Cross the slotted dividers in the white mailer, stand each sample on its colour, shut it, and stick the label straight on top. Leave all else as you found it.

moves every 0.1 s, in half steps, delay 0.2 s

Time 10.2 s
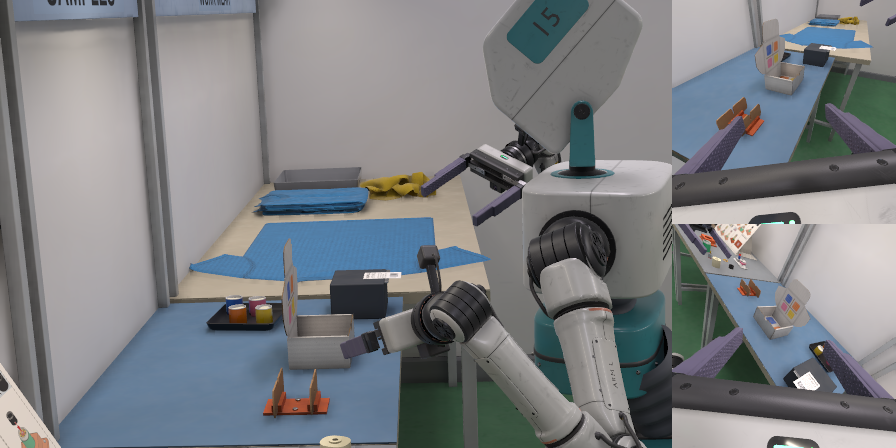C511 R548598754424536446436468570128e631643789 L511623627468538587591486539128e581654568

hold
R500496500 L500496500
R500488500e500488500 L500488500e500488500
R500476500e500476497 L500476500e501476502
R500466500e500466497 L500466500e501464502
R500458500e500456503 L500456500e499458498
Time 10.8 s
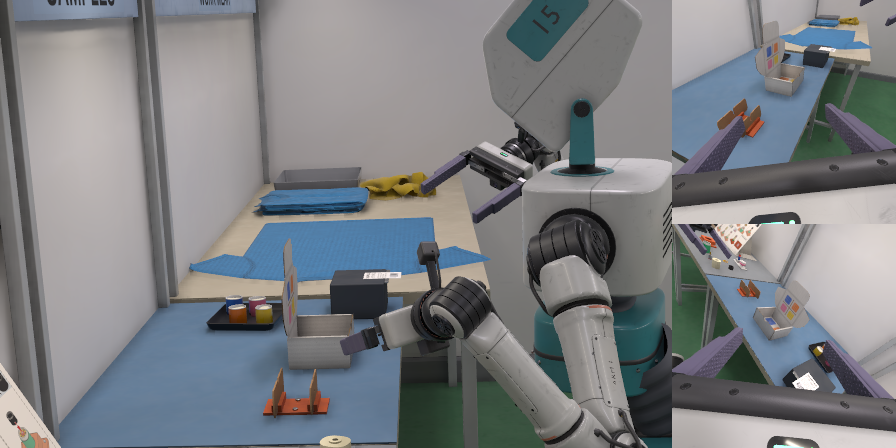C511 R548596754424536446436468570128e631641789 L511620627468538587591487539128e581653568

R500448500e499448508 L500448500e492454493
R500452500e499452506 L500452500e496456495
R500458500e500460500 L500460500e500460500
R500460500e499462498 L500462500e501460502
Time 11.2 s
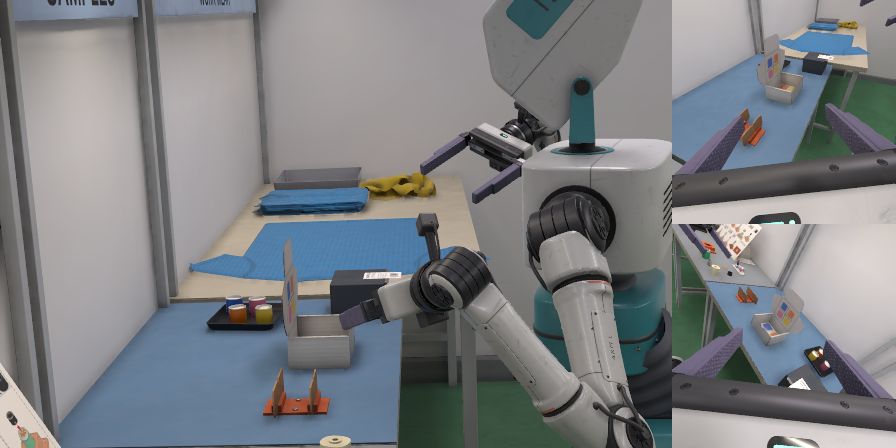C511 R548587754424536446436468570128e630632790 L511612627468538587591486539128e580644567

R500460500e500460500 L500460500e500460500
R500462500e500462497 L500462500e501460502
R500458500e500460500 L500458500e500458500
R500458500e500458500 L500456500e499458498
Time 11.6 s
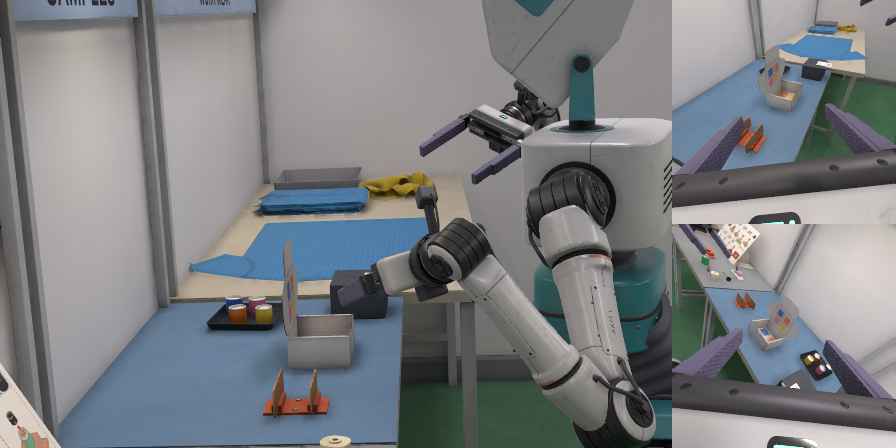C511 R548577754424536446436468570128e630622790 L511601627468538587591486539128e580635567

R500460500e500458500 L500458500e500460500
R500462500e500462500 L500462500e501460502
R500462500e499462498 L500464500e501462502
R500462500e499462498 L500462500e501462502
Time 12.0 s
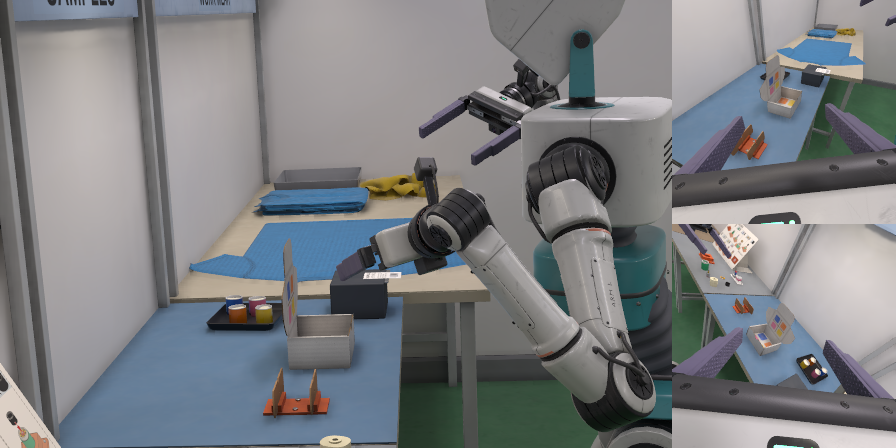C511 R548568754424536446436468570128e630613790 L511592627468538587591487539128e580626567

R500462500e502462499 L500462500e501460502
R500460500e502460499 L500460500e500460500
R500464500e500464497 L500464500e502462503
R500474500e501474492 L500474500e509468508
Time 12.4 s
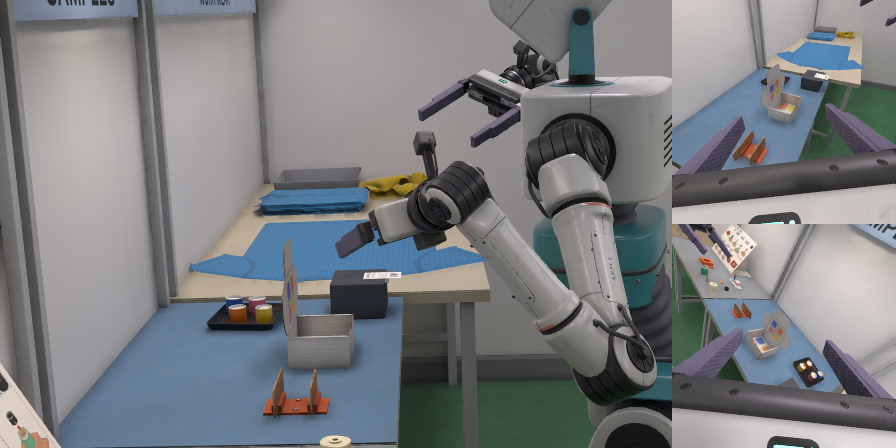C511 R548561754424536446436468570128e630605790 L511585627468538587591486539128e580617567

R500486500e501486492 L500488500e508480507
L500496500
hold
hold
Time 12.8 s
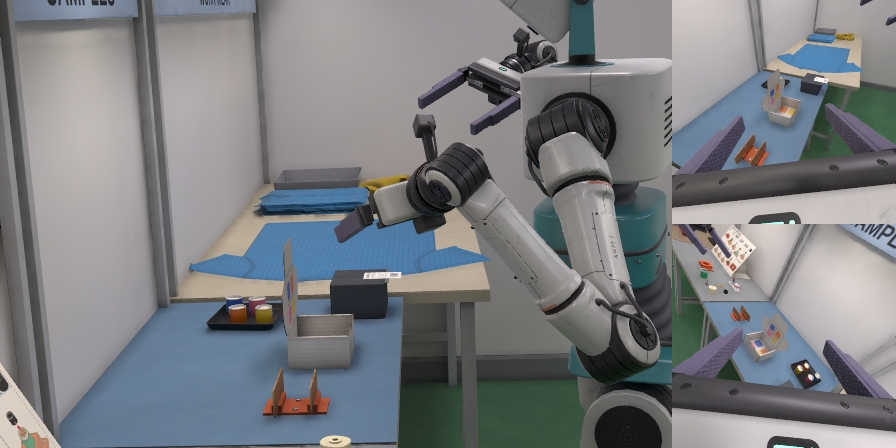C511 R548555754423536446436468570128e631599789 L511579627468538587591487539128e581610568

hold
hold
L493502508497500500500
L484504518494502499500
L466508535488504497500
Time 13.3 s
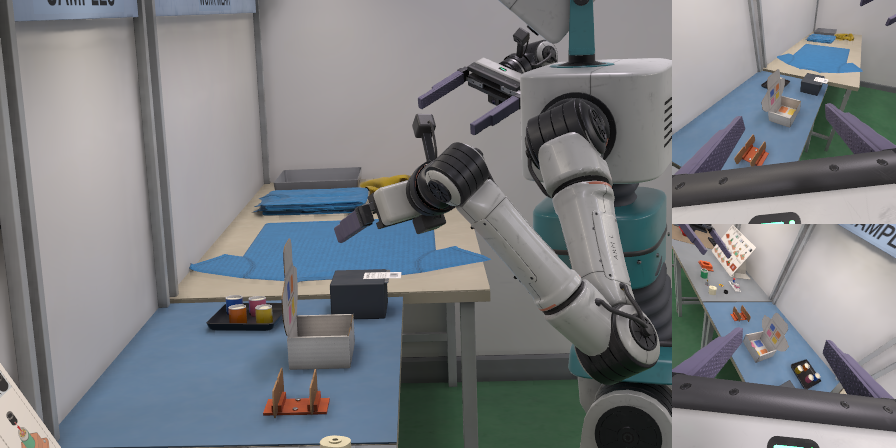C511 R548555754424536446436468570128e631599789 L511579627468538587591486539128e581610568

L453514547479506496500
L451516564471506495500
L459518576465506495500
L472516568468506495500e400396454
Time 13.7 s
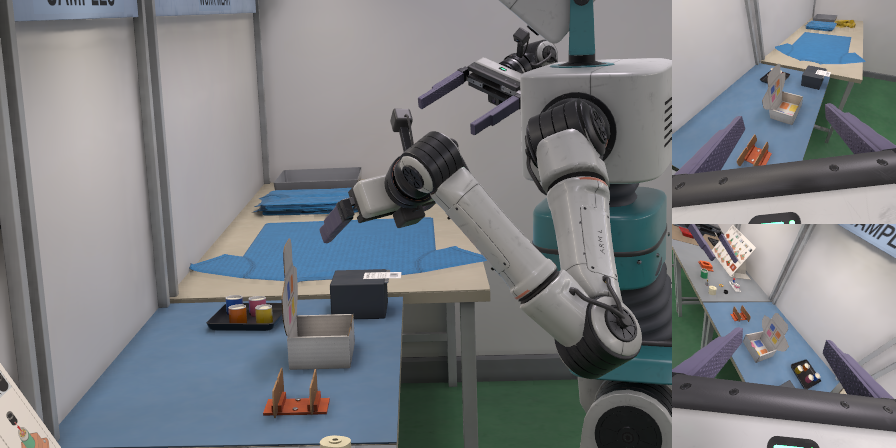C511 R548555754424536446436468570128e631599789 L506581633471545585592488538128e572604562

L483510549478502497500e426416475
L489506537484500500500
L490506536484500500500
L490504539484500500500
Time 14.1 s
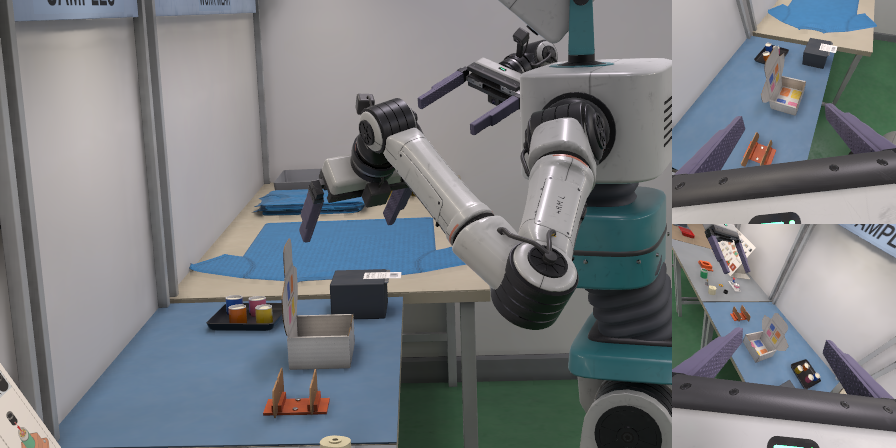C511 R548555754423536446436468570128e631599789 L498584647477565573593493535128e551583552

L490506536484500500500
L488506530486498498500
L483504527489498499500e484324525
L482504529492498499500e477380541
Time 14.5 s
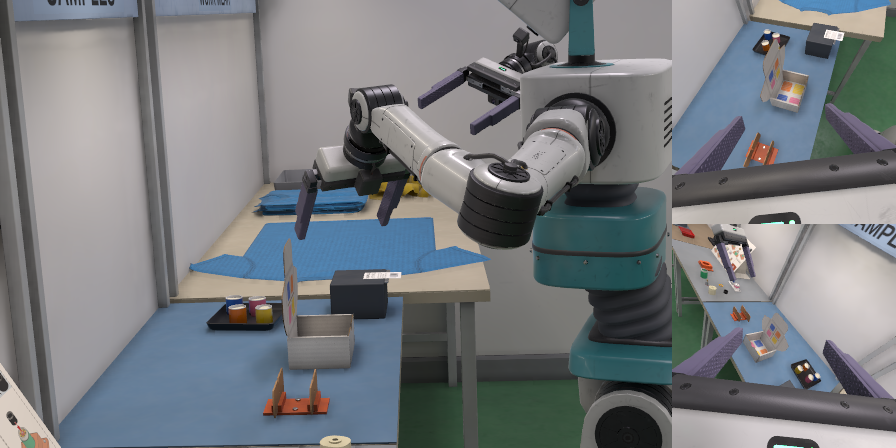C511 R548555754424536446436468570128e631599789 L496586656478575563593497536128e542554548

L484504531492500499500e471416546
L484502528492500499500e471438546
L487504526494500499500
L491502517497500500500
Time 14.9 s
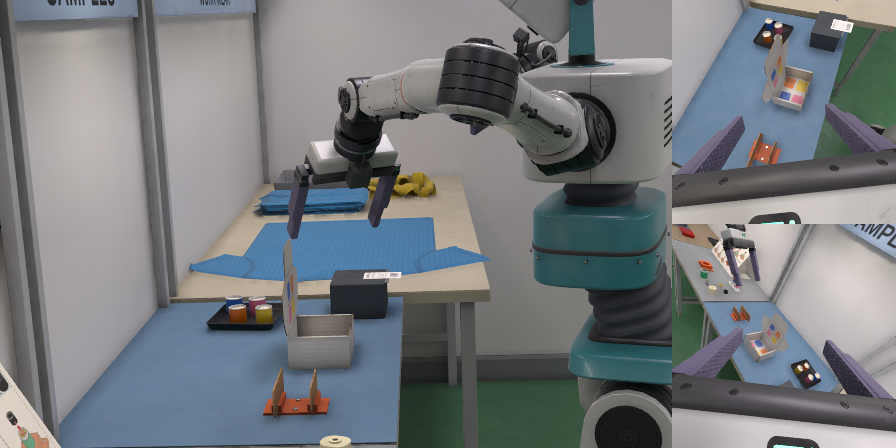C511 R548555754423536446436468570128e631599789 L492587661478580556593499538128e537523556

L497500505
hold
hold
hold
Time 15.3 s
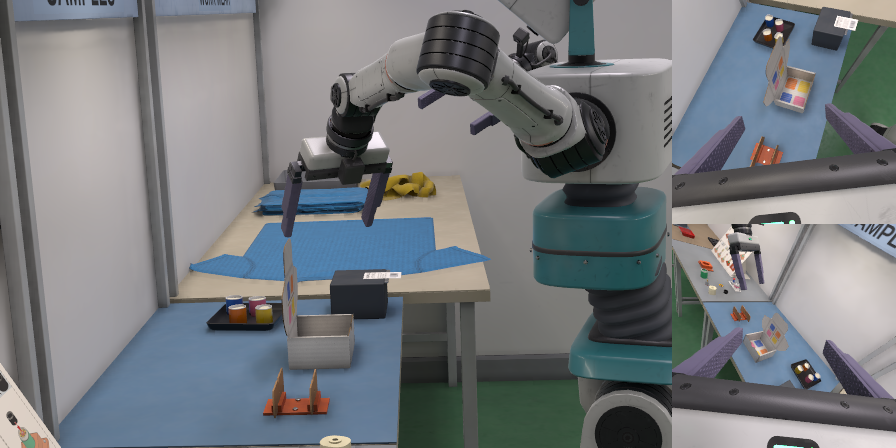C511 R548555754424536446436468570128e631599789 L490588666479582553593500537128e533517562

B506500505
B520500517
B534501529
R490504500 B540501534
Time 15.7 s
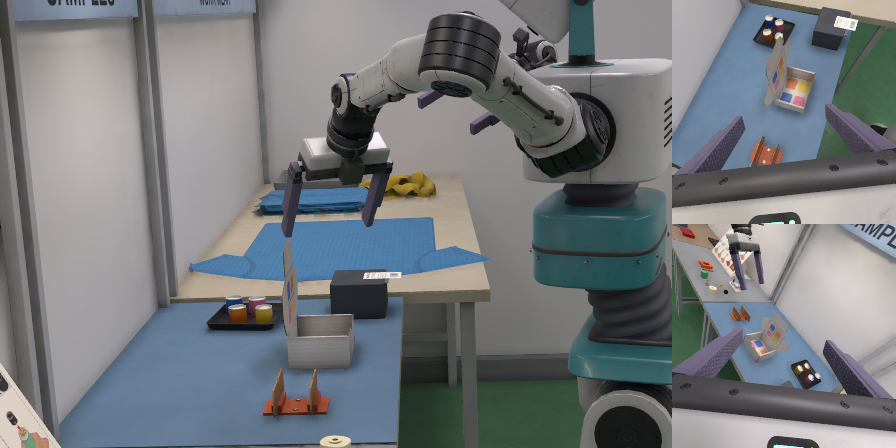C511 R547554754424536446436467569128e629599789 L490587665478582553593500538128e533517562

B535501530
B521501518
hold
R508498501
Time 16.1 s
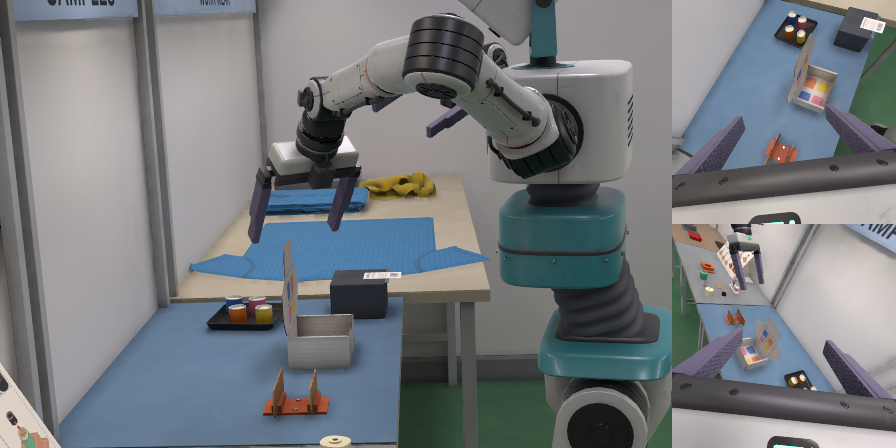C511 R526555753429536440430468564128e604599796 L477588660474582551589500545128e529517561

hold
R498500501
hold
hold
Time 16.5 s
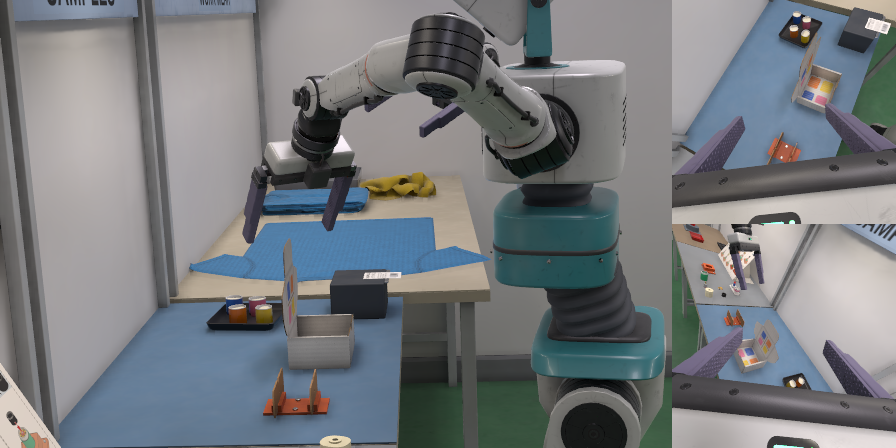C511 R523555753430536439429468563128e601599796 L475588659473582551588500547128e528517560

hold
R495508491 L502504496500502500500
R485520478503498498500 L504510489500502500460
R470536462505494493500 L510510484502504499460
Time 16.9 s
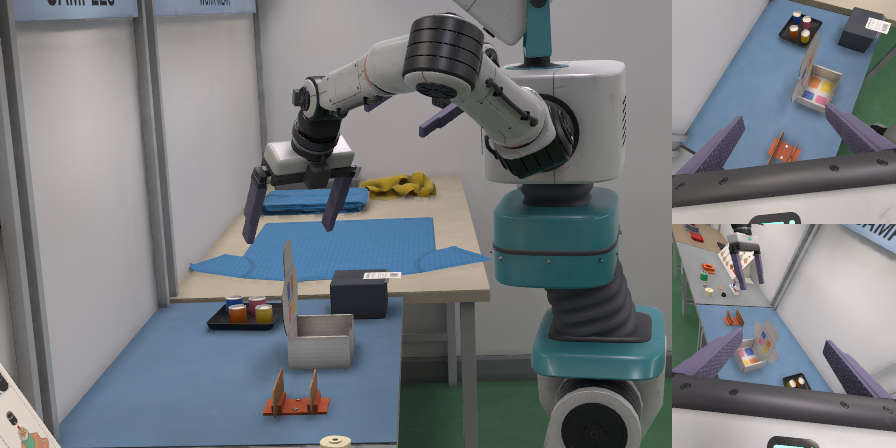C511 R522555753430536439429468563128e601599796 L474588659473582551588500547128e528517560

R455550449507490492460 L516508482502508499460
R440564438508484488460 L521508478503512498500
R431572432512480486460e439482507 L527508476505514496460
R431576427515478483500e416488498 L518516475505514496460
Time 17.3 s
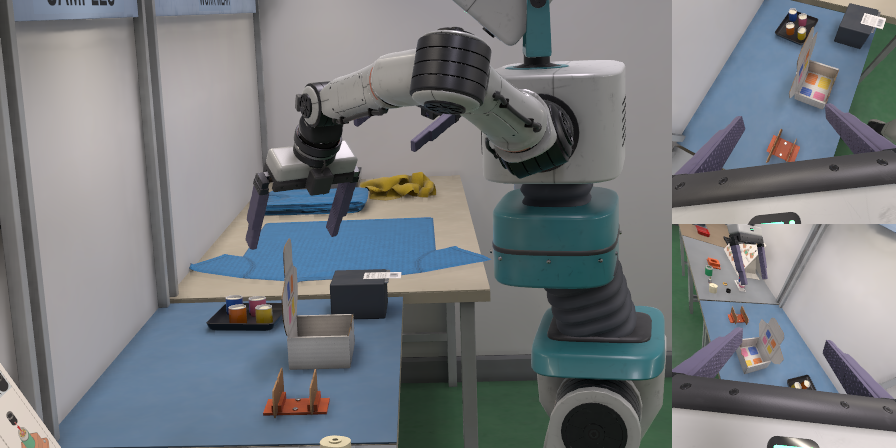C511 R516562745434540437425469558128e599599796 L477590656475582552590499544121e531523556

R441578419516476482460e404494485 L508530475503516498460
R454580414516476482460e404500472 L500540474503518498472
R466580407518476481460e406502459 L493546472502518499500
R478578402519476482460e412502450 L486552470502520499500
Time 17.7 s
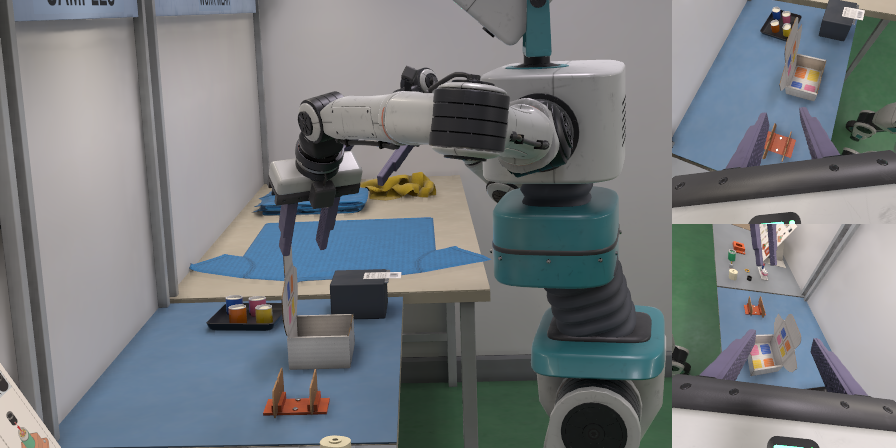C511 R503576731449553432414473544088e582596796 L480592651482580557594496535049e535537550

R489576399520478484480e418504445 L482560468502522499500
R493576398522482485500e423506439 L476564470498522501500
R495574397522486485500 L474564470498520504500
R493572398520490487500 L472562468498518504500
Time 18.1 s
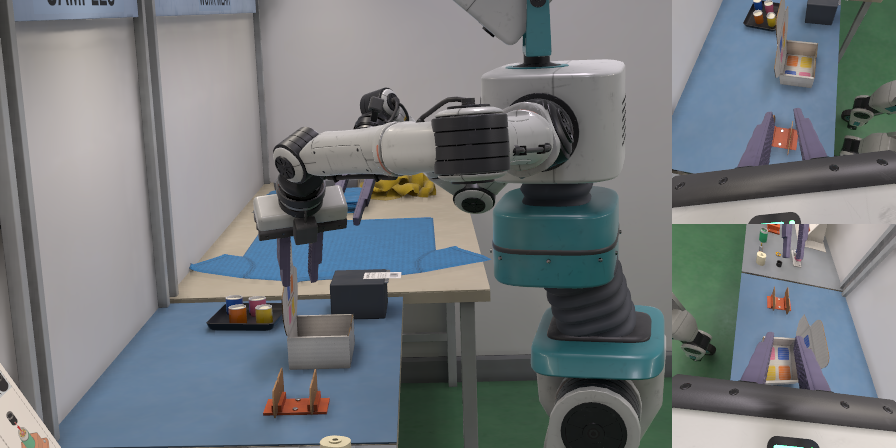C511 R497594710471568432405482524032e563596786 L478603645492579560598494520032e534542549

R490570398518492488500 L472562468498518504500
R486570399517494489500 L472564468498516504500
R480570401517496489500 L474564467498514504500
R471570403517498492500e456494400 L481556469497512505500
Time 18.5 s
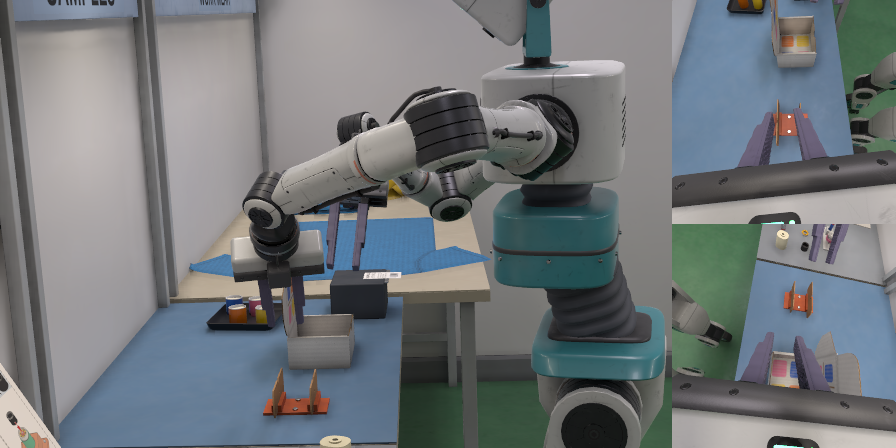C511 R495612685487581443401491510032e548597770 L472619637501580560600497504032e527538554

R464570406515500493500 L487548474495508504500
R462566417511500494500 L491540482497504502500e481494515
R462556433508500497500 L493534488497502502500e480494516
R472542456504502499500 L493524495e483496514
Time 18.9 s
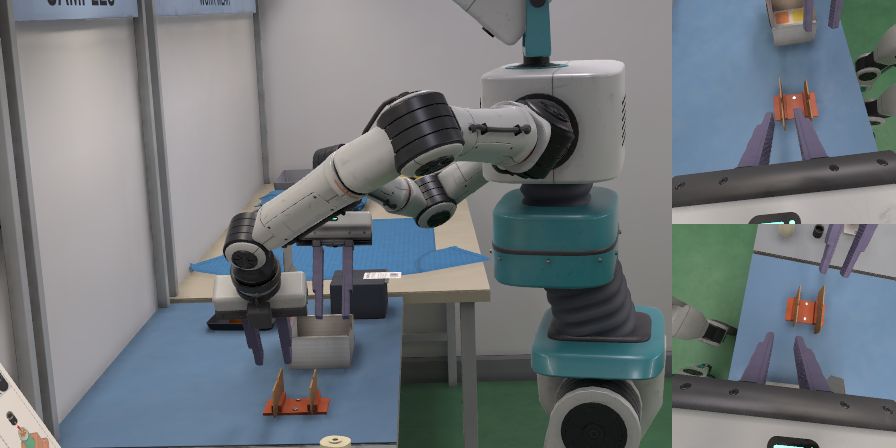C511 R489628664495588454400498507032e538595749 L468632631504581558600499495032e520539558

R483526475503502500500 L500518500498502501500e486498511
R491514489 L501510502e494500505
Le497500502
hold
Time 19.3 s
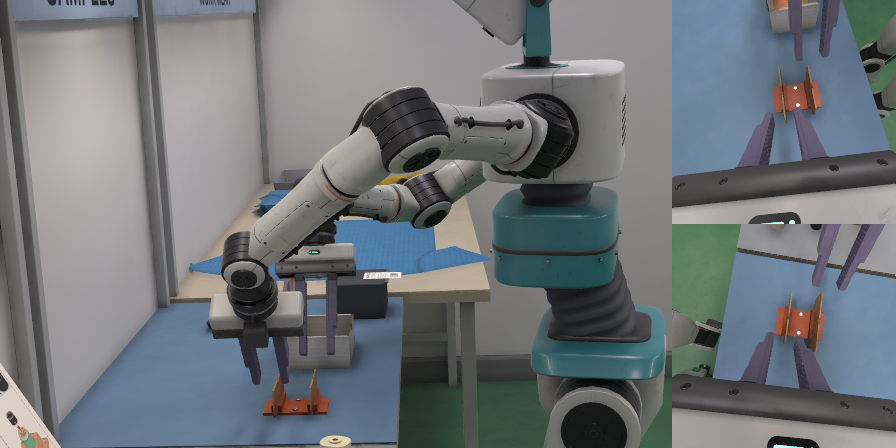C511 R483638653497591458400500507032e535592736 L467638629504582557600500493032e517538561

hold
R499510496500500500490 L501510507500500500490e489494512
R498522488 L502522516e478496520
R498532484 L502534524e473502524
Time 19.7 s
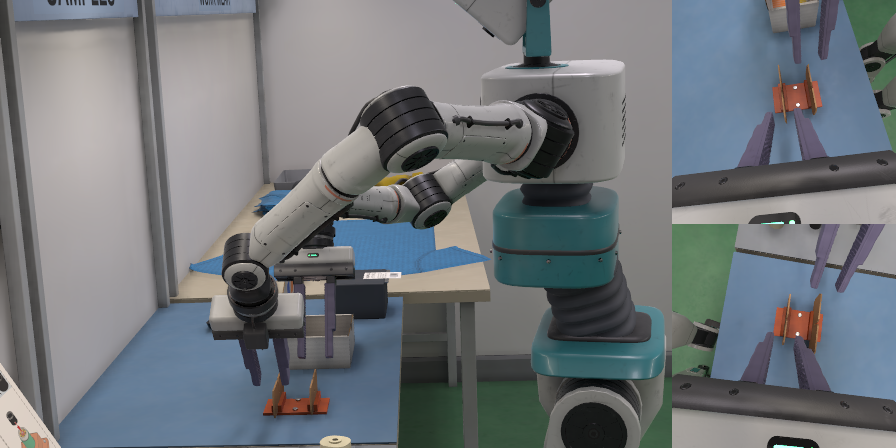C511 R483638653497591458400500507032e535592736 L467638629504582557600500493032e516538561

R498538481 L502540529e468508528
R499536483 L502534524e473504527
R498524488500500500478e499500493 L500522516500500500478e479500522
R499512496e497496500 L501512507e489498512
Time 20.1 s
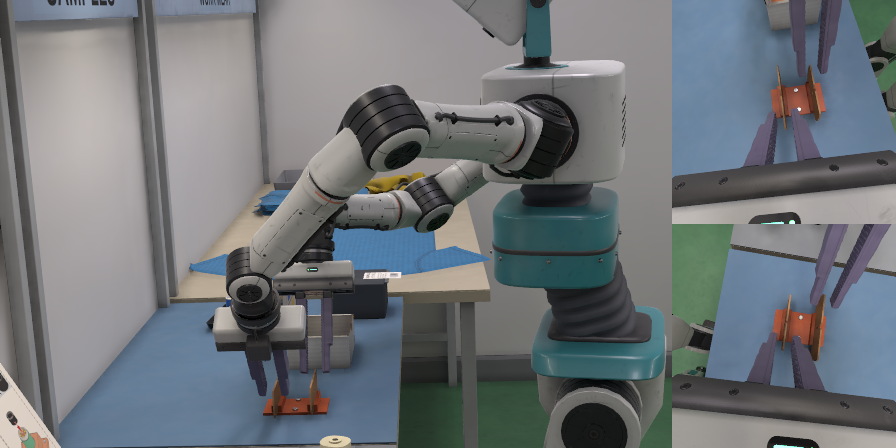C511 R482645650497591458400500507023e535593732 L467645634504582557600500493022e510538566

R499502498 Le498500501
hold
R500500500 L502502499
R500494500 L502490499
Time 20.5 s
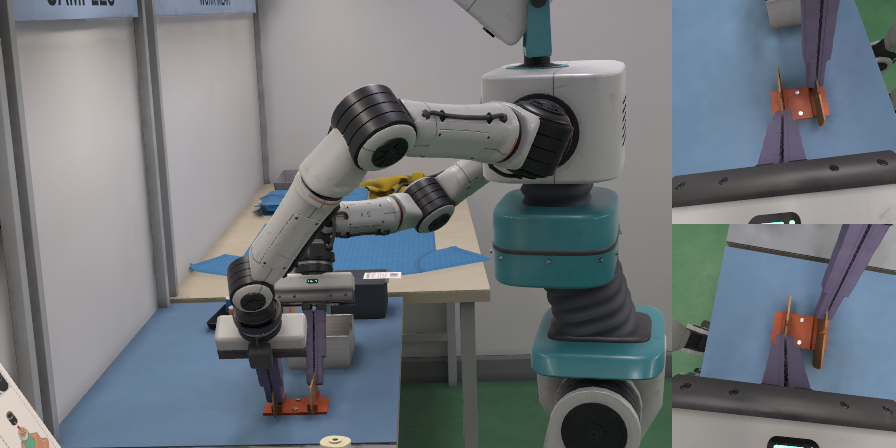C511 R482648648497591458400500507002e535593731 L467648636504582557600500493002e508538569

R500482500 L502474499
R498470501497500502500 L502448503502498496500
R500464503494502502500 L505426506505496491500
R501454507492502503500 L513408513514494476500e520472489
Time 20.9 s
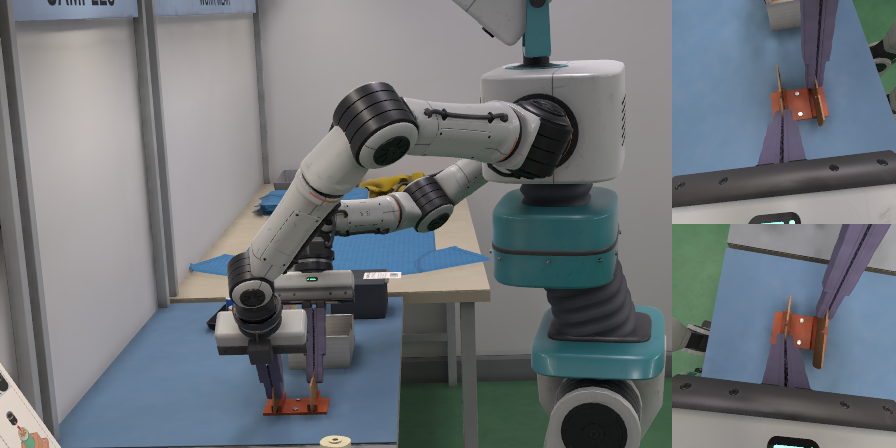C511 R482647648497591458400500507002e535592731 L467646636504582557600500493002e509536569

R501448507491502505500 L519398518523490461500e514486492
R500452516482506509500 L522396521527488453500e508496494
R499458521470508514500 L524396524530486451500e503504495
R500460526465510517500 L524394527533486448500e503506495
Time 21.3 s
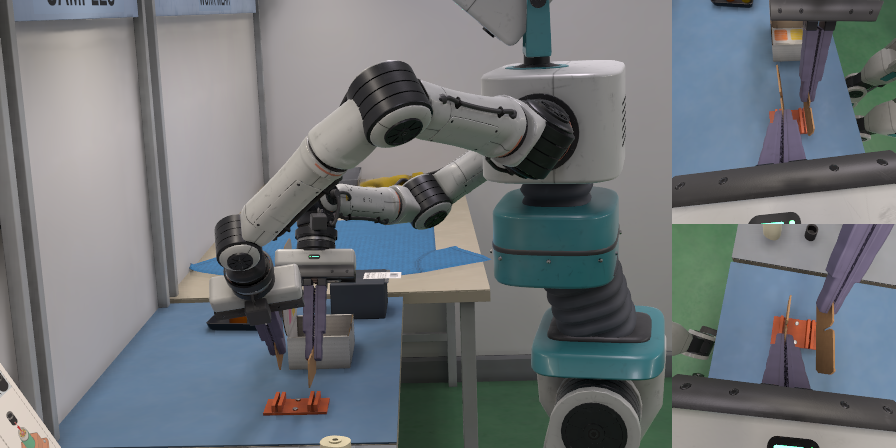C511 R482637649493588453400497509002e535592737 L470626639514574565599484497002e513531566

R500460523465510517500 L521392527533484448500e503506495
R498458520465510517500 L520394522532484447500
R497456518465510517500 L520394522532486447500
R499450511465510517500 L517392522531486449500
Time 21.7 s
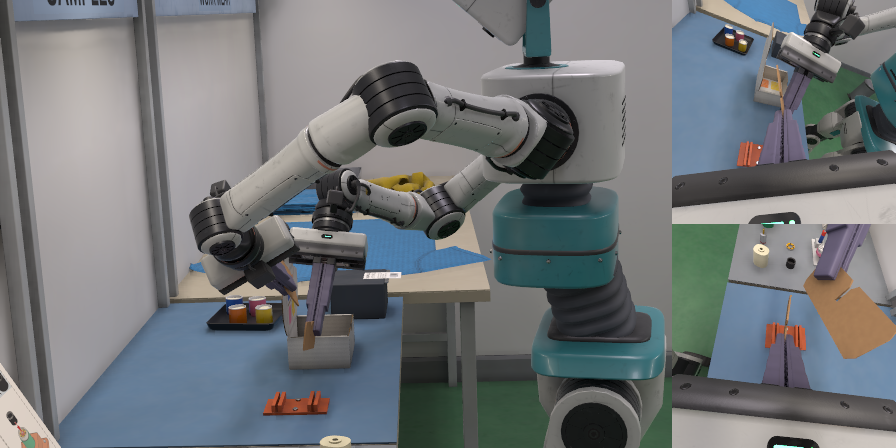C511 R482627654479573435402488518002e544602751 L475603644530549582586448500002e514531565

R497446502464510519500 L516394520531486449500
R496440498464510519500 L519408521531484449500
R496438498464510519500 L525426521531484449500
R496436495464510519500 L530454522530486448500
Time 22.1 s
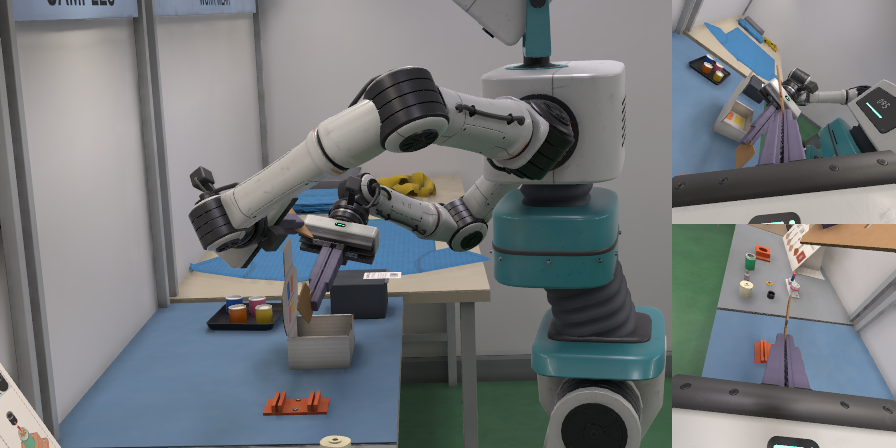C511 R482616657465550421406481530002e556610759 L479579649533516593559420493002e518533561

R497436492464510519500 L536480523530486448500
R497438492467510516500 L543504522531484449500
R496442495470510516500 L543520519528484452500e507528492
R498452497474508516500e529518479 L534536517523488459500e472508517
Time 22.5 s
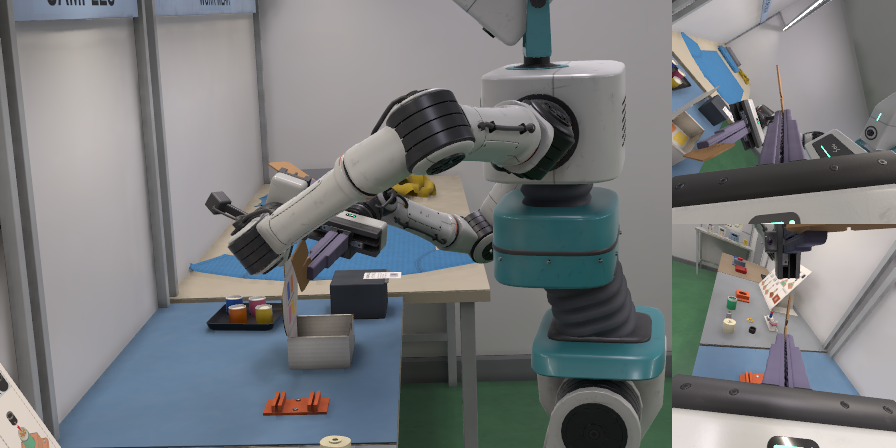C511 R481604656455525414411478541002e566616759 L484568653524487596530407480002e524540555

R498460497479506512500e521516481 L521546514516492469500e445502536
R498470497483506508500e511510488 L507544509509496483500e430490553
R499478498487504506500e508504494 L498532504e416468577
L496516501500500500500e439470564
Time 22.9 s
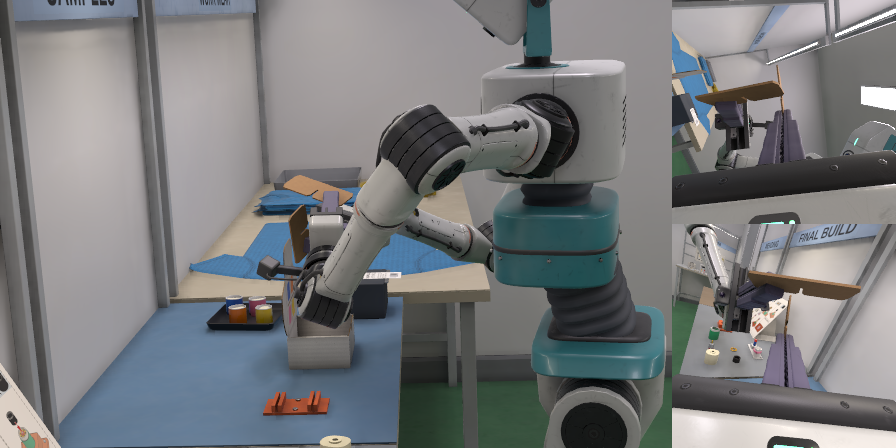C511 R480591655447499415417478552002e571620755 L493575657503461592499408461002e520544557

R500498500 L498504501e479488525
Le498500501
hold
hold
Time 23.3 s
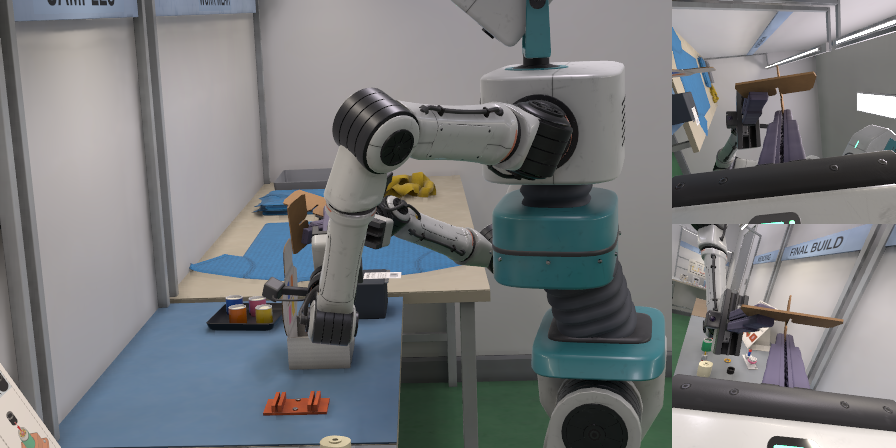C511 R480588655446492416419479555002e572621754 L492580658502460592497408460002e508539568

hold
hold
R502496506
R503492510498498501500
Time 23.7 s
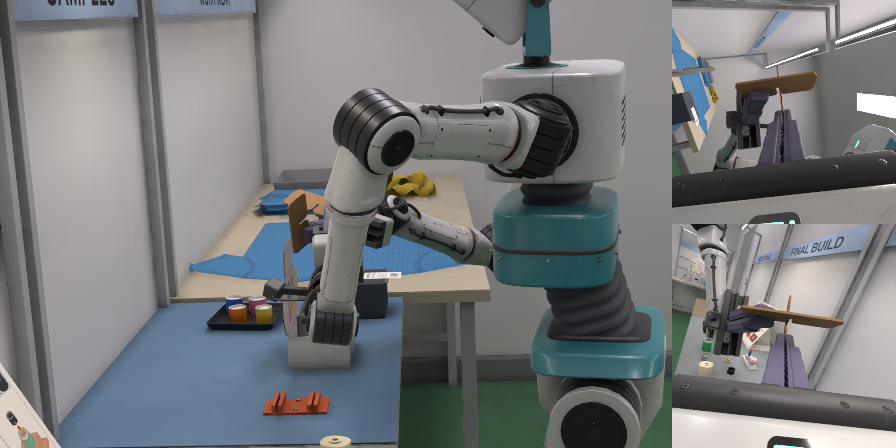C511 R480588655446492416419479555002e573621754 L493580658502460592497408460002e508539568

R507492515
R511492517
R516490520
R520488525
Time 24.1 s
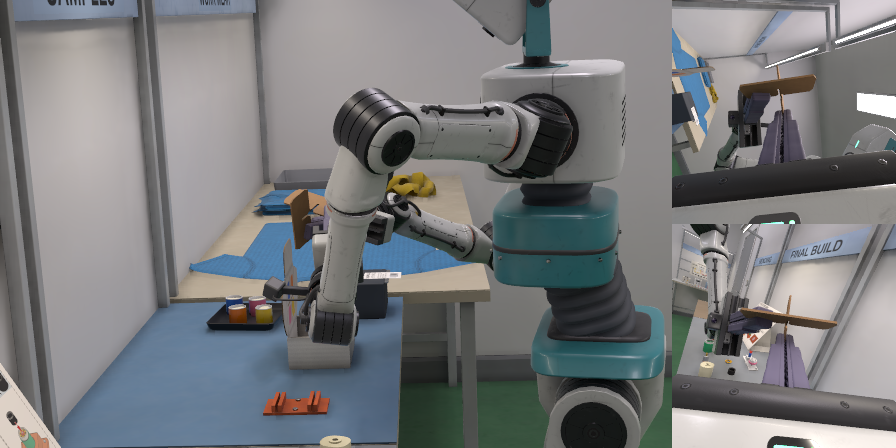C511 R481587657446491416418479554002e573620756 L492580658502460592497408460002e508539568

R521486527
R520488525
R516490520
R511494514
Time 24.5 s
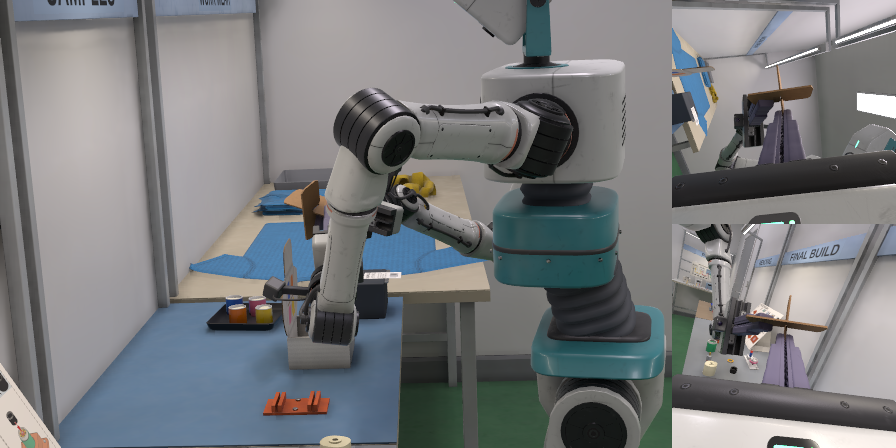C511 R485584662446492416419479554002e576620760 L493580658502460592497408460002e508539568

R506496508
hold
hold
hold
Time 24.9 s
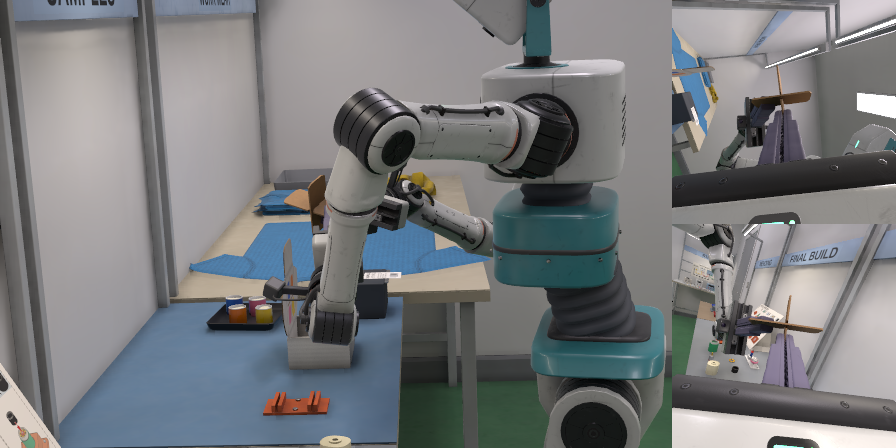C511 R488583666446491416419479554002e579620763 L493580658502460592497408460002e508539568

L500500500500500500514
hold
hold
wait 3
L503502495
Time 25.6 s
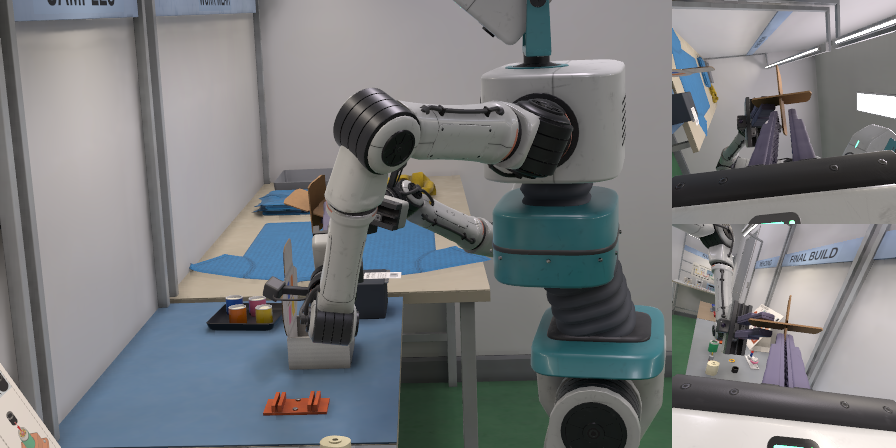C511 R488583666446491416419479554002e579620763 L493580658502460592497408460016e508539568

L508508484
L516514469
L527520450
R501506504500502497500 L527520450498500501500e519506482
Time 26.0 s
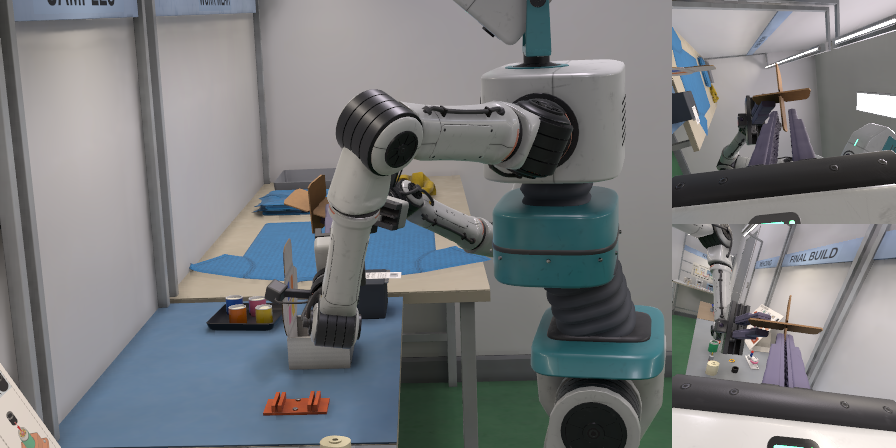C511 R488583666447491416419479554002e579620763 L494581655502460592497408460016e509539567

R500518513501506492500 L518518465494500505500
R499534524504512479500 L509514483487500510500
R499550537507518467500 L505514491483500514500
R499560544508522455500 L503516495480500516500
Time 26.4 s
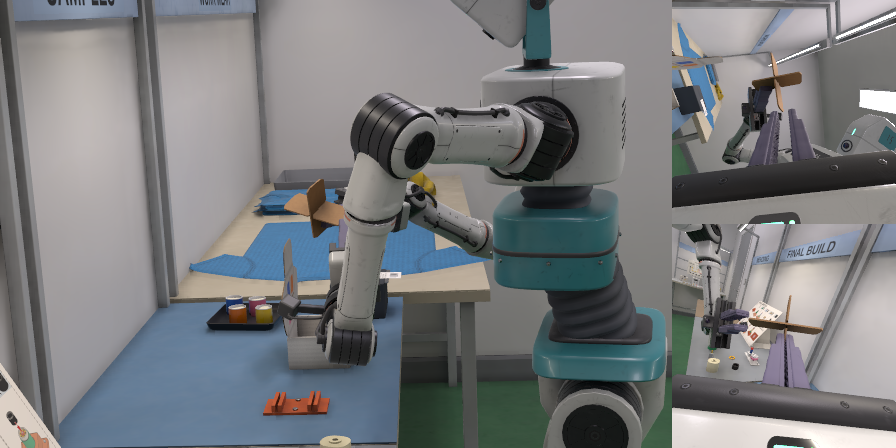C511 R488586668444495418419483556002e580621763 L498585646502464593499407464016e514540563

R502564544510526448500 L500518500475500520500
R504562543515528445500 L495518504471498521500
R508558542516528444500 L495518507469498522500e502442519
R512554541518528445500 L493516508467500523500e500438526
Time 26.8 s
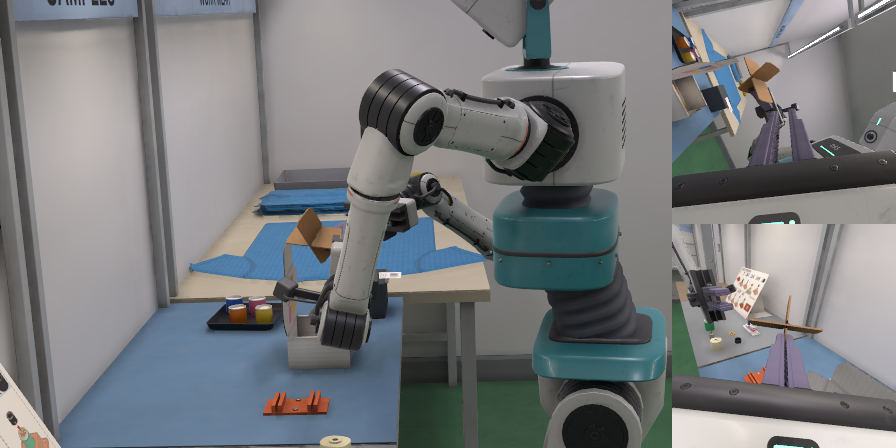C511 R488599677433522429428505569002e588625756 L499589646505481598512403480016e516533562

R514552540520528448500 L492516509467500523500e504436527
R517552540521530450500 L493516508467498523500e510438528
R518552542524532450500e428480496 L492514506467498523500e514438530
R519552546527536453500e419466526 L492514506467498523500e524442524
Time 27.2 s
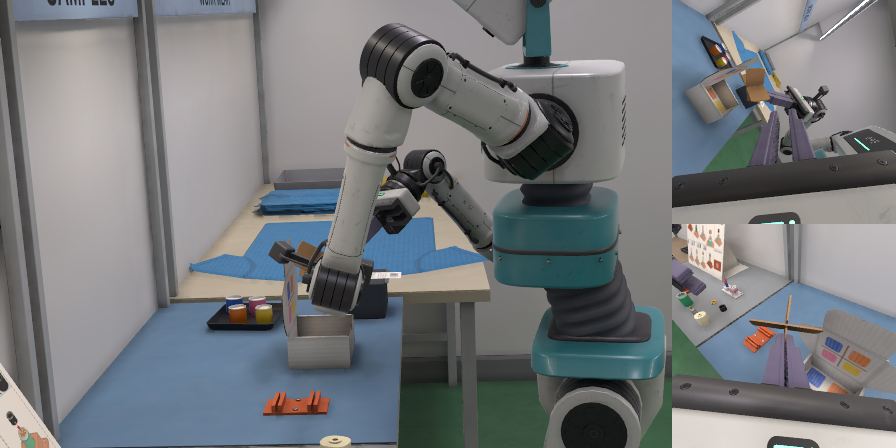C511 R490609685434553446447519583002e582625748 L497592647506503600528404501016e517520567

R517554553529540459500e419460536 L492514506466500522500e539452507
R511554553528542468500e432460531 L492512506466500522500e547460495
R500554554526542474500e445464524 L491510505466500522500e549464494
R492548545521534481500e458470518 L488510504466500522500e546468497
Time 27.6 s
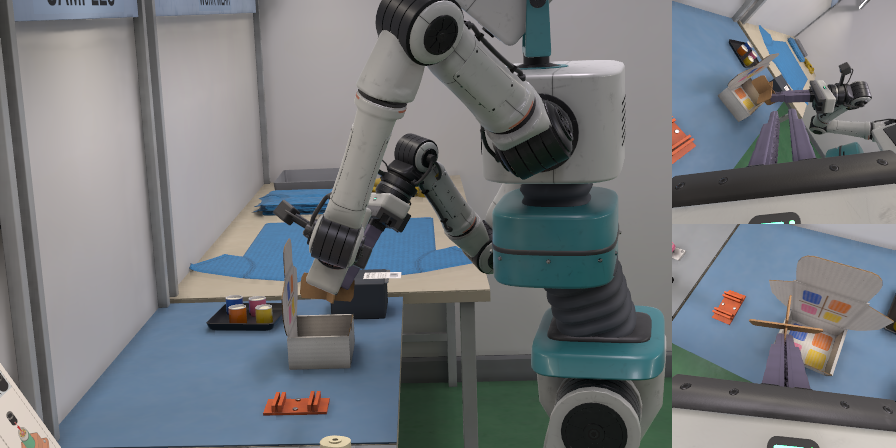C511 R494622696448583480483513598002e566619751 L495595649501532595546416528016e523507571

R492538525513522487500e471476515 L488510504466500522500e541472500
R495524509505512493500e483484511 L491506502474500516500e530480502
R497510502 L494502499488500507500
hold
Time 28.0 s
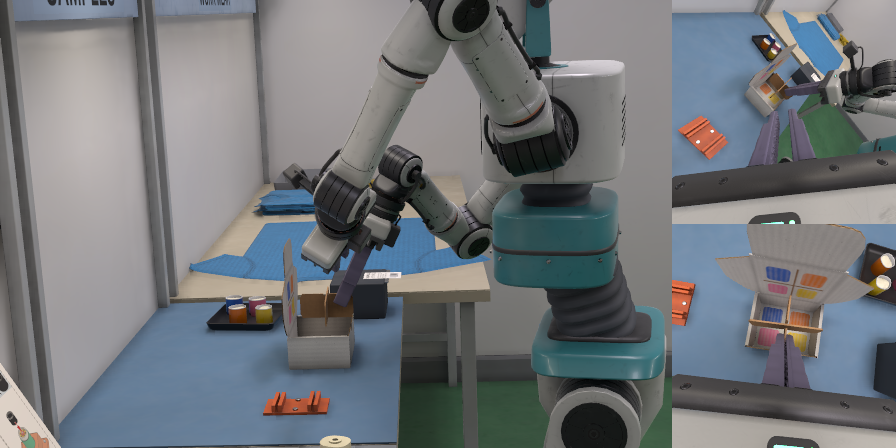C511 R493631704457590503506500600002e557612755 L493597650494554584558434547016e533500570

hold
hold
R494506499
R487514500e493492511
R487528500e495488522
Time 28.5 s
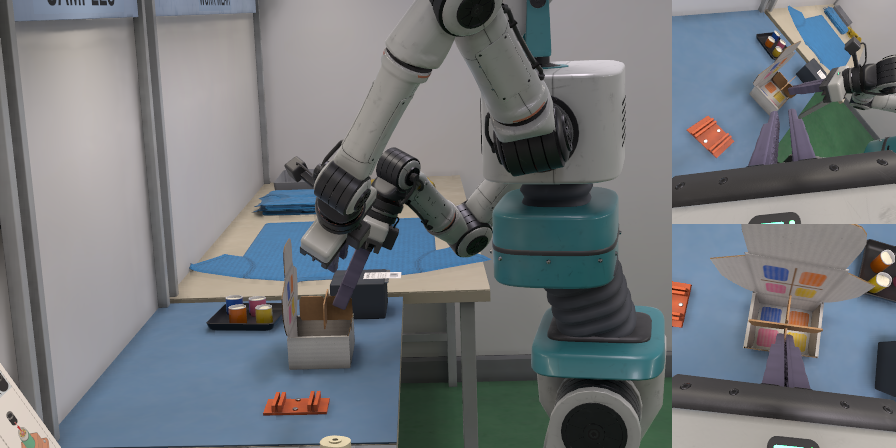C511 R493632704457590503507500600002e556611756 L493598650493557582559436549016e535499571

R490540500e498488527
R494548499e504490527
R498548501e503490526
R500538500e502492519
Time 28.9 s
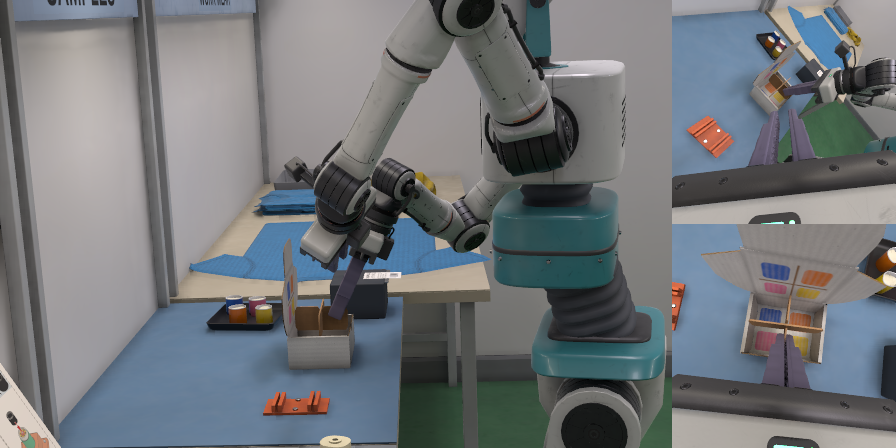C511 R490638704457590503507500600002e555609759 L493598650493557582559436549016e535499571

R499530498e500494513
R499524498e497494510
R500520500500502500512e499494508
hold
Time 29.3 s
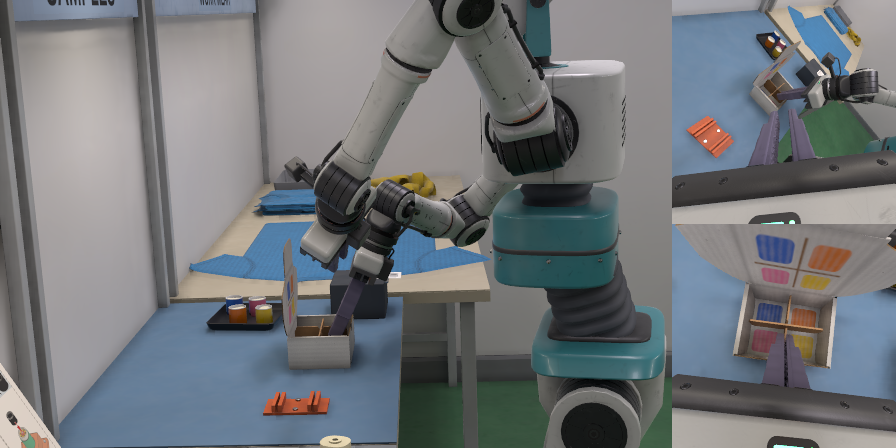C511 R490647704457590503507500600002e556608764 L493598650493556582559436549016e535499571

hold
hold
R499498498
R499486498e486486508
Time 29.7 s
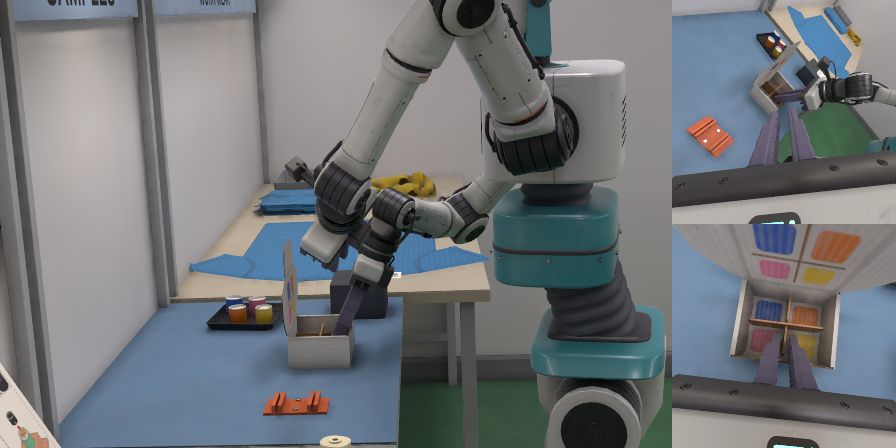C511 R490649704457590503508500600014e556607765 L493598650493556582559436549016e535499571

R500472500e474470516
R500454500e465456520
R500440503e459444522
R498446520e468442531
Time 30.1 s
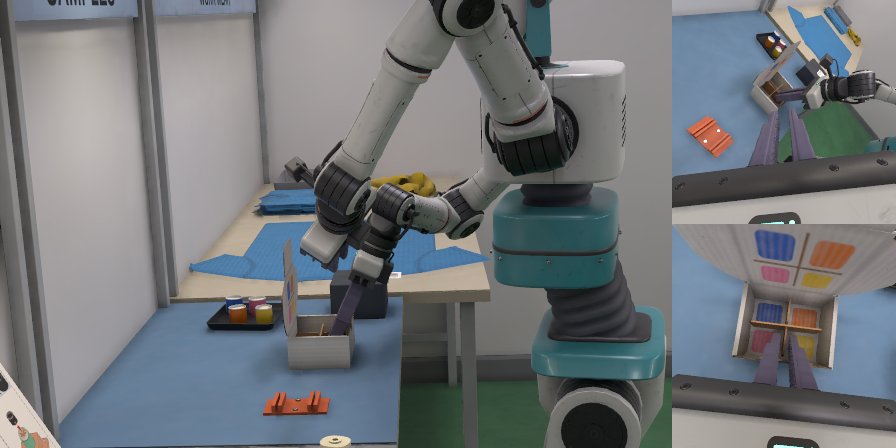C511 R490647704457590503508500600014e553604766 L493598650493556582559436549016e535499571

R494460541500498497500e484444544
R492476570502498493500e505448560
R489486596504500492533e524458568
R488492610504500492500
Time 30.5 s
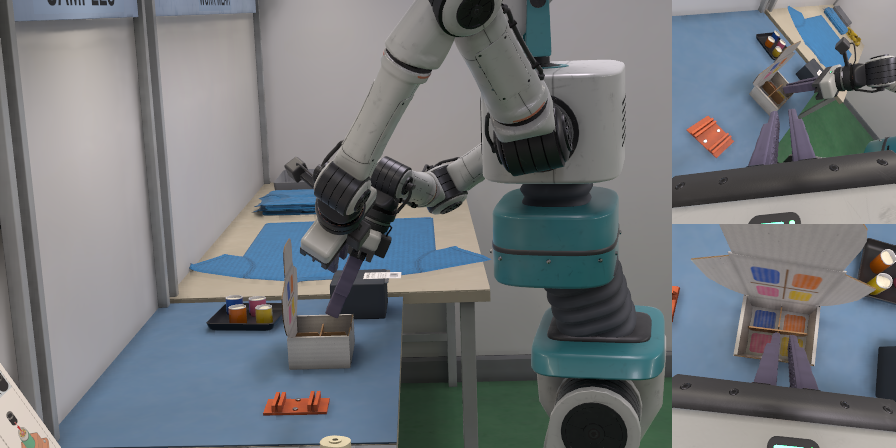C511 R489635708457590503507500600014e546592774 L493598649493556582559436549016e535499571

R484498618504498492500
R470504616501500494500
R451510608
R426512590497500500500
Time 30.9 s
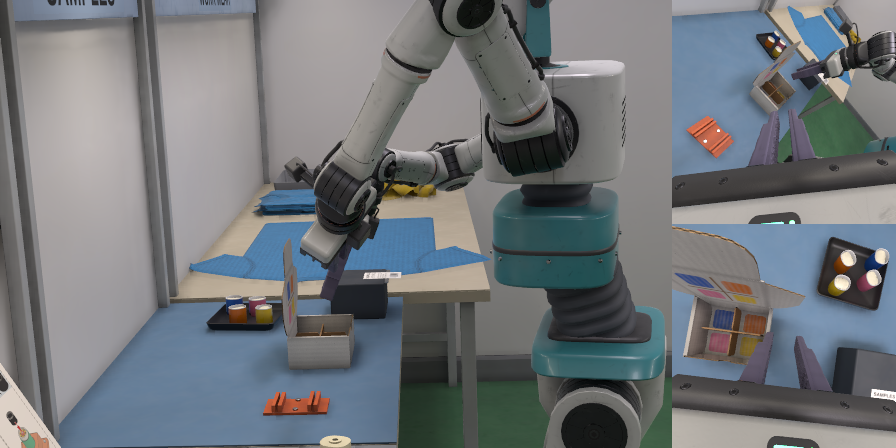C511 R486633732463593506506497600045e554584789 L493598650493556582559436549016e535499571

R408512568497500502500
R406514546
R418516532498500504500
R442518518
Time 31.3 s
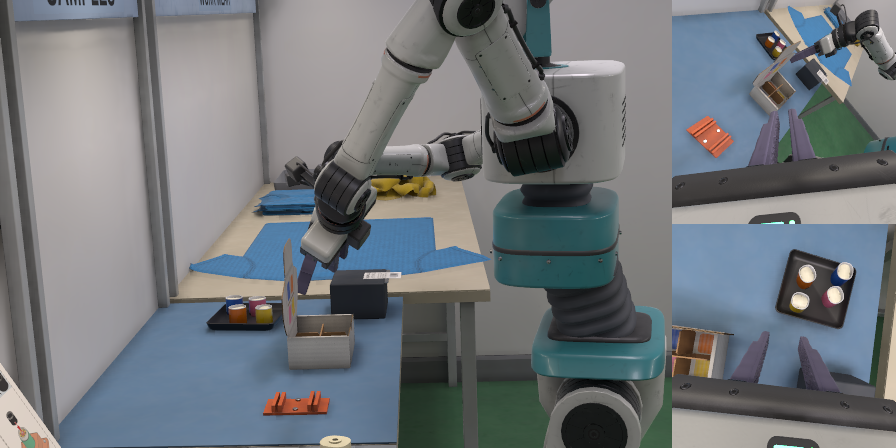C511 R471636752464593503507499600047e557580793 L493598650493556582559436549016e535499571

R467516506
R486510498
R496504498500502500500
hold
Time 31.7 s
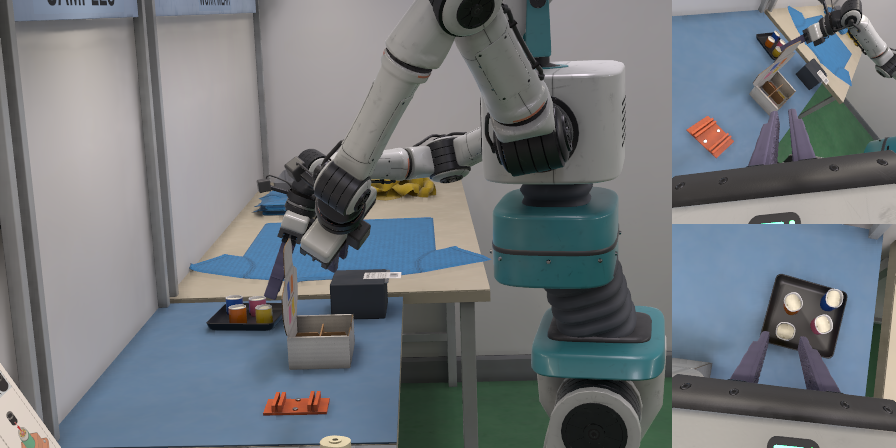C511 R458639757463593502507500600047e551580788 L493598650493557582559436549016e535499571

hold
hold
hold
R496508501
R490518503
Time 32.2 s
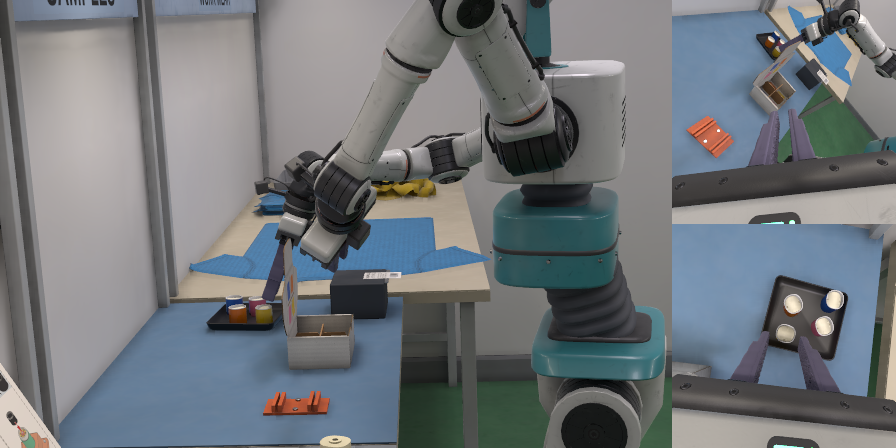C511 R458640757463593503507500600047e551581787 L493598650493556582559436549016e535499571

R485530504
R482536504
R486530501
R491520502501500502485
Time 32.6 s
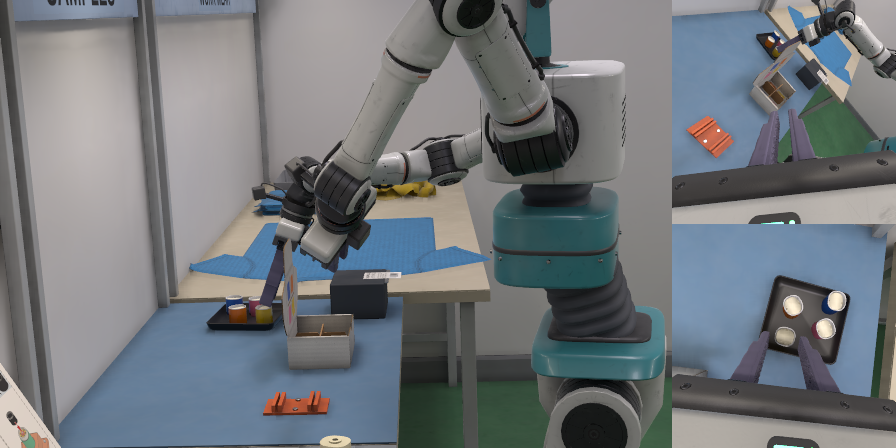C511 R456644757463593503507500600047e550582786 L493598650493556582559436549016e535499571

R497512502
hold
R499500498
hold
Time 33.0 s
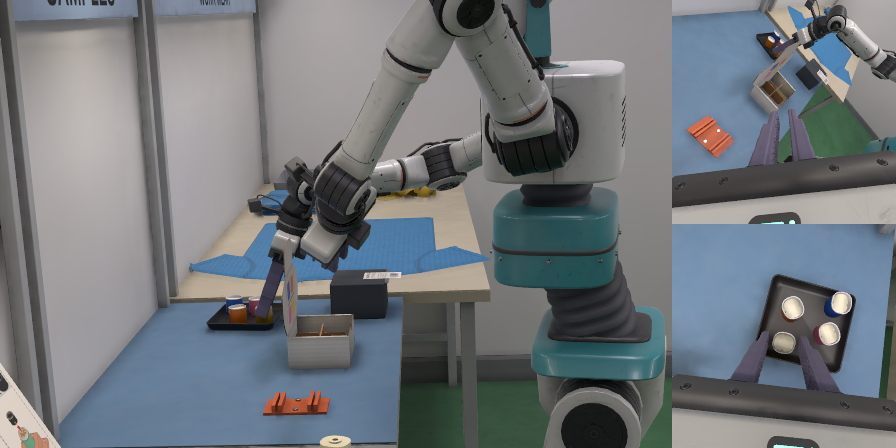C511 R454648758463593503507500600047e549583783 L493598650493556582559436549016e535499571

hold
R500498500
R500486500
R502472499
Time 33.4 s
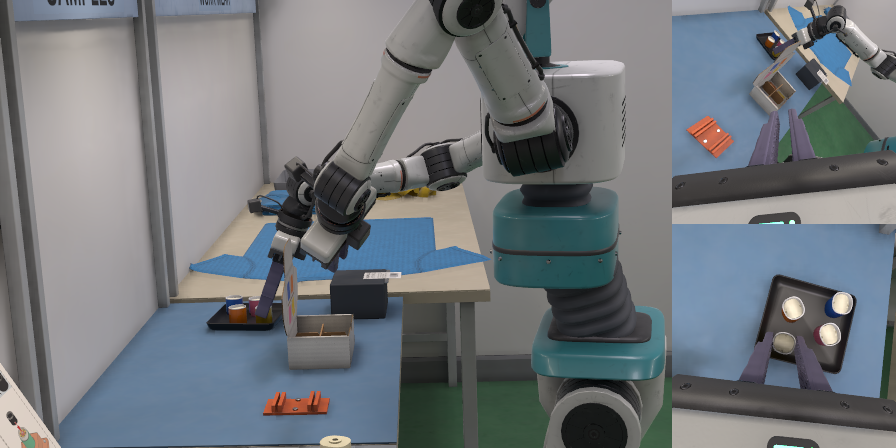C511 R453649758463593503507500600034e549583783 L493598650493556582559436549016e535499571

R508460497
R518452493
R544456485502500499500
R571468474505500496500
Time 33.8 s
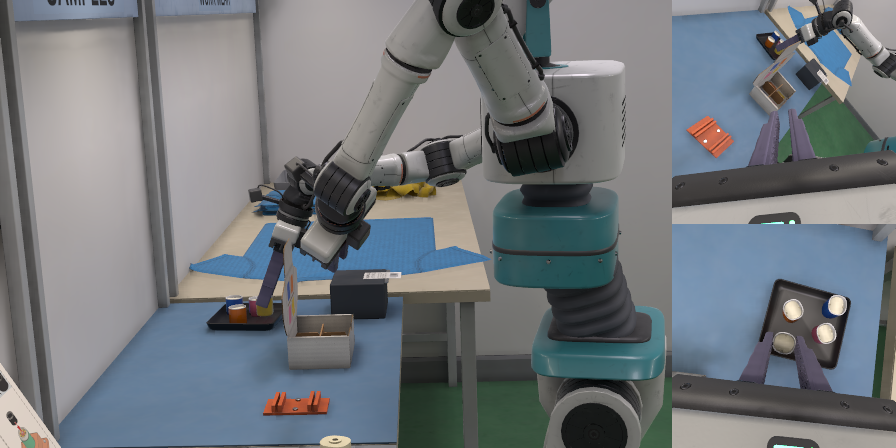C511 R454643757462593503507500600034e549581785 L493598650493556582559436549016e535499571

R593476462506502495500
R601476450503502495500
R593476431
R578478412
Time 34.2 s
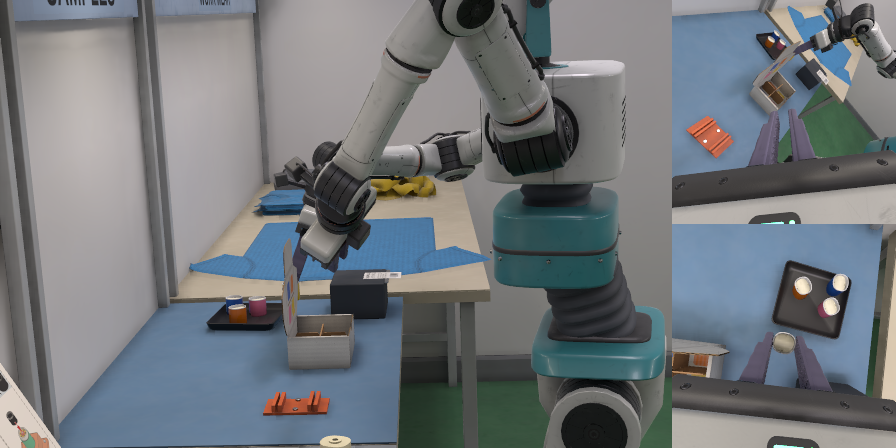C511 R471634750464593506508496600034e554580790 L493598650493556582559436549016e535499571

R559484394497500500500
R542490385496498501500
R529500395496498501500
R520508413496500501500
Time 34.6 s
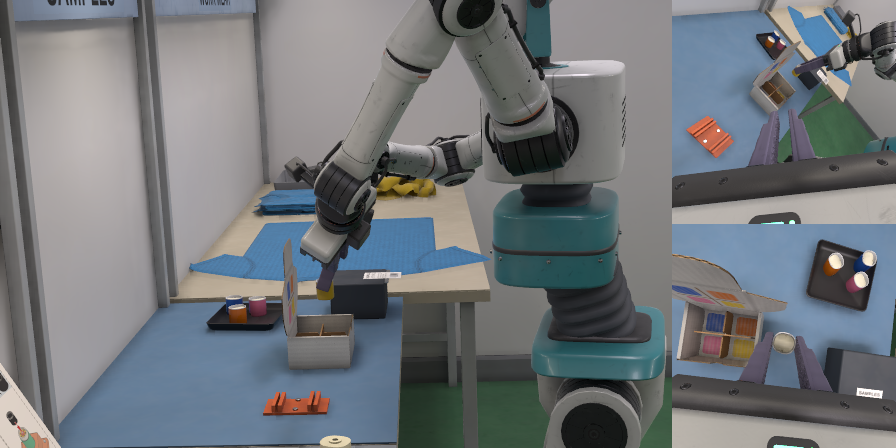C511 R486630730464593505508497600034e553582789 L493598650493556582559436549016e535499571

R511514440
R507516467498498501500
R504512486
hold
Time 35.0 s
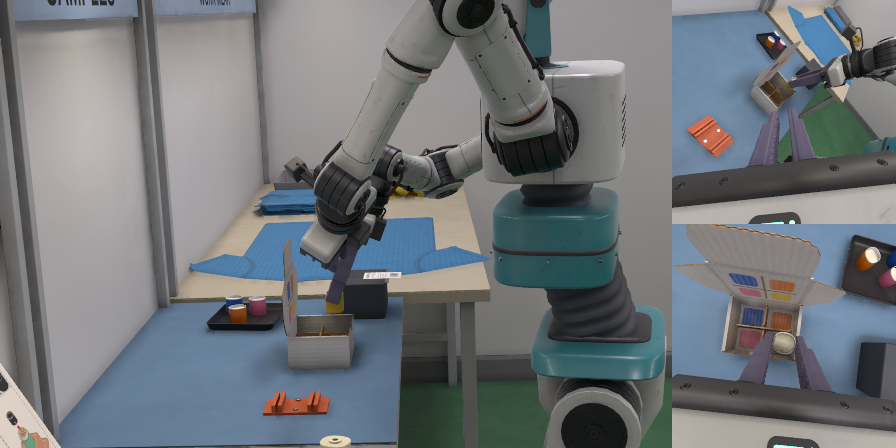C511 R490632713463593503508500600034e546586778 L493598649493556582559436549016e535499571

hold
hold
R498512497
R498522494
R499532496
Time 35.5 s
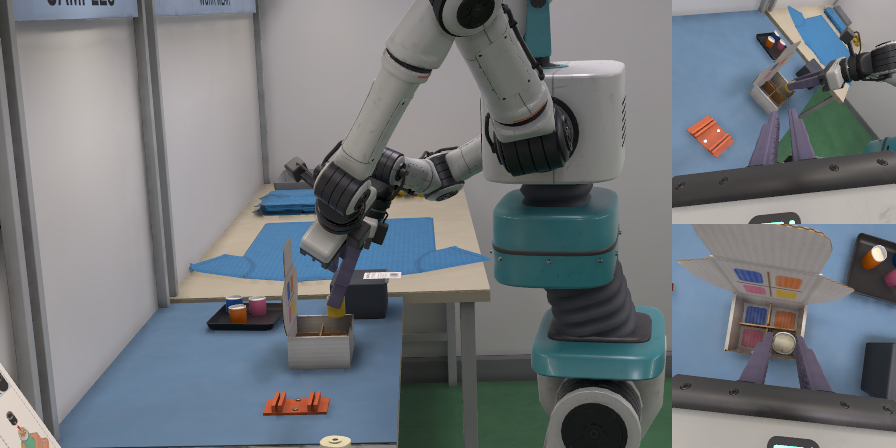C511 R490633712462593503507500600034e546587777 L493598650493556582559436549016e535499571

R500536500
R501530504
R502522509
R501520507
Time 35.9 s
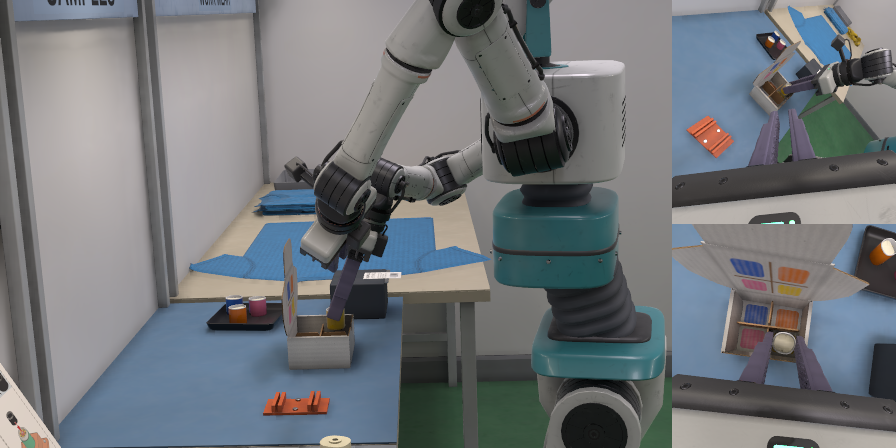C511 R490639712463593503507500600034e547590777 L493598650493556582559436549016e535499571

R500522503
R499524498
R499526496
R501522494
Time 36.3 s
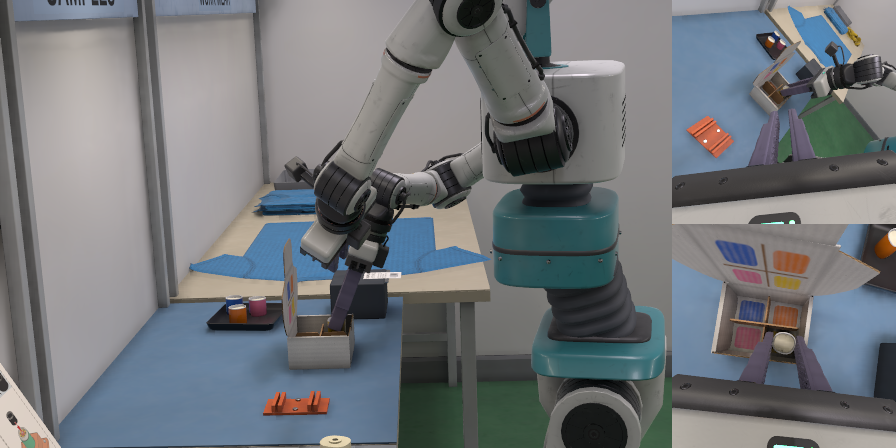C511 R490643713462593503507500600034e549592777 L493598650493556582559436549016e535499571

R500514497500500500503
R500506500
R500500500
R500486500
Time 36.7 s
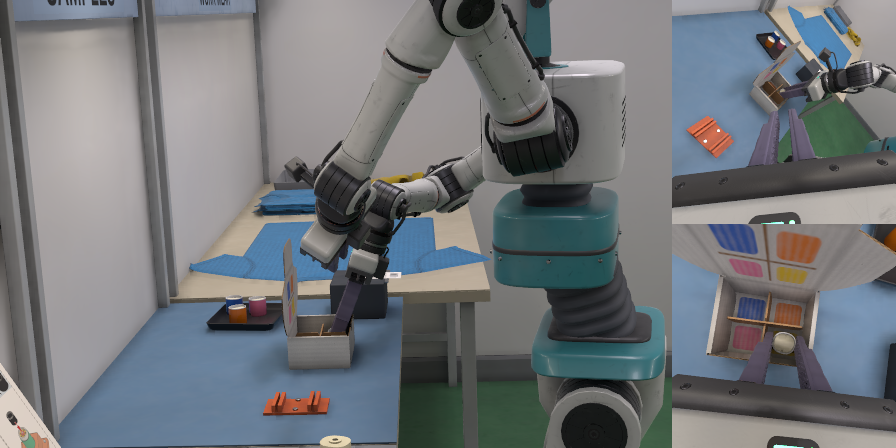C511 R490649712463593503507500600034e550593777 L493598650493556582559436549016e535499571

R498470501
R500454503
R501444507
R498448530
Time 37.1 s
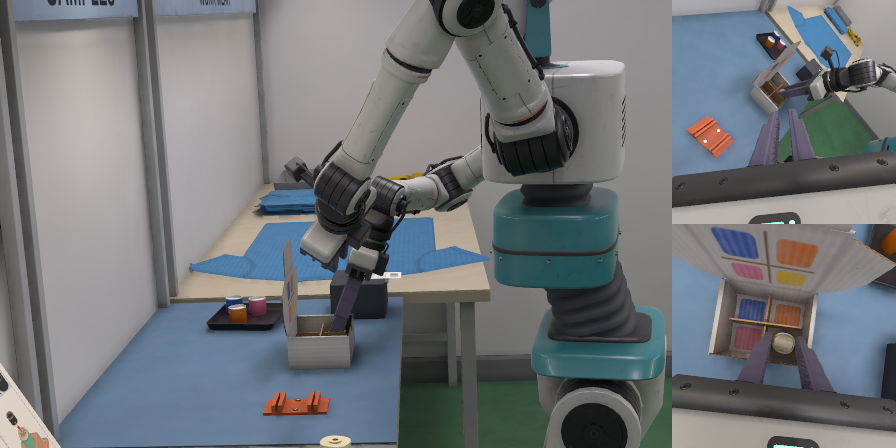C511 R490646712462593503507500600037e549592777 L493598650493556582559436549016e535499571

R494464556503500498500
R487476587505500496500
R481486607506500498510
R466496614504500499500
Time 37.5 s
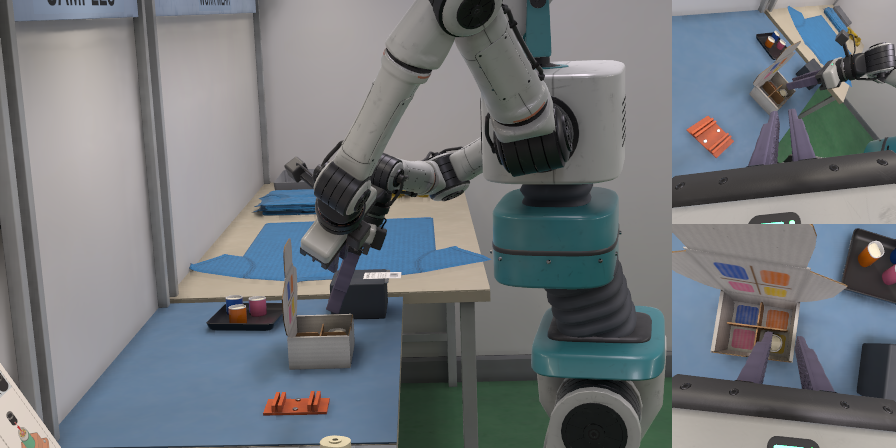C511 R489635719463593503507499600037e549587781 L493598649493556582559436549016e535499571

R449502610504500499500
R425508593504500502500
R402510573499500506500
R387510551496500508500
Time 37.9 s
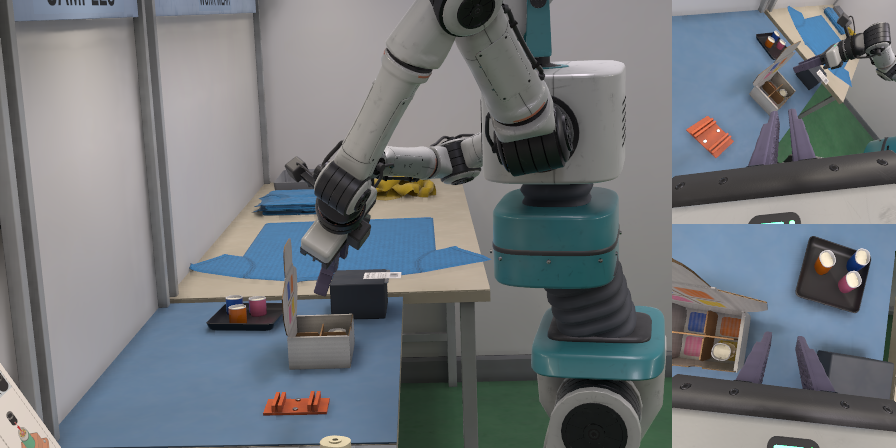C511 R482634743464593507507496600048e557581792 L493598650493556582559436549016e535499571

R383508539496500511500
R391510530496500511500
R409512524496500508500
R437516514
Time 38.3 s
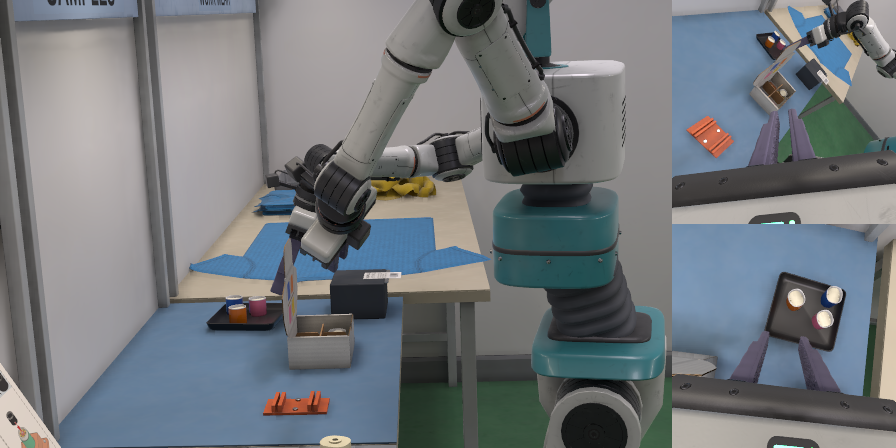C511 R462636755461592505507497600047e552580789 L493598650493557582559436549016e535499571

R464514506
R484510500500500503500
hold
hold
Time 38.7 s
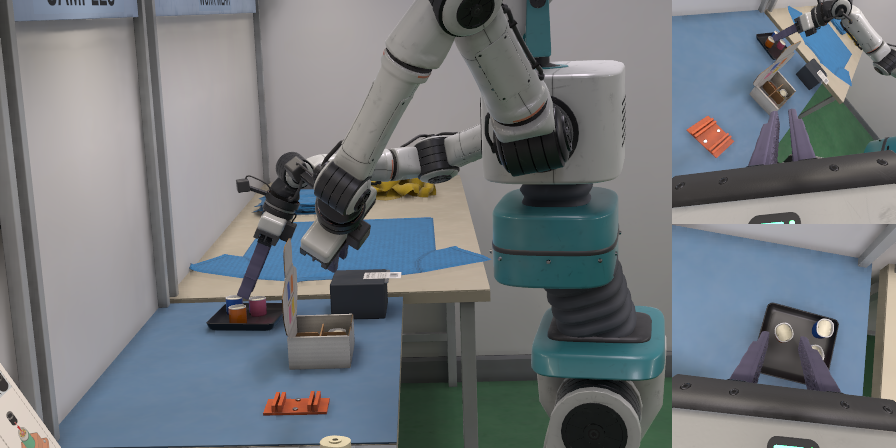C511 R445639760458591503507500600047e545579782 L493598650493557582559436549016e535499571

hold
hold
hold
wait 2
R496510498
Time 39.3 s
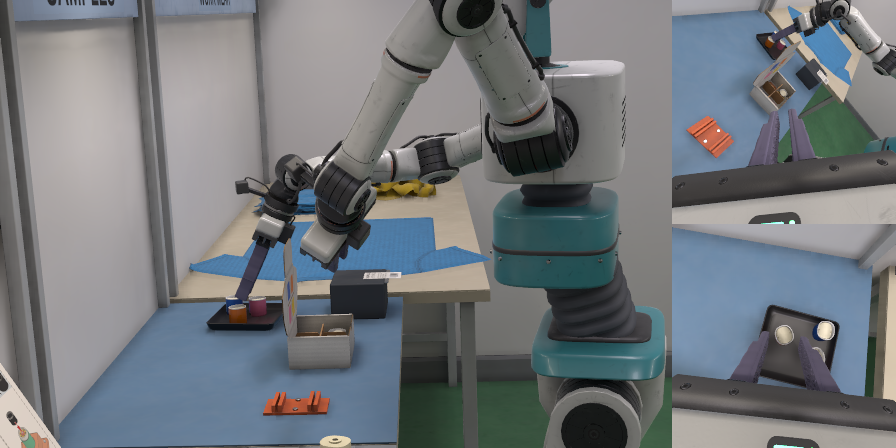C511 R444639760457590503507500600047e545580782 L493598650493556582559436549016e535499571

R490520500
R486530501
R483536501
R484532500
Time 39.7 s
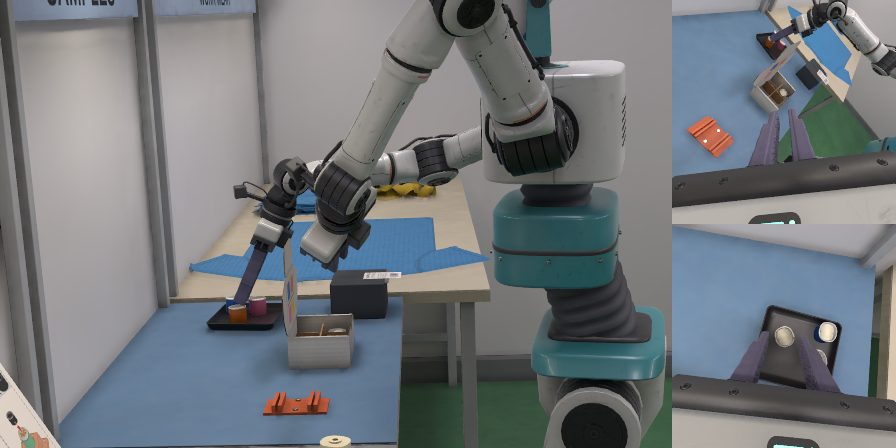C511 R443642760457590503507500600047e544580780 L493598650493556582559436549016e535499571

R488522502501500502485
hold
R498502501
hold
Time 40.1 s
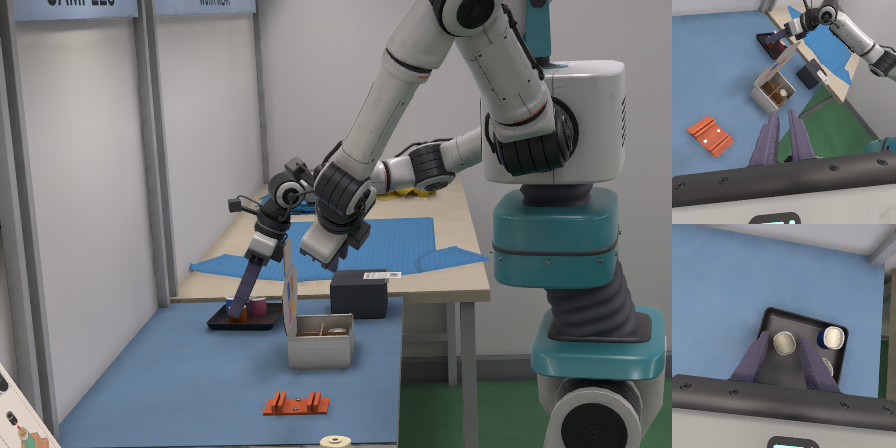C511 R440649760456590503507500600047e542582776 L493598650493556582559436549016e535499571

hold
hold
R500498500
R500488500
R502474499
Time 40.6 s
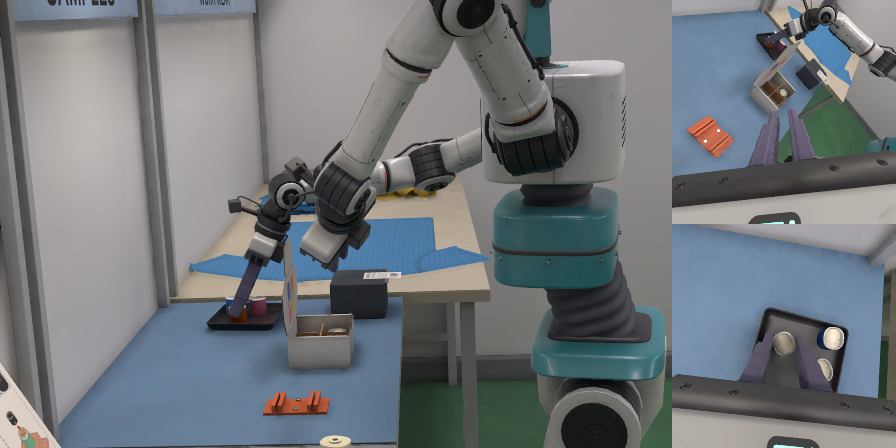C511 R440649760456590503507500600034e542582776 L493598650493556582559436549016e535499571

R508460497
R518452493
R544460485502500496500
R573472476502500493500
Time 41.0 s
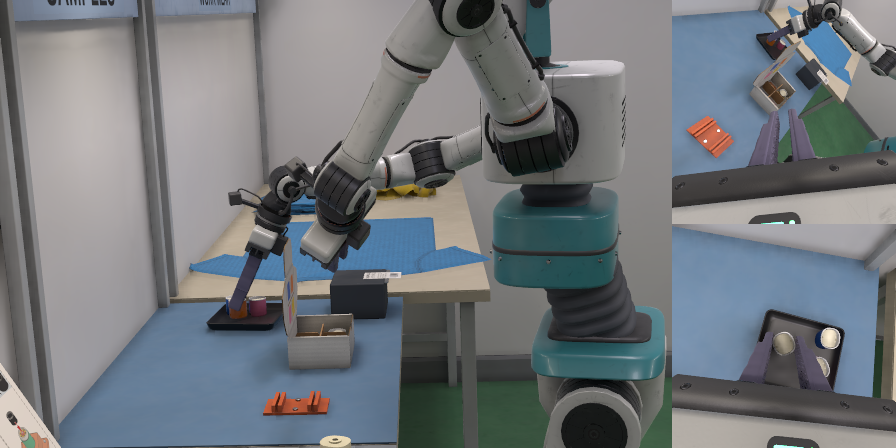C511 R440643760456590503507500600034e542580778 L493598650493556582559436549016e535499571

R596482470504498492500
R611484466504498492500
R616484459503498490500
R611484450503498490500e530496528
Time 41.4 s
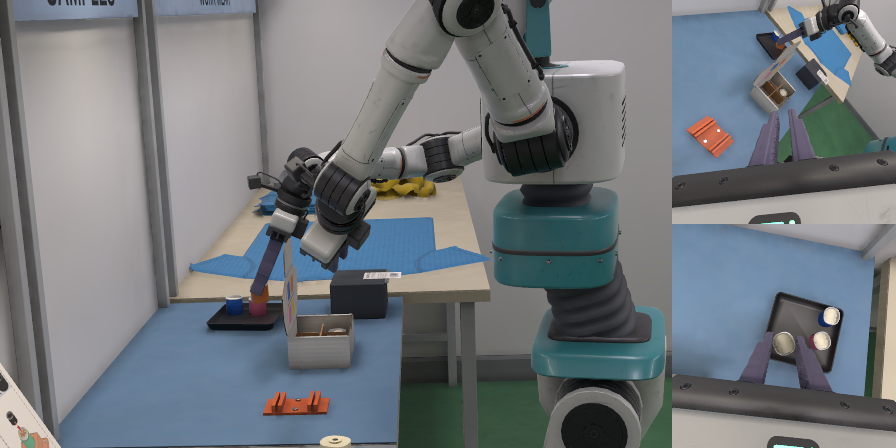C511 R455636755459591505506498600034e549580786 L493598650493556582559436549016e535499571

R594484435
R572482420500500500500
R536484400497502505500
R501490389493502508500
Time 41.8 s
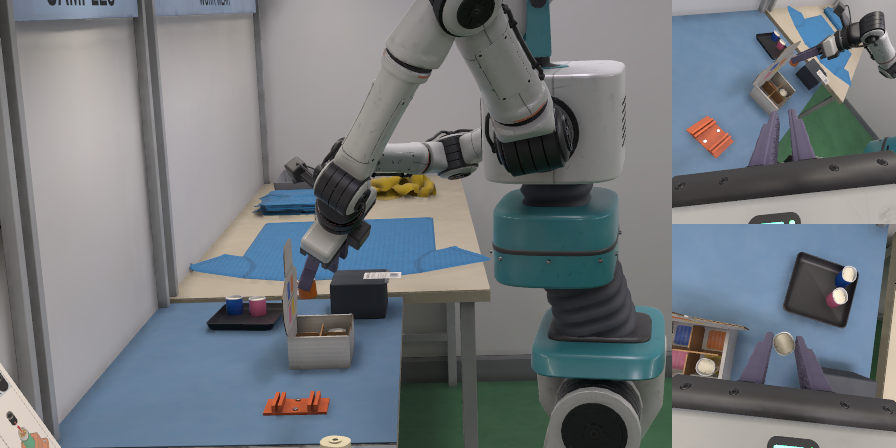C511 R478632744463593506505495600034e556580792 L493598650493556582559436549016e535499571

R481500395495502507500
R474508413497502505500
R478514441495500504500
R488516469
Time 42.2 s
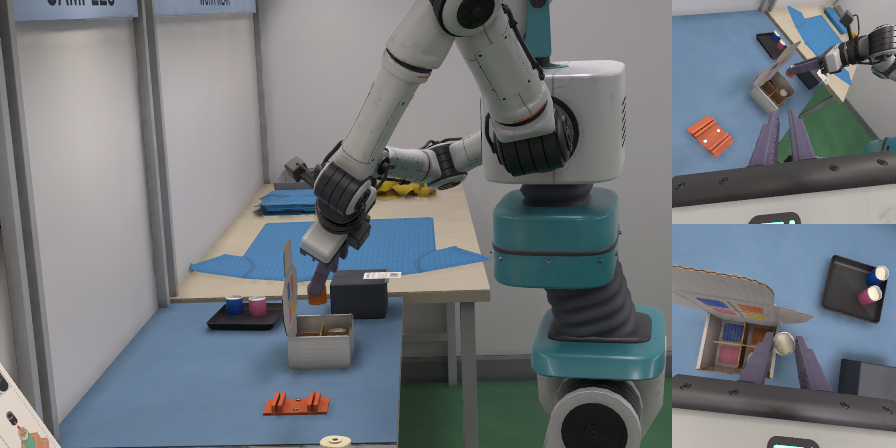C511 R481630724458591504506498600034e547583782 L493598650493557582559436549016e535499571

R496510488
R499504498
hold
R500500500
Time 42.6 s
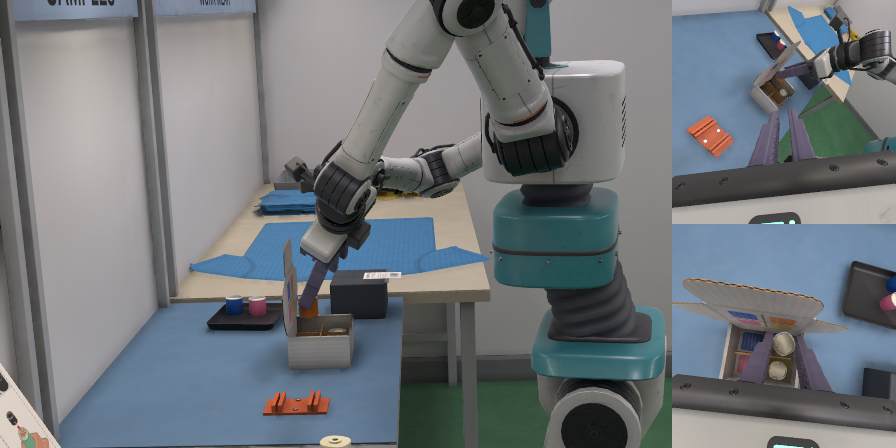C511 R477633713457590503507500600034e543585775 L493598650493557582559436549016e535499571

R500502500
R500510497
R499522496
R499532496
R500536500501500502500
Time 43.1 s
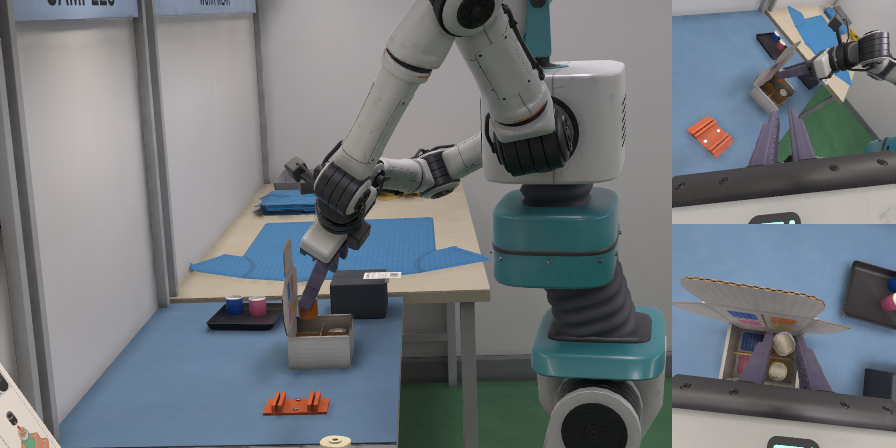C511 R477634713457590503507500600034e544586775 L493598650493556582559436549016e535499571

R501530504
R501520507
R499518506
R501522502
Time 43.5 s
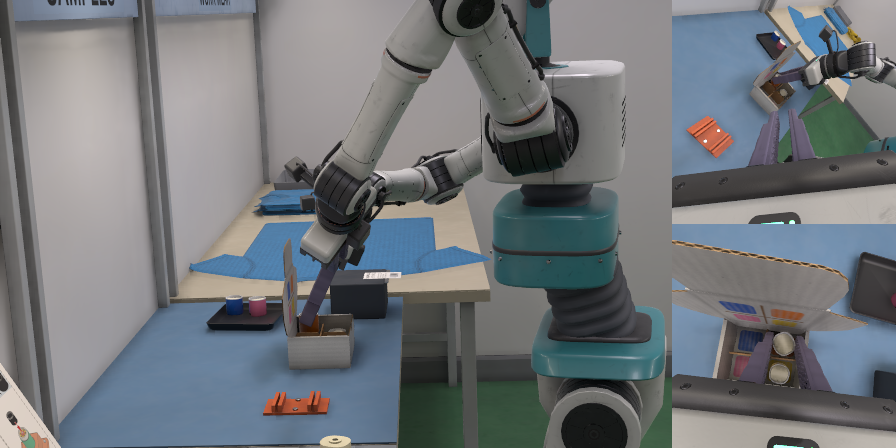C511 R477641713456590503507500600034e545589775 L493598650493556582559436549016e535499571

R502526499
R500526497
R499520496
R499514498500500500503
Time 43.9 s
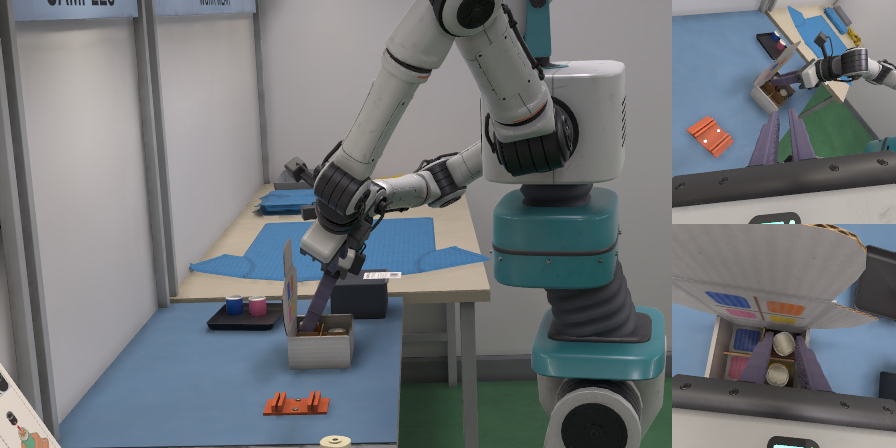C511 R477646714456590503507500600034e547591775 L493598650493556582559436549016e535499571

R500508500
R500500500
R500486500
R500470500
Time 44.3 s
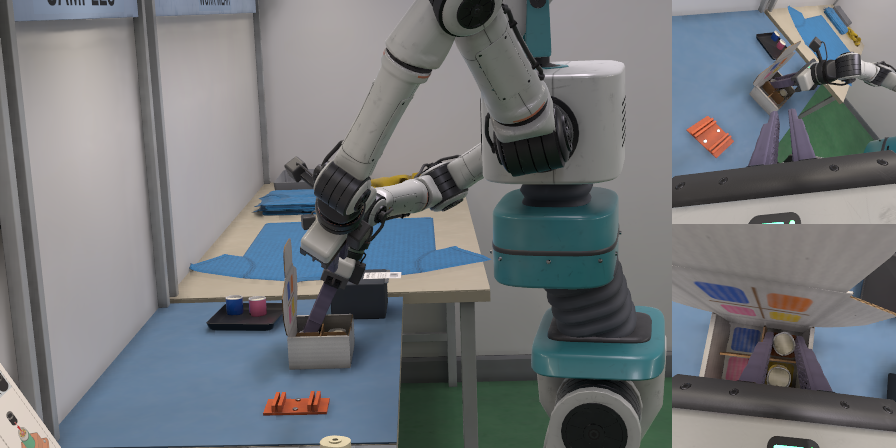C511 R477649713456590503507500600034e547592774 L493598650493556582559436549016e535499571

R501454502
R503442508
R512448528500498497500
R522464554501494494500
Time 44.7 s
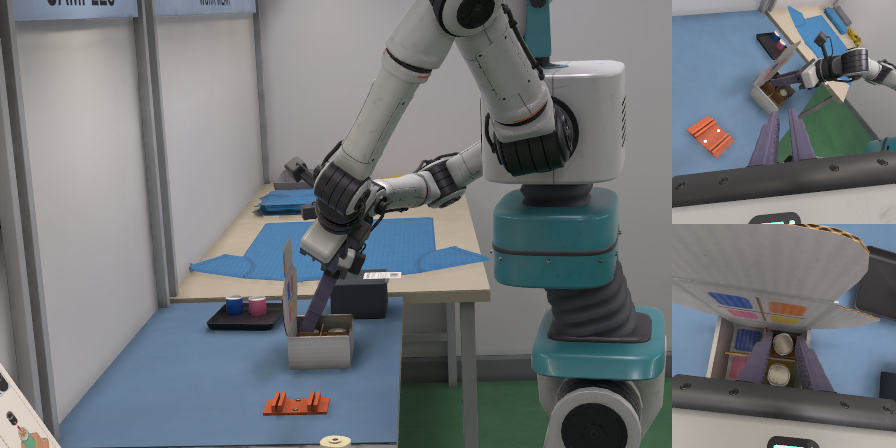C511 R477645713456590503507500600037e546590775 L493598650493556582559436549016e535499571

R526478581499490493500
R525488605500488490507
R503496616501486489500
R474502615501486492500
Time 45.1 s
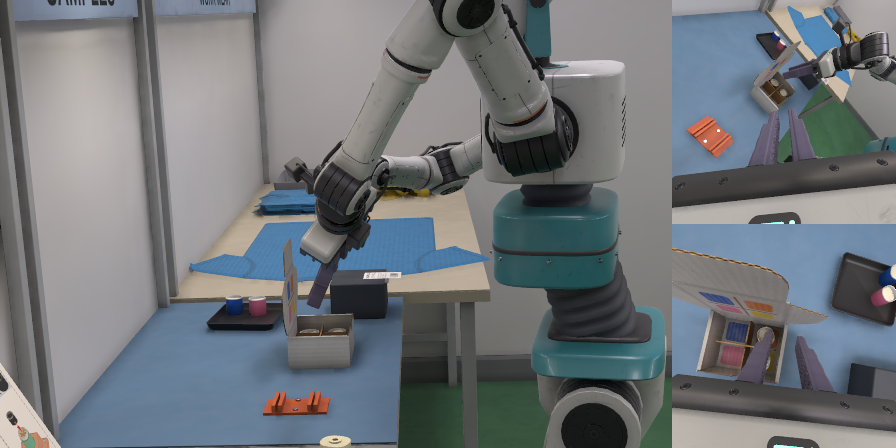C511 R481635722458591502504500600037e551585785 L493598649493556582559436549016e535499571

R448506608501486494500
R429508600500486497500
R417508592500488500500
R413508587500488503500
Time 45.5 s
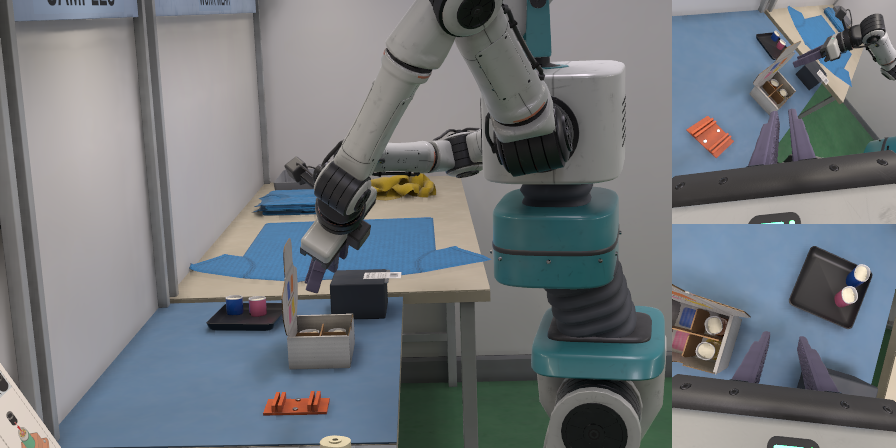C511 R479634747464593498493500600044e561579796 L493598650493556582559436549016e535499571

R421512578499490506500
R435516567499494506500
R455518543501496504500
R473516521
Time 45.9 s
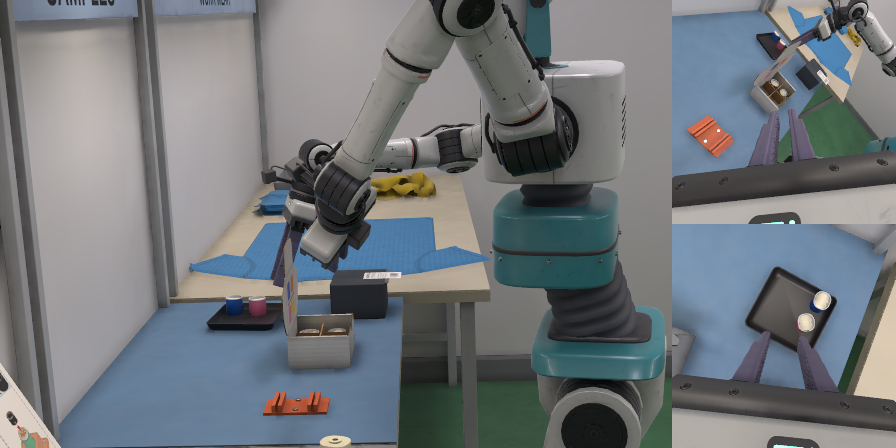C511 R459636769465593493483501599044e556576794 L493598650493556582559436549016e535499571

R488510507
R496504501
hold
hold
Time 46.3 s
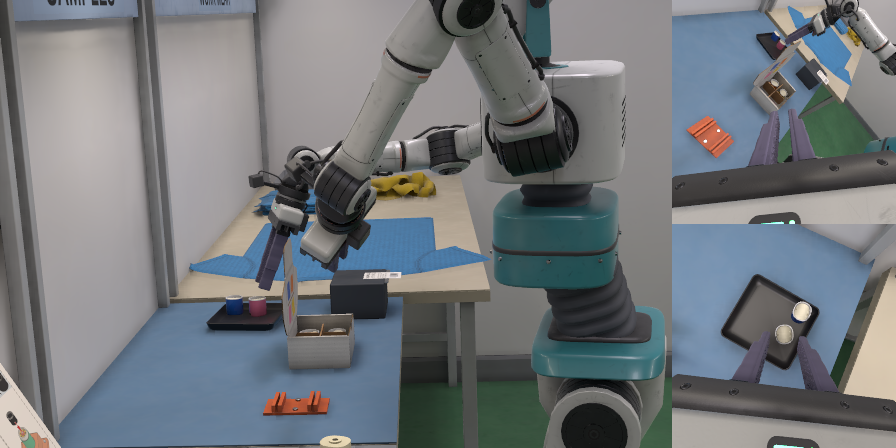C511 R453639775463593492481501598044e552576791 L493598650493556582559436549016e535499571

R497508500500494500500
R494516499500488500500
R489530496500488500500
R486538496500490500500
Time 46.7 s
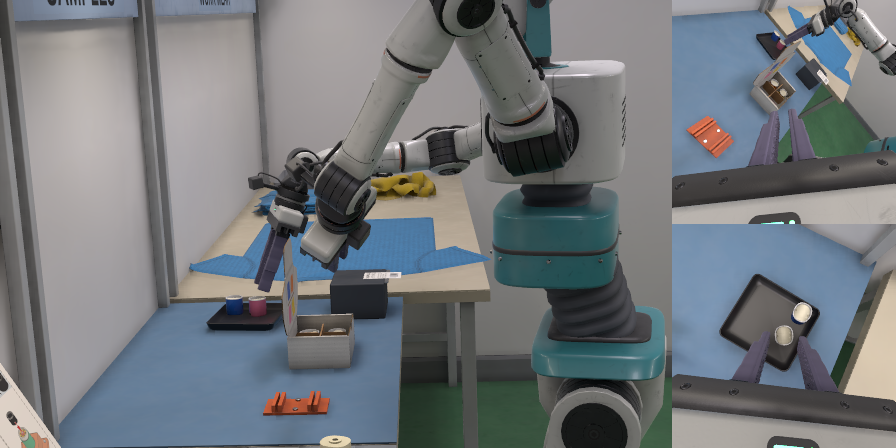C511 R452641775463593492478500598044e552577790 L493598650493556582559436549016e535499571

R488534497
R490522497500498500485
R496510498
hold
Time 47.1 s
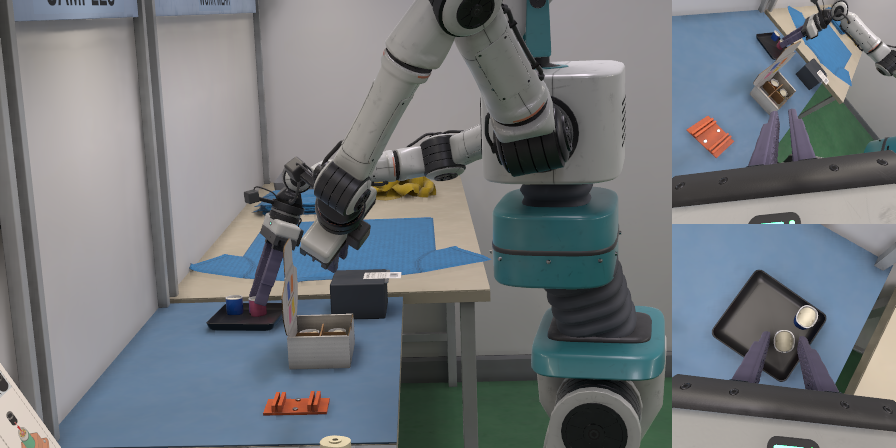C511 R450648775464593489472500596044e549579787 L493598650493557582559436549016e535499571

R500500500
hold
hold
R500498500
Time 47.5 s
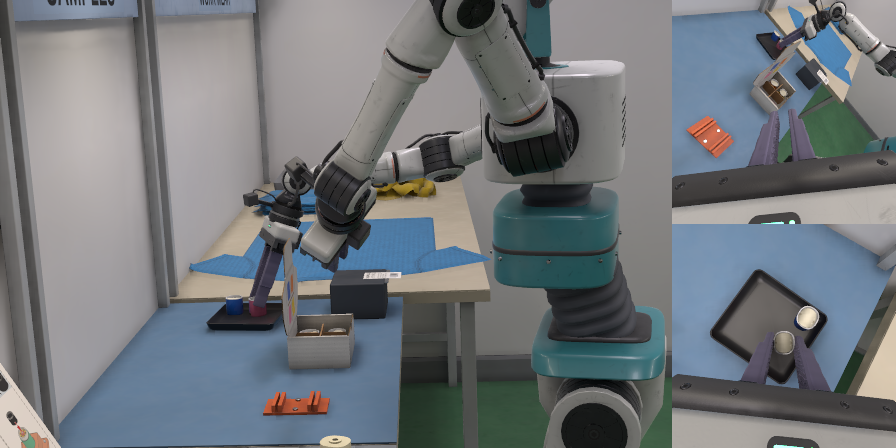C511 R449649774464593489472500596032e548579786 L493598650493556582559436549016e535499571

R500488500
R500474500
R506460495500502500500
R517454486502502499500
R538460467502504499500
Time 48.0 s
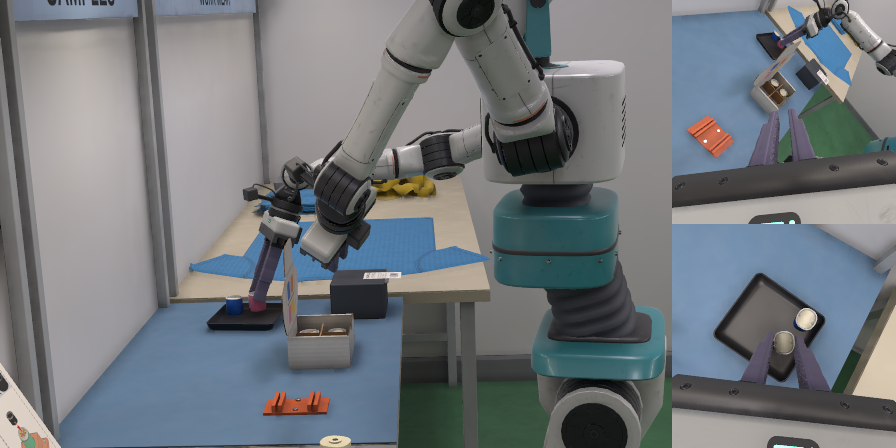C511 R449645774464593489472500596032e548578786 L493598650493556582559436549016e535499571

R559468448500506497500
R577476433502508496500
R586480421503510495500
R587484413503512495500
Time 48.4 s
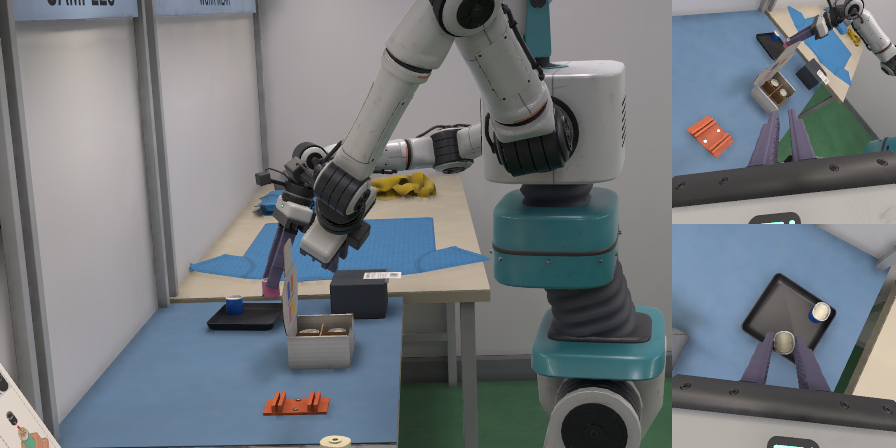C511 R459636766464593492476499597032e554576792 L493598650493556582559436549016e535499571

R580482408502514496500
R570482401500514497500
R559486391500516497500
R544488385499516498500
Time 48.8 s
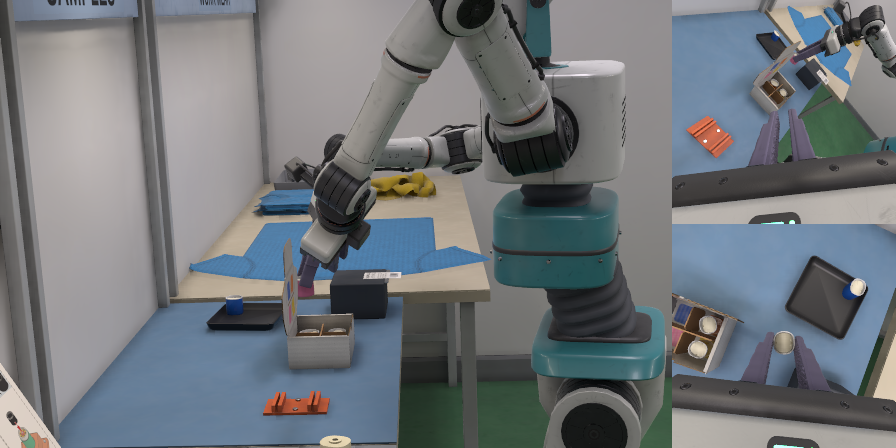C511 R477632746466594498486497599032e559577795 L493598650493556582559436549016e535499571

R533488381497516502500
R525494380497516502500
R519500380497514502500
R514508392497512502500
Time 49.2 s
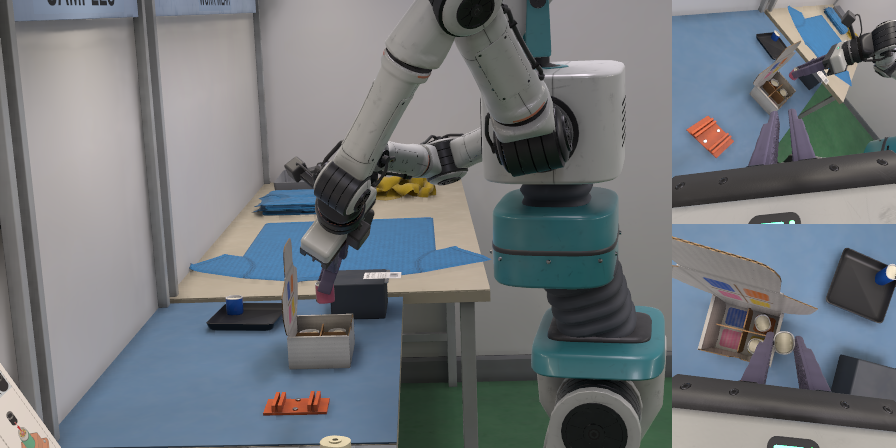C511 R486629725465594501496498600032e549581786 L493598650493557582559436549016e535499571

R510512410497510502500
R508516440
R505516468498502501500
R502510486
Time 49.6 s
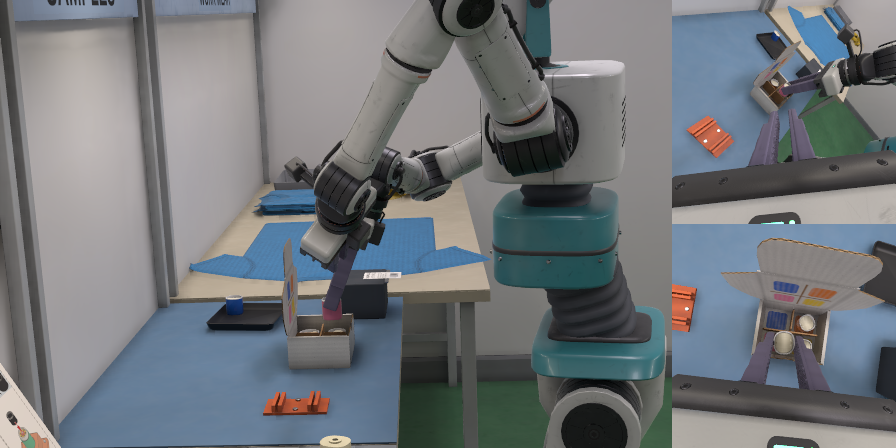C511 R489631699463593503507500600032e539585768 L493598650493557582559436549016e535499571

hold
hold
hold
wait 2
R500500503
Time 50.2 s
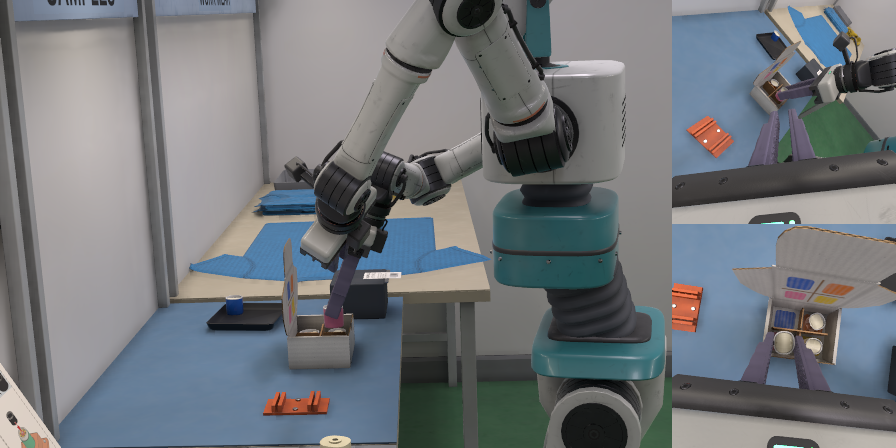C511 R489633697463593502507500600032e538587764 L493598650493556582559436549016e535499571

hold
hold
hold
R500510500
R501522502
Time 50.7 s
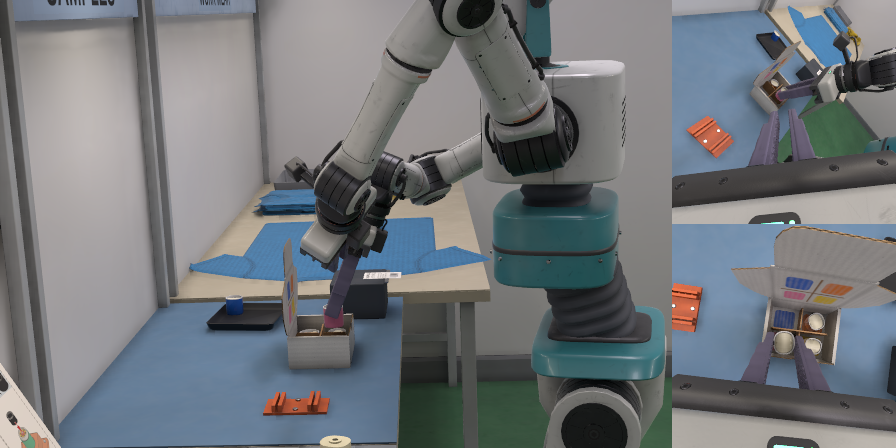C511 R489633697463593502507500600032e538587765 L493598650493556582559436549016e535499571

R500532503
R498536501
R500530497
R501522492
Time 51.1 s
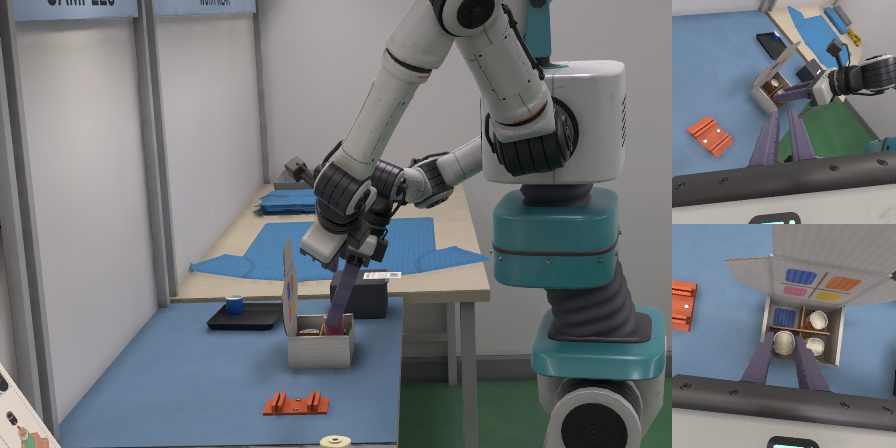C511 R489638697463593502507500600032e539589765 L493598650493556582559436549016e535499571

R499520493
R499522498
R500524503
R501526504
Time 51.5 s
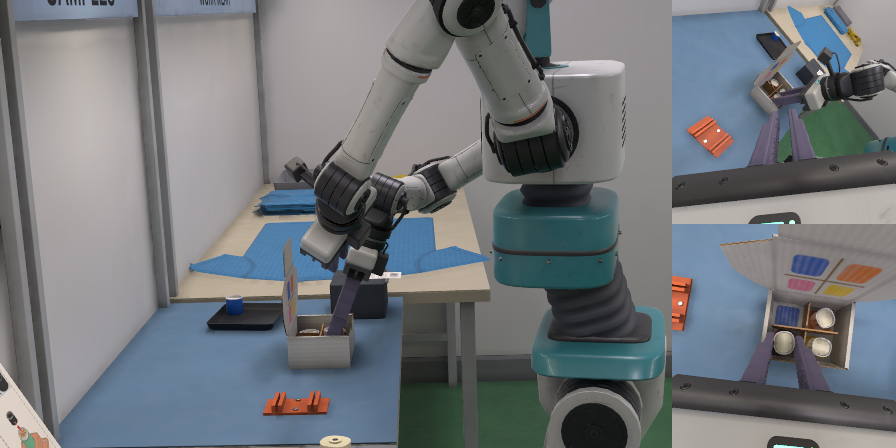C511 R489643696463593503507500600032e540591764 L493598650493556582559436549016e535499571

R501520504
R501514502500500500504
R500508500
R500500500
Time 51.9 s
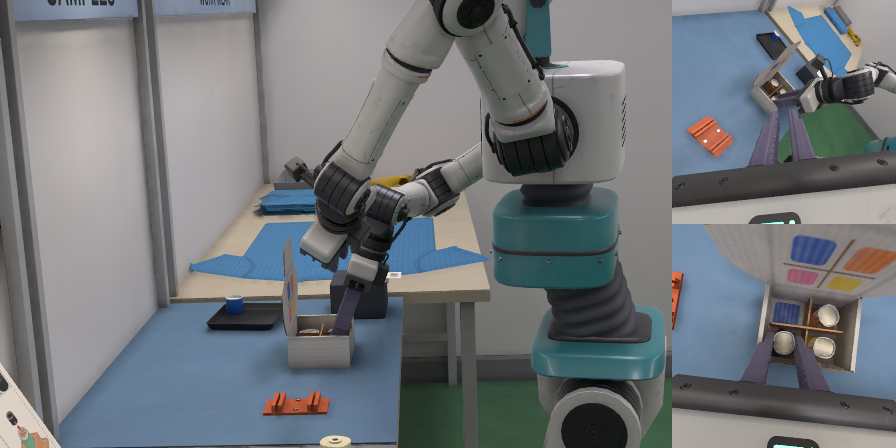C511 R489648697463593502507500600032e542593765 L493598650493556582559436549016e535499571

R500486500
R500472500
R501456502
R501444507
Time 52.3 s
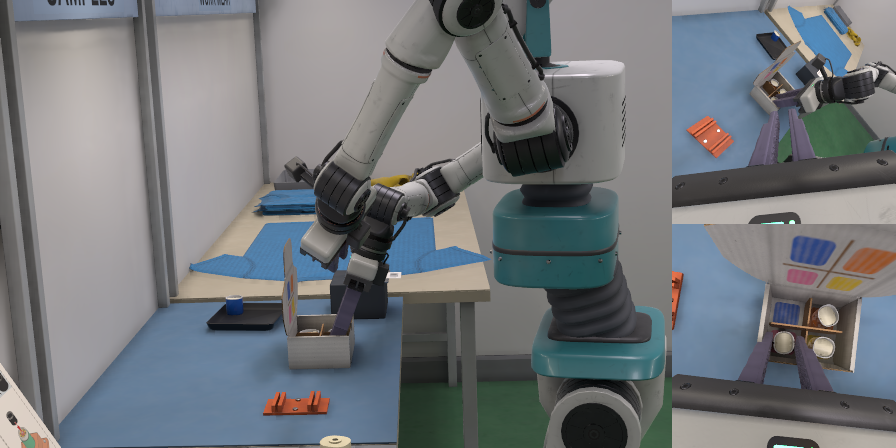C511 R490647697463593503507500600036e542593765 L493598650493556582559436549016e535499571

R498450530
R496462559502502499500
R494474589504504499500
R493482610506504498500
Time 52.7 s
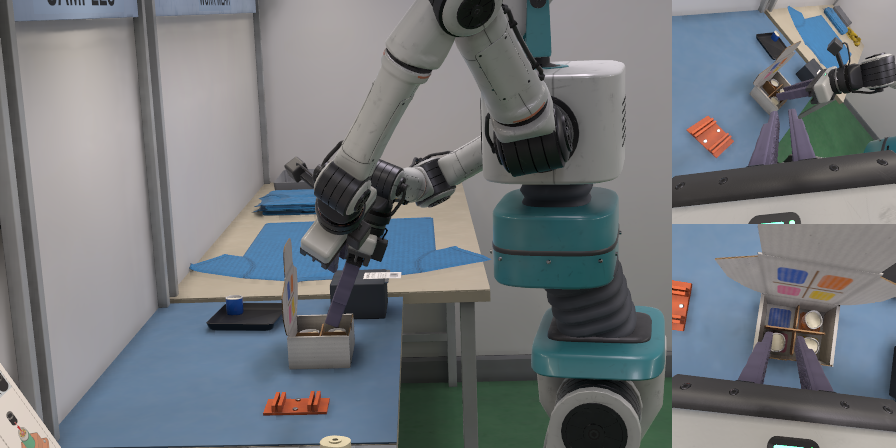C511 R489637700462593502507500600036e540588767 L493598649493556582559436549016e535499571

R488488620
R483494623506504498509
R473498624506504498500
R461502618504504499500
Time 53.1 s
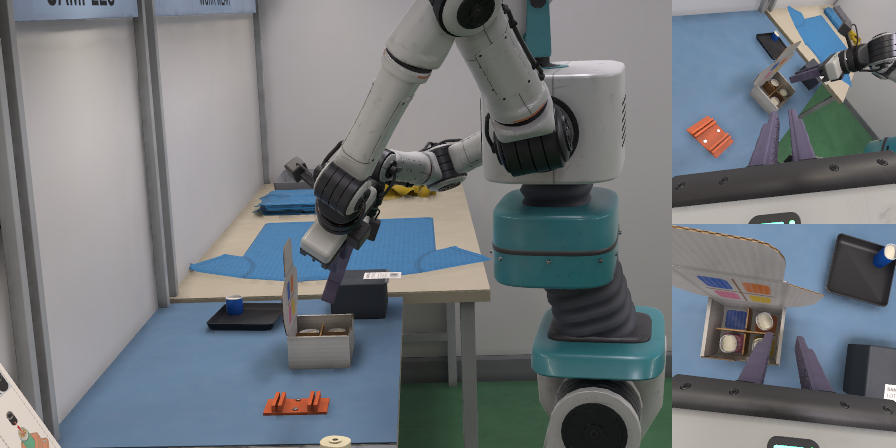C511 R487633726464593506510497599036e548584783 L493598650493556582559436549016e535499571

R446506609503504500500e527476534
R430510602502504503500e513480520
R416512590499504506500
R404510579498504507500
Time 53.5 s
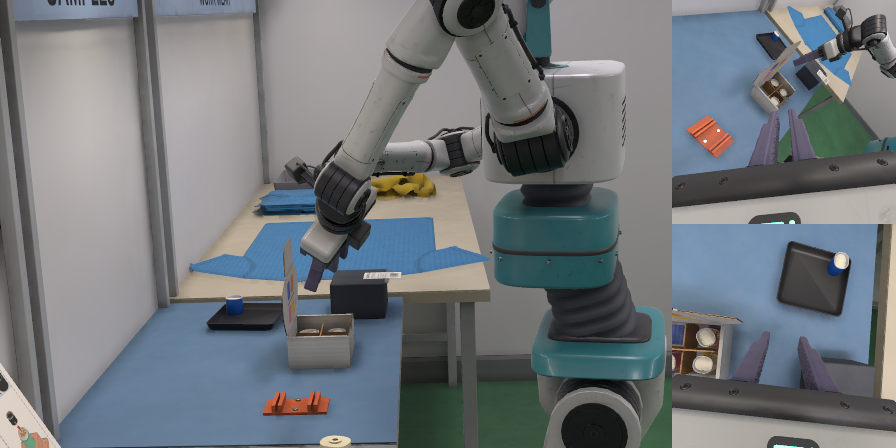C511 R477633751465593510513494599045e557578794 L493598650493556582559436549016e535499571

R398508571496502508500
R397510564495502509500
R407512556495502509500
R421512548498500507500
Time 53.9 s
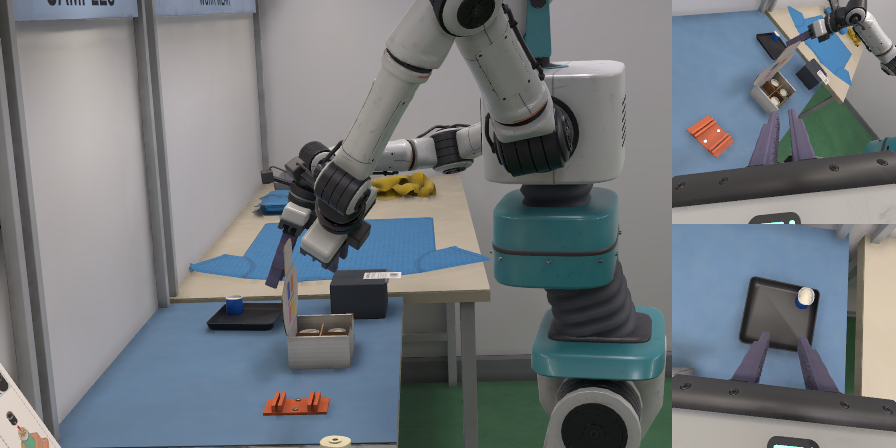C511 R457636769461592508515497599045e554576792 L493598650493556582559436549016e535499571

R444514532499500506500
R467514516
R485508504
hold
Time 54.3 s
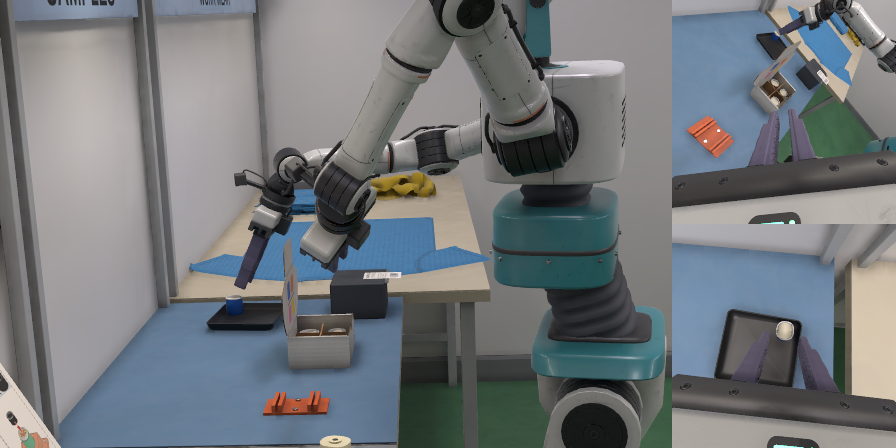C511 R442639778458590506516500599045e545575785 L492598650493557582559436549016e535499571

hold
R500502500
hold
R499502498
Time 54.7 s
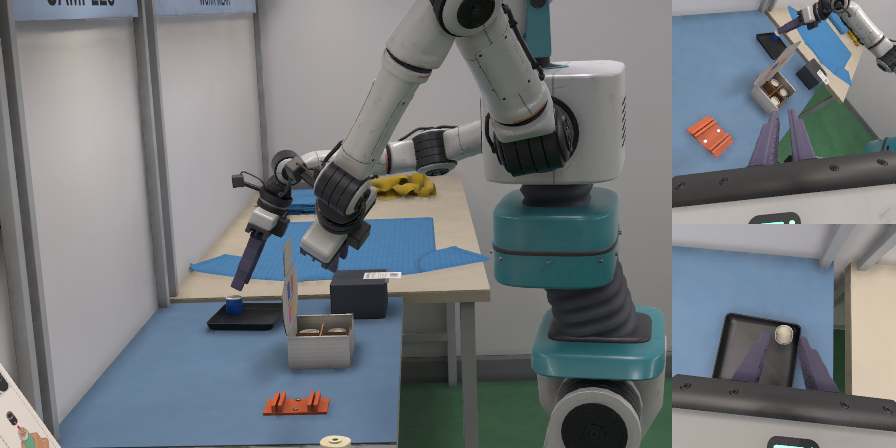C511 R441639779457590507516500599045e544576783 L493598650493556582559436549016e535499571

R496508498
R491518502
R486532501
R481538502
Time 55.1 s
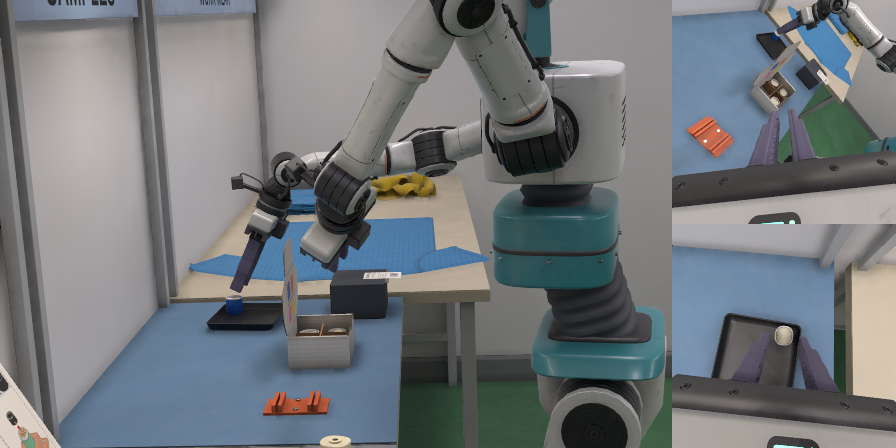C511 R440641779457590507516500599045e544576783 L493598650493556582559436549016e535499571

R484532502
R490520503501500502485
R496510501
hold
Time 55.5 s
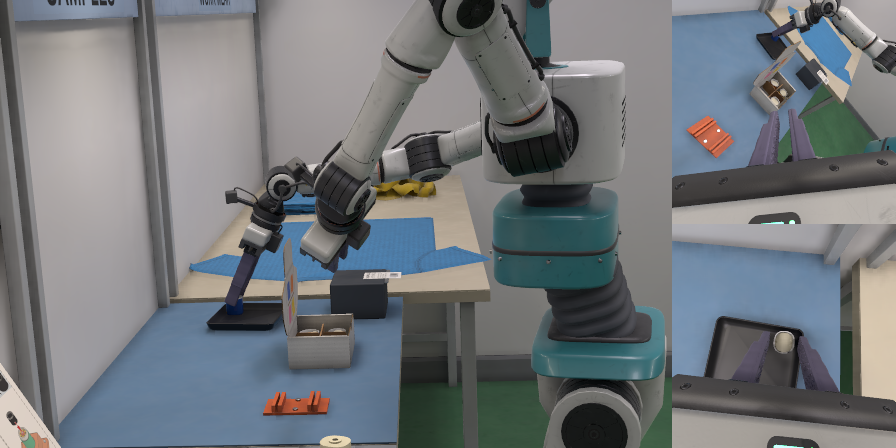C511 R437648779457590507516500599045e541577777 L493598650493556582559436549016e535499571

hold
hold
R500500500
R500498500
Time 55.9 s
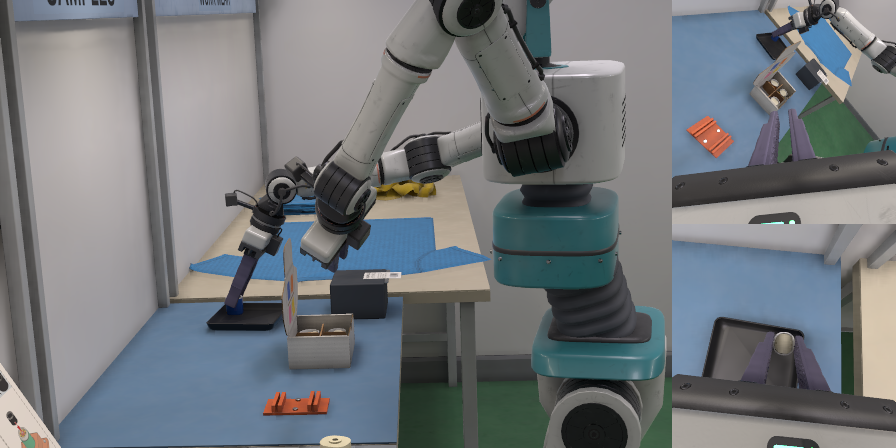C511 R436648779456590507516500599032e540578777 L493598650493556582559436549016e535499571

R500488500
R500474500
R506460495
R516454488499500498500
R537462473500498497500
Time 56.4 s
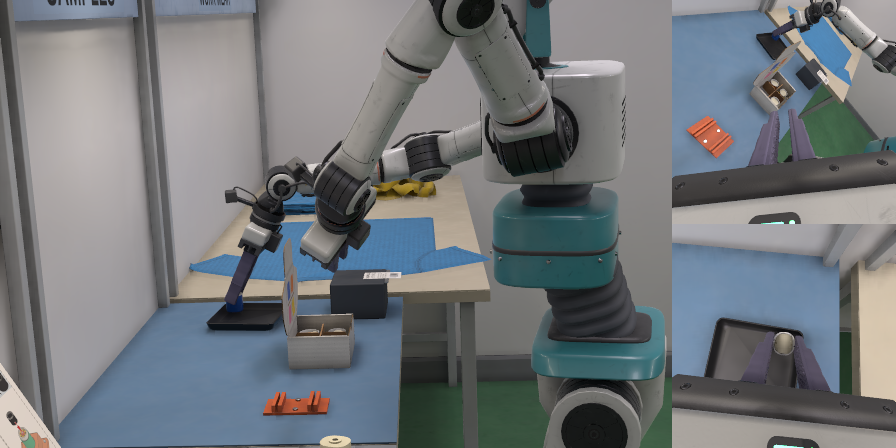C511 R436646779457590507516500599032e540577778 L493598650493556582559436549016e535499571

R560472457502498496500
R583480444502496493500
R597484436503496490500
R600488430503496490500
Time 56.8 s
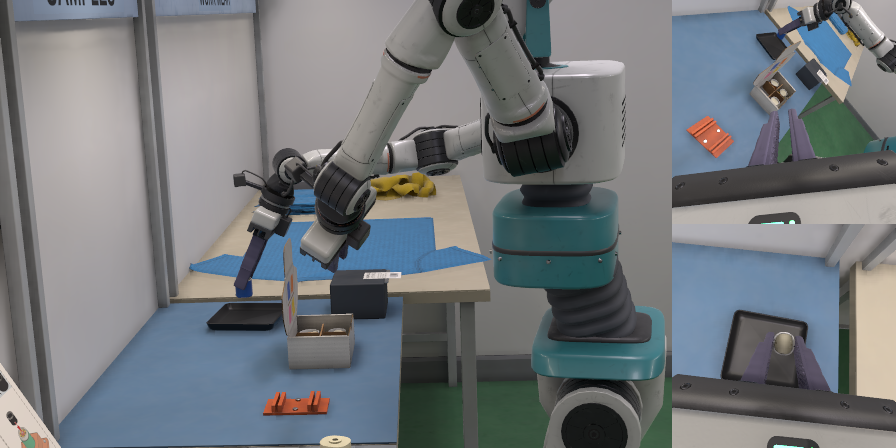C511 R442638775457590507515499599032e546576785 L492598650493556582559436549016e535499571

R601488427503494490500
R597488423501494492500
R589488416501496494500
R575488405499496496500
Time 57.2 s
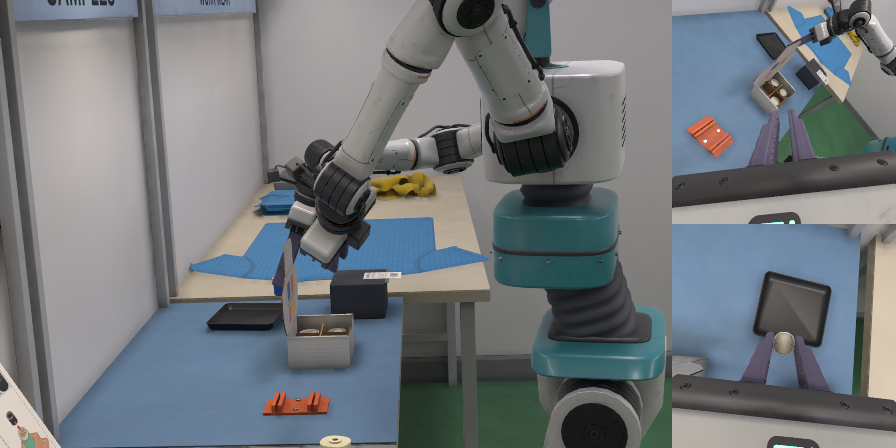C511 R466634758462592508511496599032e555576793 L493598650493556582559436549016e535499571

R556486394499496498500
R533488384497498502500
R512490380497498505500
R492494378497498505500
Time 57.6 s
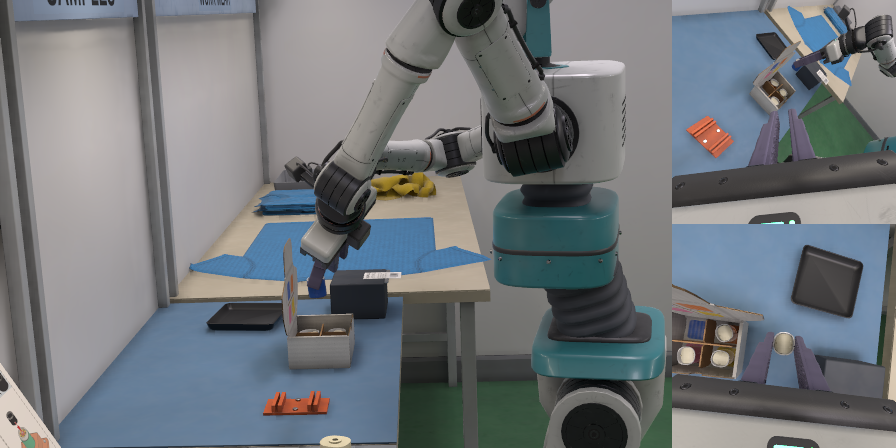C511 R481631741464593507508495600032e553579791 L493598650493556582559436549016e535499571

R478500382495500507500
R471506396495500507500
R471512416497500505500
R478514443498498504500
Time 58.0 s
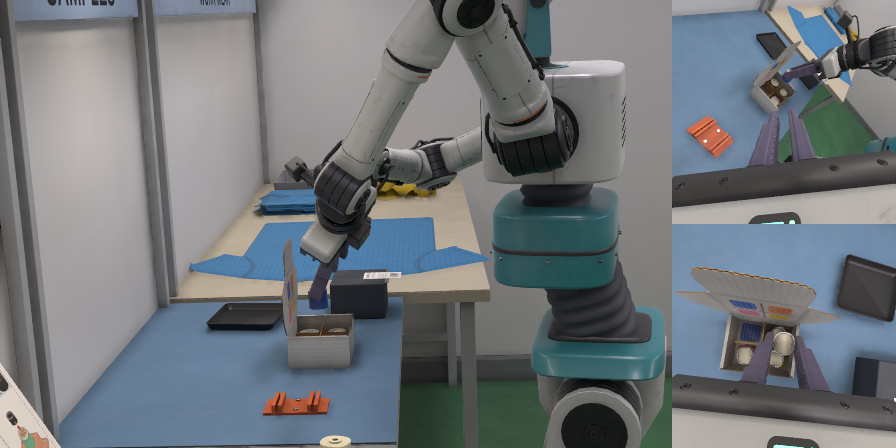C511 R481629712459591505508498600032e541582775 L493598650493557582559436549016e535499571

R488514469
R494510487
R500504497498500501500
hold
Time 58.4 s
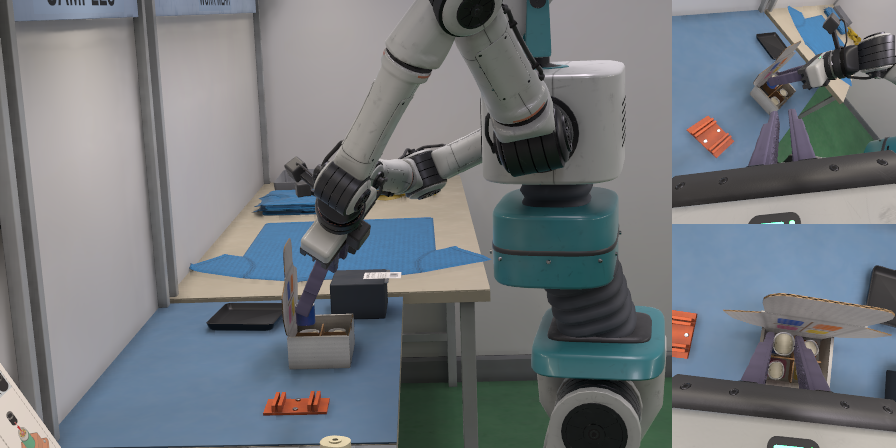C511 R476632699457590503507500600032e536584764 L493598649493557582559436549016e535499571

hold
R498510501
R498522501
R500534500
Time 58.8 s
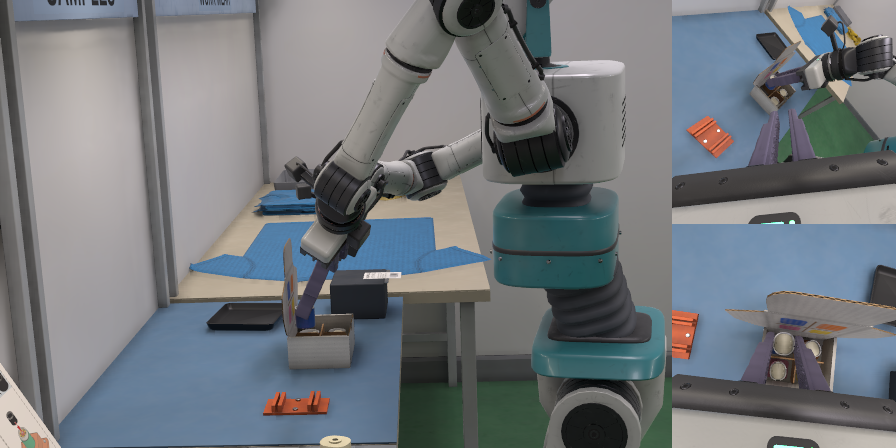C511 R476633698456590503507500600032e536584764 L493598650493556582559436549016e535499571

R500538500
R500530497
R501520494
R499518493
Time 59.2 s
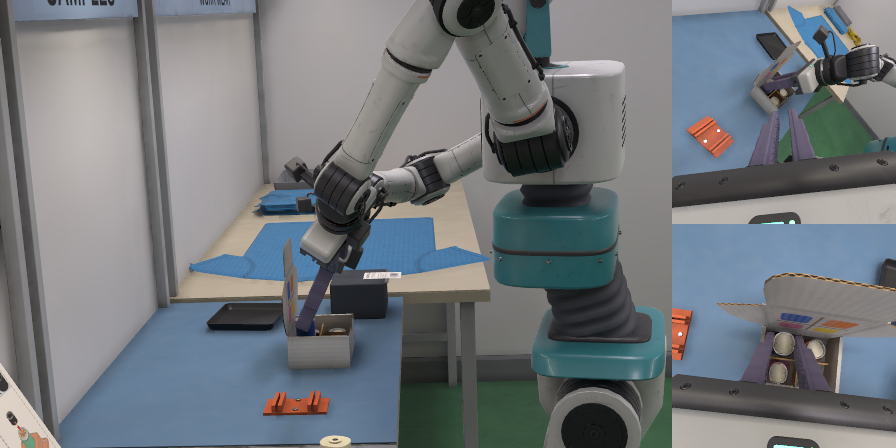C511 R476639698456590503507500600032e537587764 L493598650493556582559436549016e535499571

R500522497
R500526503
R501526504
R501520504
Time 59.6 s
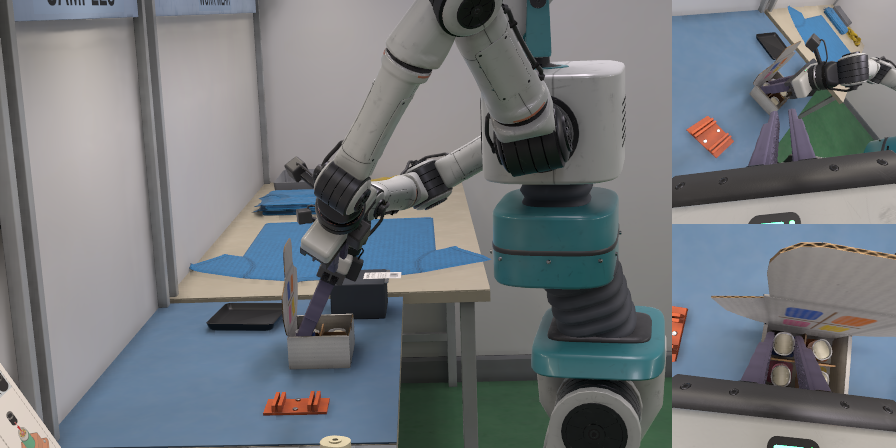C511 R476644697456590503507500600032e538589763 L493598650493556582559436549016e535499571

R500514503500500500504
R500508500
hold
R500492500
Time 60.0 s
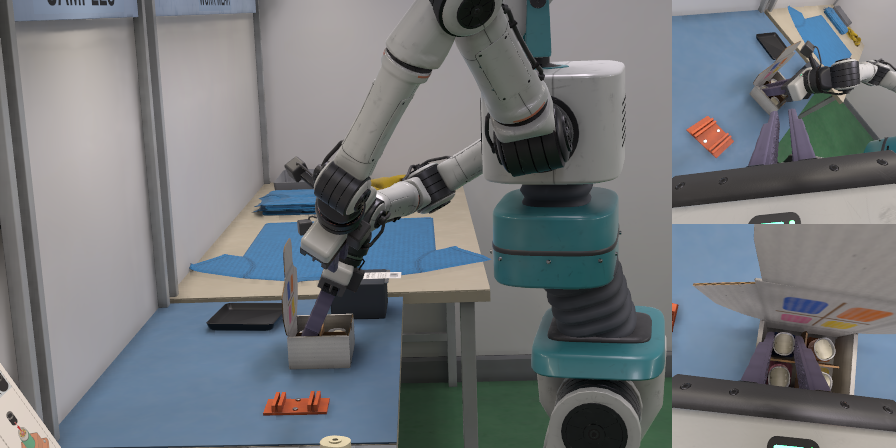C511 R476649698456590503507500600032e540591763 L493598650493556582559436549016e535499571

R500480500
R500466500
R500456500
R500462500
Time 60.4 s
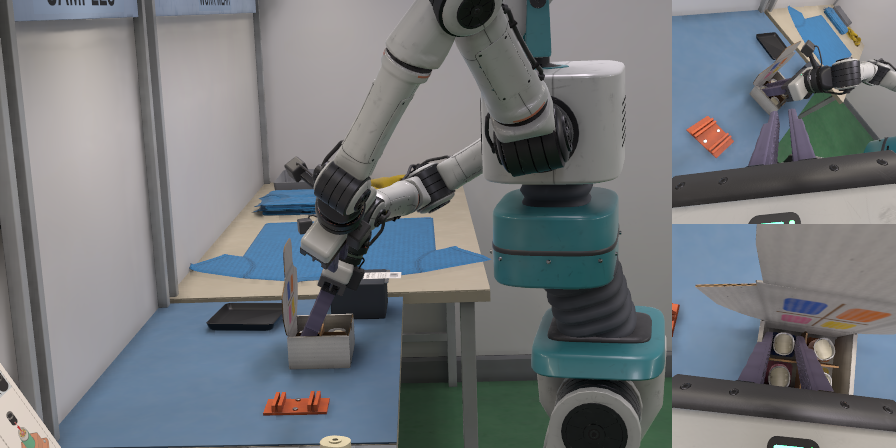C511 R476648698456590503507500600036e539590763 L493598650493556582559436549016e535499571

R500476500
R500488500
hold
hold
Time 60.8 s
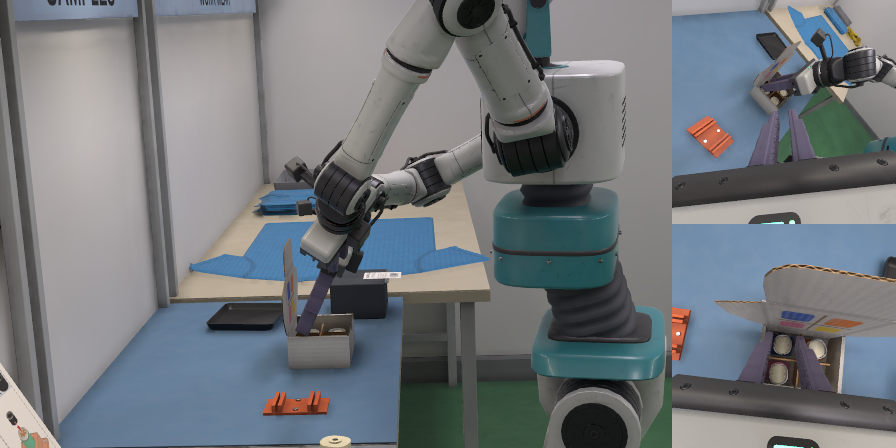C511 R476639698456590503507500600036e538587763 L493598650493556582559436549016e535499571

hold
L501500502500502500500
L504496502503504500500e502504493
L510492503504504499500e508510484
L514488504506506501500e513516477
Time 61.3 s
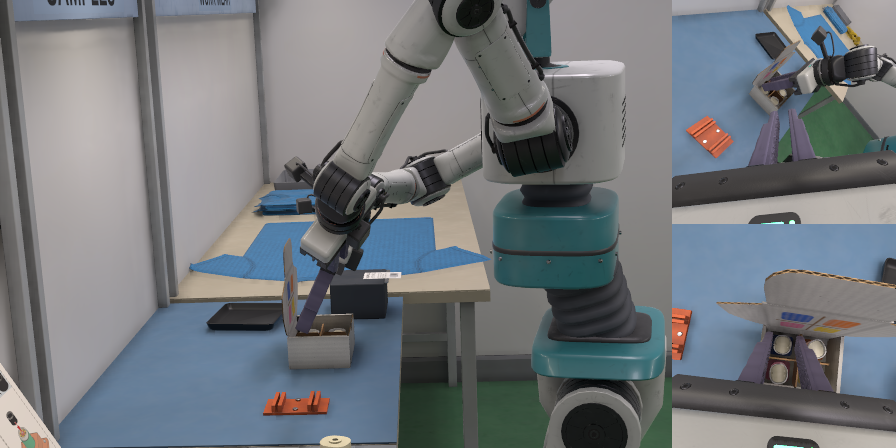C511 R476639698456590503507500600036e537587763 L493598650494556582560436548016e535499571

L519484505508510501500e516520472
L524482504508514501500e518528468
L528484503508516501500e519534462
L532486502508518501500e519542459
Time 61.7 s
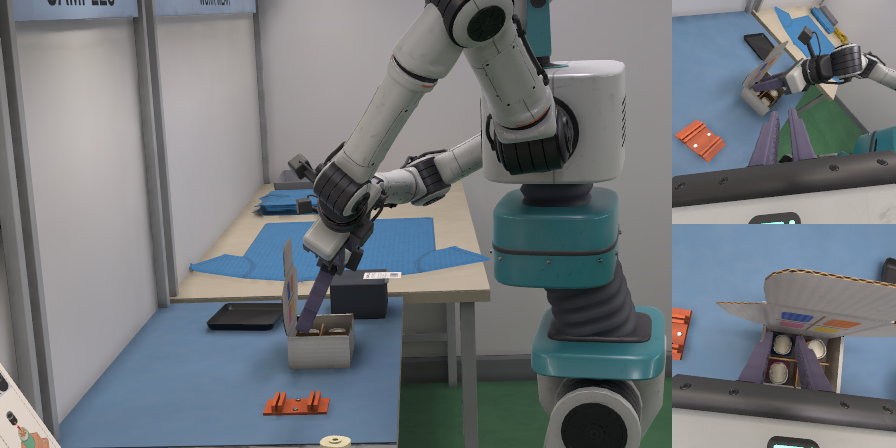C511 R476639698456590503507500600036e537587763 L496595651498553585562434542016e537502566

L534490501507522502500e519550459
L534494498504524502500e516560459
L535502495502524503500e514564460
L533510494499526506500e510566464
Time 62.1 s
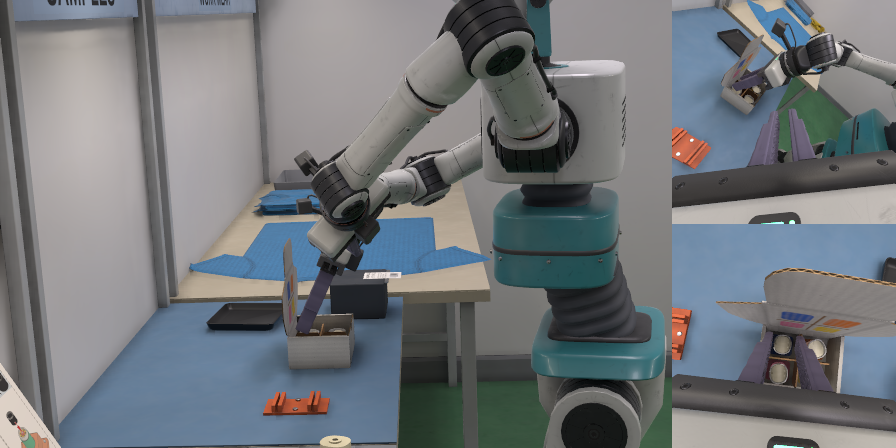C511 R476639698456590503507500600036e538587764 L503592651509547588568433529016e542511557

L529520492493526508500e505574468
L519528492490524510500e499580473
L508536491487522513500e492580481
L495542491481518515500e486580488
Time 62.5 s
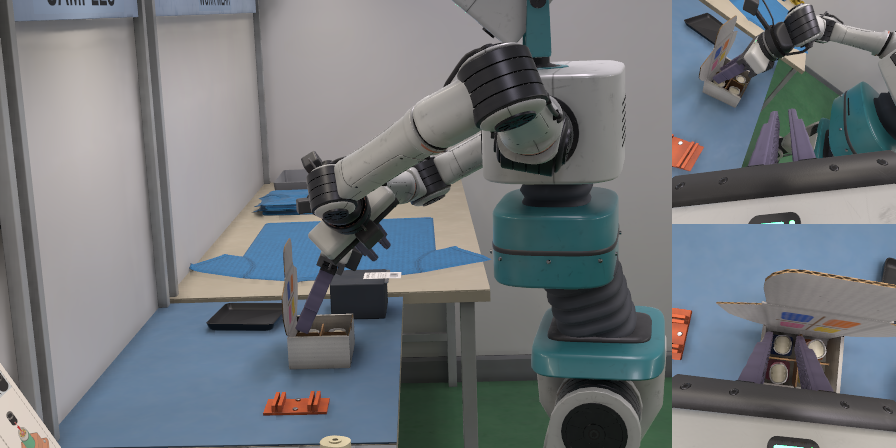C511 R476639698456590503507500600036e537587764 L510594650524549584575436516016e544526549

L482544494478514517500e479584493
L468544498478512520500e473582504
L453542502477506523500
L443536505477500526500
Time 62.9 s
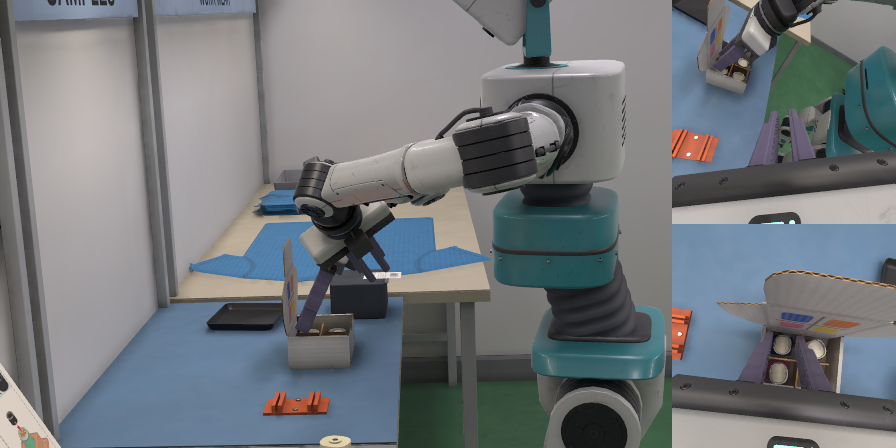C511 R476639698456590503507500600036e537587763 L509603648529562573584446512016e541544546

L432526508478498527500e461558521
L426518510480494526500e456550528
L424510514483490527500e458540528
L426502516484488525500e460534530
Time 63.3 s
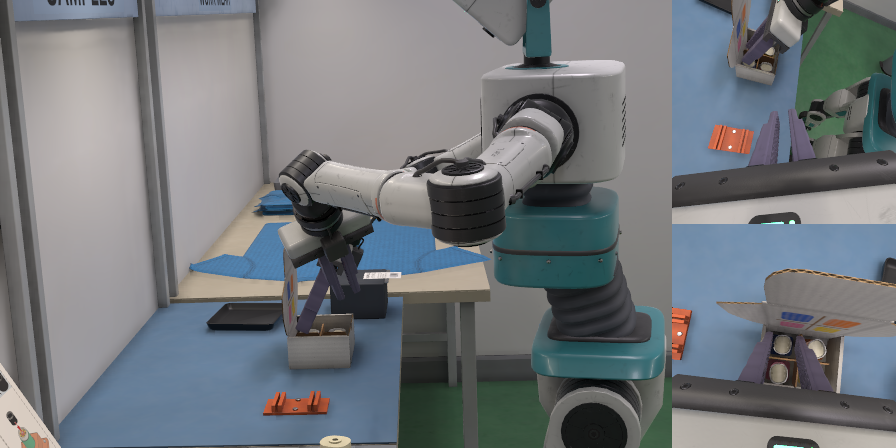C511 R476639698456590503507500600036e537587763 L497610649517577561592465518016e533559550

L430494515487488526500
L436488515490488523500
L446486515492488519500
L456486512494490515500
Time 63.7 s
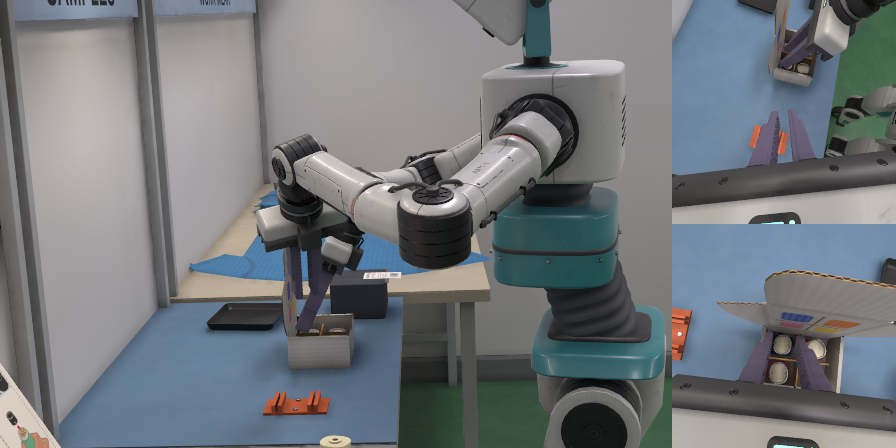C511 R476639698456590503507500600036e537587763 L479611653495586551595488529016e524567556

L466488509497492512500
L479490506499494508500
L491494505
hold
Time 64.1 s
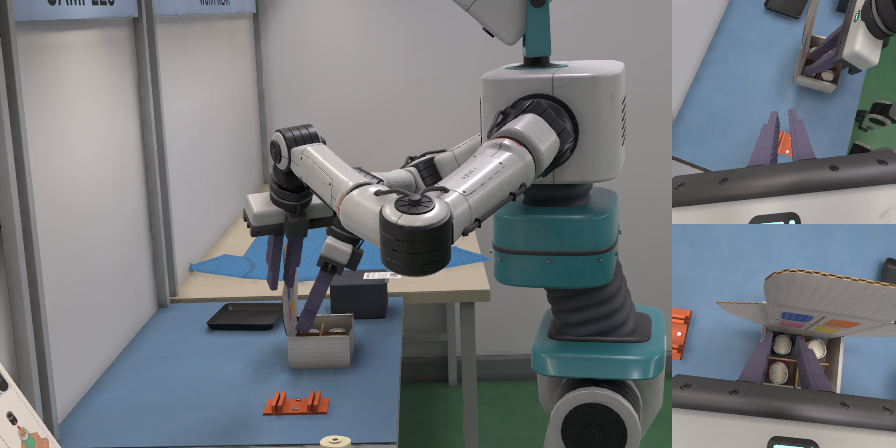C511 R476639698456590503507500600036e537587763 L470608656482586548593499536016e519570561

hold
hold
R506494498501500504500
R513486497503496508500
R527486504505490516500
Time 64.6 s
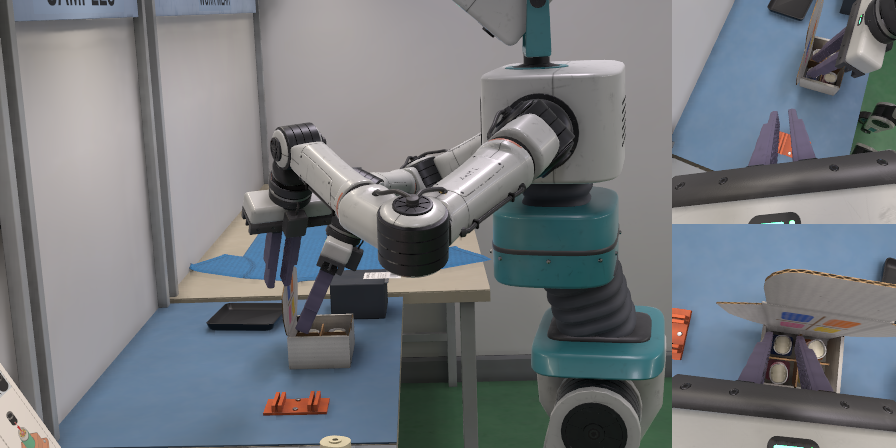C511 R476639698456590503507500600036e537587763 L469607656481586547593500537016e518570562

R537482514507486525464
R536466535503484523500 L500500510499498498500
R522446557498484514500 L500502523495494497540
R505434573492486496500e539446594 L499504544489486493540
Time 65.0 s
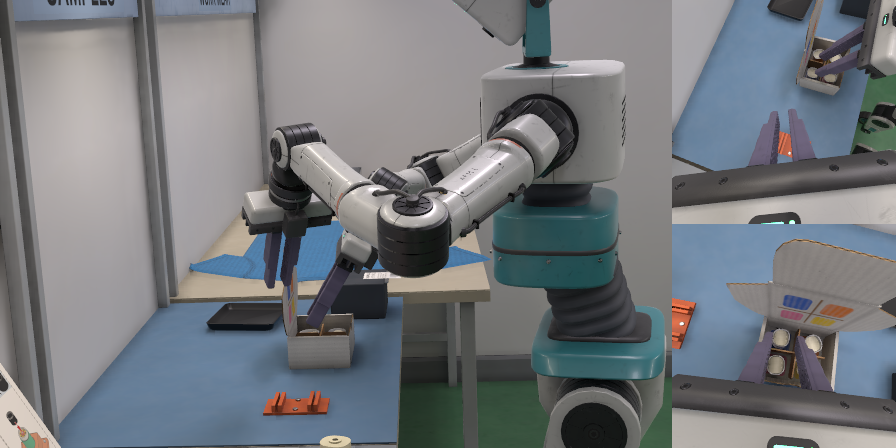C511 R482636699446584503501497600036e540587768 L469607656481586548593500537016e518570562

R489428580484488480500 L500504561483478488540
R475428581475492466500 L500506574476468483540
R465432579471496457500 L502508583472462481540
R457446568470500452500 L504506582472460481540e429484646
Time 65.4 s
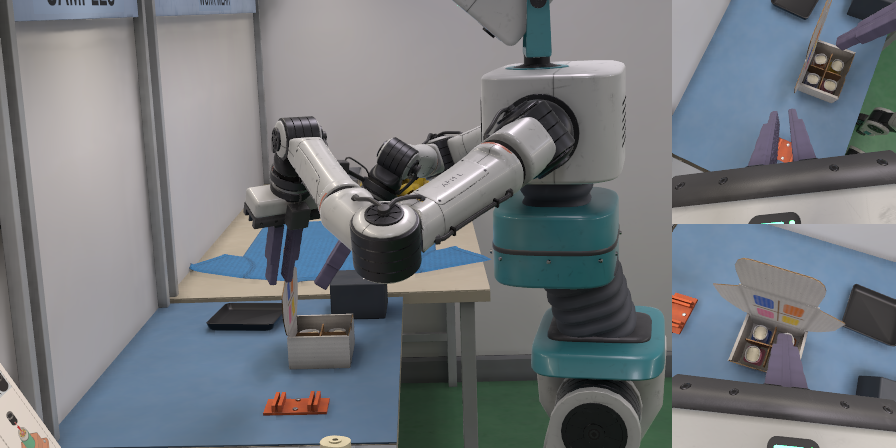C511 R484624711444583494491501600000e549578788 L469608663482589541590498544016e507575574

R452462556470502452500 L505504577472462481524e444454632
R451486539472504456500 L505504573475468484500e458438615
R452510523476506460500 L502506567478474489500e474440600
R463524509483506472500 L500510548487480493500e488458571
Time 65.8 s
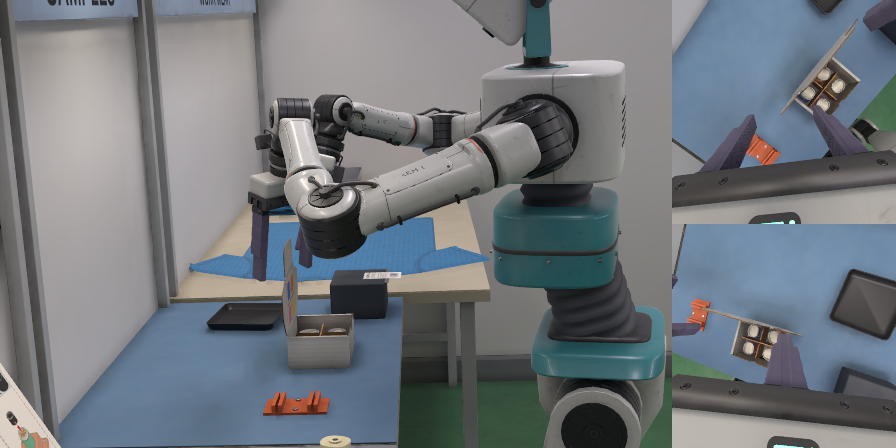C511 R476611728473593474493526596000e549568791 L470609680487598517574498567090e492571604

R479526499490504485500 L496512527493488495500e496478537
R492522496 L496510511e498492514
R498510497502502499500 L498504504
hold
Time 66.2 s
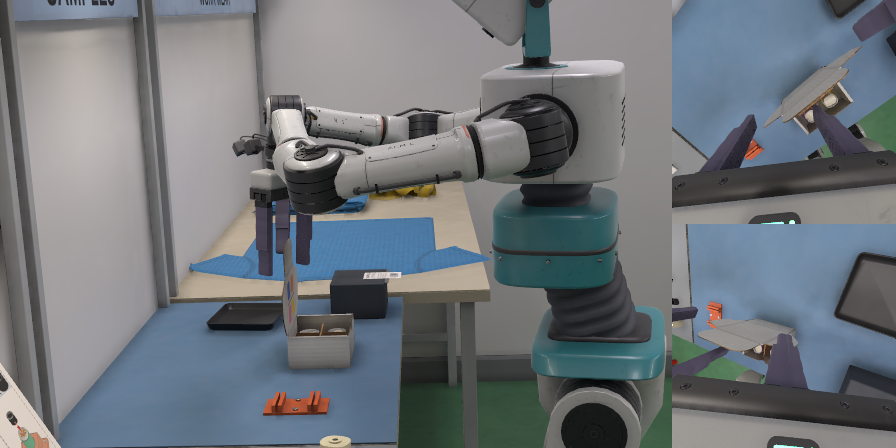C511 R467613732497591458505543590000e540567782 L470611693494600500560503580090e488561621

R500500500
R500502500500500500500
R500508500 L501508502500498500500
R503516498 L503518500501494502500
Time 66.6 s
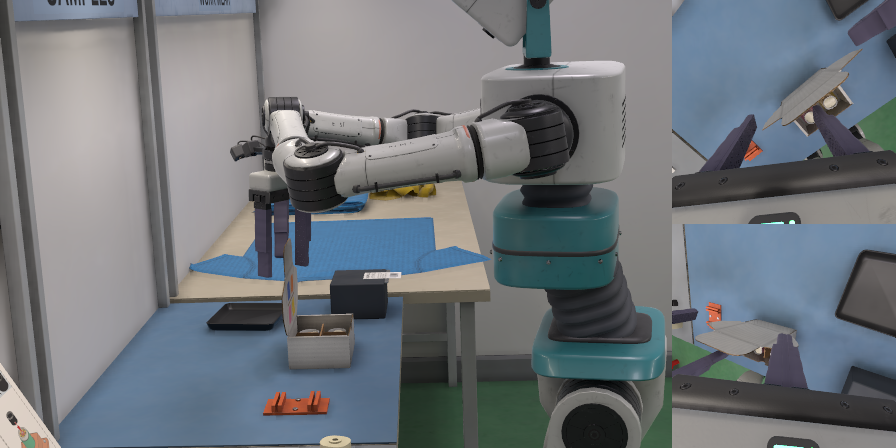C511 R467614731497591458506542590000e539567781 L470612694494600501560503580090e488561621

R504528499 L503530500501490502500
R507536502 L500542500501484502500
R512532503 L500540500500476500500
R514520502 L502526499502470499500
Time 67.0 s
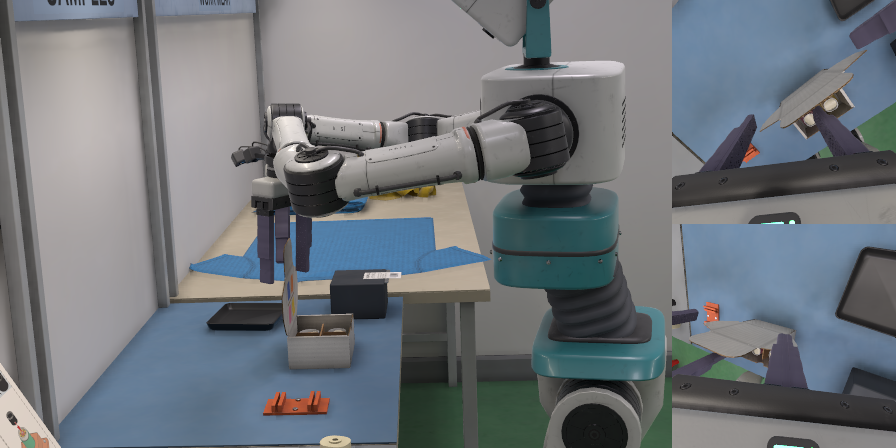C511 R467617731497591458506542590000e540569781 L470615694494600501557503582090e488563621

R513510500 L502512499503470500500
R513504500 L504504499503474500497
R514500499 L506500501503476500500
R516500498 L507500502500478500500
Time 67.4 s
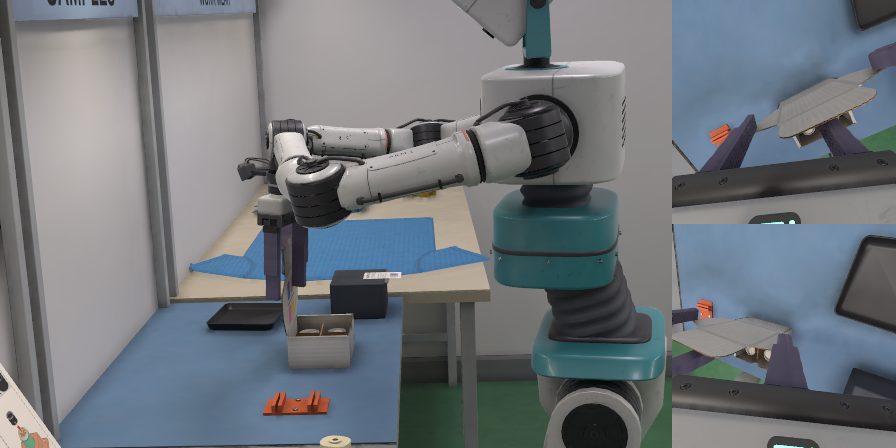C511 R470623731497591458506542590000e543572783 L470622693494600501538502593090e489566620

R516500495 L507500502500478500494
R517500492 L507500502503476500491
R516500488 L508500504503476500500
R514500486 L508500504500476500488
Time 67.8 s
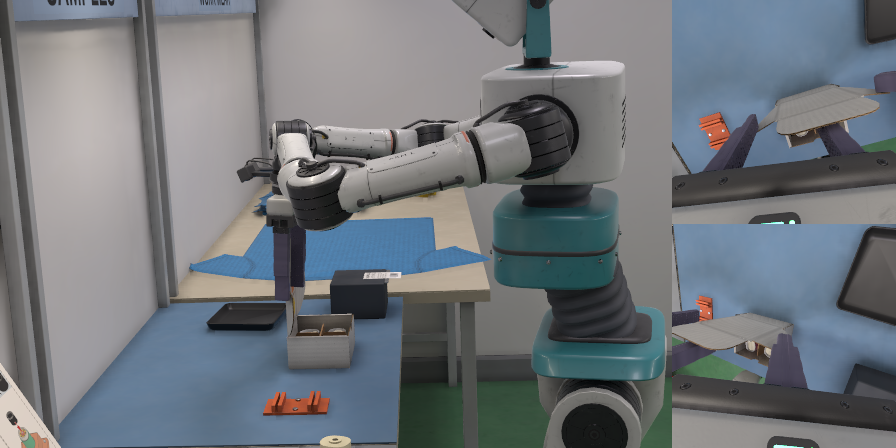C511 R473623731497591458506542591000e545573785 L472622694494600500522501598084e489567621

R513500484 L508498504500478500500
R512500483 L508500504503478500490
R509500483 L508500504503480500500
R506500482 L507500505502484499479
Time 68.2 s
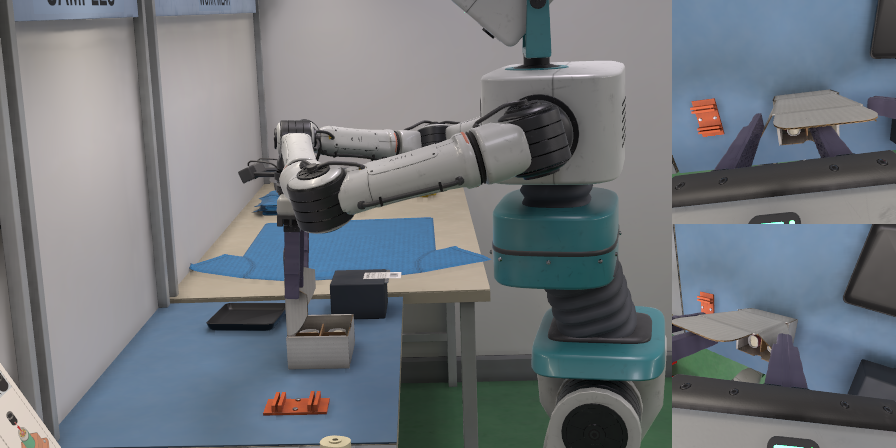C511 R476623728497591458507542591000e546573786 L474622694494600500504500600066e489568621

R505500483 L510502503500508500500
R503500488 L516502498498538501482
R500498490 L518504491497532500500
R498498491 L513504487500504500500
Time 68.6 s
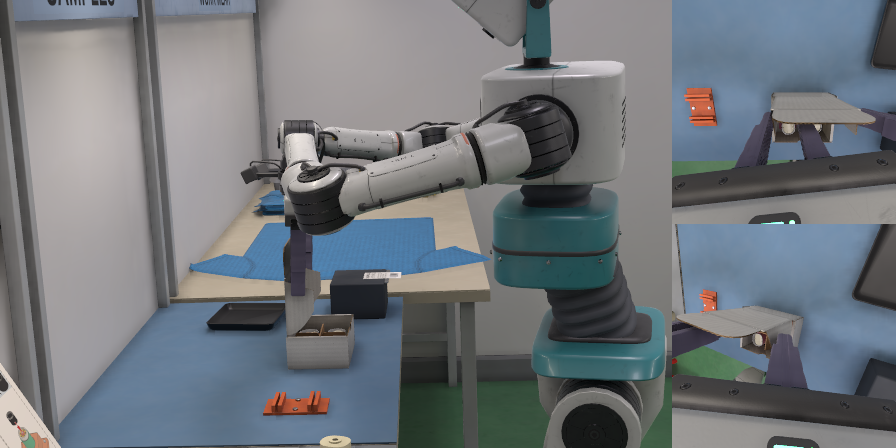C511 R478623725497591458506542591000e546574786 L475622695493600501497499600036e490569621

R499500493 L507504487502486499500
R499500493 L504504489502480499481
L504502492499484498500e499494496
L503502500500494500500
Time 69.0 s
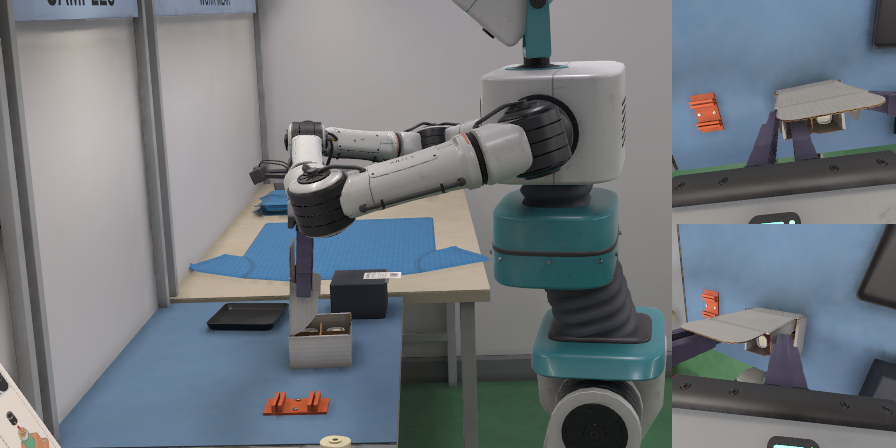C511 R478623723497591458506542591000e545574785 L478623692493600501506500600019e490569618

R503500498 L504504502499500506500
R510502497 L508506501501500514500
R518508496 L516510500502500524500
R523512497 L520516499502500534500
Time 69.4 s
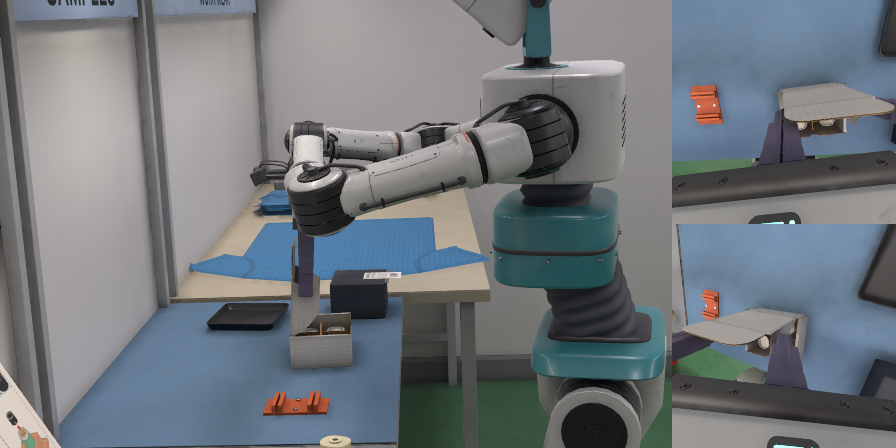C511 R478623722497591458507542591000e546574785 L479623691492600500499500600001e490569618

R526520497 L523522497502502542500
R527524496 L526526497502502544500e502510512
R525528496 L524528498502502544500e498496527
R522528498 L522530498502502542500e496482539
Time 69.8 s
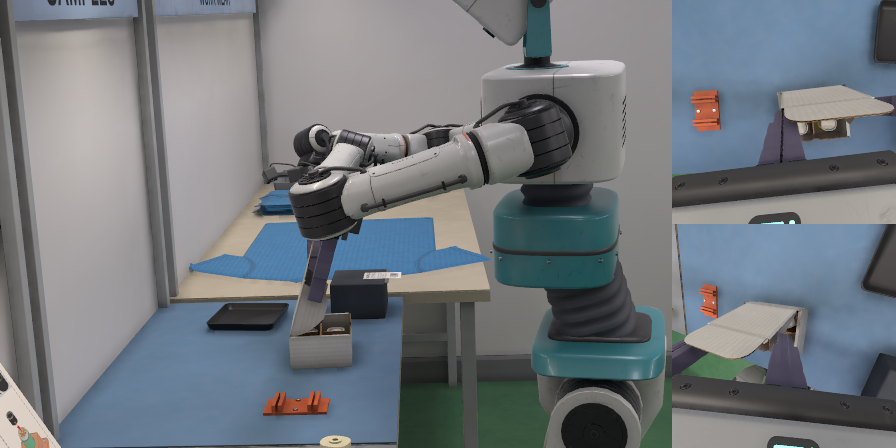C511 R482625722497591458506542591000e549576788 L482625691471596501498498600001e490570617

R517526499 L517528499501504537500e496476549
R514524502 L513526497499506531500e501484553
R508518501 L509520498499506521500e503492539
R504512502 L506516498499506511500e502490524
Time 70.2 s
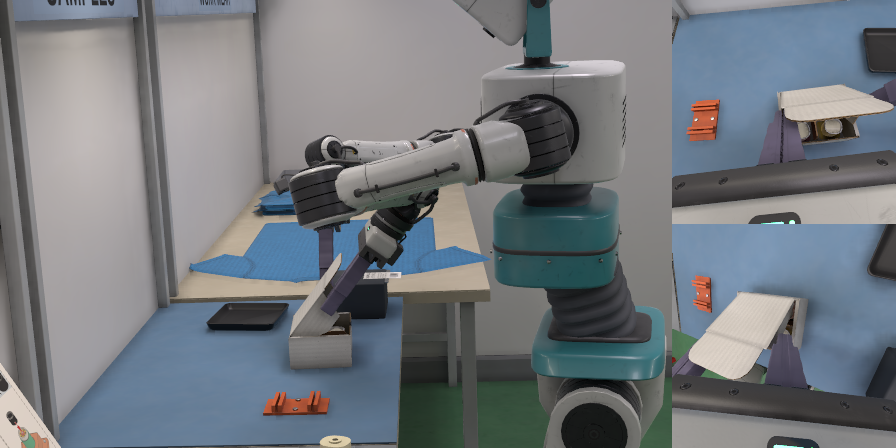C511 R487630722497591458506542590000e553579790 L487630691439579503501496600001e490568626

R495502504502500499500 L502510499495506504500e500486516
R486490508503500498500 L502506499494506499500e496478508
R471474508508498494500 L500506497495506497500
R458460508515498490500 L500504497495506497500e497478502
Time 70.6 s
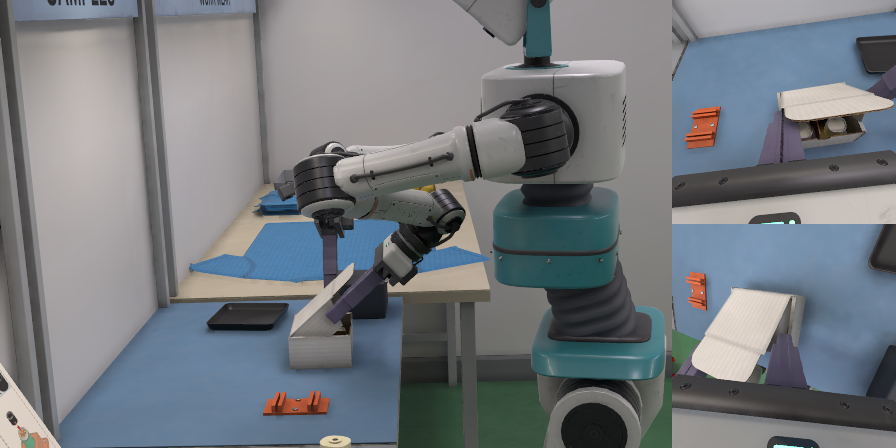C511 R489633722497591458507542591000e554580790 L489633690426567505506499600001e490566634

R466446496523498487500 L500504497496506495500
R485436484526498484500
R491454463528496483500
R484482444528496483540 L500506500500500497500
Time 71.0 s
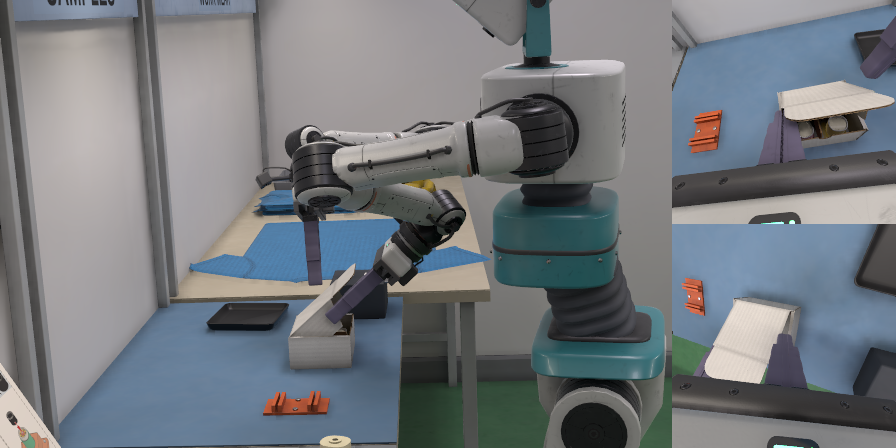C511 R482625723504595468508532595000e543572783 L489633690426567506510502600001e490561635

R485502436528498483540
R491512438526498484540
R501514453518498488540
R505512471511498494540
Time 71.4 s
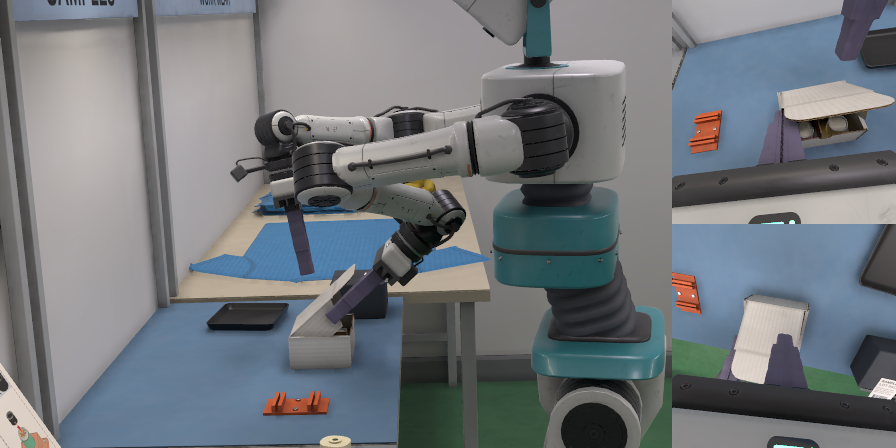C511 R479619712518598488508510599008e528563762 L489633690426567506510502600001e490561636

R504508486504500499540
R502504496500500500540
R500500500500500500540
R498500501
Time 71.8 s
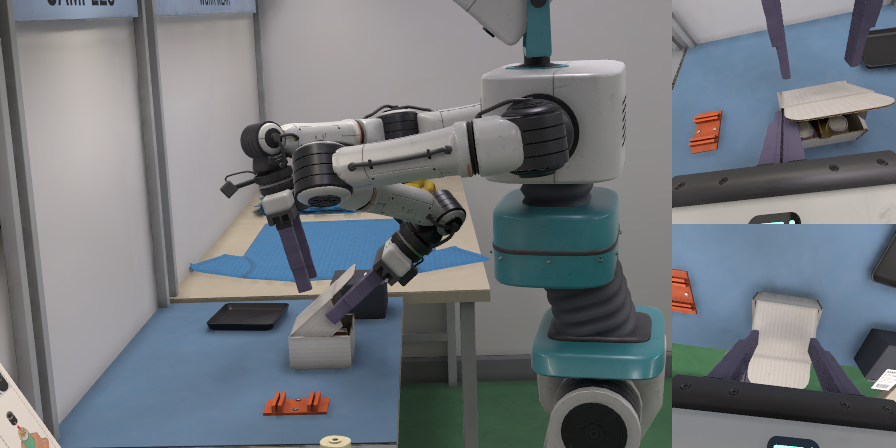C511 R480622705524597498508500600088e525561750 L489633690426567506510502600001e490561635

hold
R506506501498498501500
R518514501500498503500e507504528
R526522500e508506529
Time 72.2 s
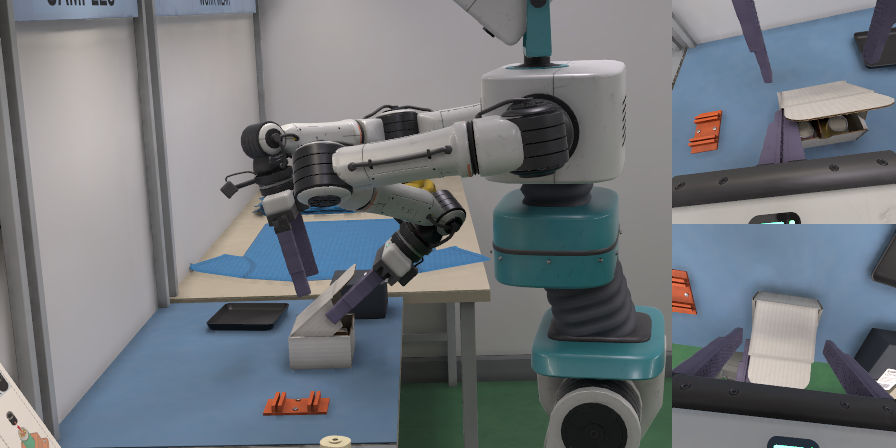C511 R480622705524597499508500600128e525561750 L489633690426567506510502600001e490561635

R526526500e507508525
R520524499e507510518
R512516498e505510509
R507510499e504508505
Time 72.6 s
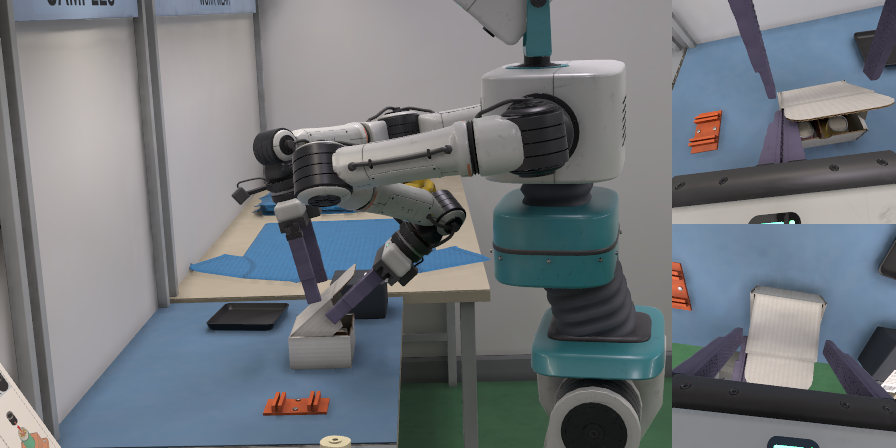C511 R485626705523597499507500600128e526563755 L489633690426567506510502600001e490562635

R506506501500500500496
hold
R500502500
hold
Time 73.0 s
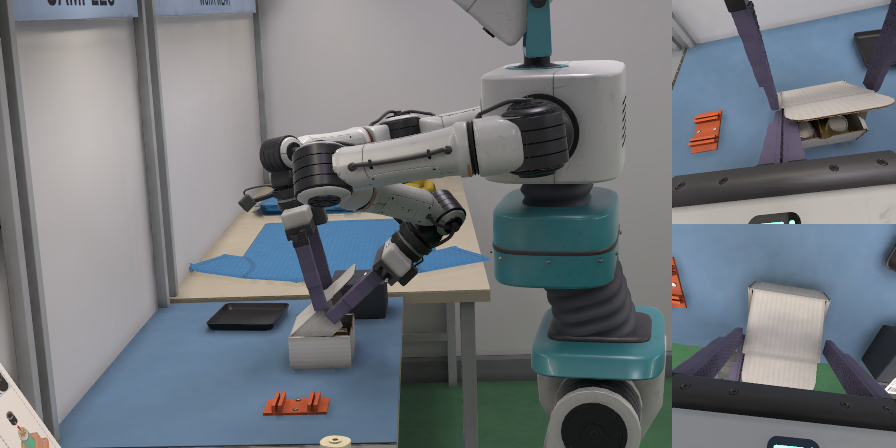C511 R487628705523597499507500600128e527564757 L489633690426567506510502600001e490561635

R500500500500500500496
R500500500
R500500500500500500496
hold
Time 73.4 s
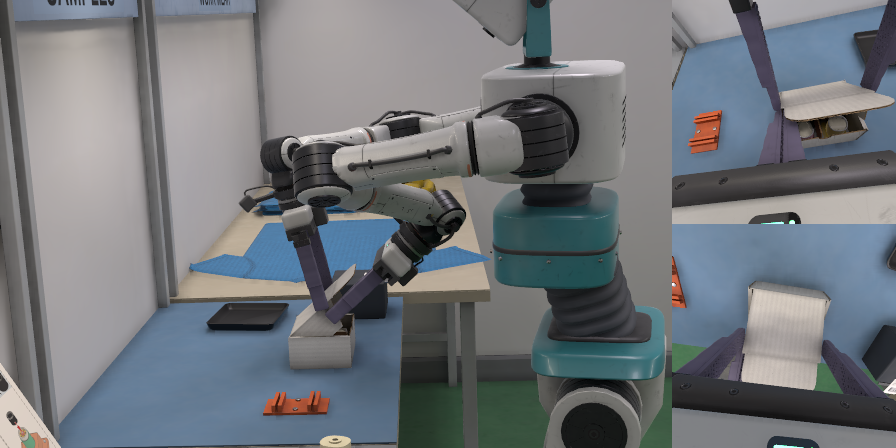C511 R487629705522597499507500600121e527564757 L489633690426567506510502600001e490562635

R500500500500500500496 L500504500499500496512
hold
hold
hold
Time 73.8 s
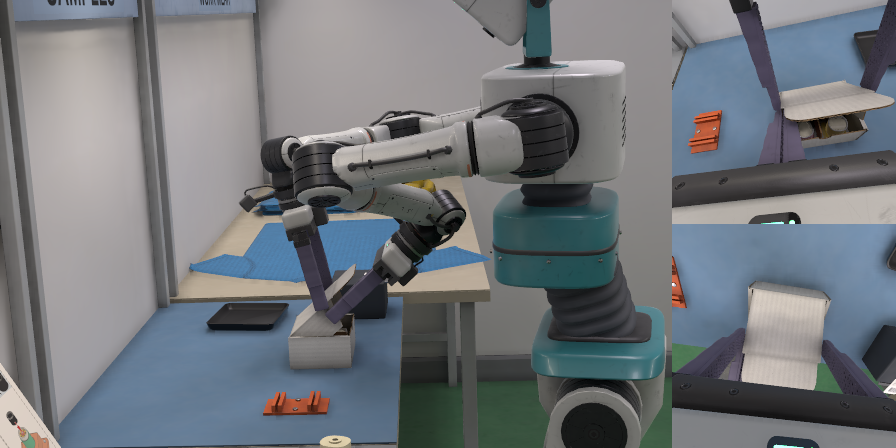C511 R487629705522597498507500600120e527564757 L489633690426567506509502600001e490562635

L499504498
hold
hold
L506494501e499484508
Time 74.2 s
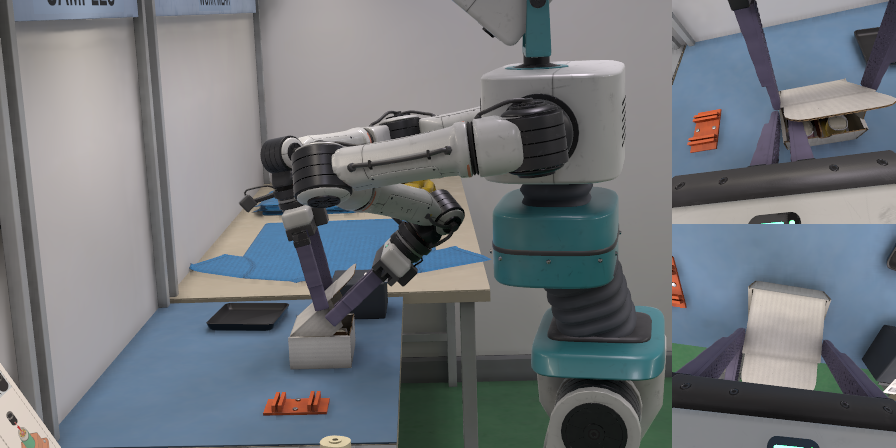C511 R487629705522597498507500600120e527564757 L489634690427568505510502600013e490562635

L516486500e501472520
L524476498e502460529
L533470497e505456535
L533474497498504497500e503460523
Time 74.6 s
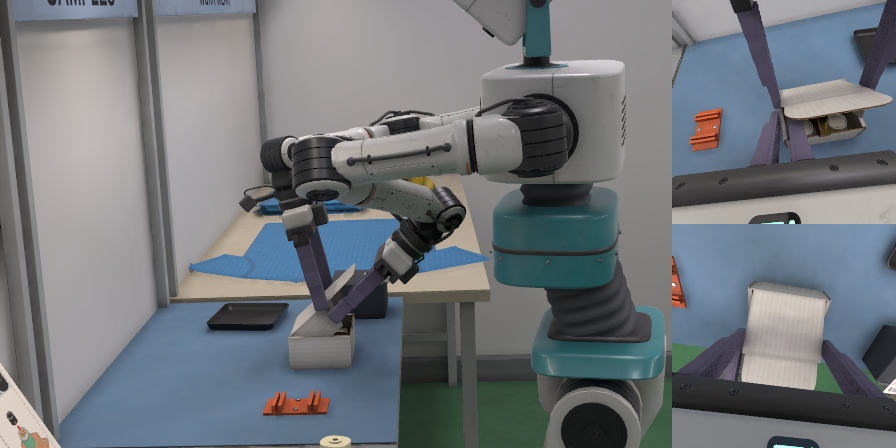C511 R487629705523597498507500600120e527564757 L490632690427568506510502599013e490558637

Re501498502 L527484499497508492497e502468506
L530486512493514482500e497468490
L539480530490524472500e495464478
L538466541492536468497e492454455
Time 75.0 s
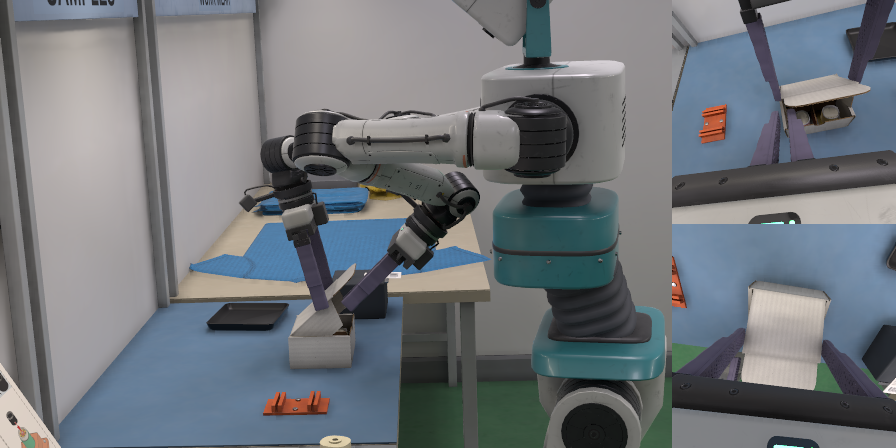C511 R487629705522597498507500600120e527564757 L497627689429570507513503599013e491550642

L533452545496546470500e492450435
L515446542501550479497e495458427
L489446537505550491500e497466416
L461464528508548501500e500484410
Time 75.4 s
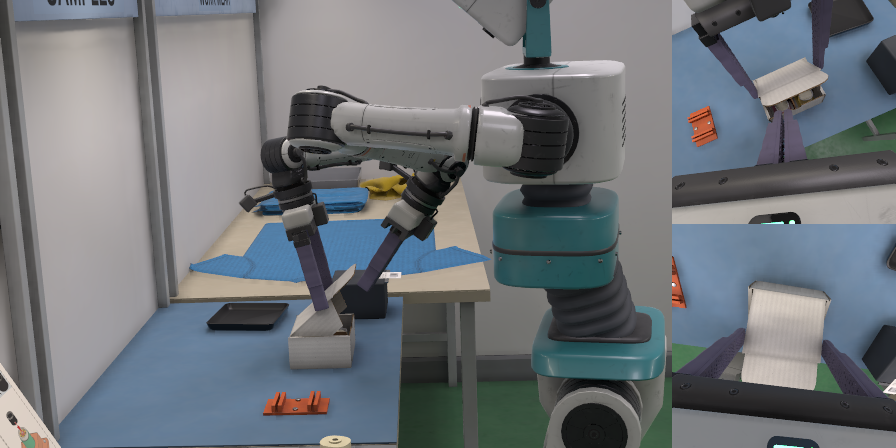C511 R487629705522597499507500600120e527565757 L505620697449584518539503592003e489541633

L441486519509544508500e502500406
L447504511506534508500
L469516506502520506500
L497524502501508504500
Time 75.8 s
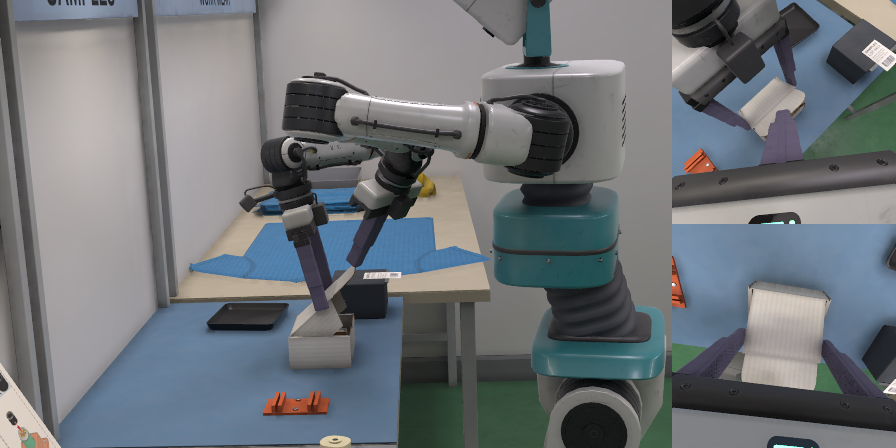C511 R487629705522597499507500600120e527564757 L498612703461583538569499573000e489536614

L516530500501502502500
L524536498
L523538497
R500500500 L520538497
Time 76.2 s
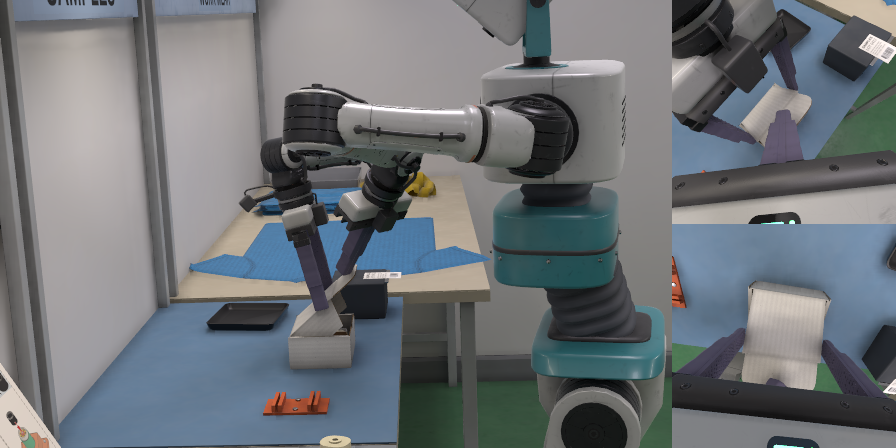C511 R487629705522597499507500600120e527564757 L496616704462582543575500566000e489540611

L516538498e498522517
R500500500 L509542498
L500546500
R500500500500500503500 L494544499
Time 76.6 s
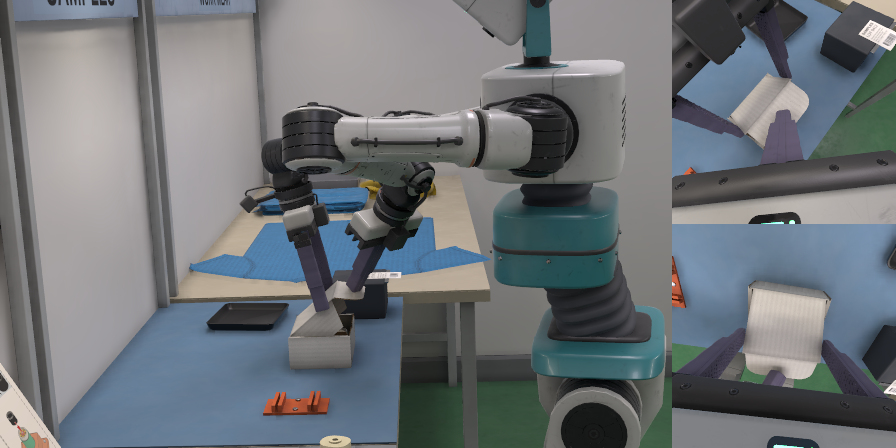C511 R487629705522597499507500600120e527564757 L500624704462582543575500566000e488546614

R503502500501500504500 L490538500
R504504499501500504500 L487528500
R504504499500500503500 L484520500
R506508501499500506500 L487514500
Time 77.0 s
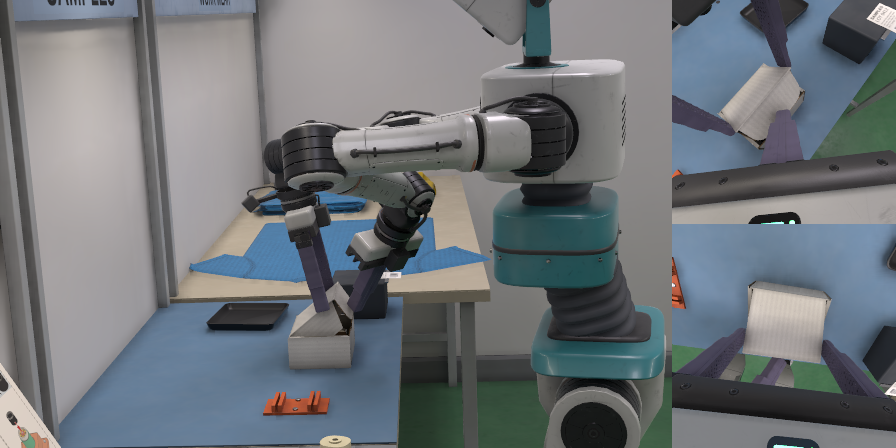C511 R487629705520598499507500600120e527565758 L499633704462582543575500566000e488553614

R508512501501500507500 L494514499
R508514501500500510500 L503512500e499504506
R508516501500500510500 L506512501e499504508
R508516501502500509500 L510508500
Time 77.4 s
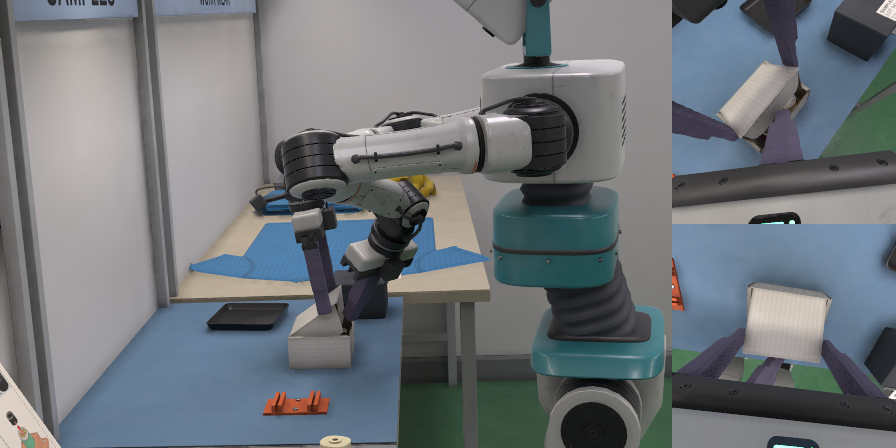C511 R488631705514599499507500600120e529566761 L497637704462582543575500566000e488555614

R507516499501500507500 L514504499
R507518499501500507500 L516500500
R506518501501500507500 L514498502
R506516501501500507500 L510498500
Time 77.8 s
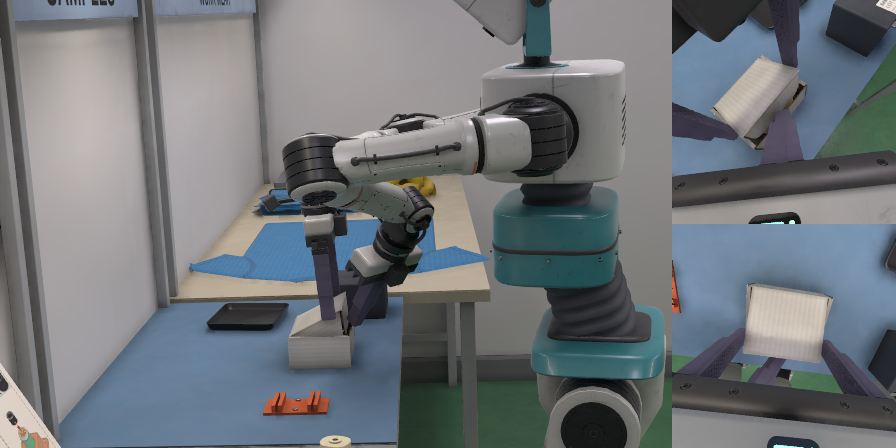C511 R490633705506600500507500600120e530567765 L499639704462582543575500566000e488557615

R504512499501498507500 L507498499
R503510500
R503506500500498500500
hold
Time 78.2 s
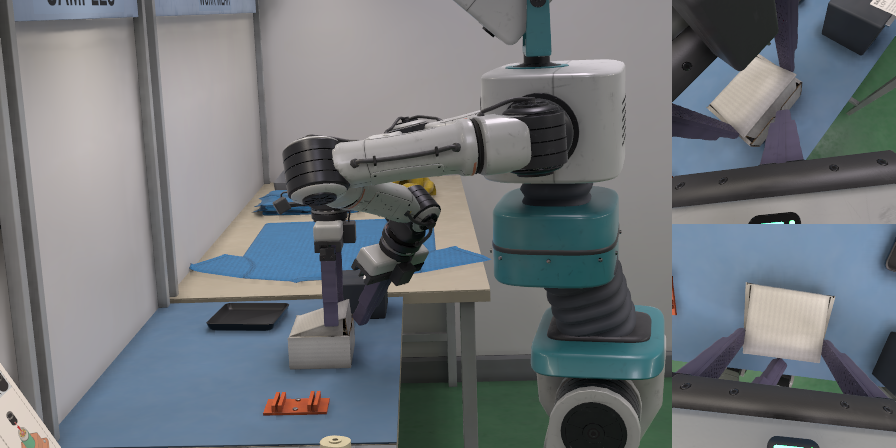C511 R490636705499600500507500600120e532568768 L502639704462582543575500566000e488557616

hold
R500502500499500498510
hold
hold
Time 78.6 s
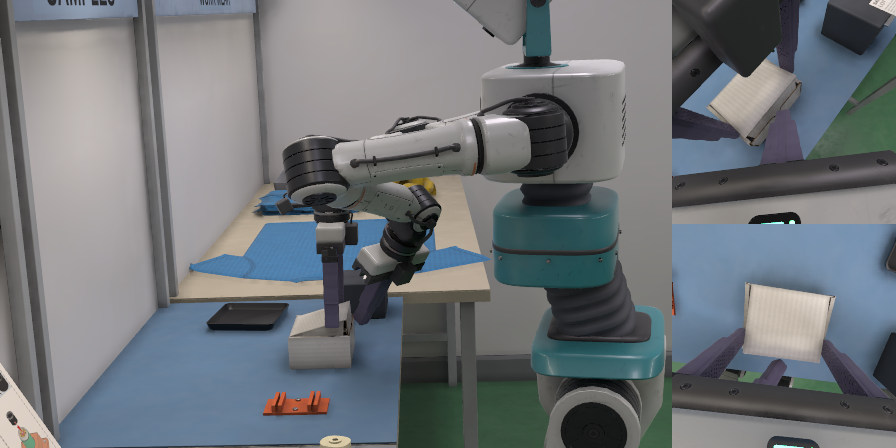C511 R491637705498600500507500600120e532569768 L502639704462582543575500566000e488557616

hold
hold
hold
R500496500
R500484500
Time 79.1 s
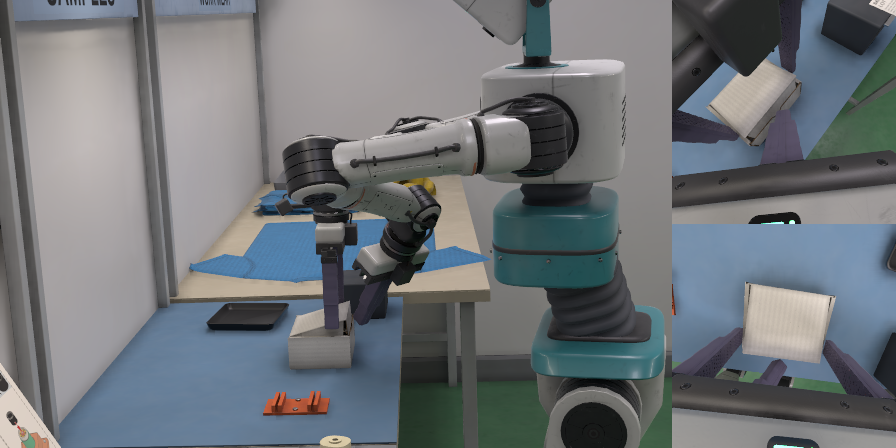C511 R491637705498600500507501600128e532569768 L502639704462582543575500566000e488557616

R501470502
R498458504501498502500
R489452509500496503496
R469462519497488505500
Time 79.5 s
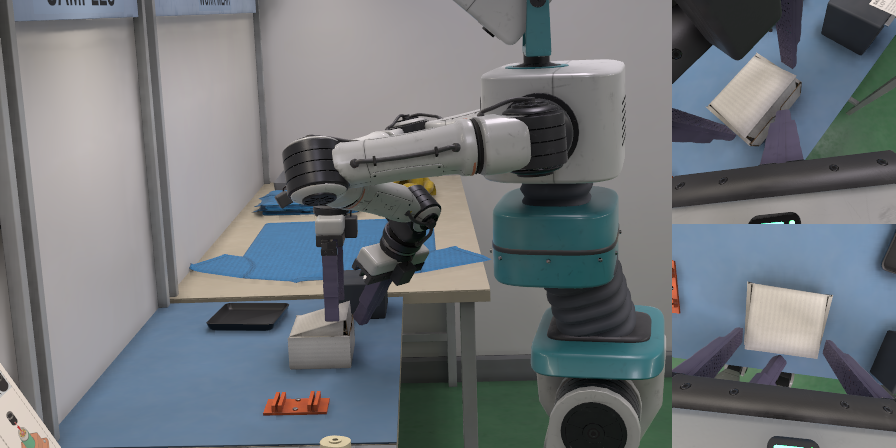C511 R491633705498600500507500600128e532567769 L502639704462582543575500566000e488557616

R451474531493482511500
R442482546485476517500
R451486560482470522500
R480490577485466530496
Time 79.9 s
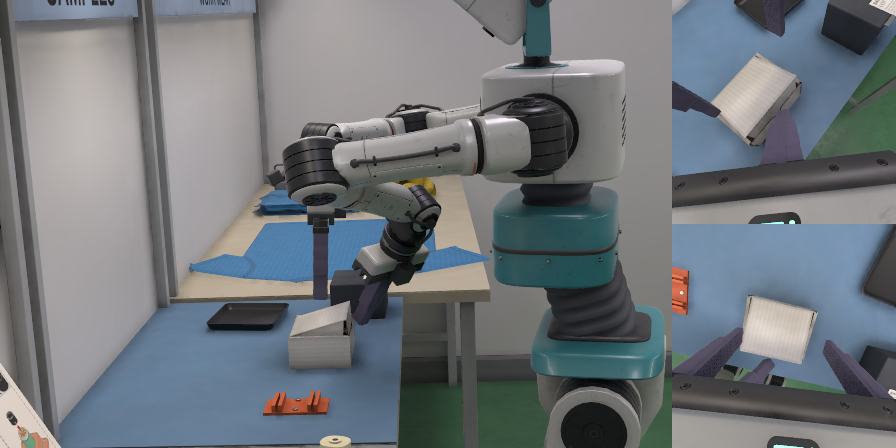C511 R483625710492600495496505600125e533563772 L502639704462582543575500566000e488557616

R510494587490462536500
R534496585498460540496
R549500581505460542500
R556500573509460544496
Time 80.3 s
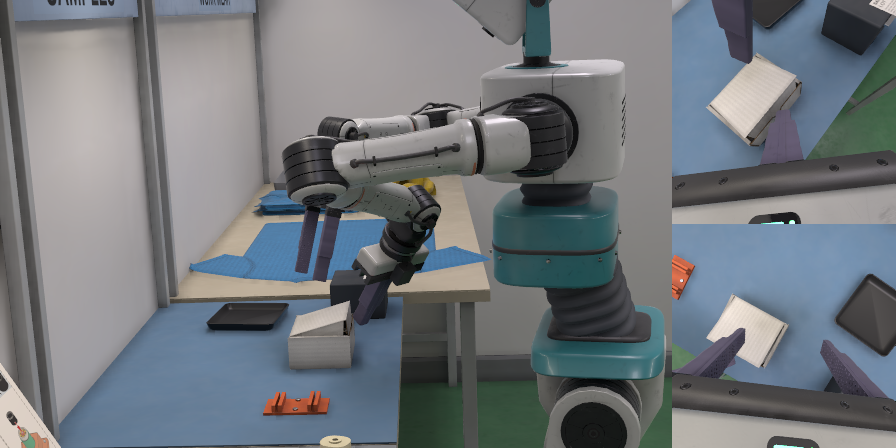C511 R481623727473594481467509594116e548565791 L502639704462582543575500566000e488557616

R558500569512460544500 L500496500500502500500
R561502564514460543496 L502482499497508500500
R563504560515460542500 L500470500496514498500
R565504559518460542496 L490466503496518498500e499446480
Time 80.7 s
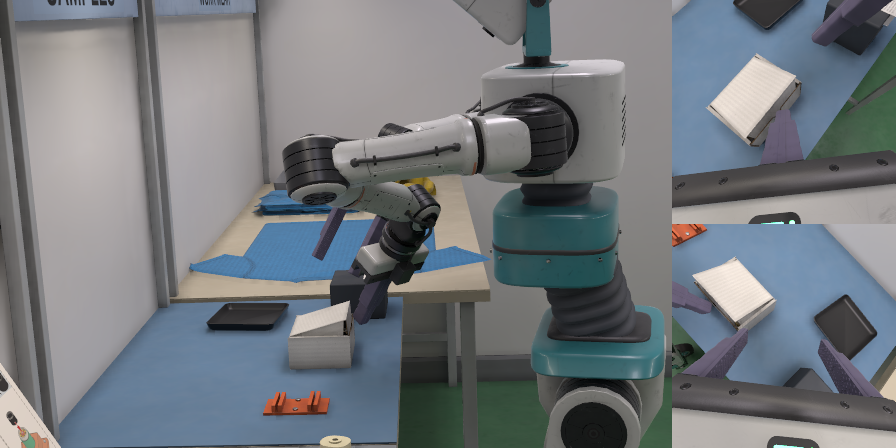C511 R491623741451584477443490582112e579565809 L502638704462582544576500565000e488557616

R562504555518462539500 L478468505498520497500e504446476
R550504544516470530496 L468482505498516497500
R542506533514476524500 L463496504498512497500
R538506529513476523496 L461502506499510498500
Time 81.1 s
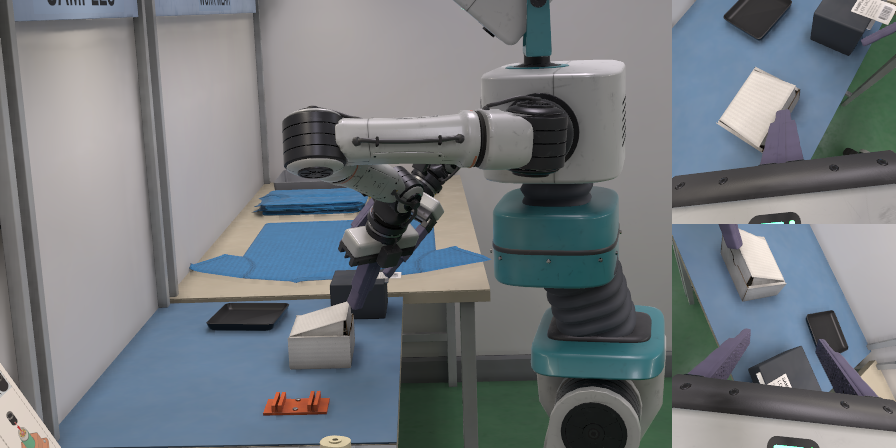C511 R505624754435570470430460558104e611556812 L500632704469583546583500555000e488547612

R536506525509480518500 L470502504498508501500
R525504518508486514496 L486502501
R520504515507490509500 L496504501
R518506513508490507496 L498504501
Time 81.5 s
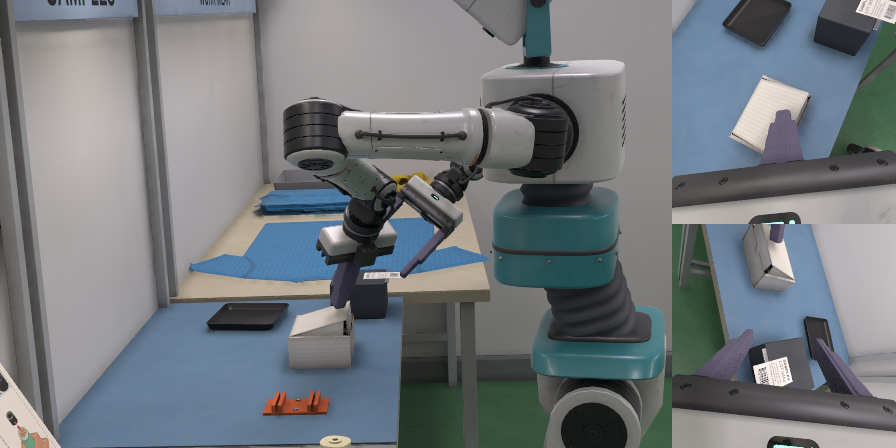C511 R514625761429561464429443542096e624549809 L492631705474584547588500548000e489544608

R520506515509490508500 L498504501
R520504515507490509496 L497504500499502498500
R518502513507490509500 L497504500
R518504513507488509496 L496504501
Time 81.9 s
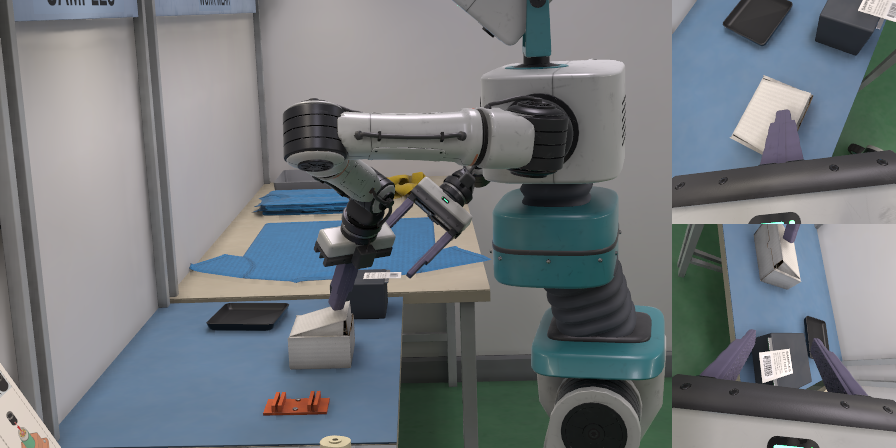C511 R519626764428559463431436533088e629547808 L491632706474584547588501548000e489544609

R527508514509486511500 L498506501
R546518525515480516496 L504512502
R556526529521476519500 L508518501
R540526522515482516496 L510522503
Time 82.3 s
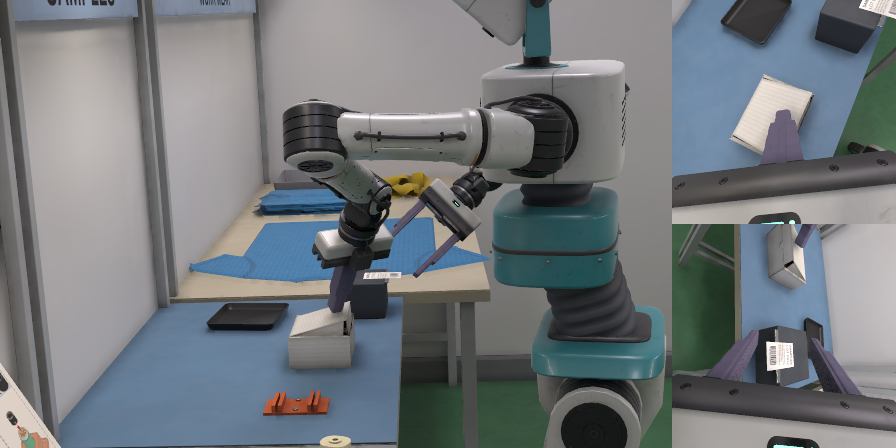C511 R525627768427555459434428521076e636550804 L491633706475585546588500547000e489544609

R520524509510490510500 L510520503e498516507
R505516503507494502496 L507518502e498508507
L507516502
R500500500500500500496 L504512502
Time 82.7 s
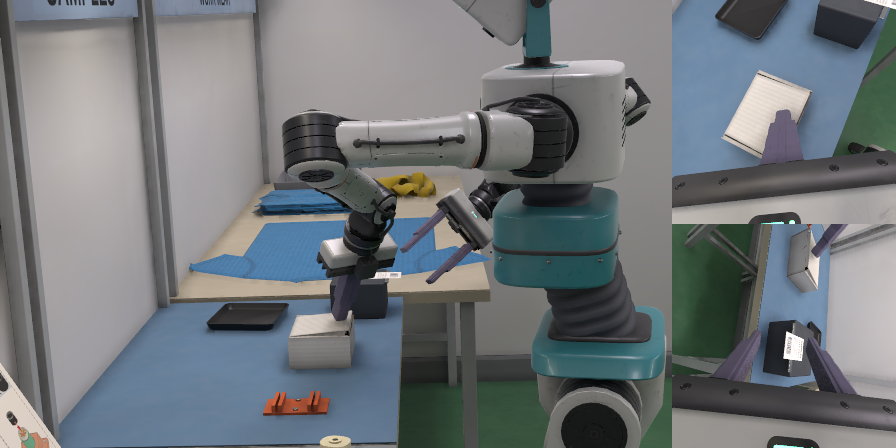C511 R532632772426551457440420507072e645557798 L492637706475585546588500548000e488548610

hold
R502500499500500500496 L501502502
L501498502
R500500500500500500496 L500488500
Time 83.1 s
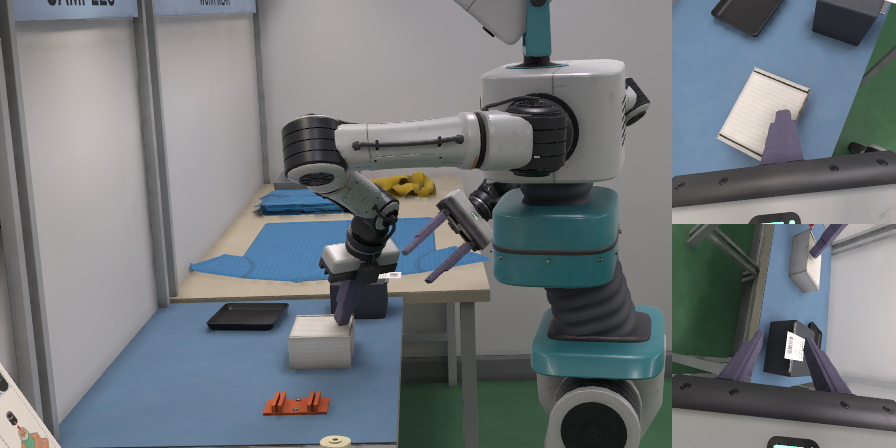C511 R532633772426552456440420506060e645557799 L493639706475585546588500547000e488549611

L496474495500504500500
R500500500500500500496 L486464486500514500500
L476462476499524498500
R500500500500500500496 L468474467497530500500e516438456
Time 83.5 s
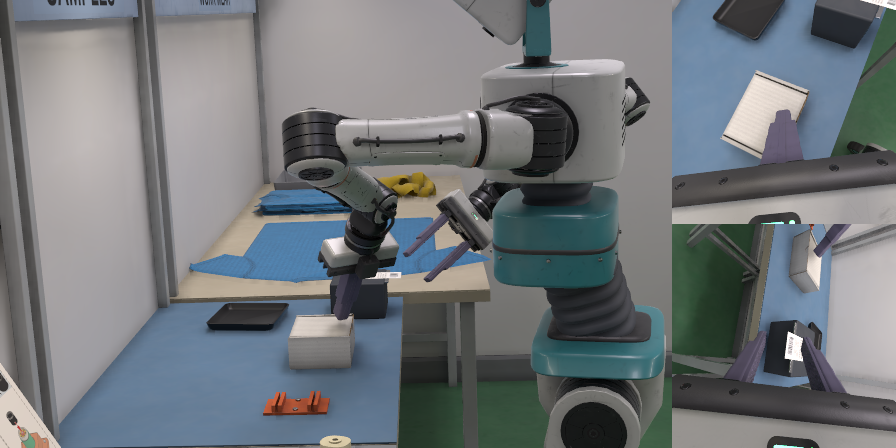C511 R532633772426552456440420505056e645557799 L493637706475585547589500546000e488547610

L464488462497536500500e519430472
R500500500500500500496 L462492461497538500500e519438479
L459490464497534500500e515472470
R500500500500500500496 L464494465497532500500e509518457
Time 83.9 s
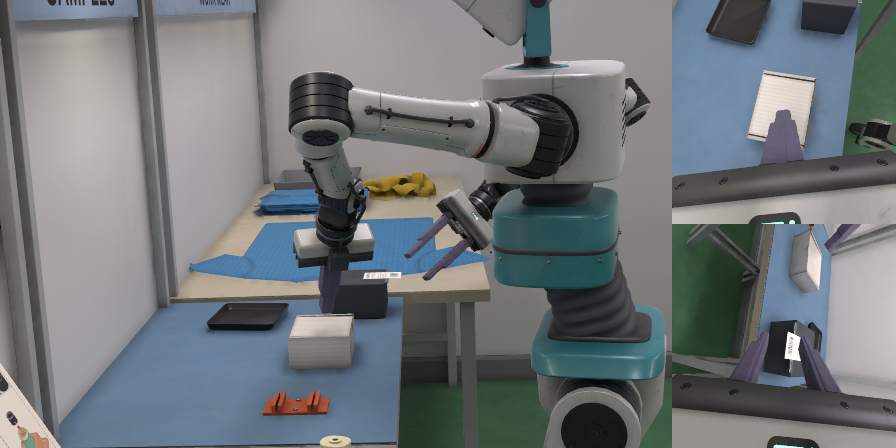C511 R532633772426552456440420505048e645557798 L487631699487586550597500526000e491534602

L472496468499530498500e505544452
R500500500500500500496 L479498473499526498500e504540466
L485498481498518501500
R498500501500500500496 L493498491498510501500
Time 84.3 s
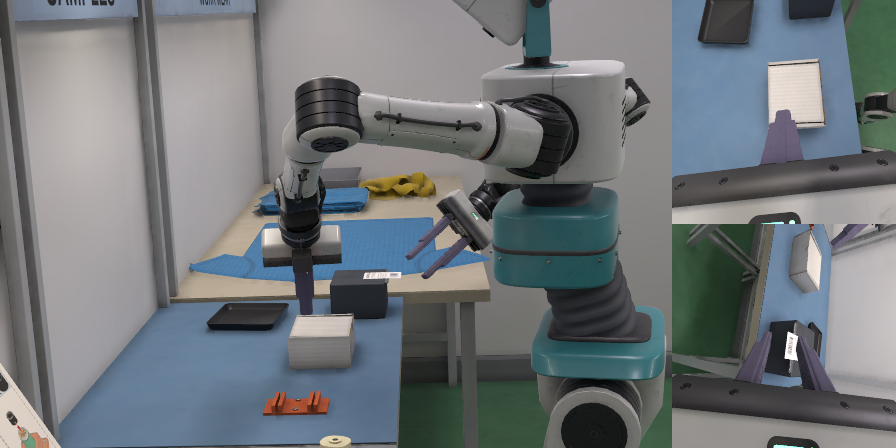C511 R532633772426552456440420505040e645557798 L479629692499586551600500502000e494535593

R500500500
R500500500500500500496
hold
R497502500
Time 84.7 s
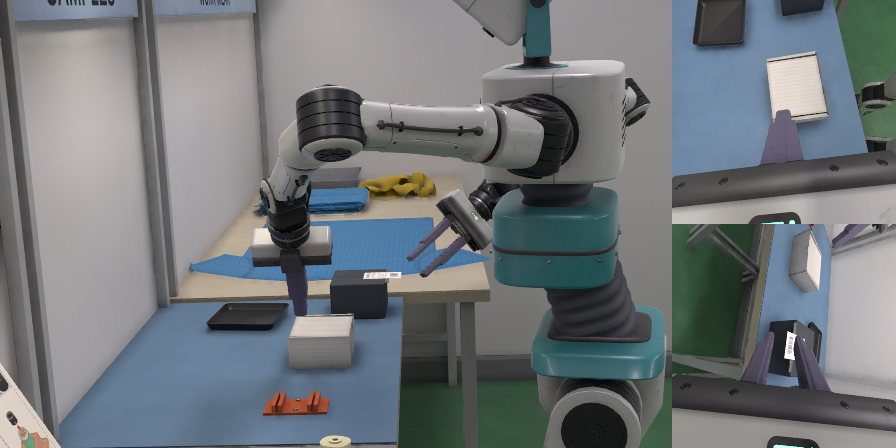C511 R532633772426552456440420505028e645557799 L476629689503587550600500493000e494538591

R493508501
R486512501
R474516503
R465516505502500499497
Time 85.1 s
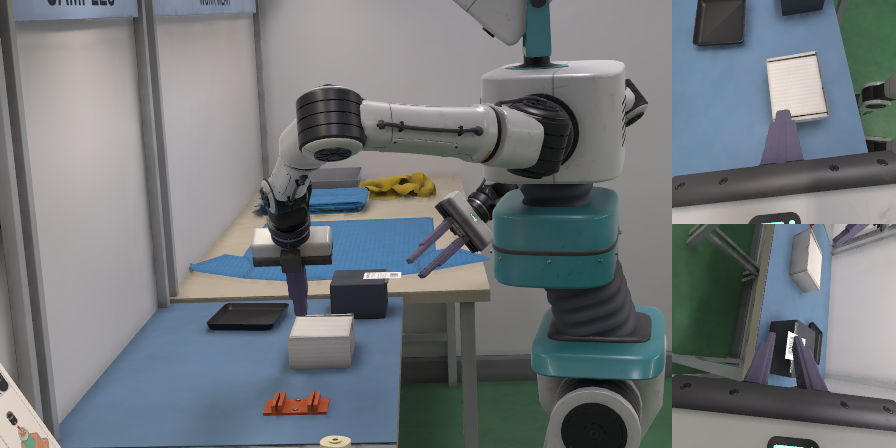C511 R532634772426552456440420505028e644557799 L476629689503587550600500493000e494538591

R463510504
R464502503
R476494502
R488492502
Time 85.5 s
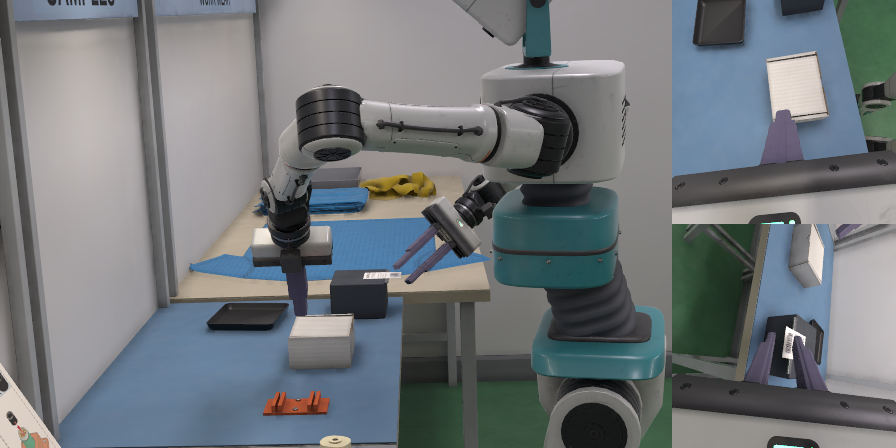C511 R524636773427552456440420505028e636558804 L476629689503587550600500493000e494538591

R497494500498500501475
hold
hold
R503504500
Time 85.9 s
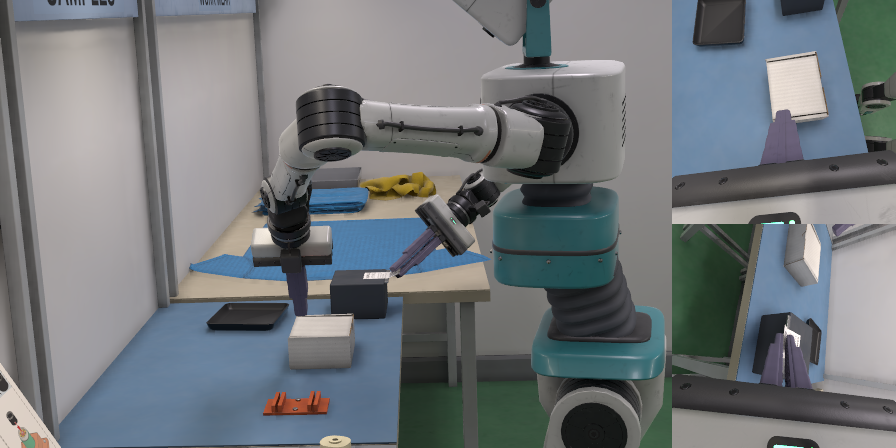C511 R521634773426551456441420505001e633558805 L477629689503587550600500493000e494538591

R498494501
R494482502
R487470503
R481462502
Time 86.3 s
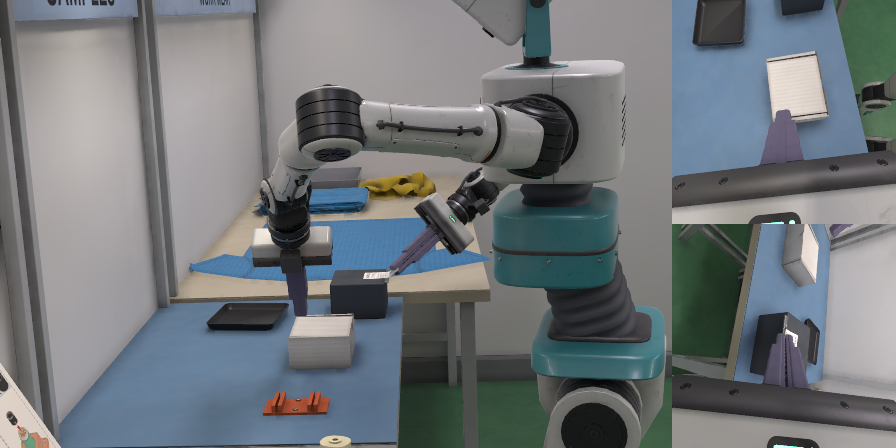C511 R521634773427552456441420505000e633558805 L476629689503587550600500493000e494538591

R486454498
R493450498
R499456496
R498466484
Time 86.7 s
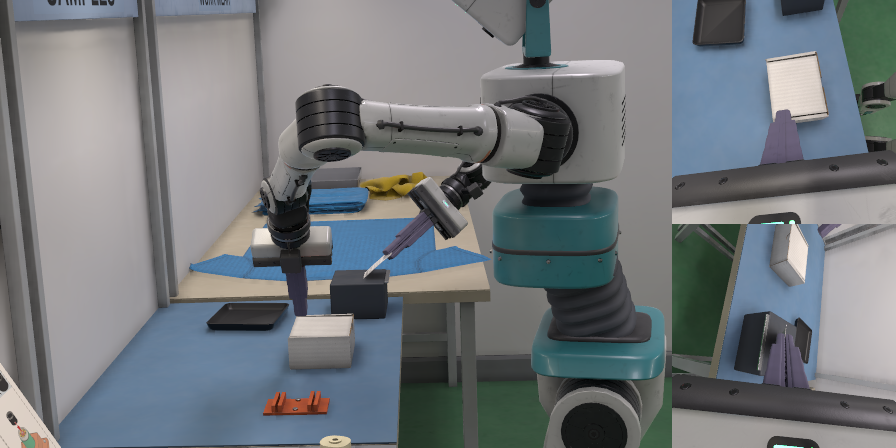C511 R518626773427552456440420505000e633555805 L476629689503587550600500493000e494538591

R486482463
R475496446
R474502444
R479504451499498498500
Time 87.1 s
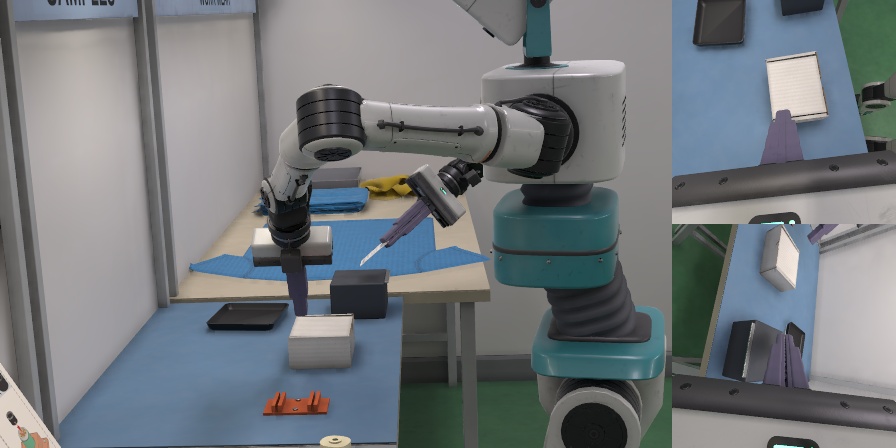C511 R516619767427552456440420505000e634553805 L477629689503587550600500493000e494538591

R481506457
R481506457
R481506457
R482504458
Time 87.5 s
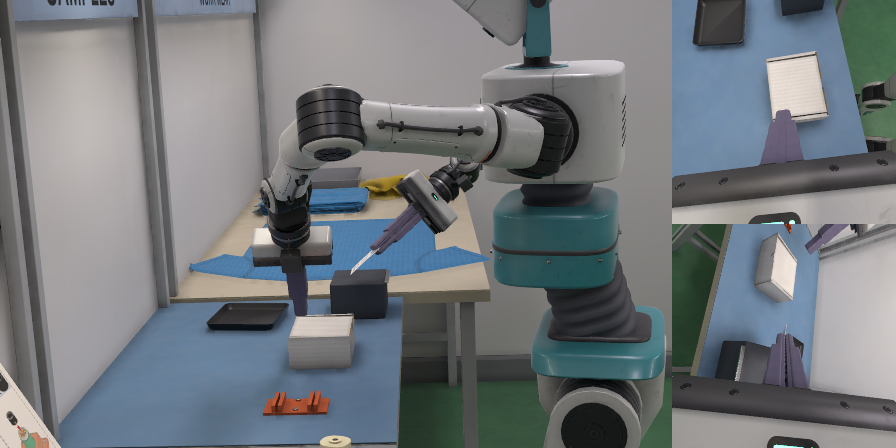C511 R511620758427552455440420505000e625552809 L476629689503587550600500493000e494538591

R483504462500500500500
R483506465
R483506465500500500500
R484506464
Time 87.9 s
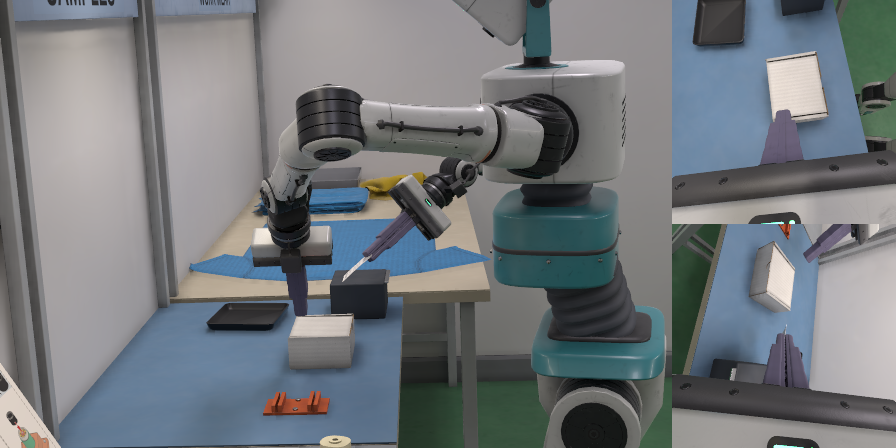C511 R507621748428552455440420505000e616554811 L476629689503587550600500493000e494538591

R481506457499500498500e463532501
R467508429e439560497
R456510402e415588486
R451510391502500499500e402598473
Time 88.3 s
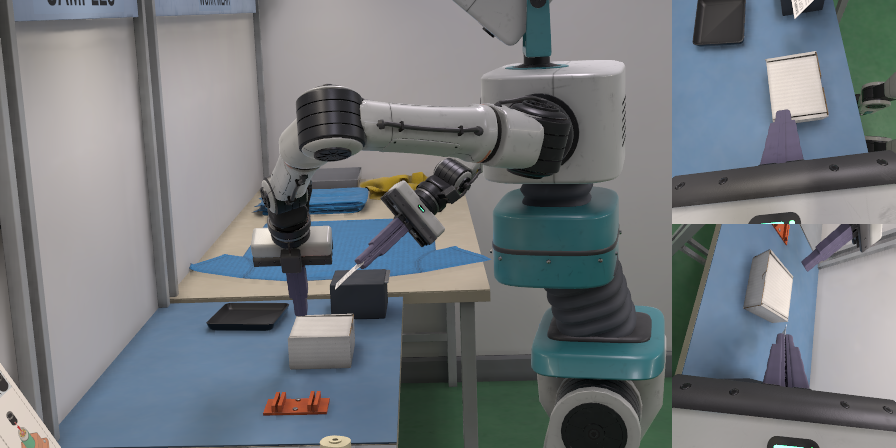C511 R502622738428552454439421505000e608559812 L477629689503587550600500493000e494538591

R457510394e402590460
R461510406e413574454
R470512424e431558455
R480512449e455538466
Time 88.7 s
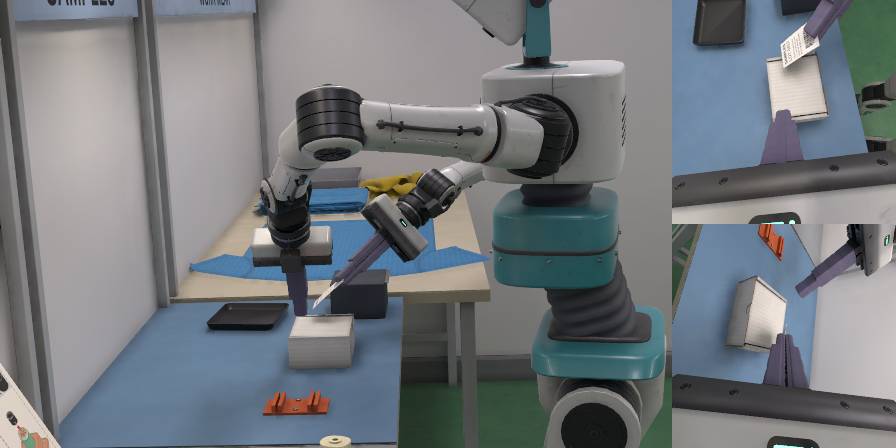C511 R492625715429553454439421504000e588579807 L476629689503587550600500493000e494538591

R490510472
R498506488
hold
R500500500
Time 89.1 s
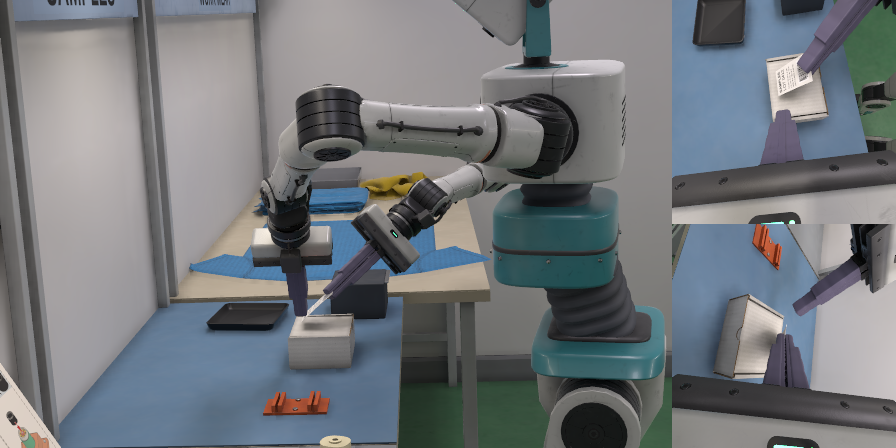C511 R488627705429553454439421504000e577588799 L476629689503587550600500493000e494538591

hold
R499502498
R498510497
R496518495
R498518497e507520489
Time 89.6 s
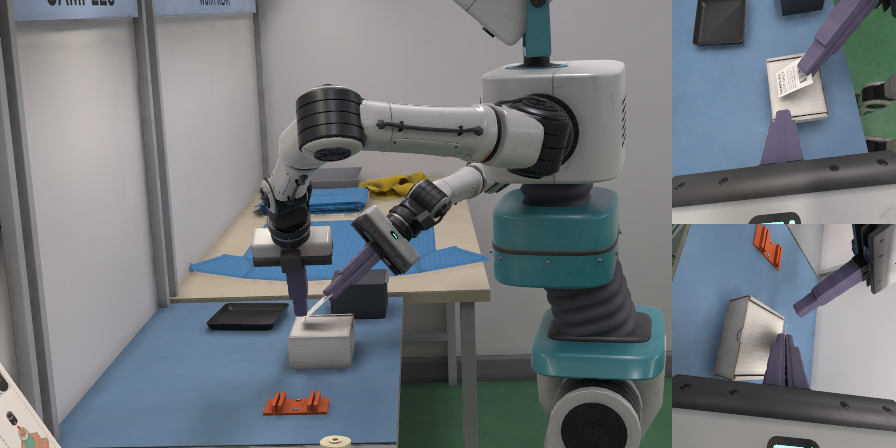C511 R488627705429553454439421504000e577588799 L476629689503587550600500493000e494538591

R502516499e514526489 L500502503
R504514499e521528488 L502504512
R507516499e524530486 L503508523
R507516499e526528487 L503514539
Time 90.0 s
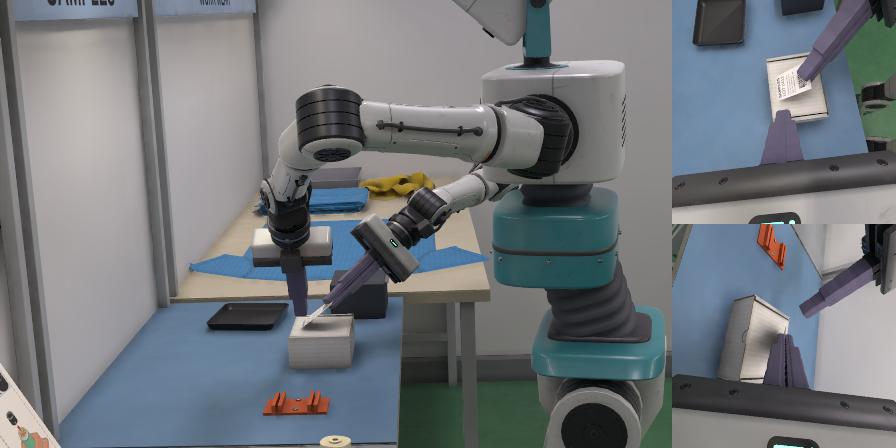C511 R488631704429553454439421504000e578592797 L476629689503587550600500493000e494538591

R507516499e521524488 L504518553
R506514501e520520489 L505520560
R504512502e518518491 L505522557
R503506500 L502524544
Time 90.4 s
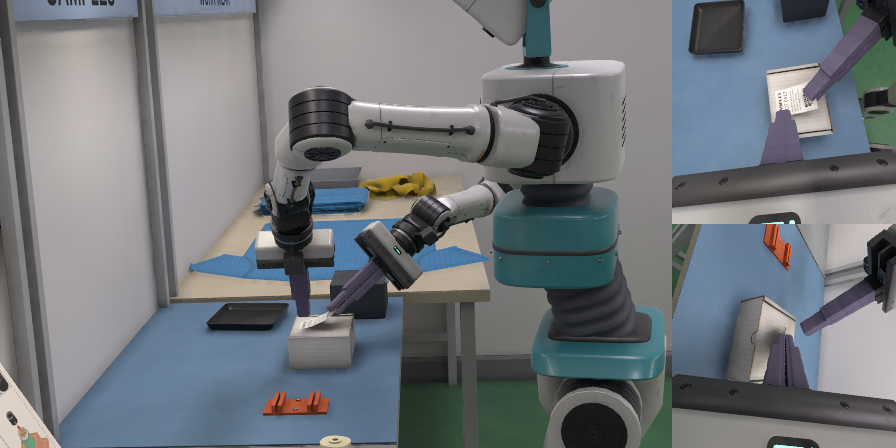C511 R489634704429553454439421504000e583598794 L477632697503587550600500493000e491539599

L502526529
L503524513
R500500500500500500512 L502518503
L500508500
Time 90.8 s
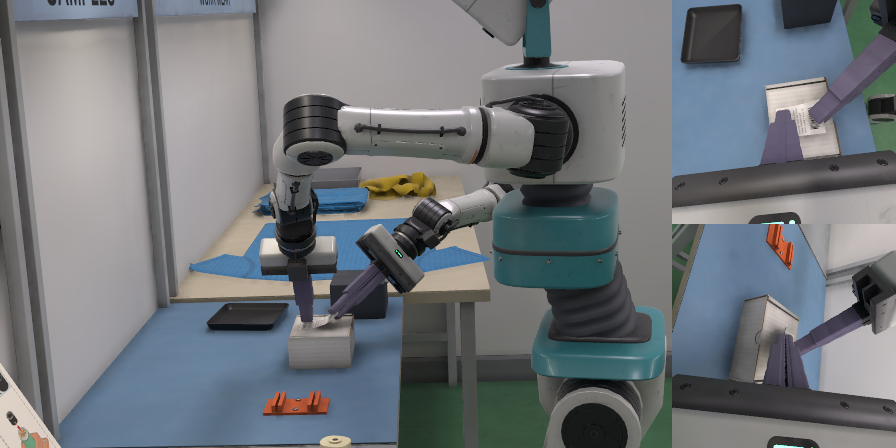C511 R490636704429553454439421504000e586601793 L478638708503587549600500493000e489542610

L499506498
hold
hold
hold
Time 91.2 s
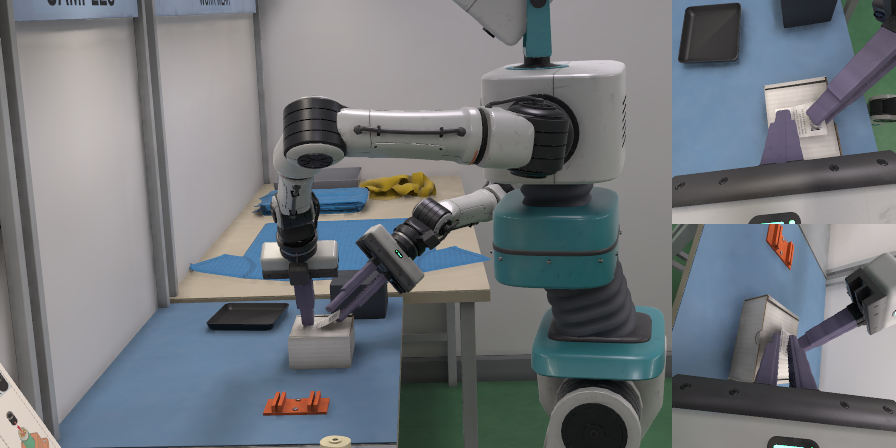C511 R490636704429553454439421504012e586600793 L478639708503587550600500493000e488543610

hold
hold
R503500500
R514494499e515508496
R527486502e530508499 L502504499
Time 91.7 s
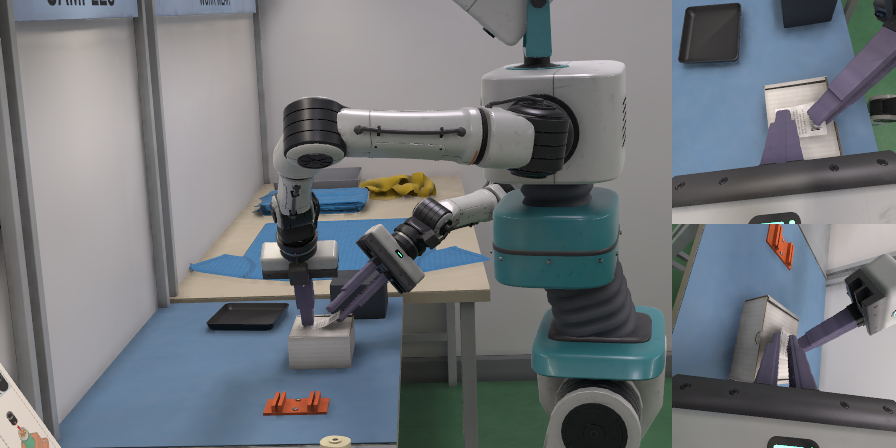C511 R490636704429553454439421504012e586600793 L478639708503587550600500493000e488543610

R541476513e540492514 L506496498
R551466531e552474527 L516488498500500500500
R554456554e563448544 L533480497
R546448574500500500540 L543486496
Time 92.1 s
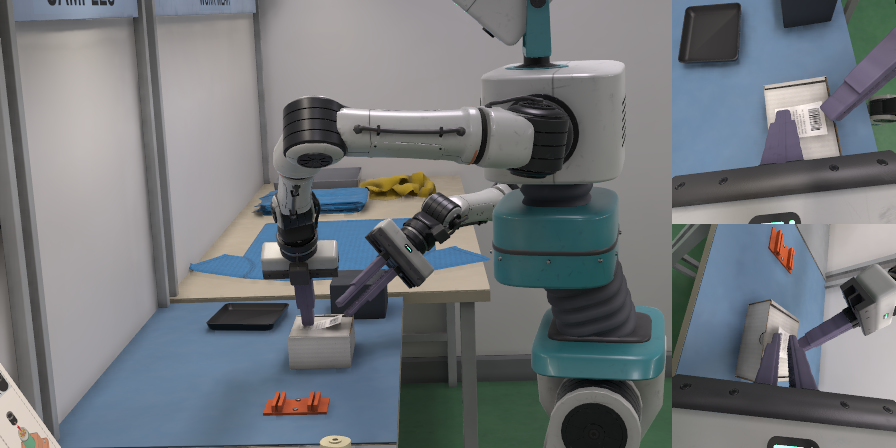C511 R496633705429553454439421504012e591601794 L479639708503587550600500493000e488543610

R532446585500500500540 L540500499e501490502
R517446589500500500540 L530512499e498510501
R509450585500500500540 L517518499e498516497
R504458576500500500540 L507518499e498510504
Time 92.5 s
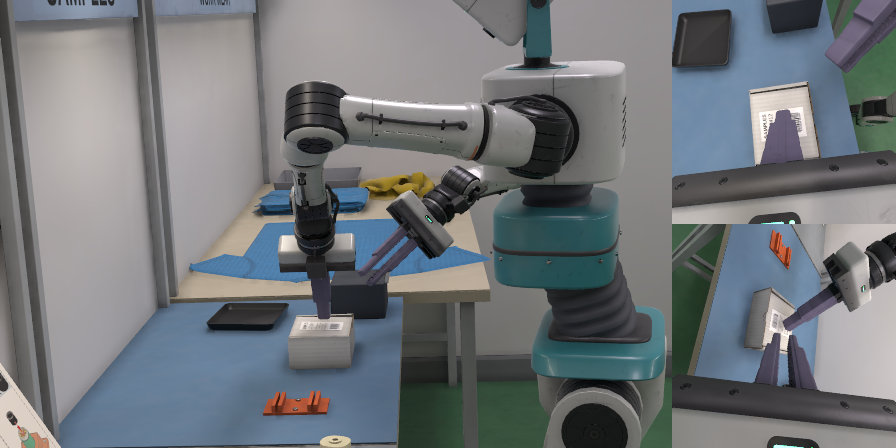C511 R506622720429553455438421504012e605583806 L487637707503587550600501493000e489538610

R501470556500500500540 L503512500e498508501
R501482533500500500540 L500500500
R501494514500500500540 L500488500
R500500503498500501540 L500470497500500500540
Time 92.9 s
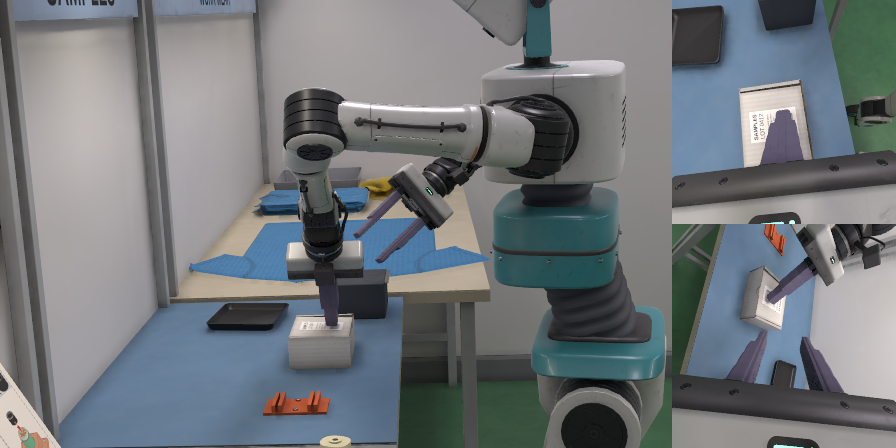C511 R507613736429554455438421504052e614561811 L489640707503586550600501493000e489541610

R500502500500500500540 L503446490500500500540
R500500500500500500540 L506432475500500500540
R500500500500500500540 L514428450500500500540e525456434
R500500500500500500536 L522432431500500500540e534462417
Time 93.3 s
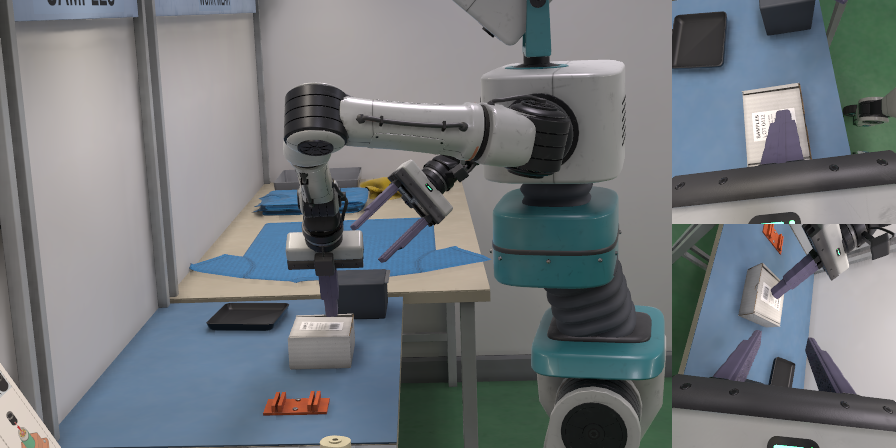C511 R507612738429553454438421504082e615558811 L489633706503587550600500494000e490537607

L524438427499500498540e538474413
R500500500 L520448438499500498540e537484427
L513464459499502498540e529488449
L508480475499502498540
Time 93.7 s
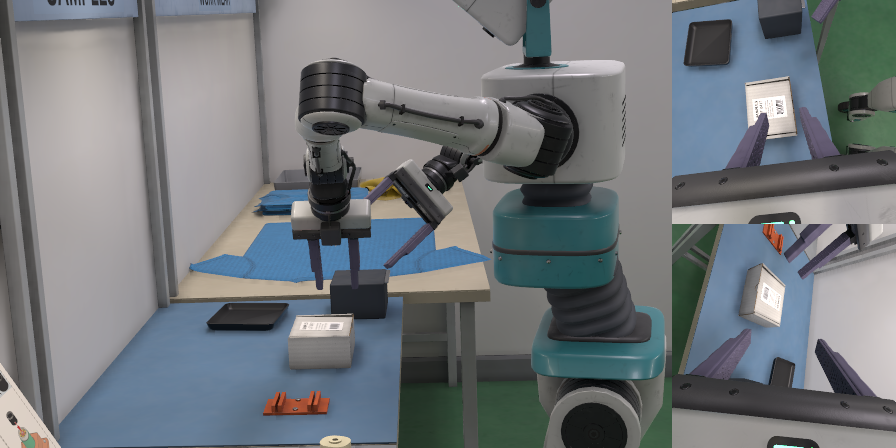C511 R507612738429553454439421504113e615558811 L493618693502586550600501494059e496529590

L504494489499500498529
hold
hold
L500500500500500500500
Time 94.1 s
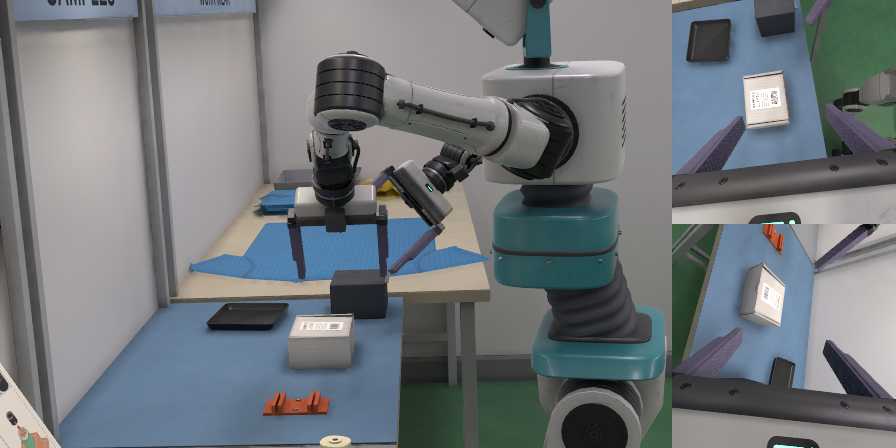C511 R507612738429553454439421504128e615558811 L495613687503587550600500493127e501528583

hold
hold
hold
hold
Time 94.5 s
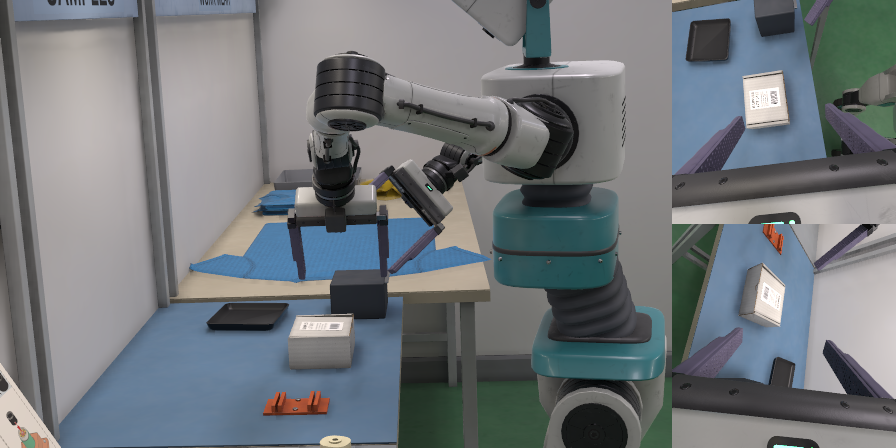C511 R507612738429553454439421504128e615558811 L495613686503587550600500493128e501528583

hold
hold
hold
hold
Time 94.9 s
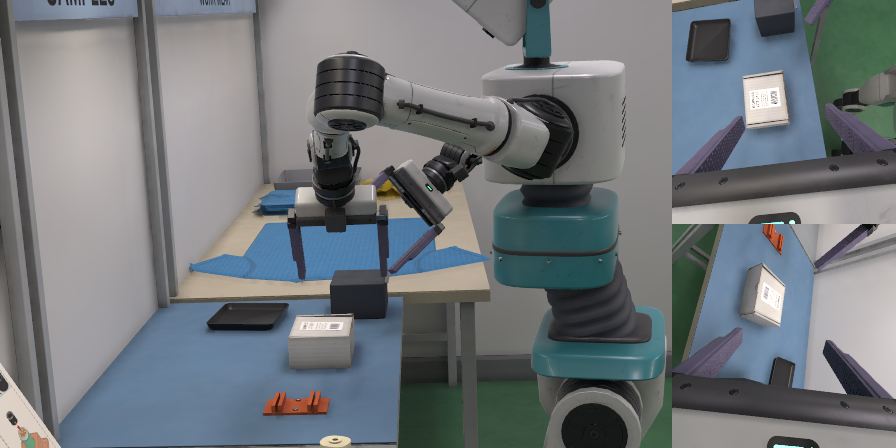C511 R507612738429553454439421504128e615558811 L495613686503587550600500493128e501528583

done
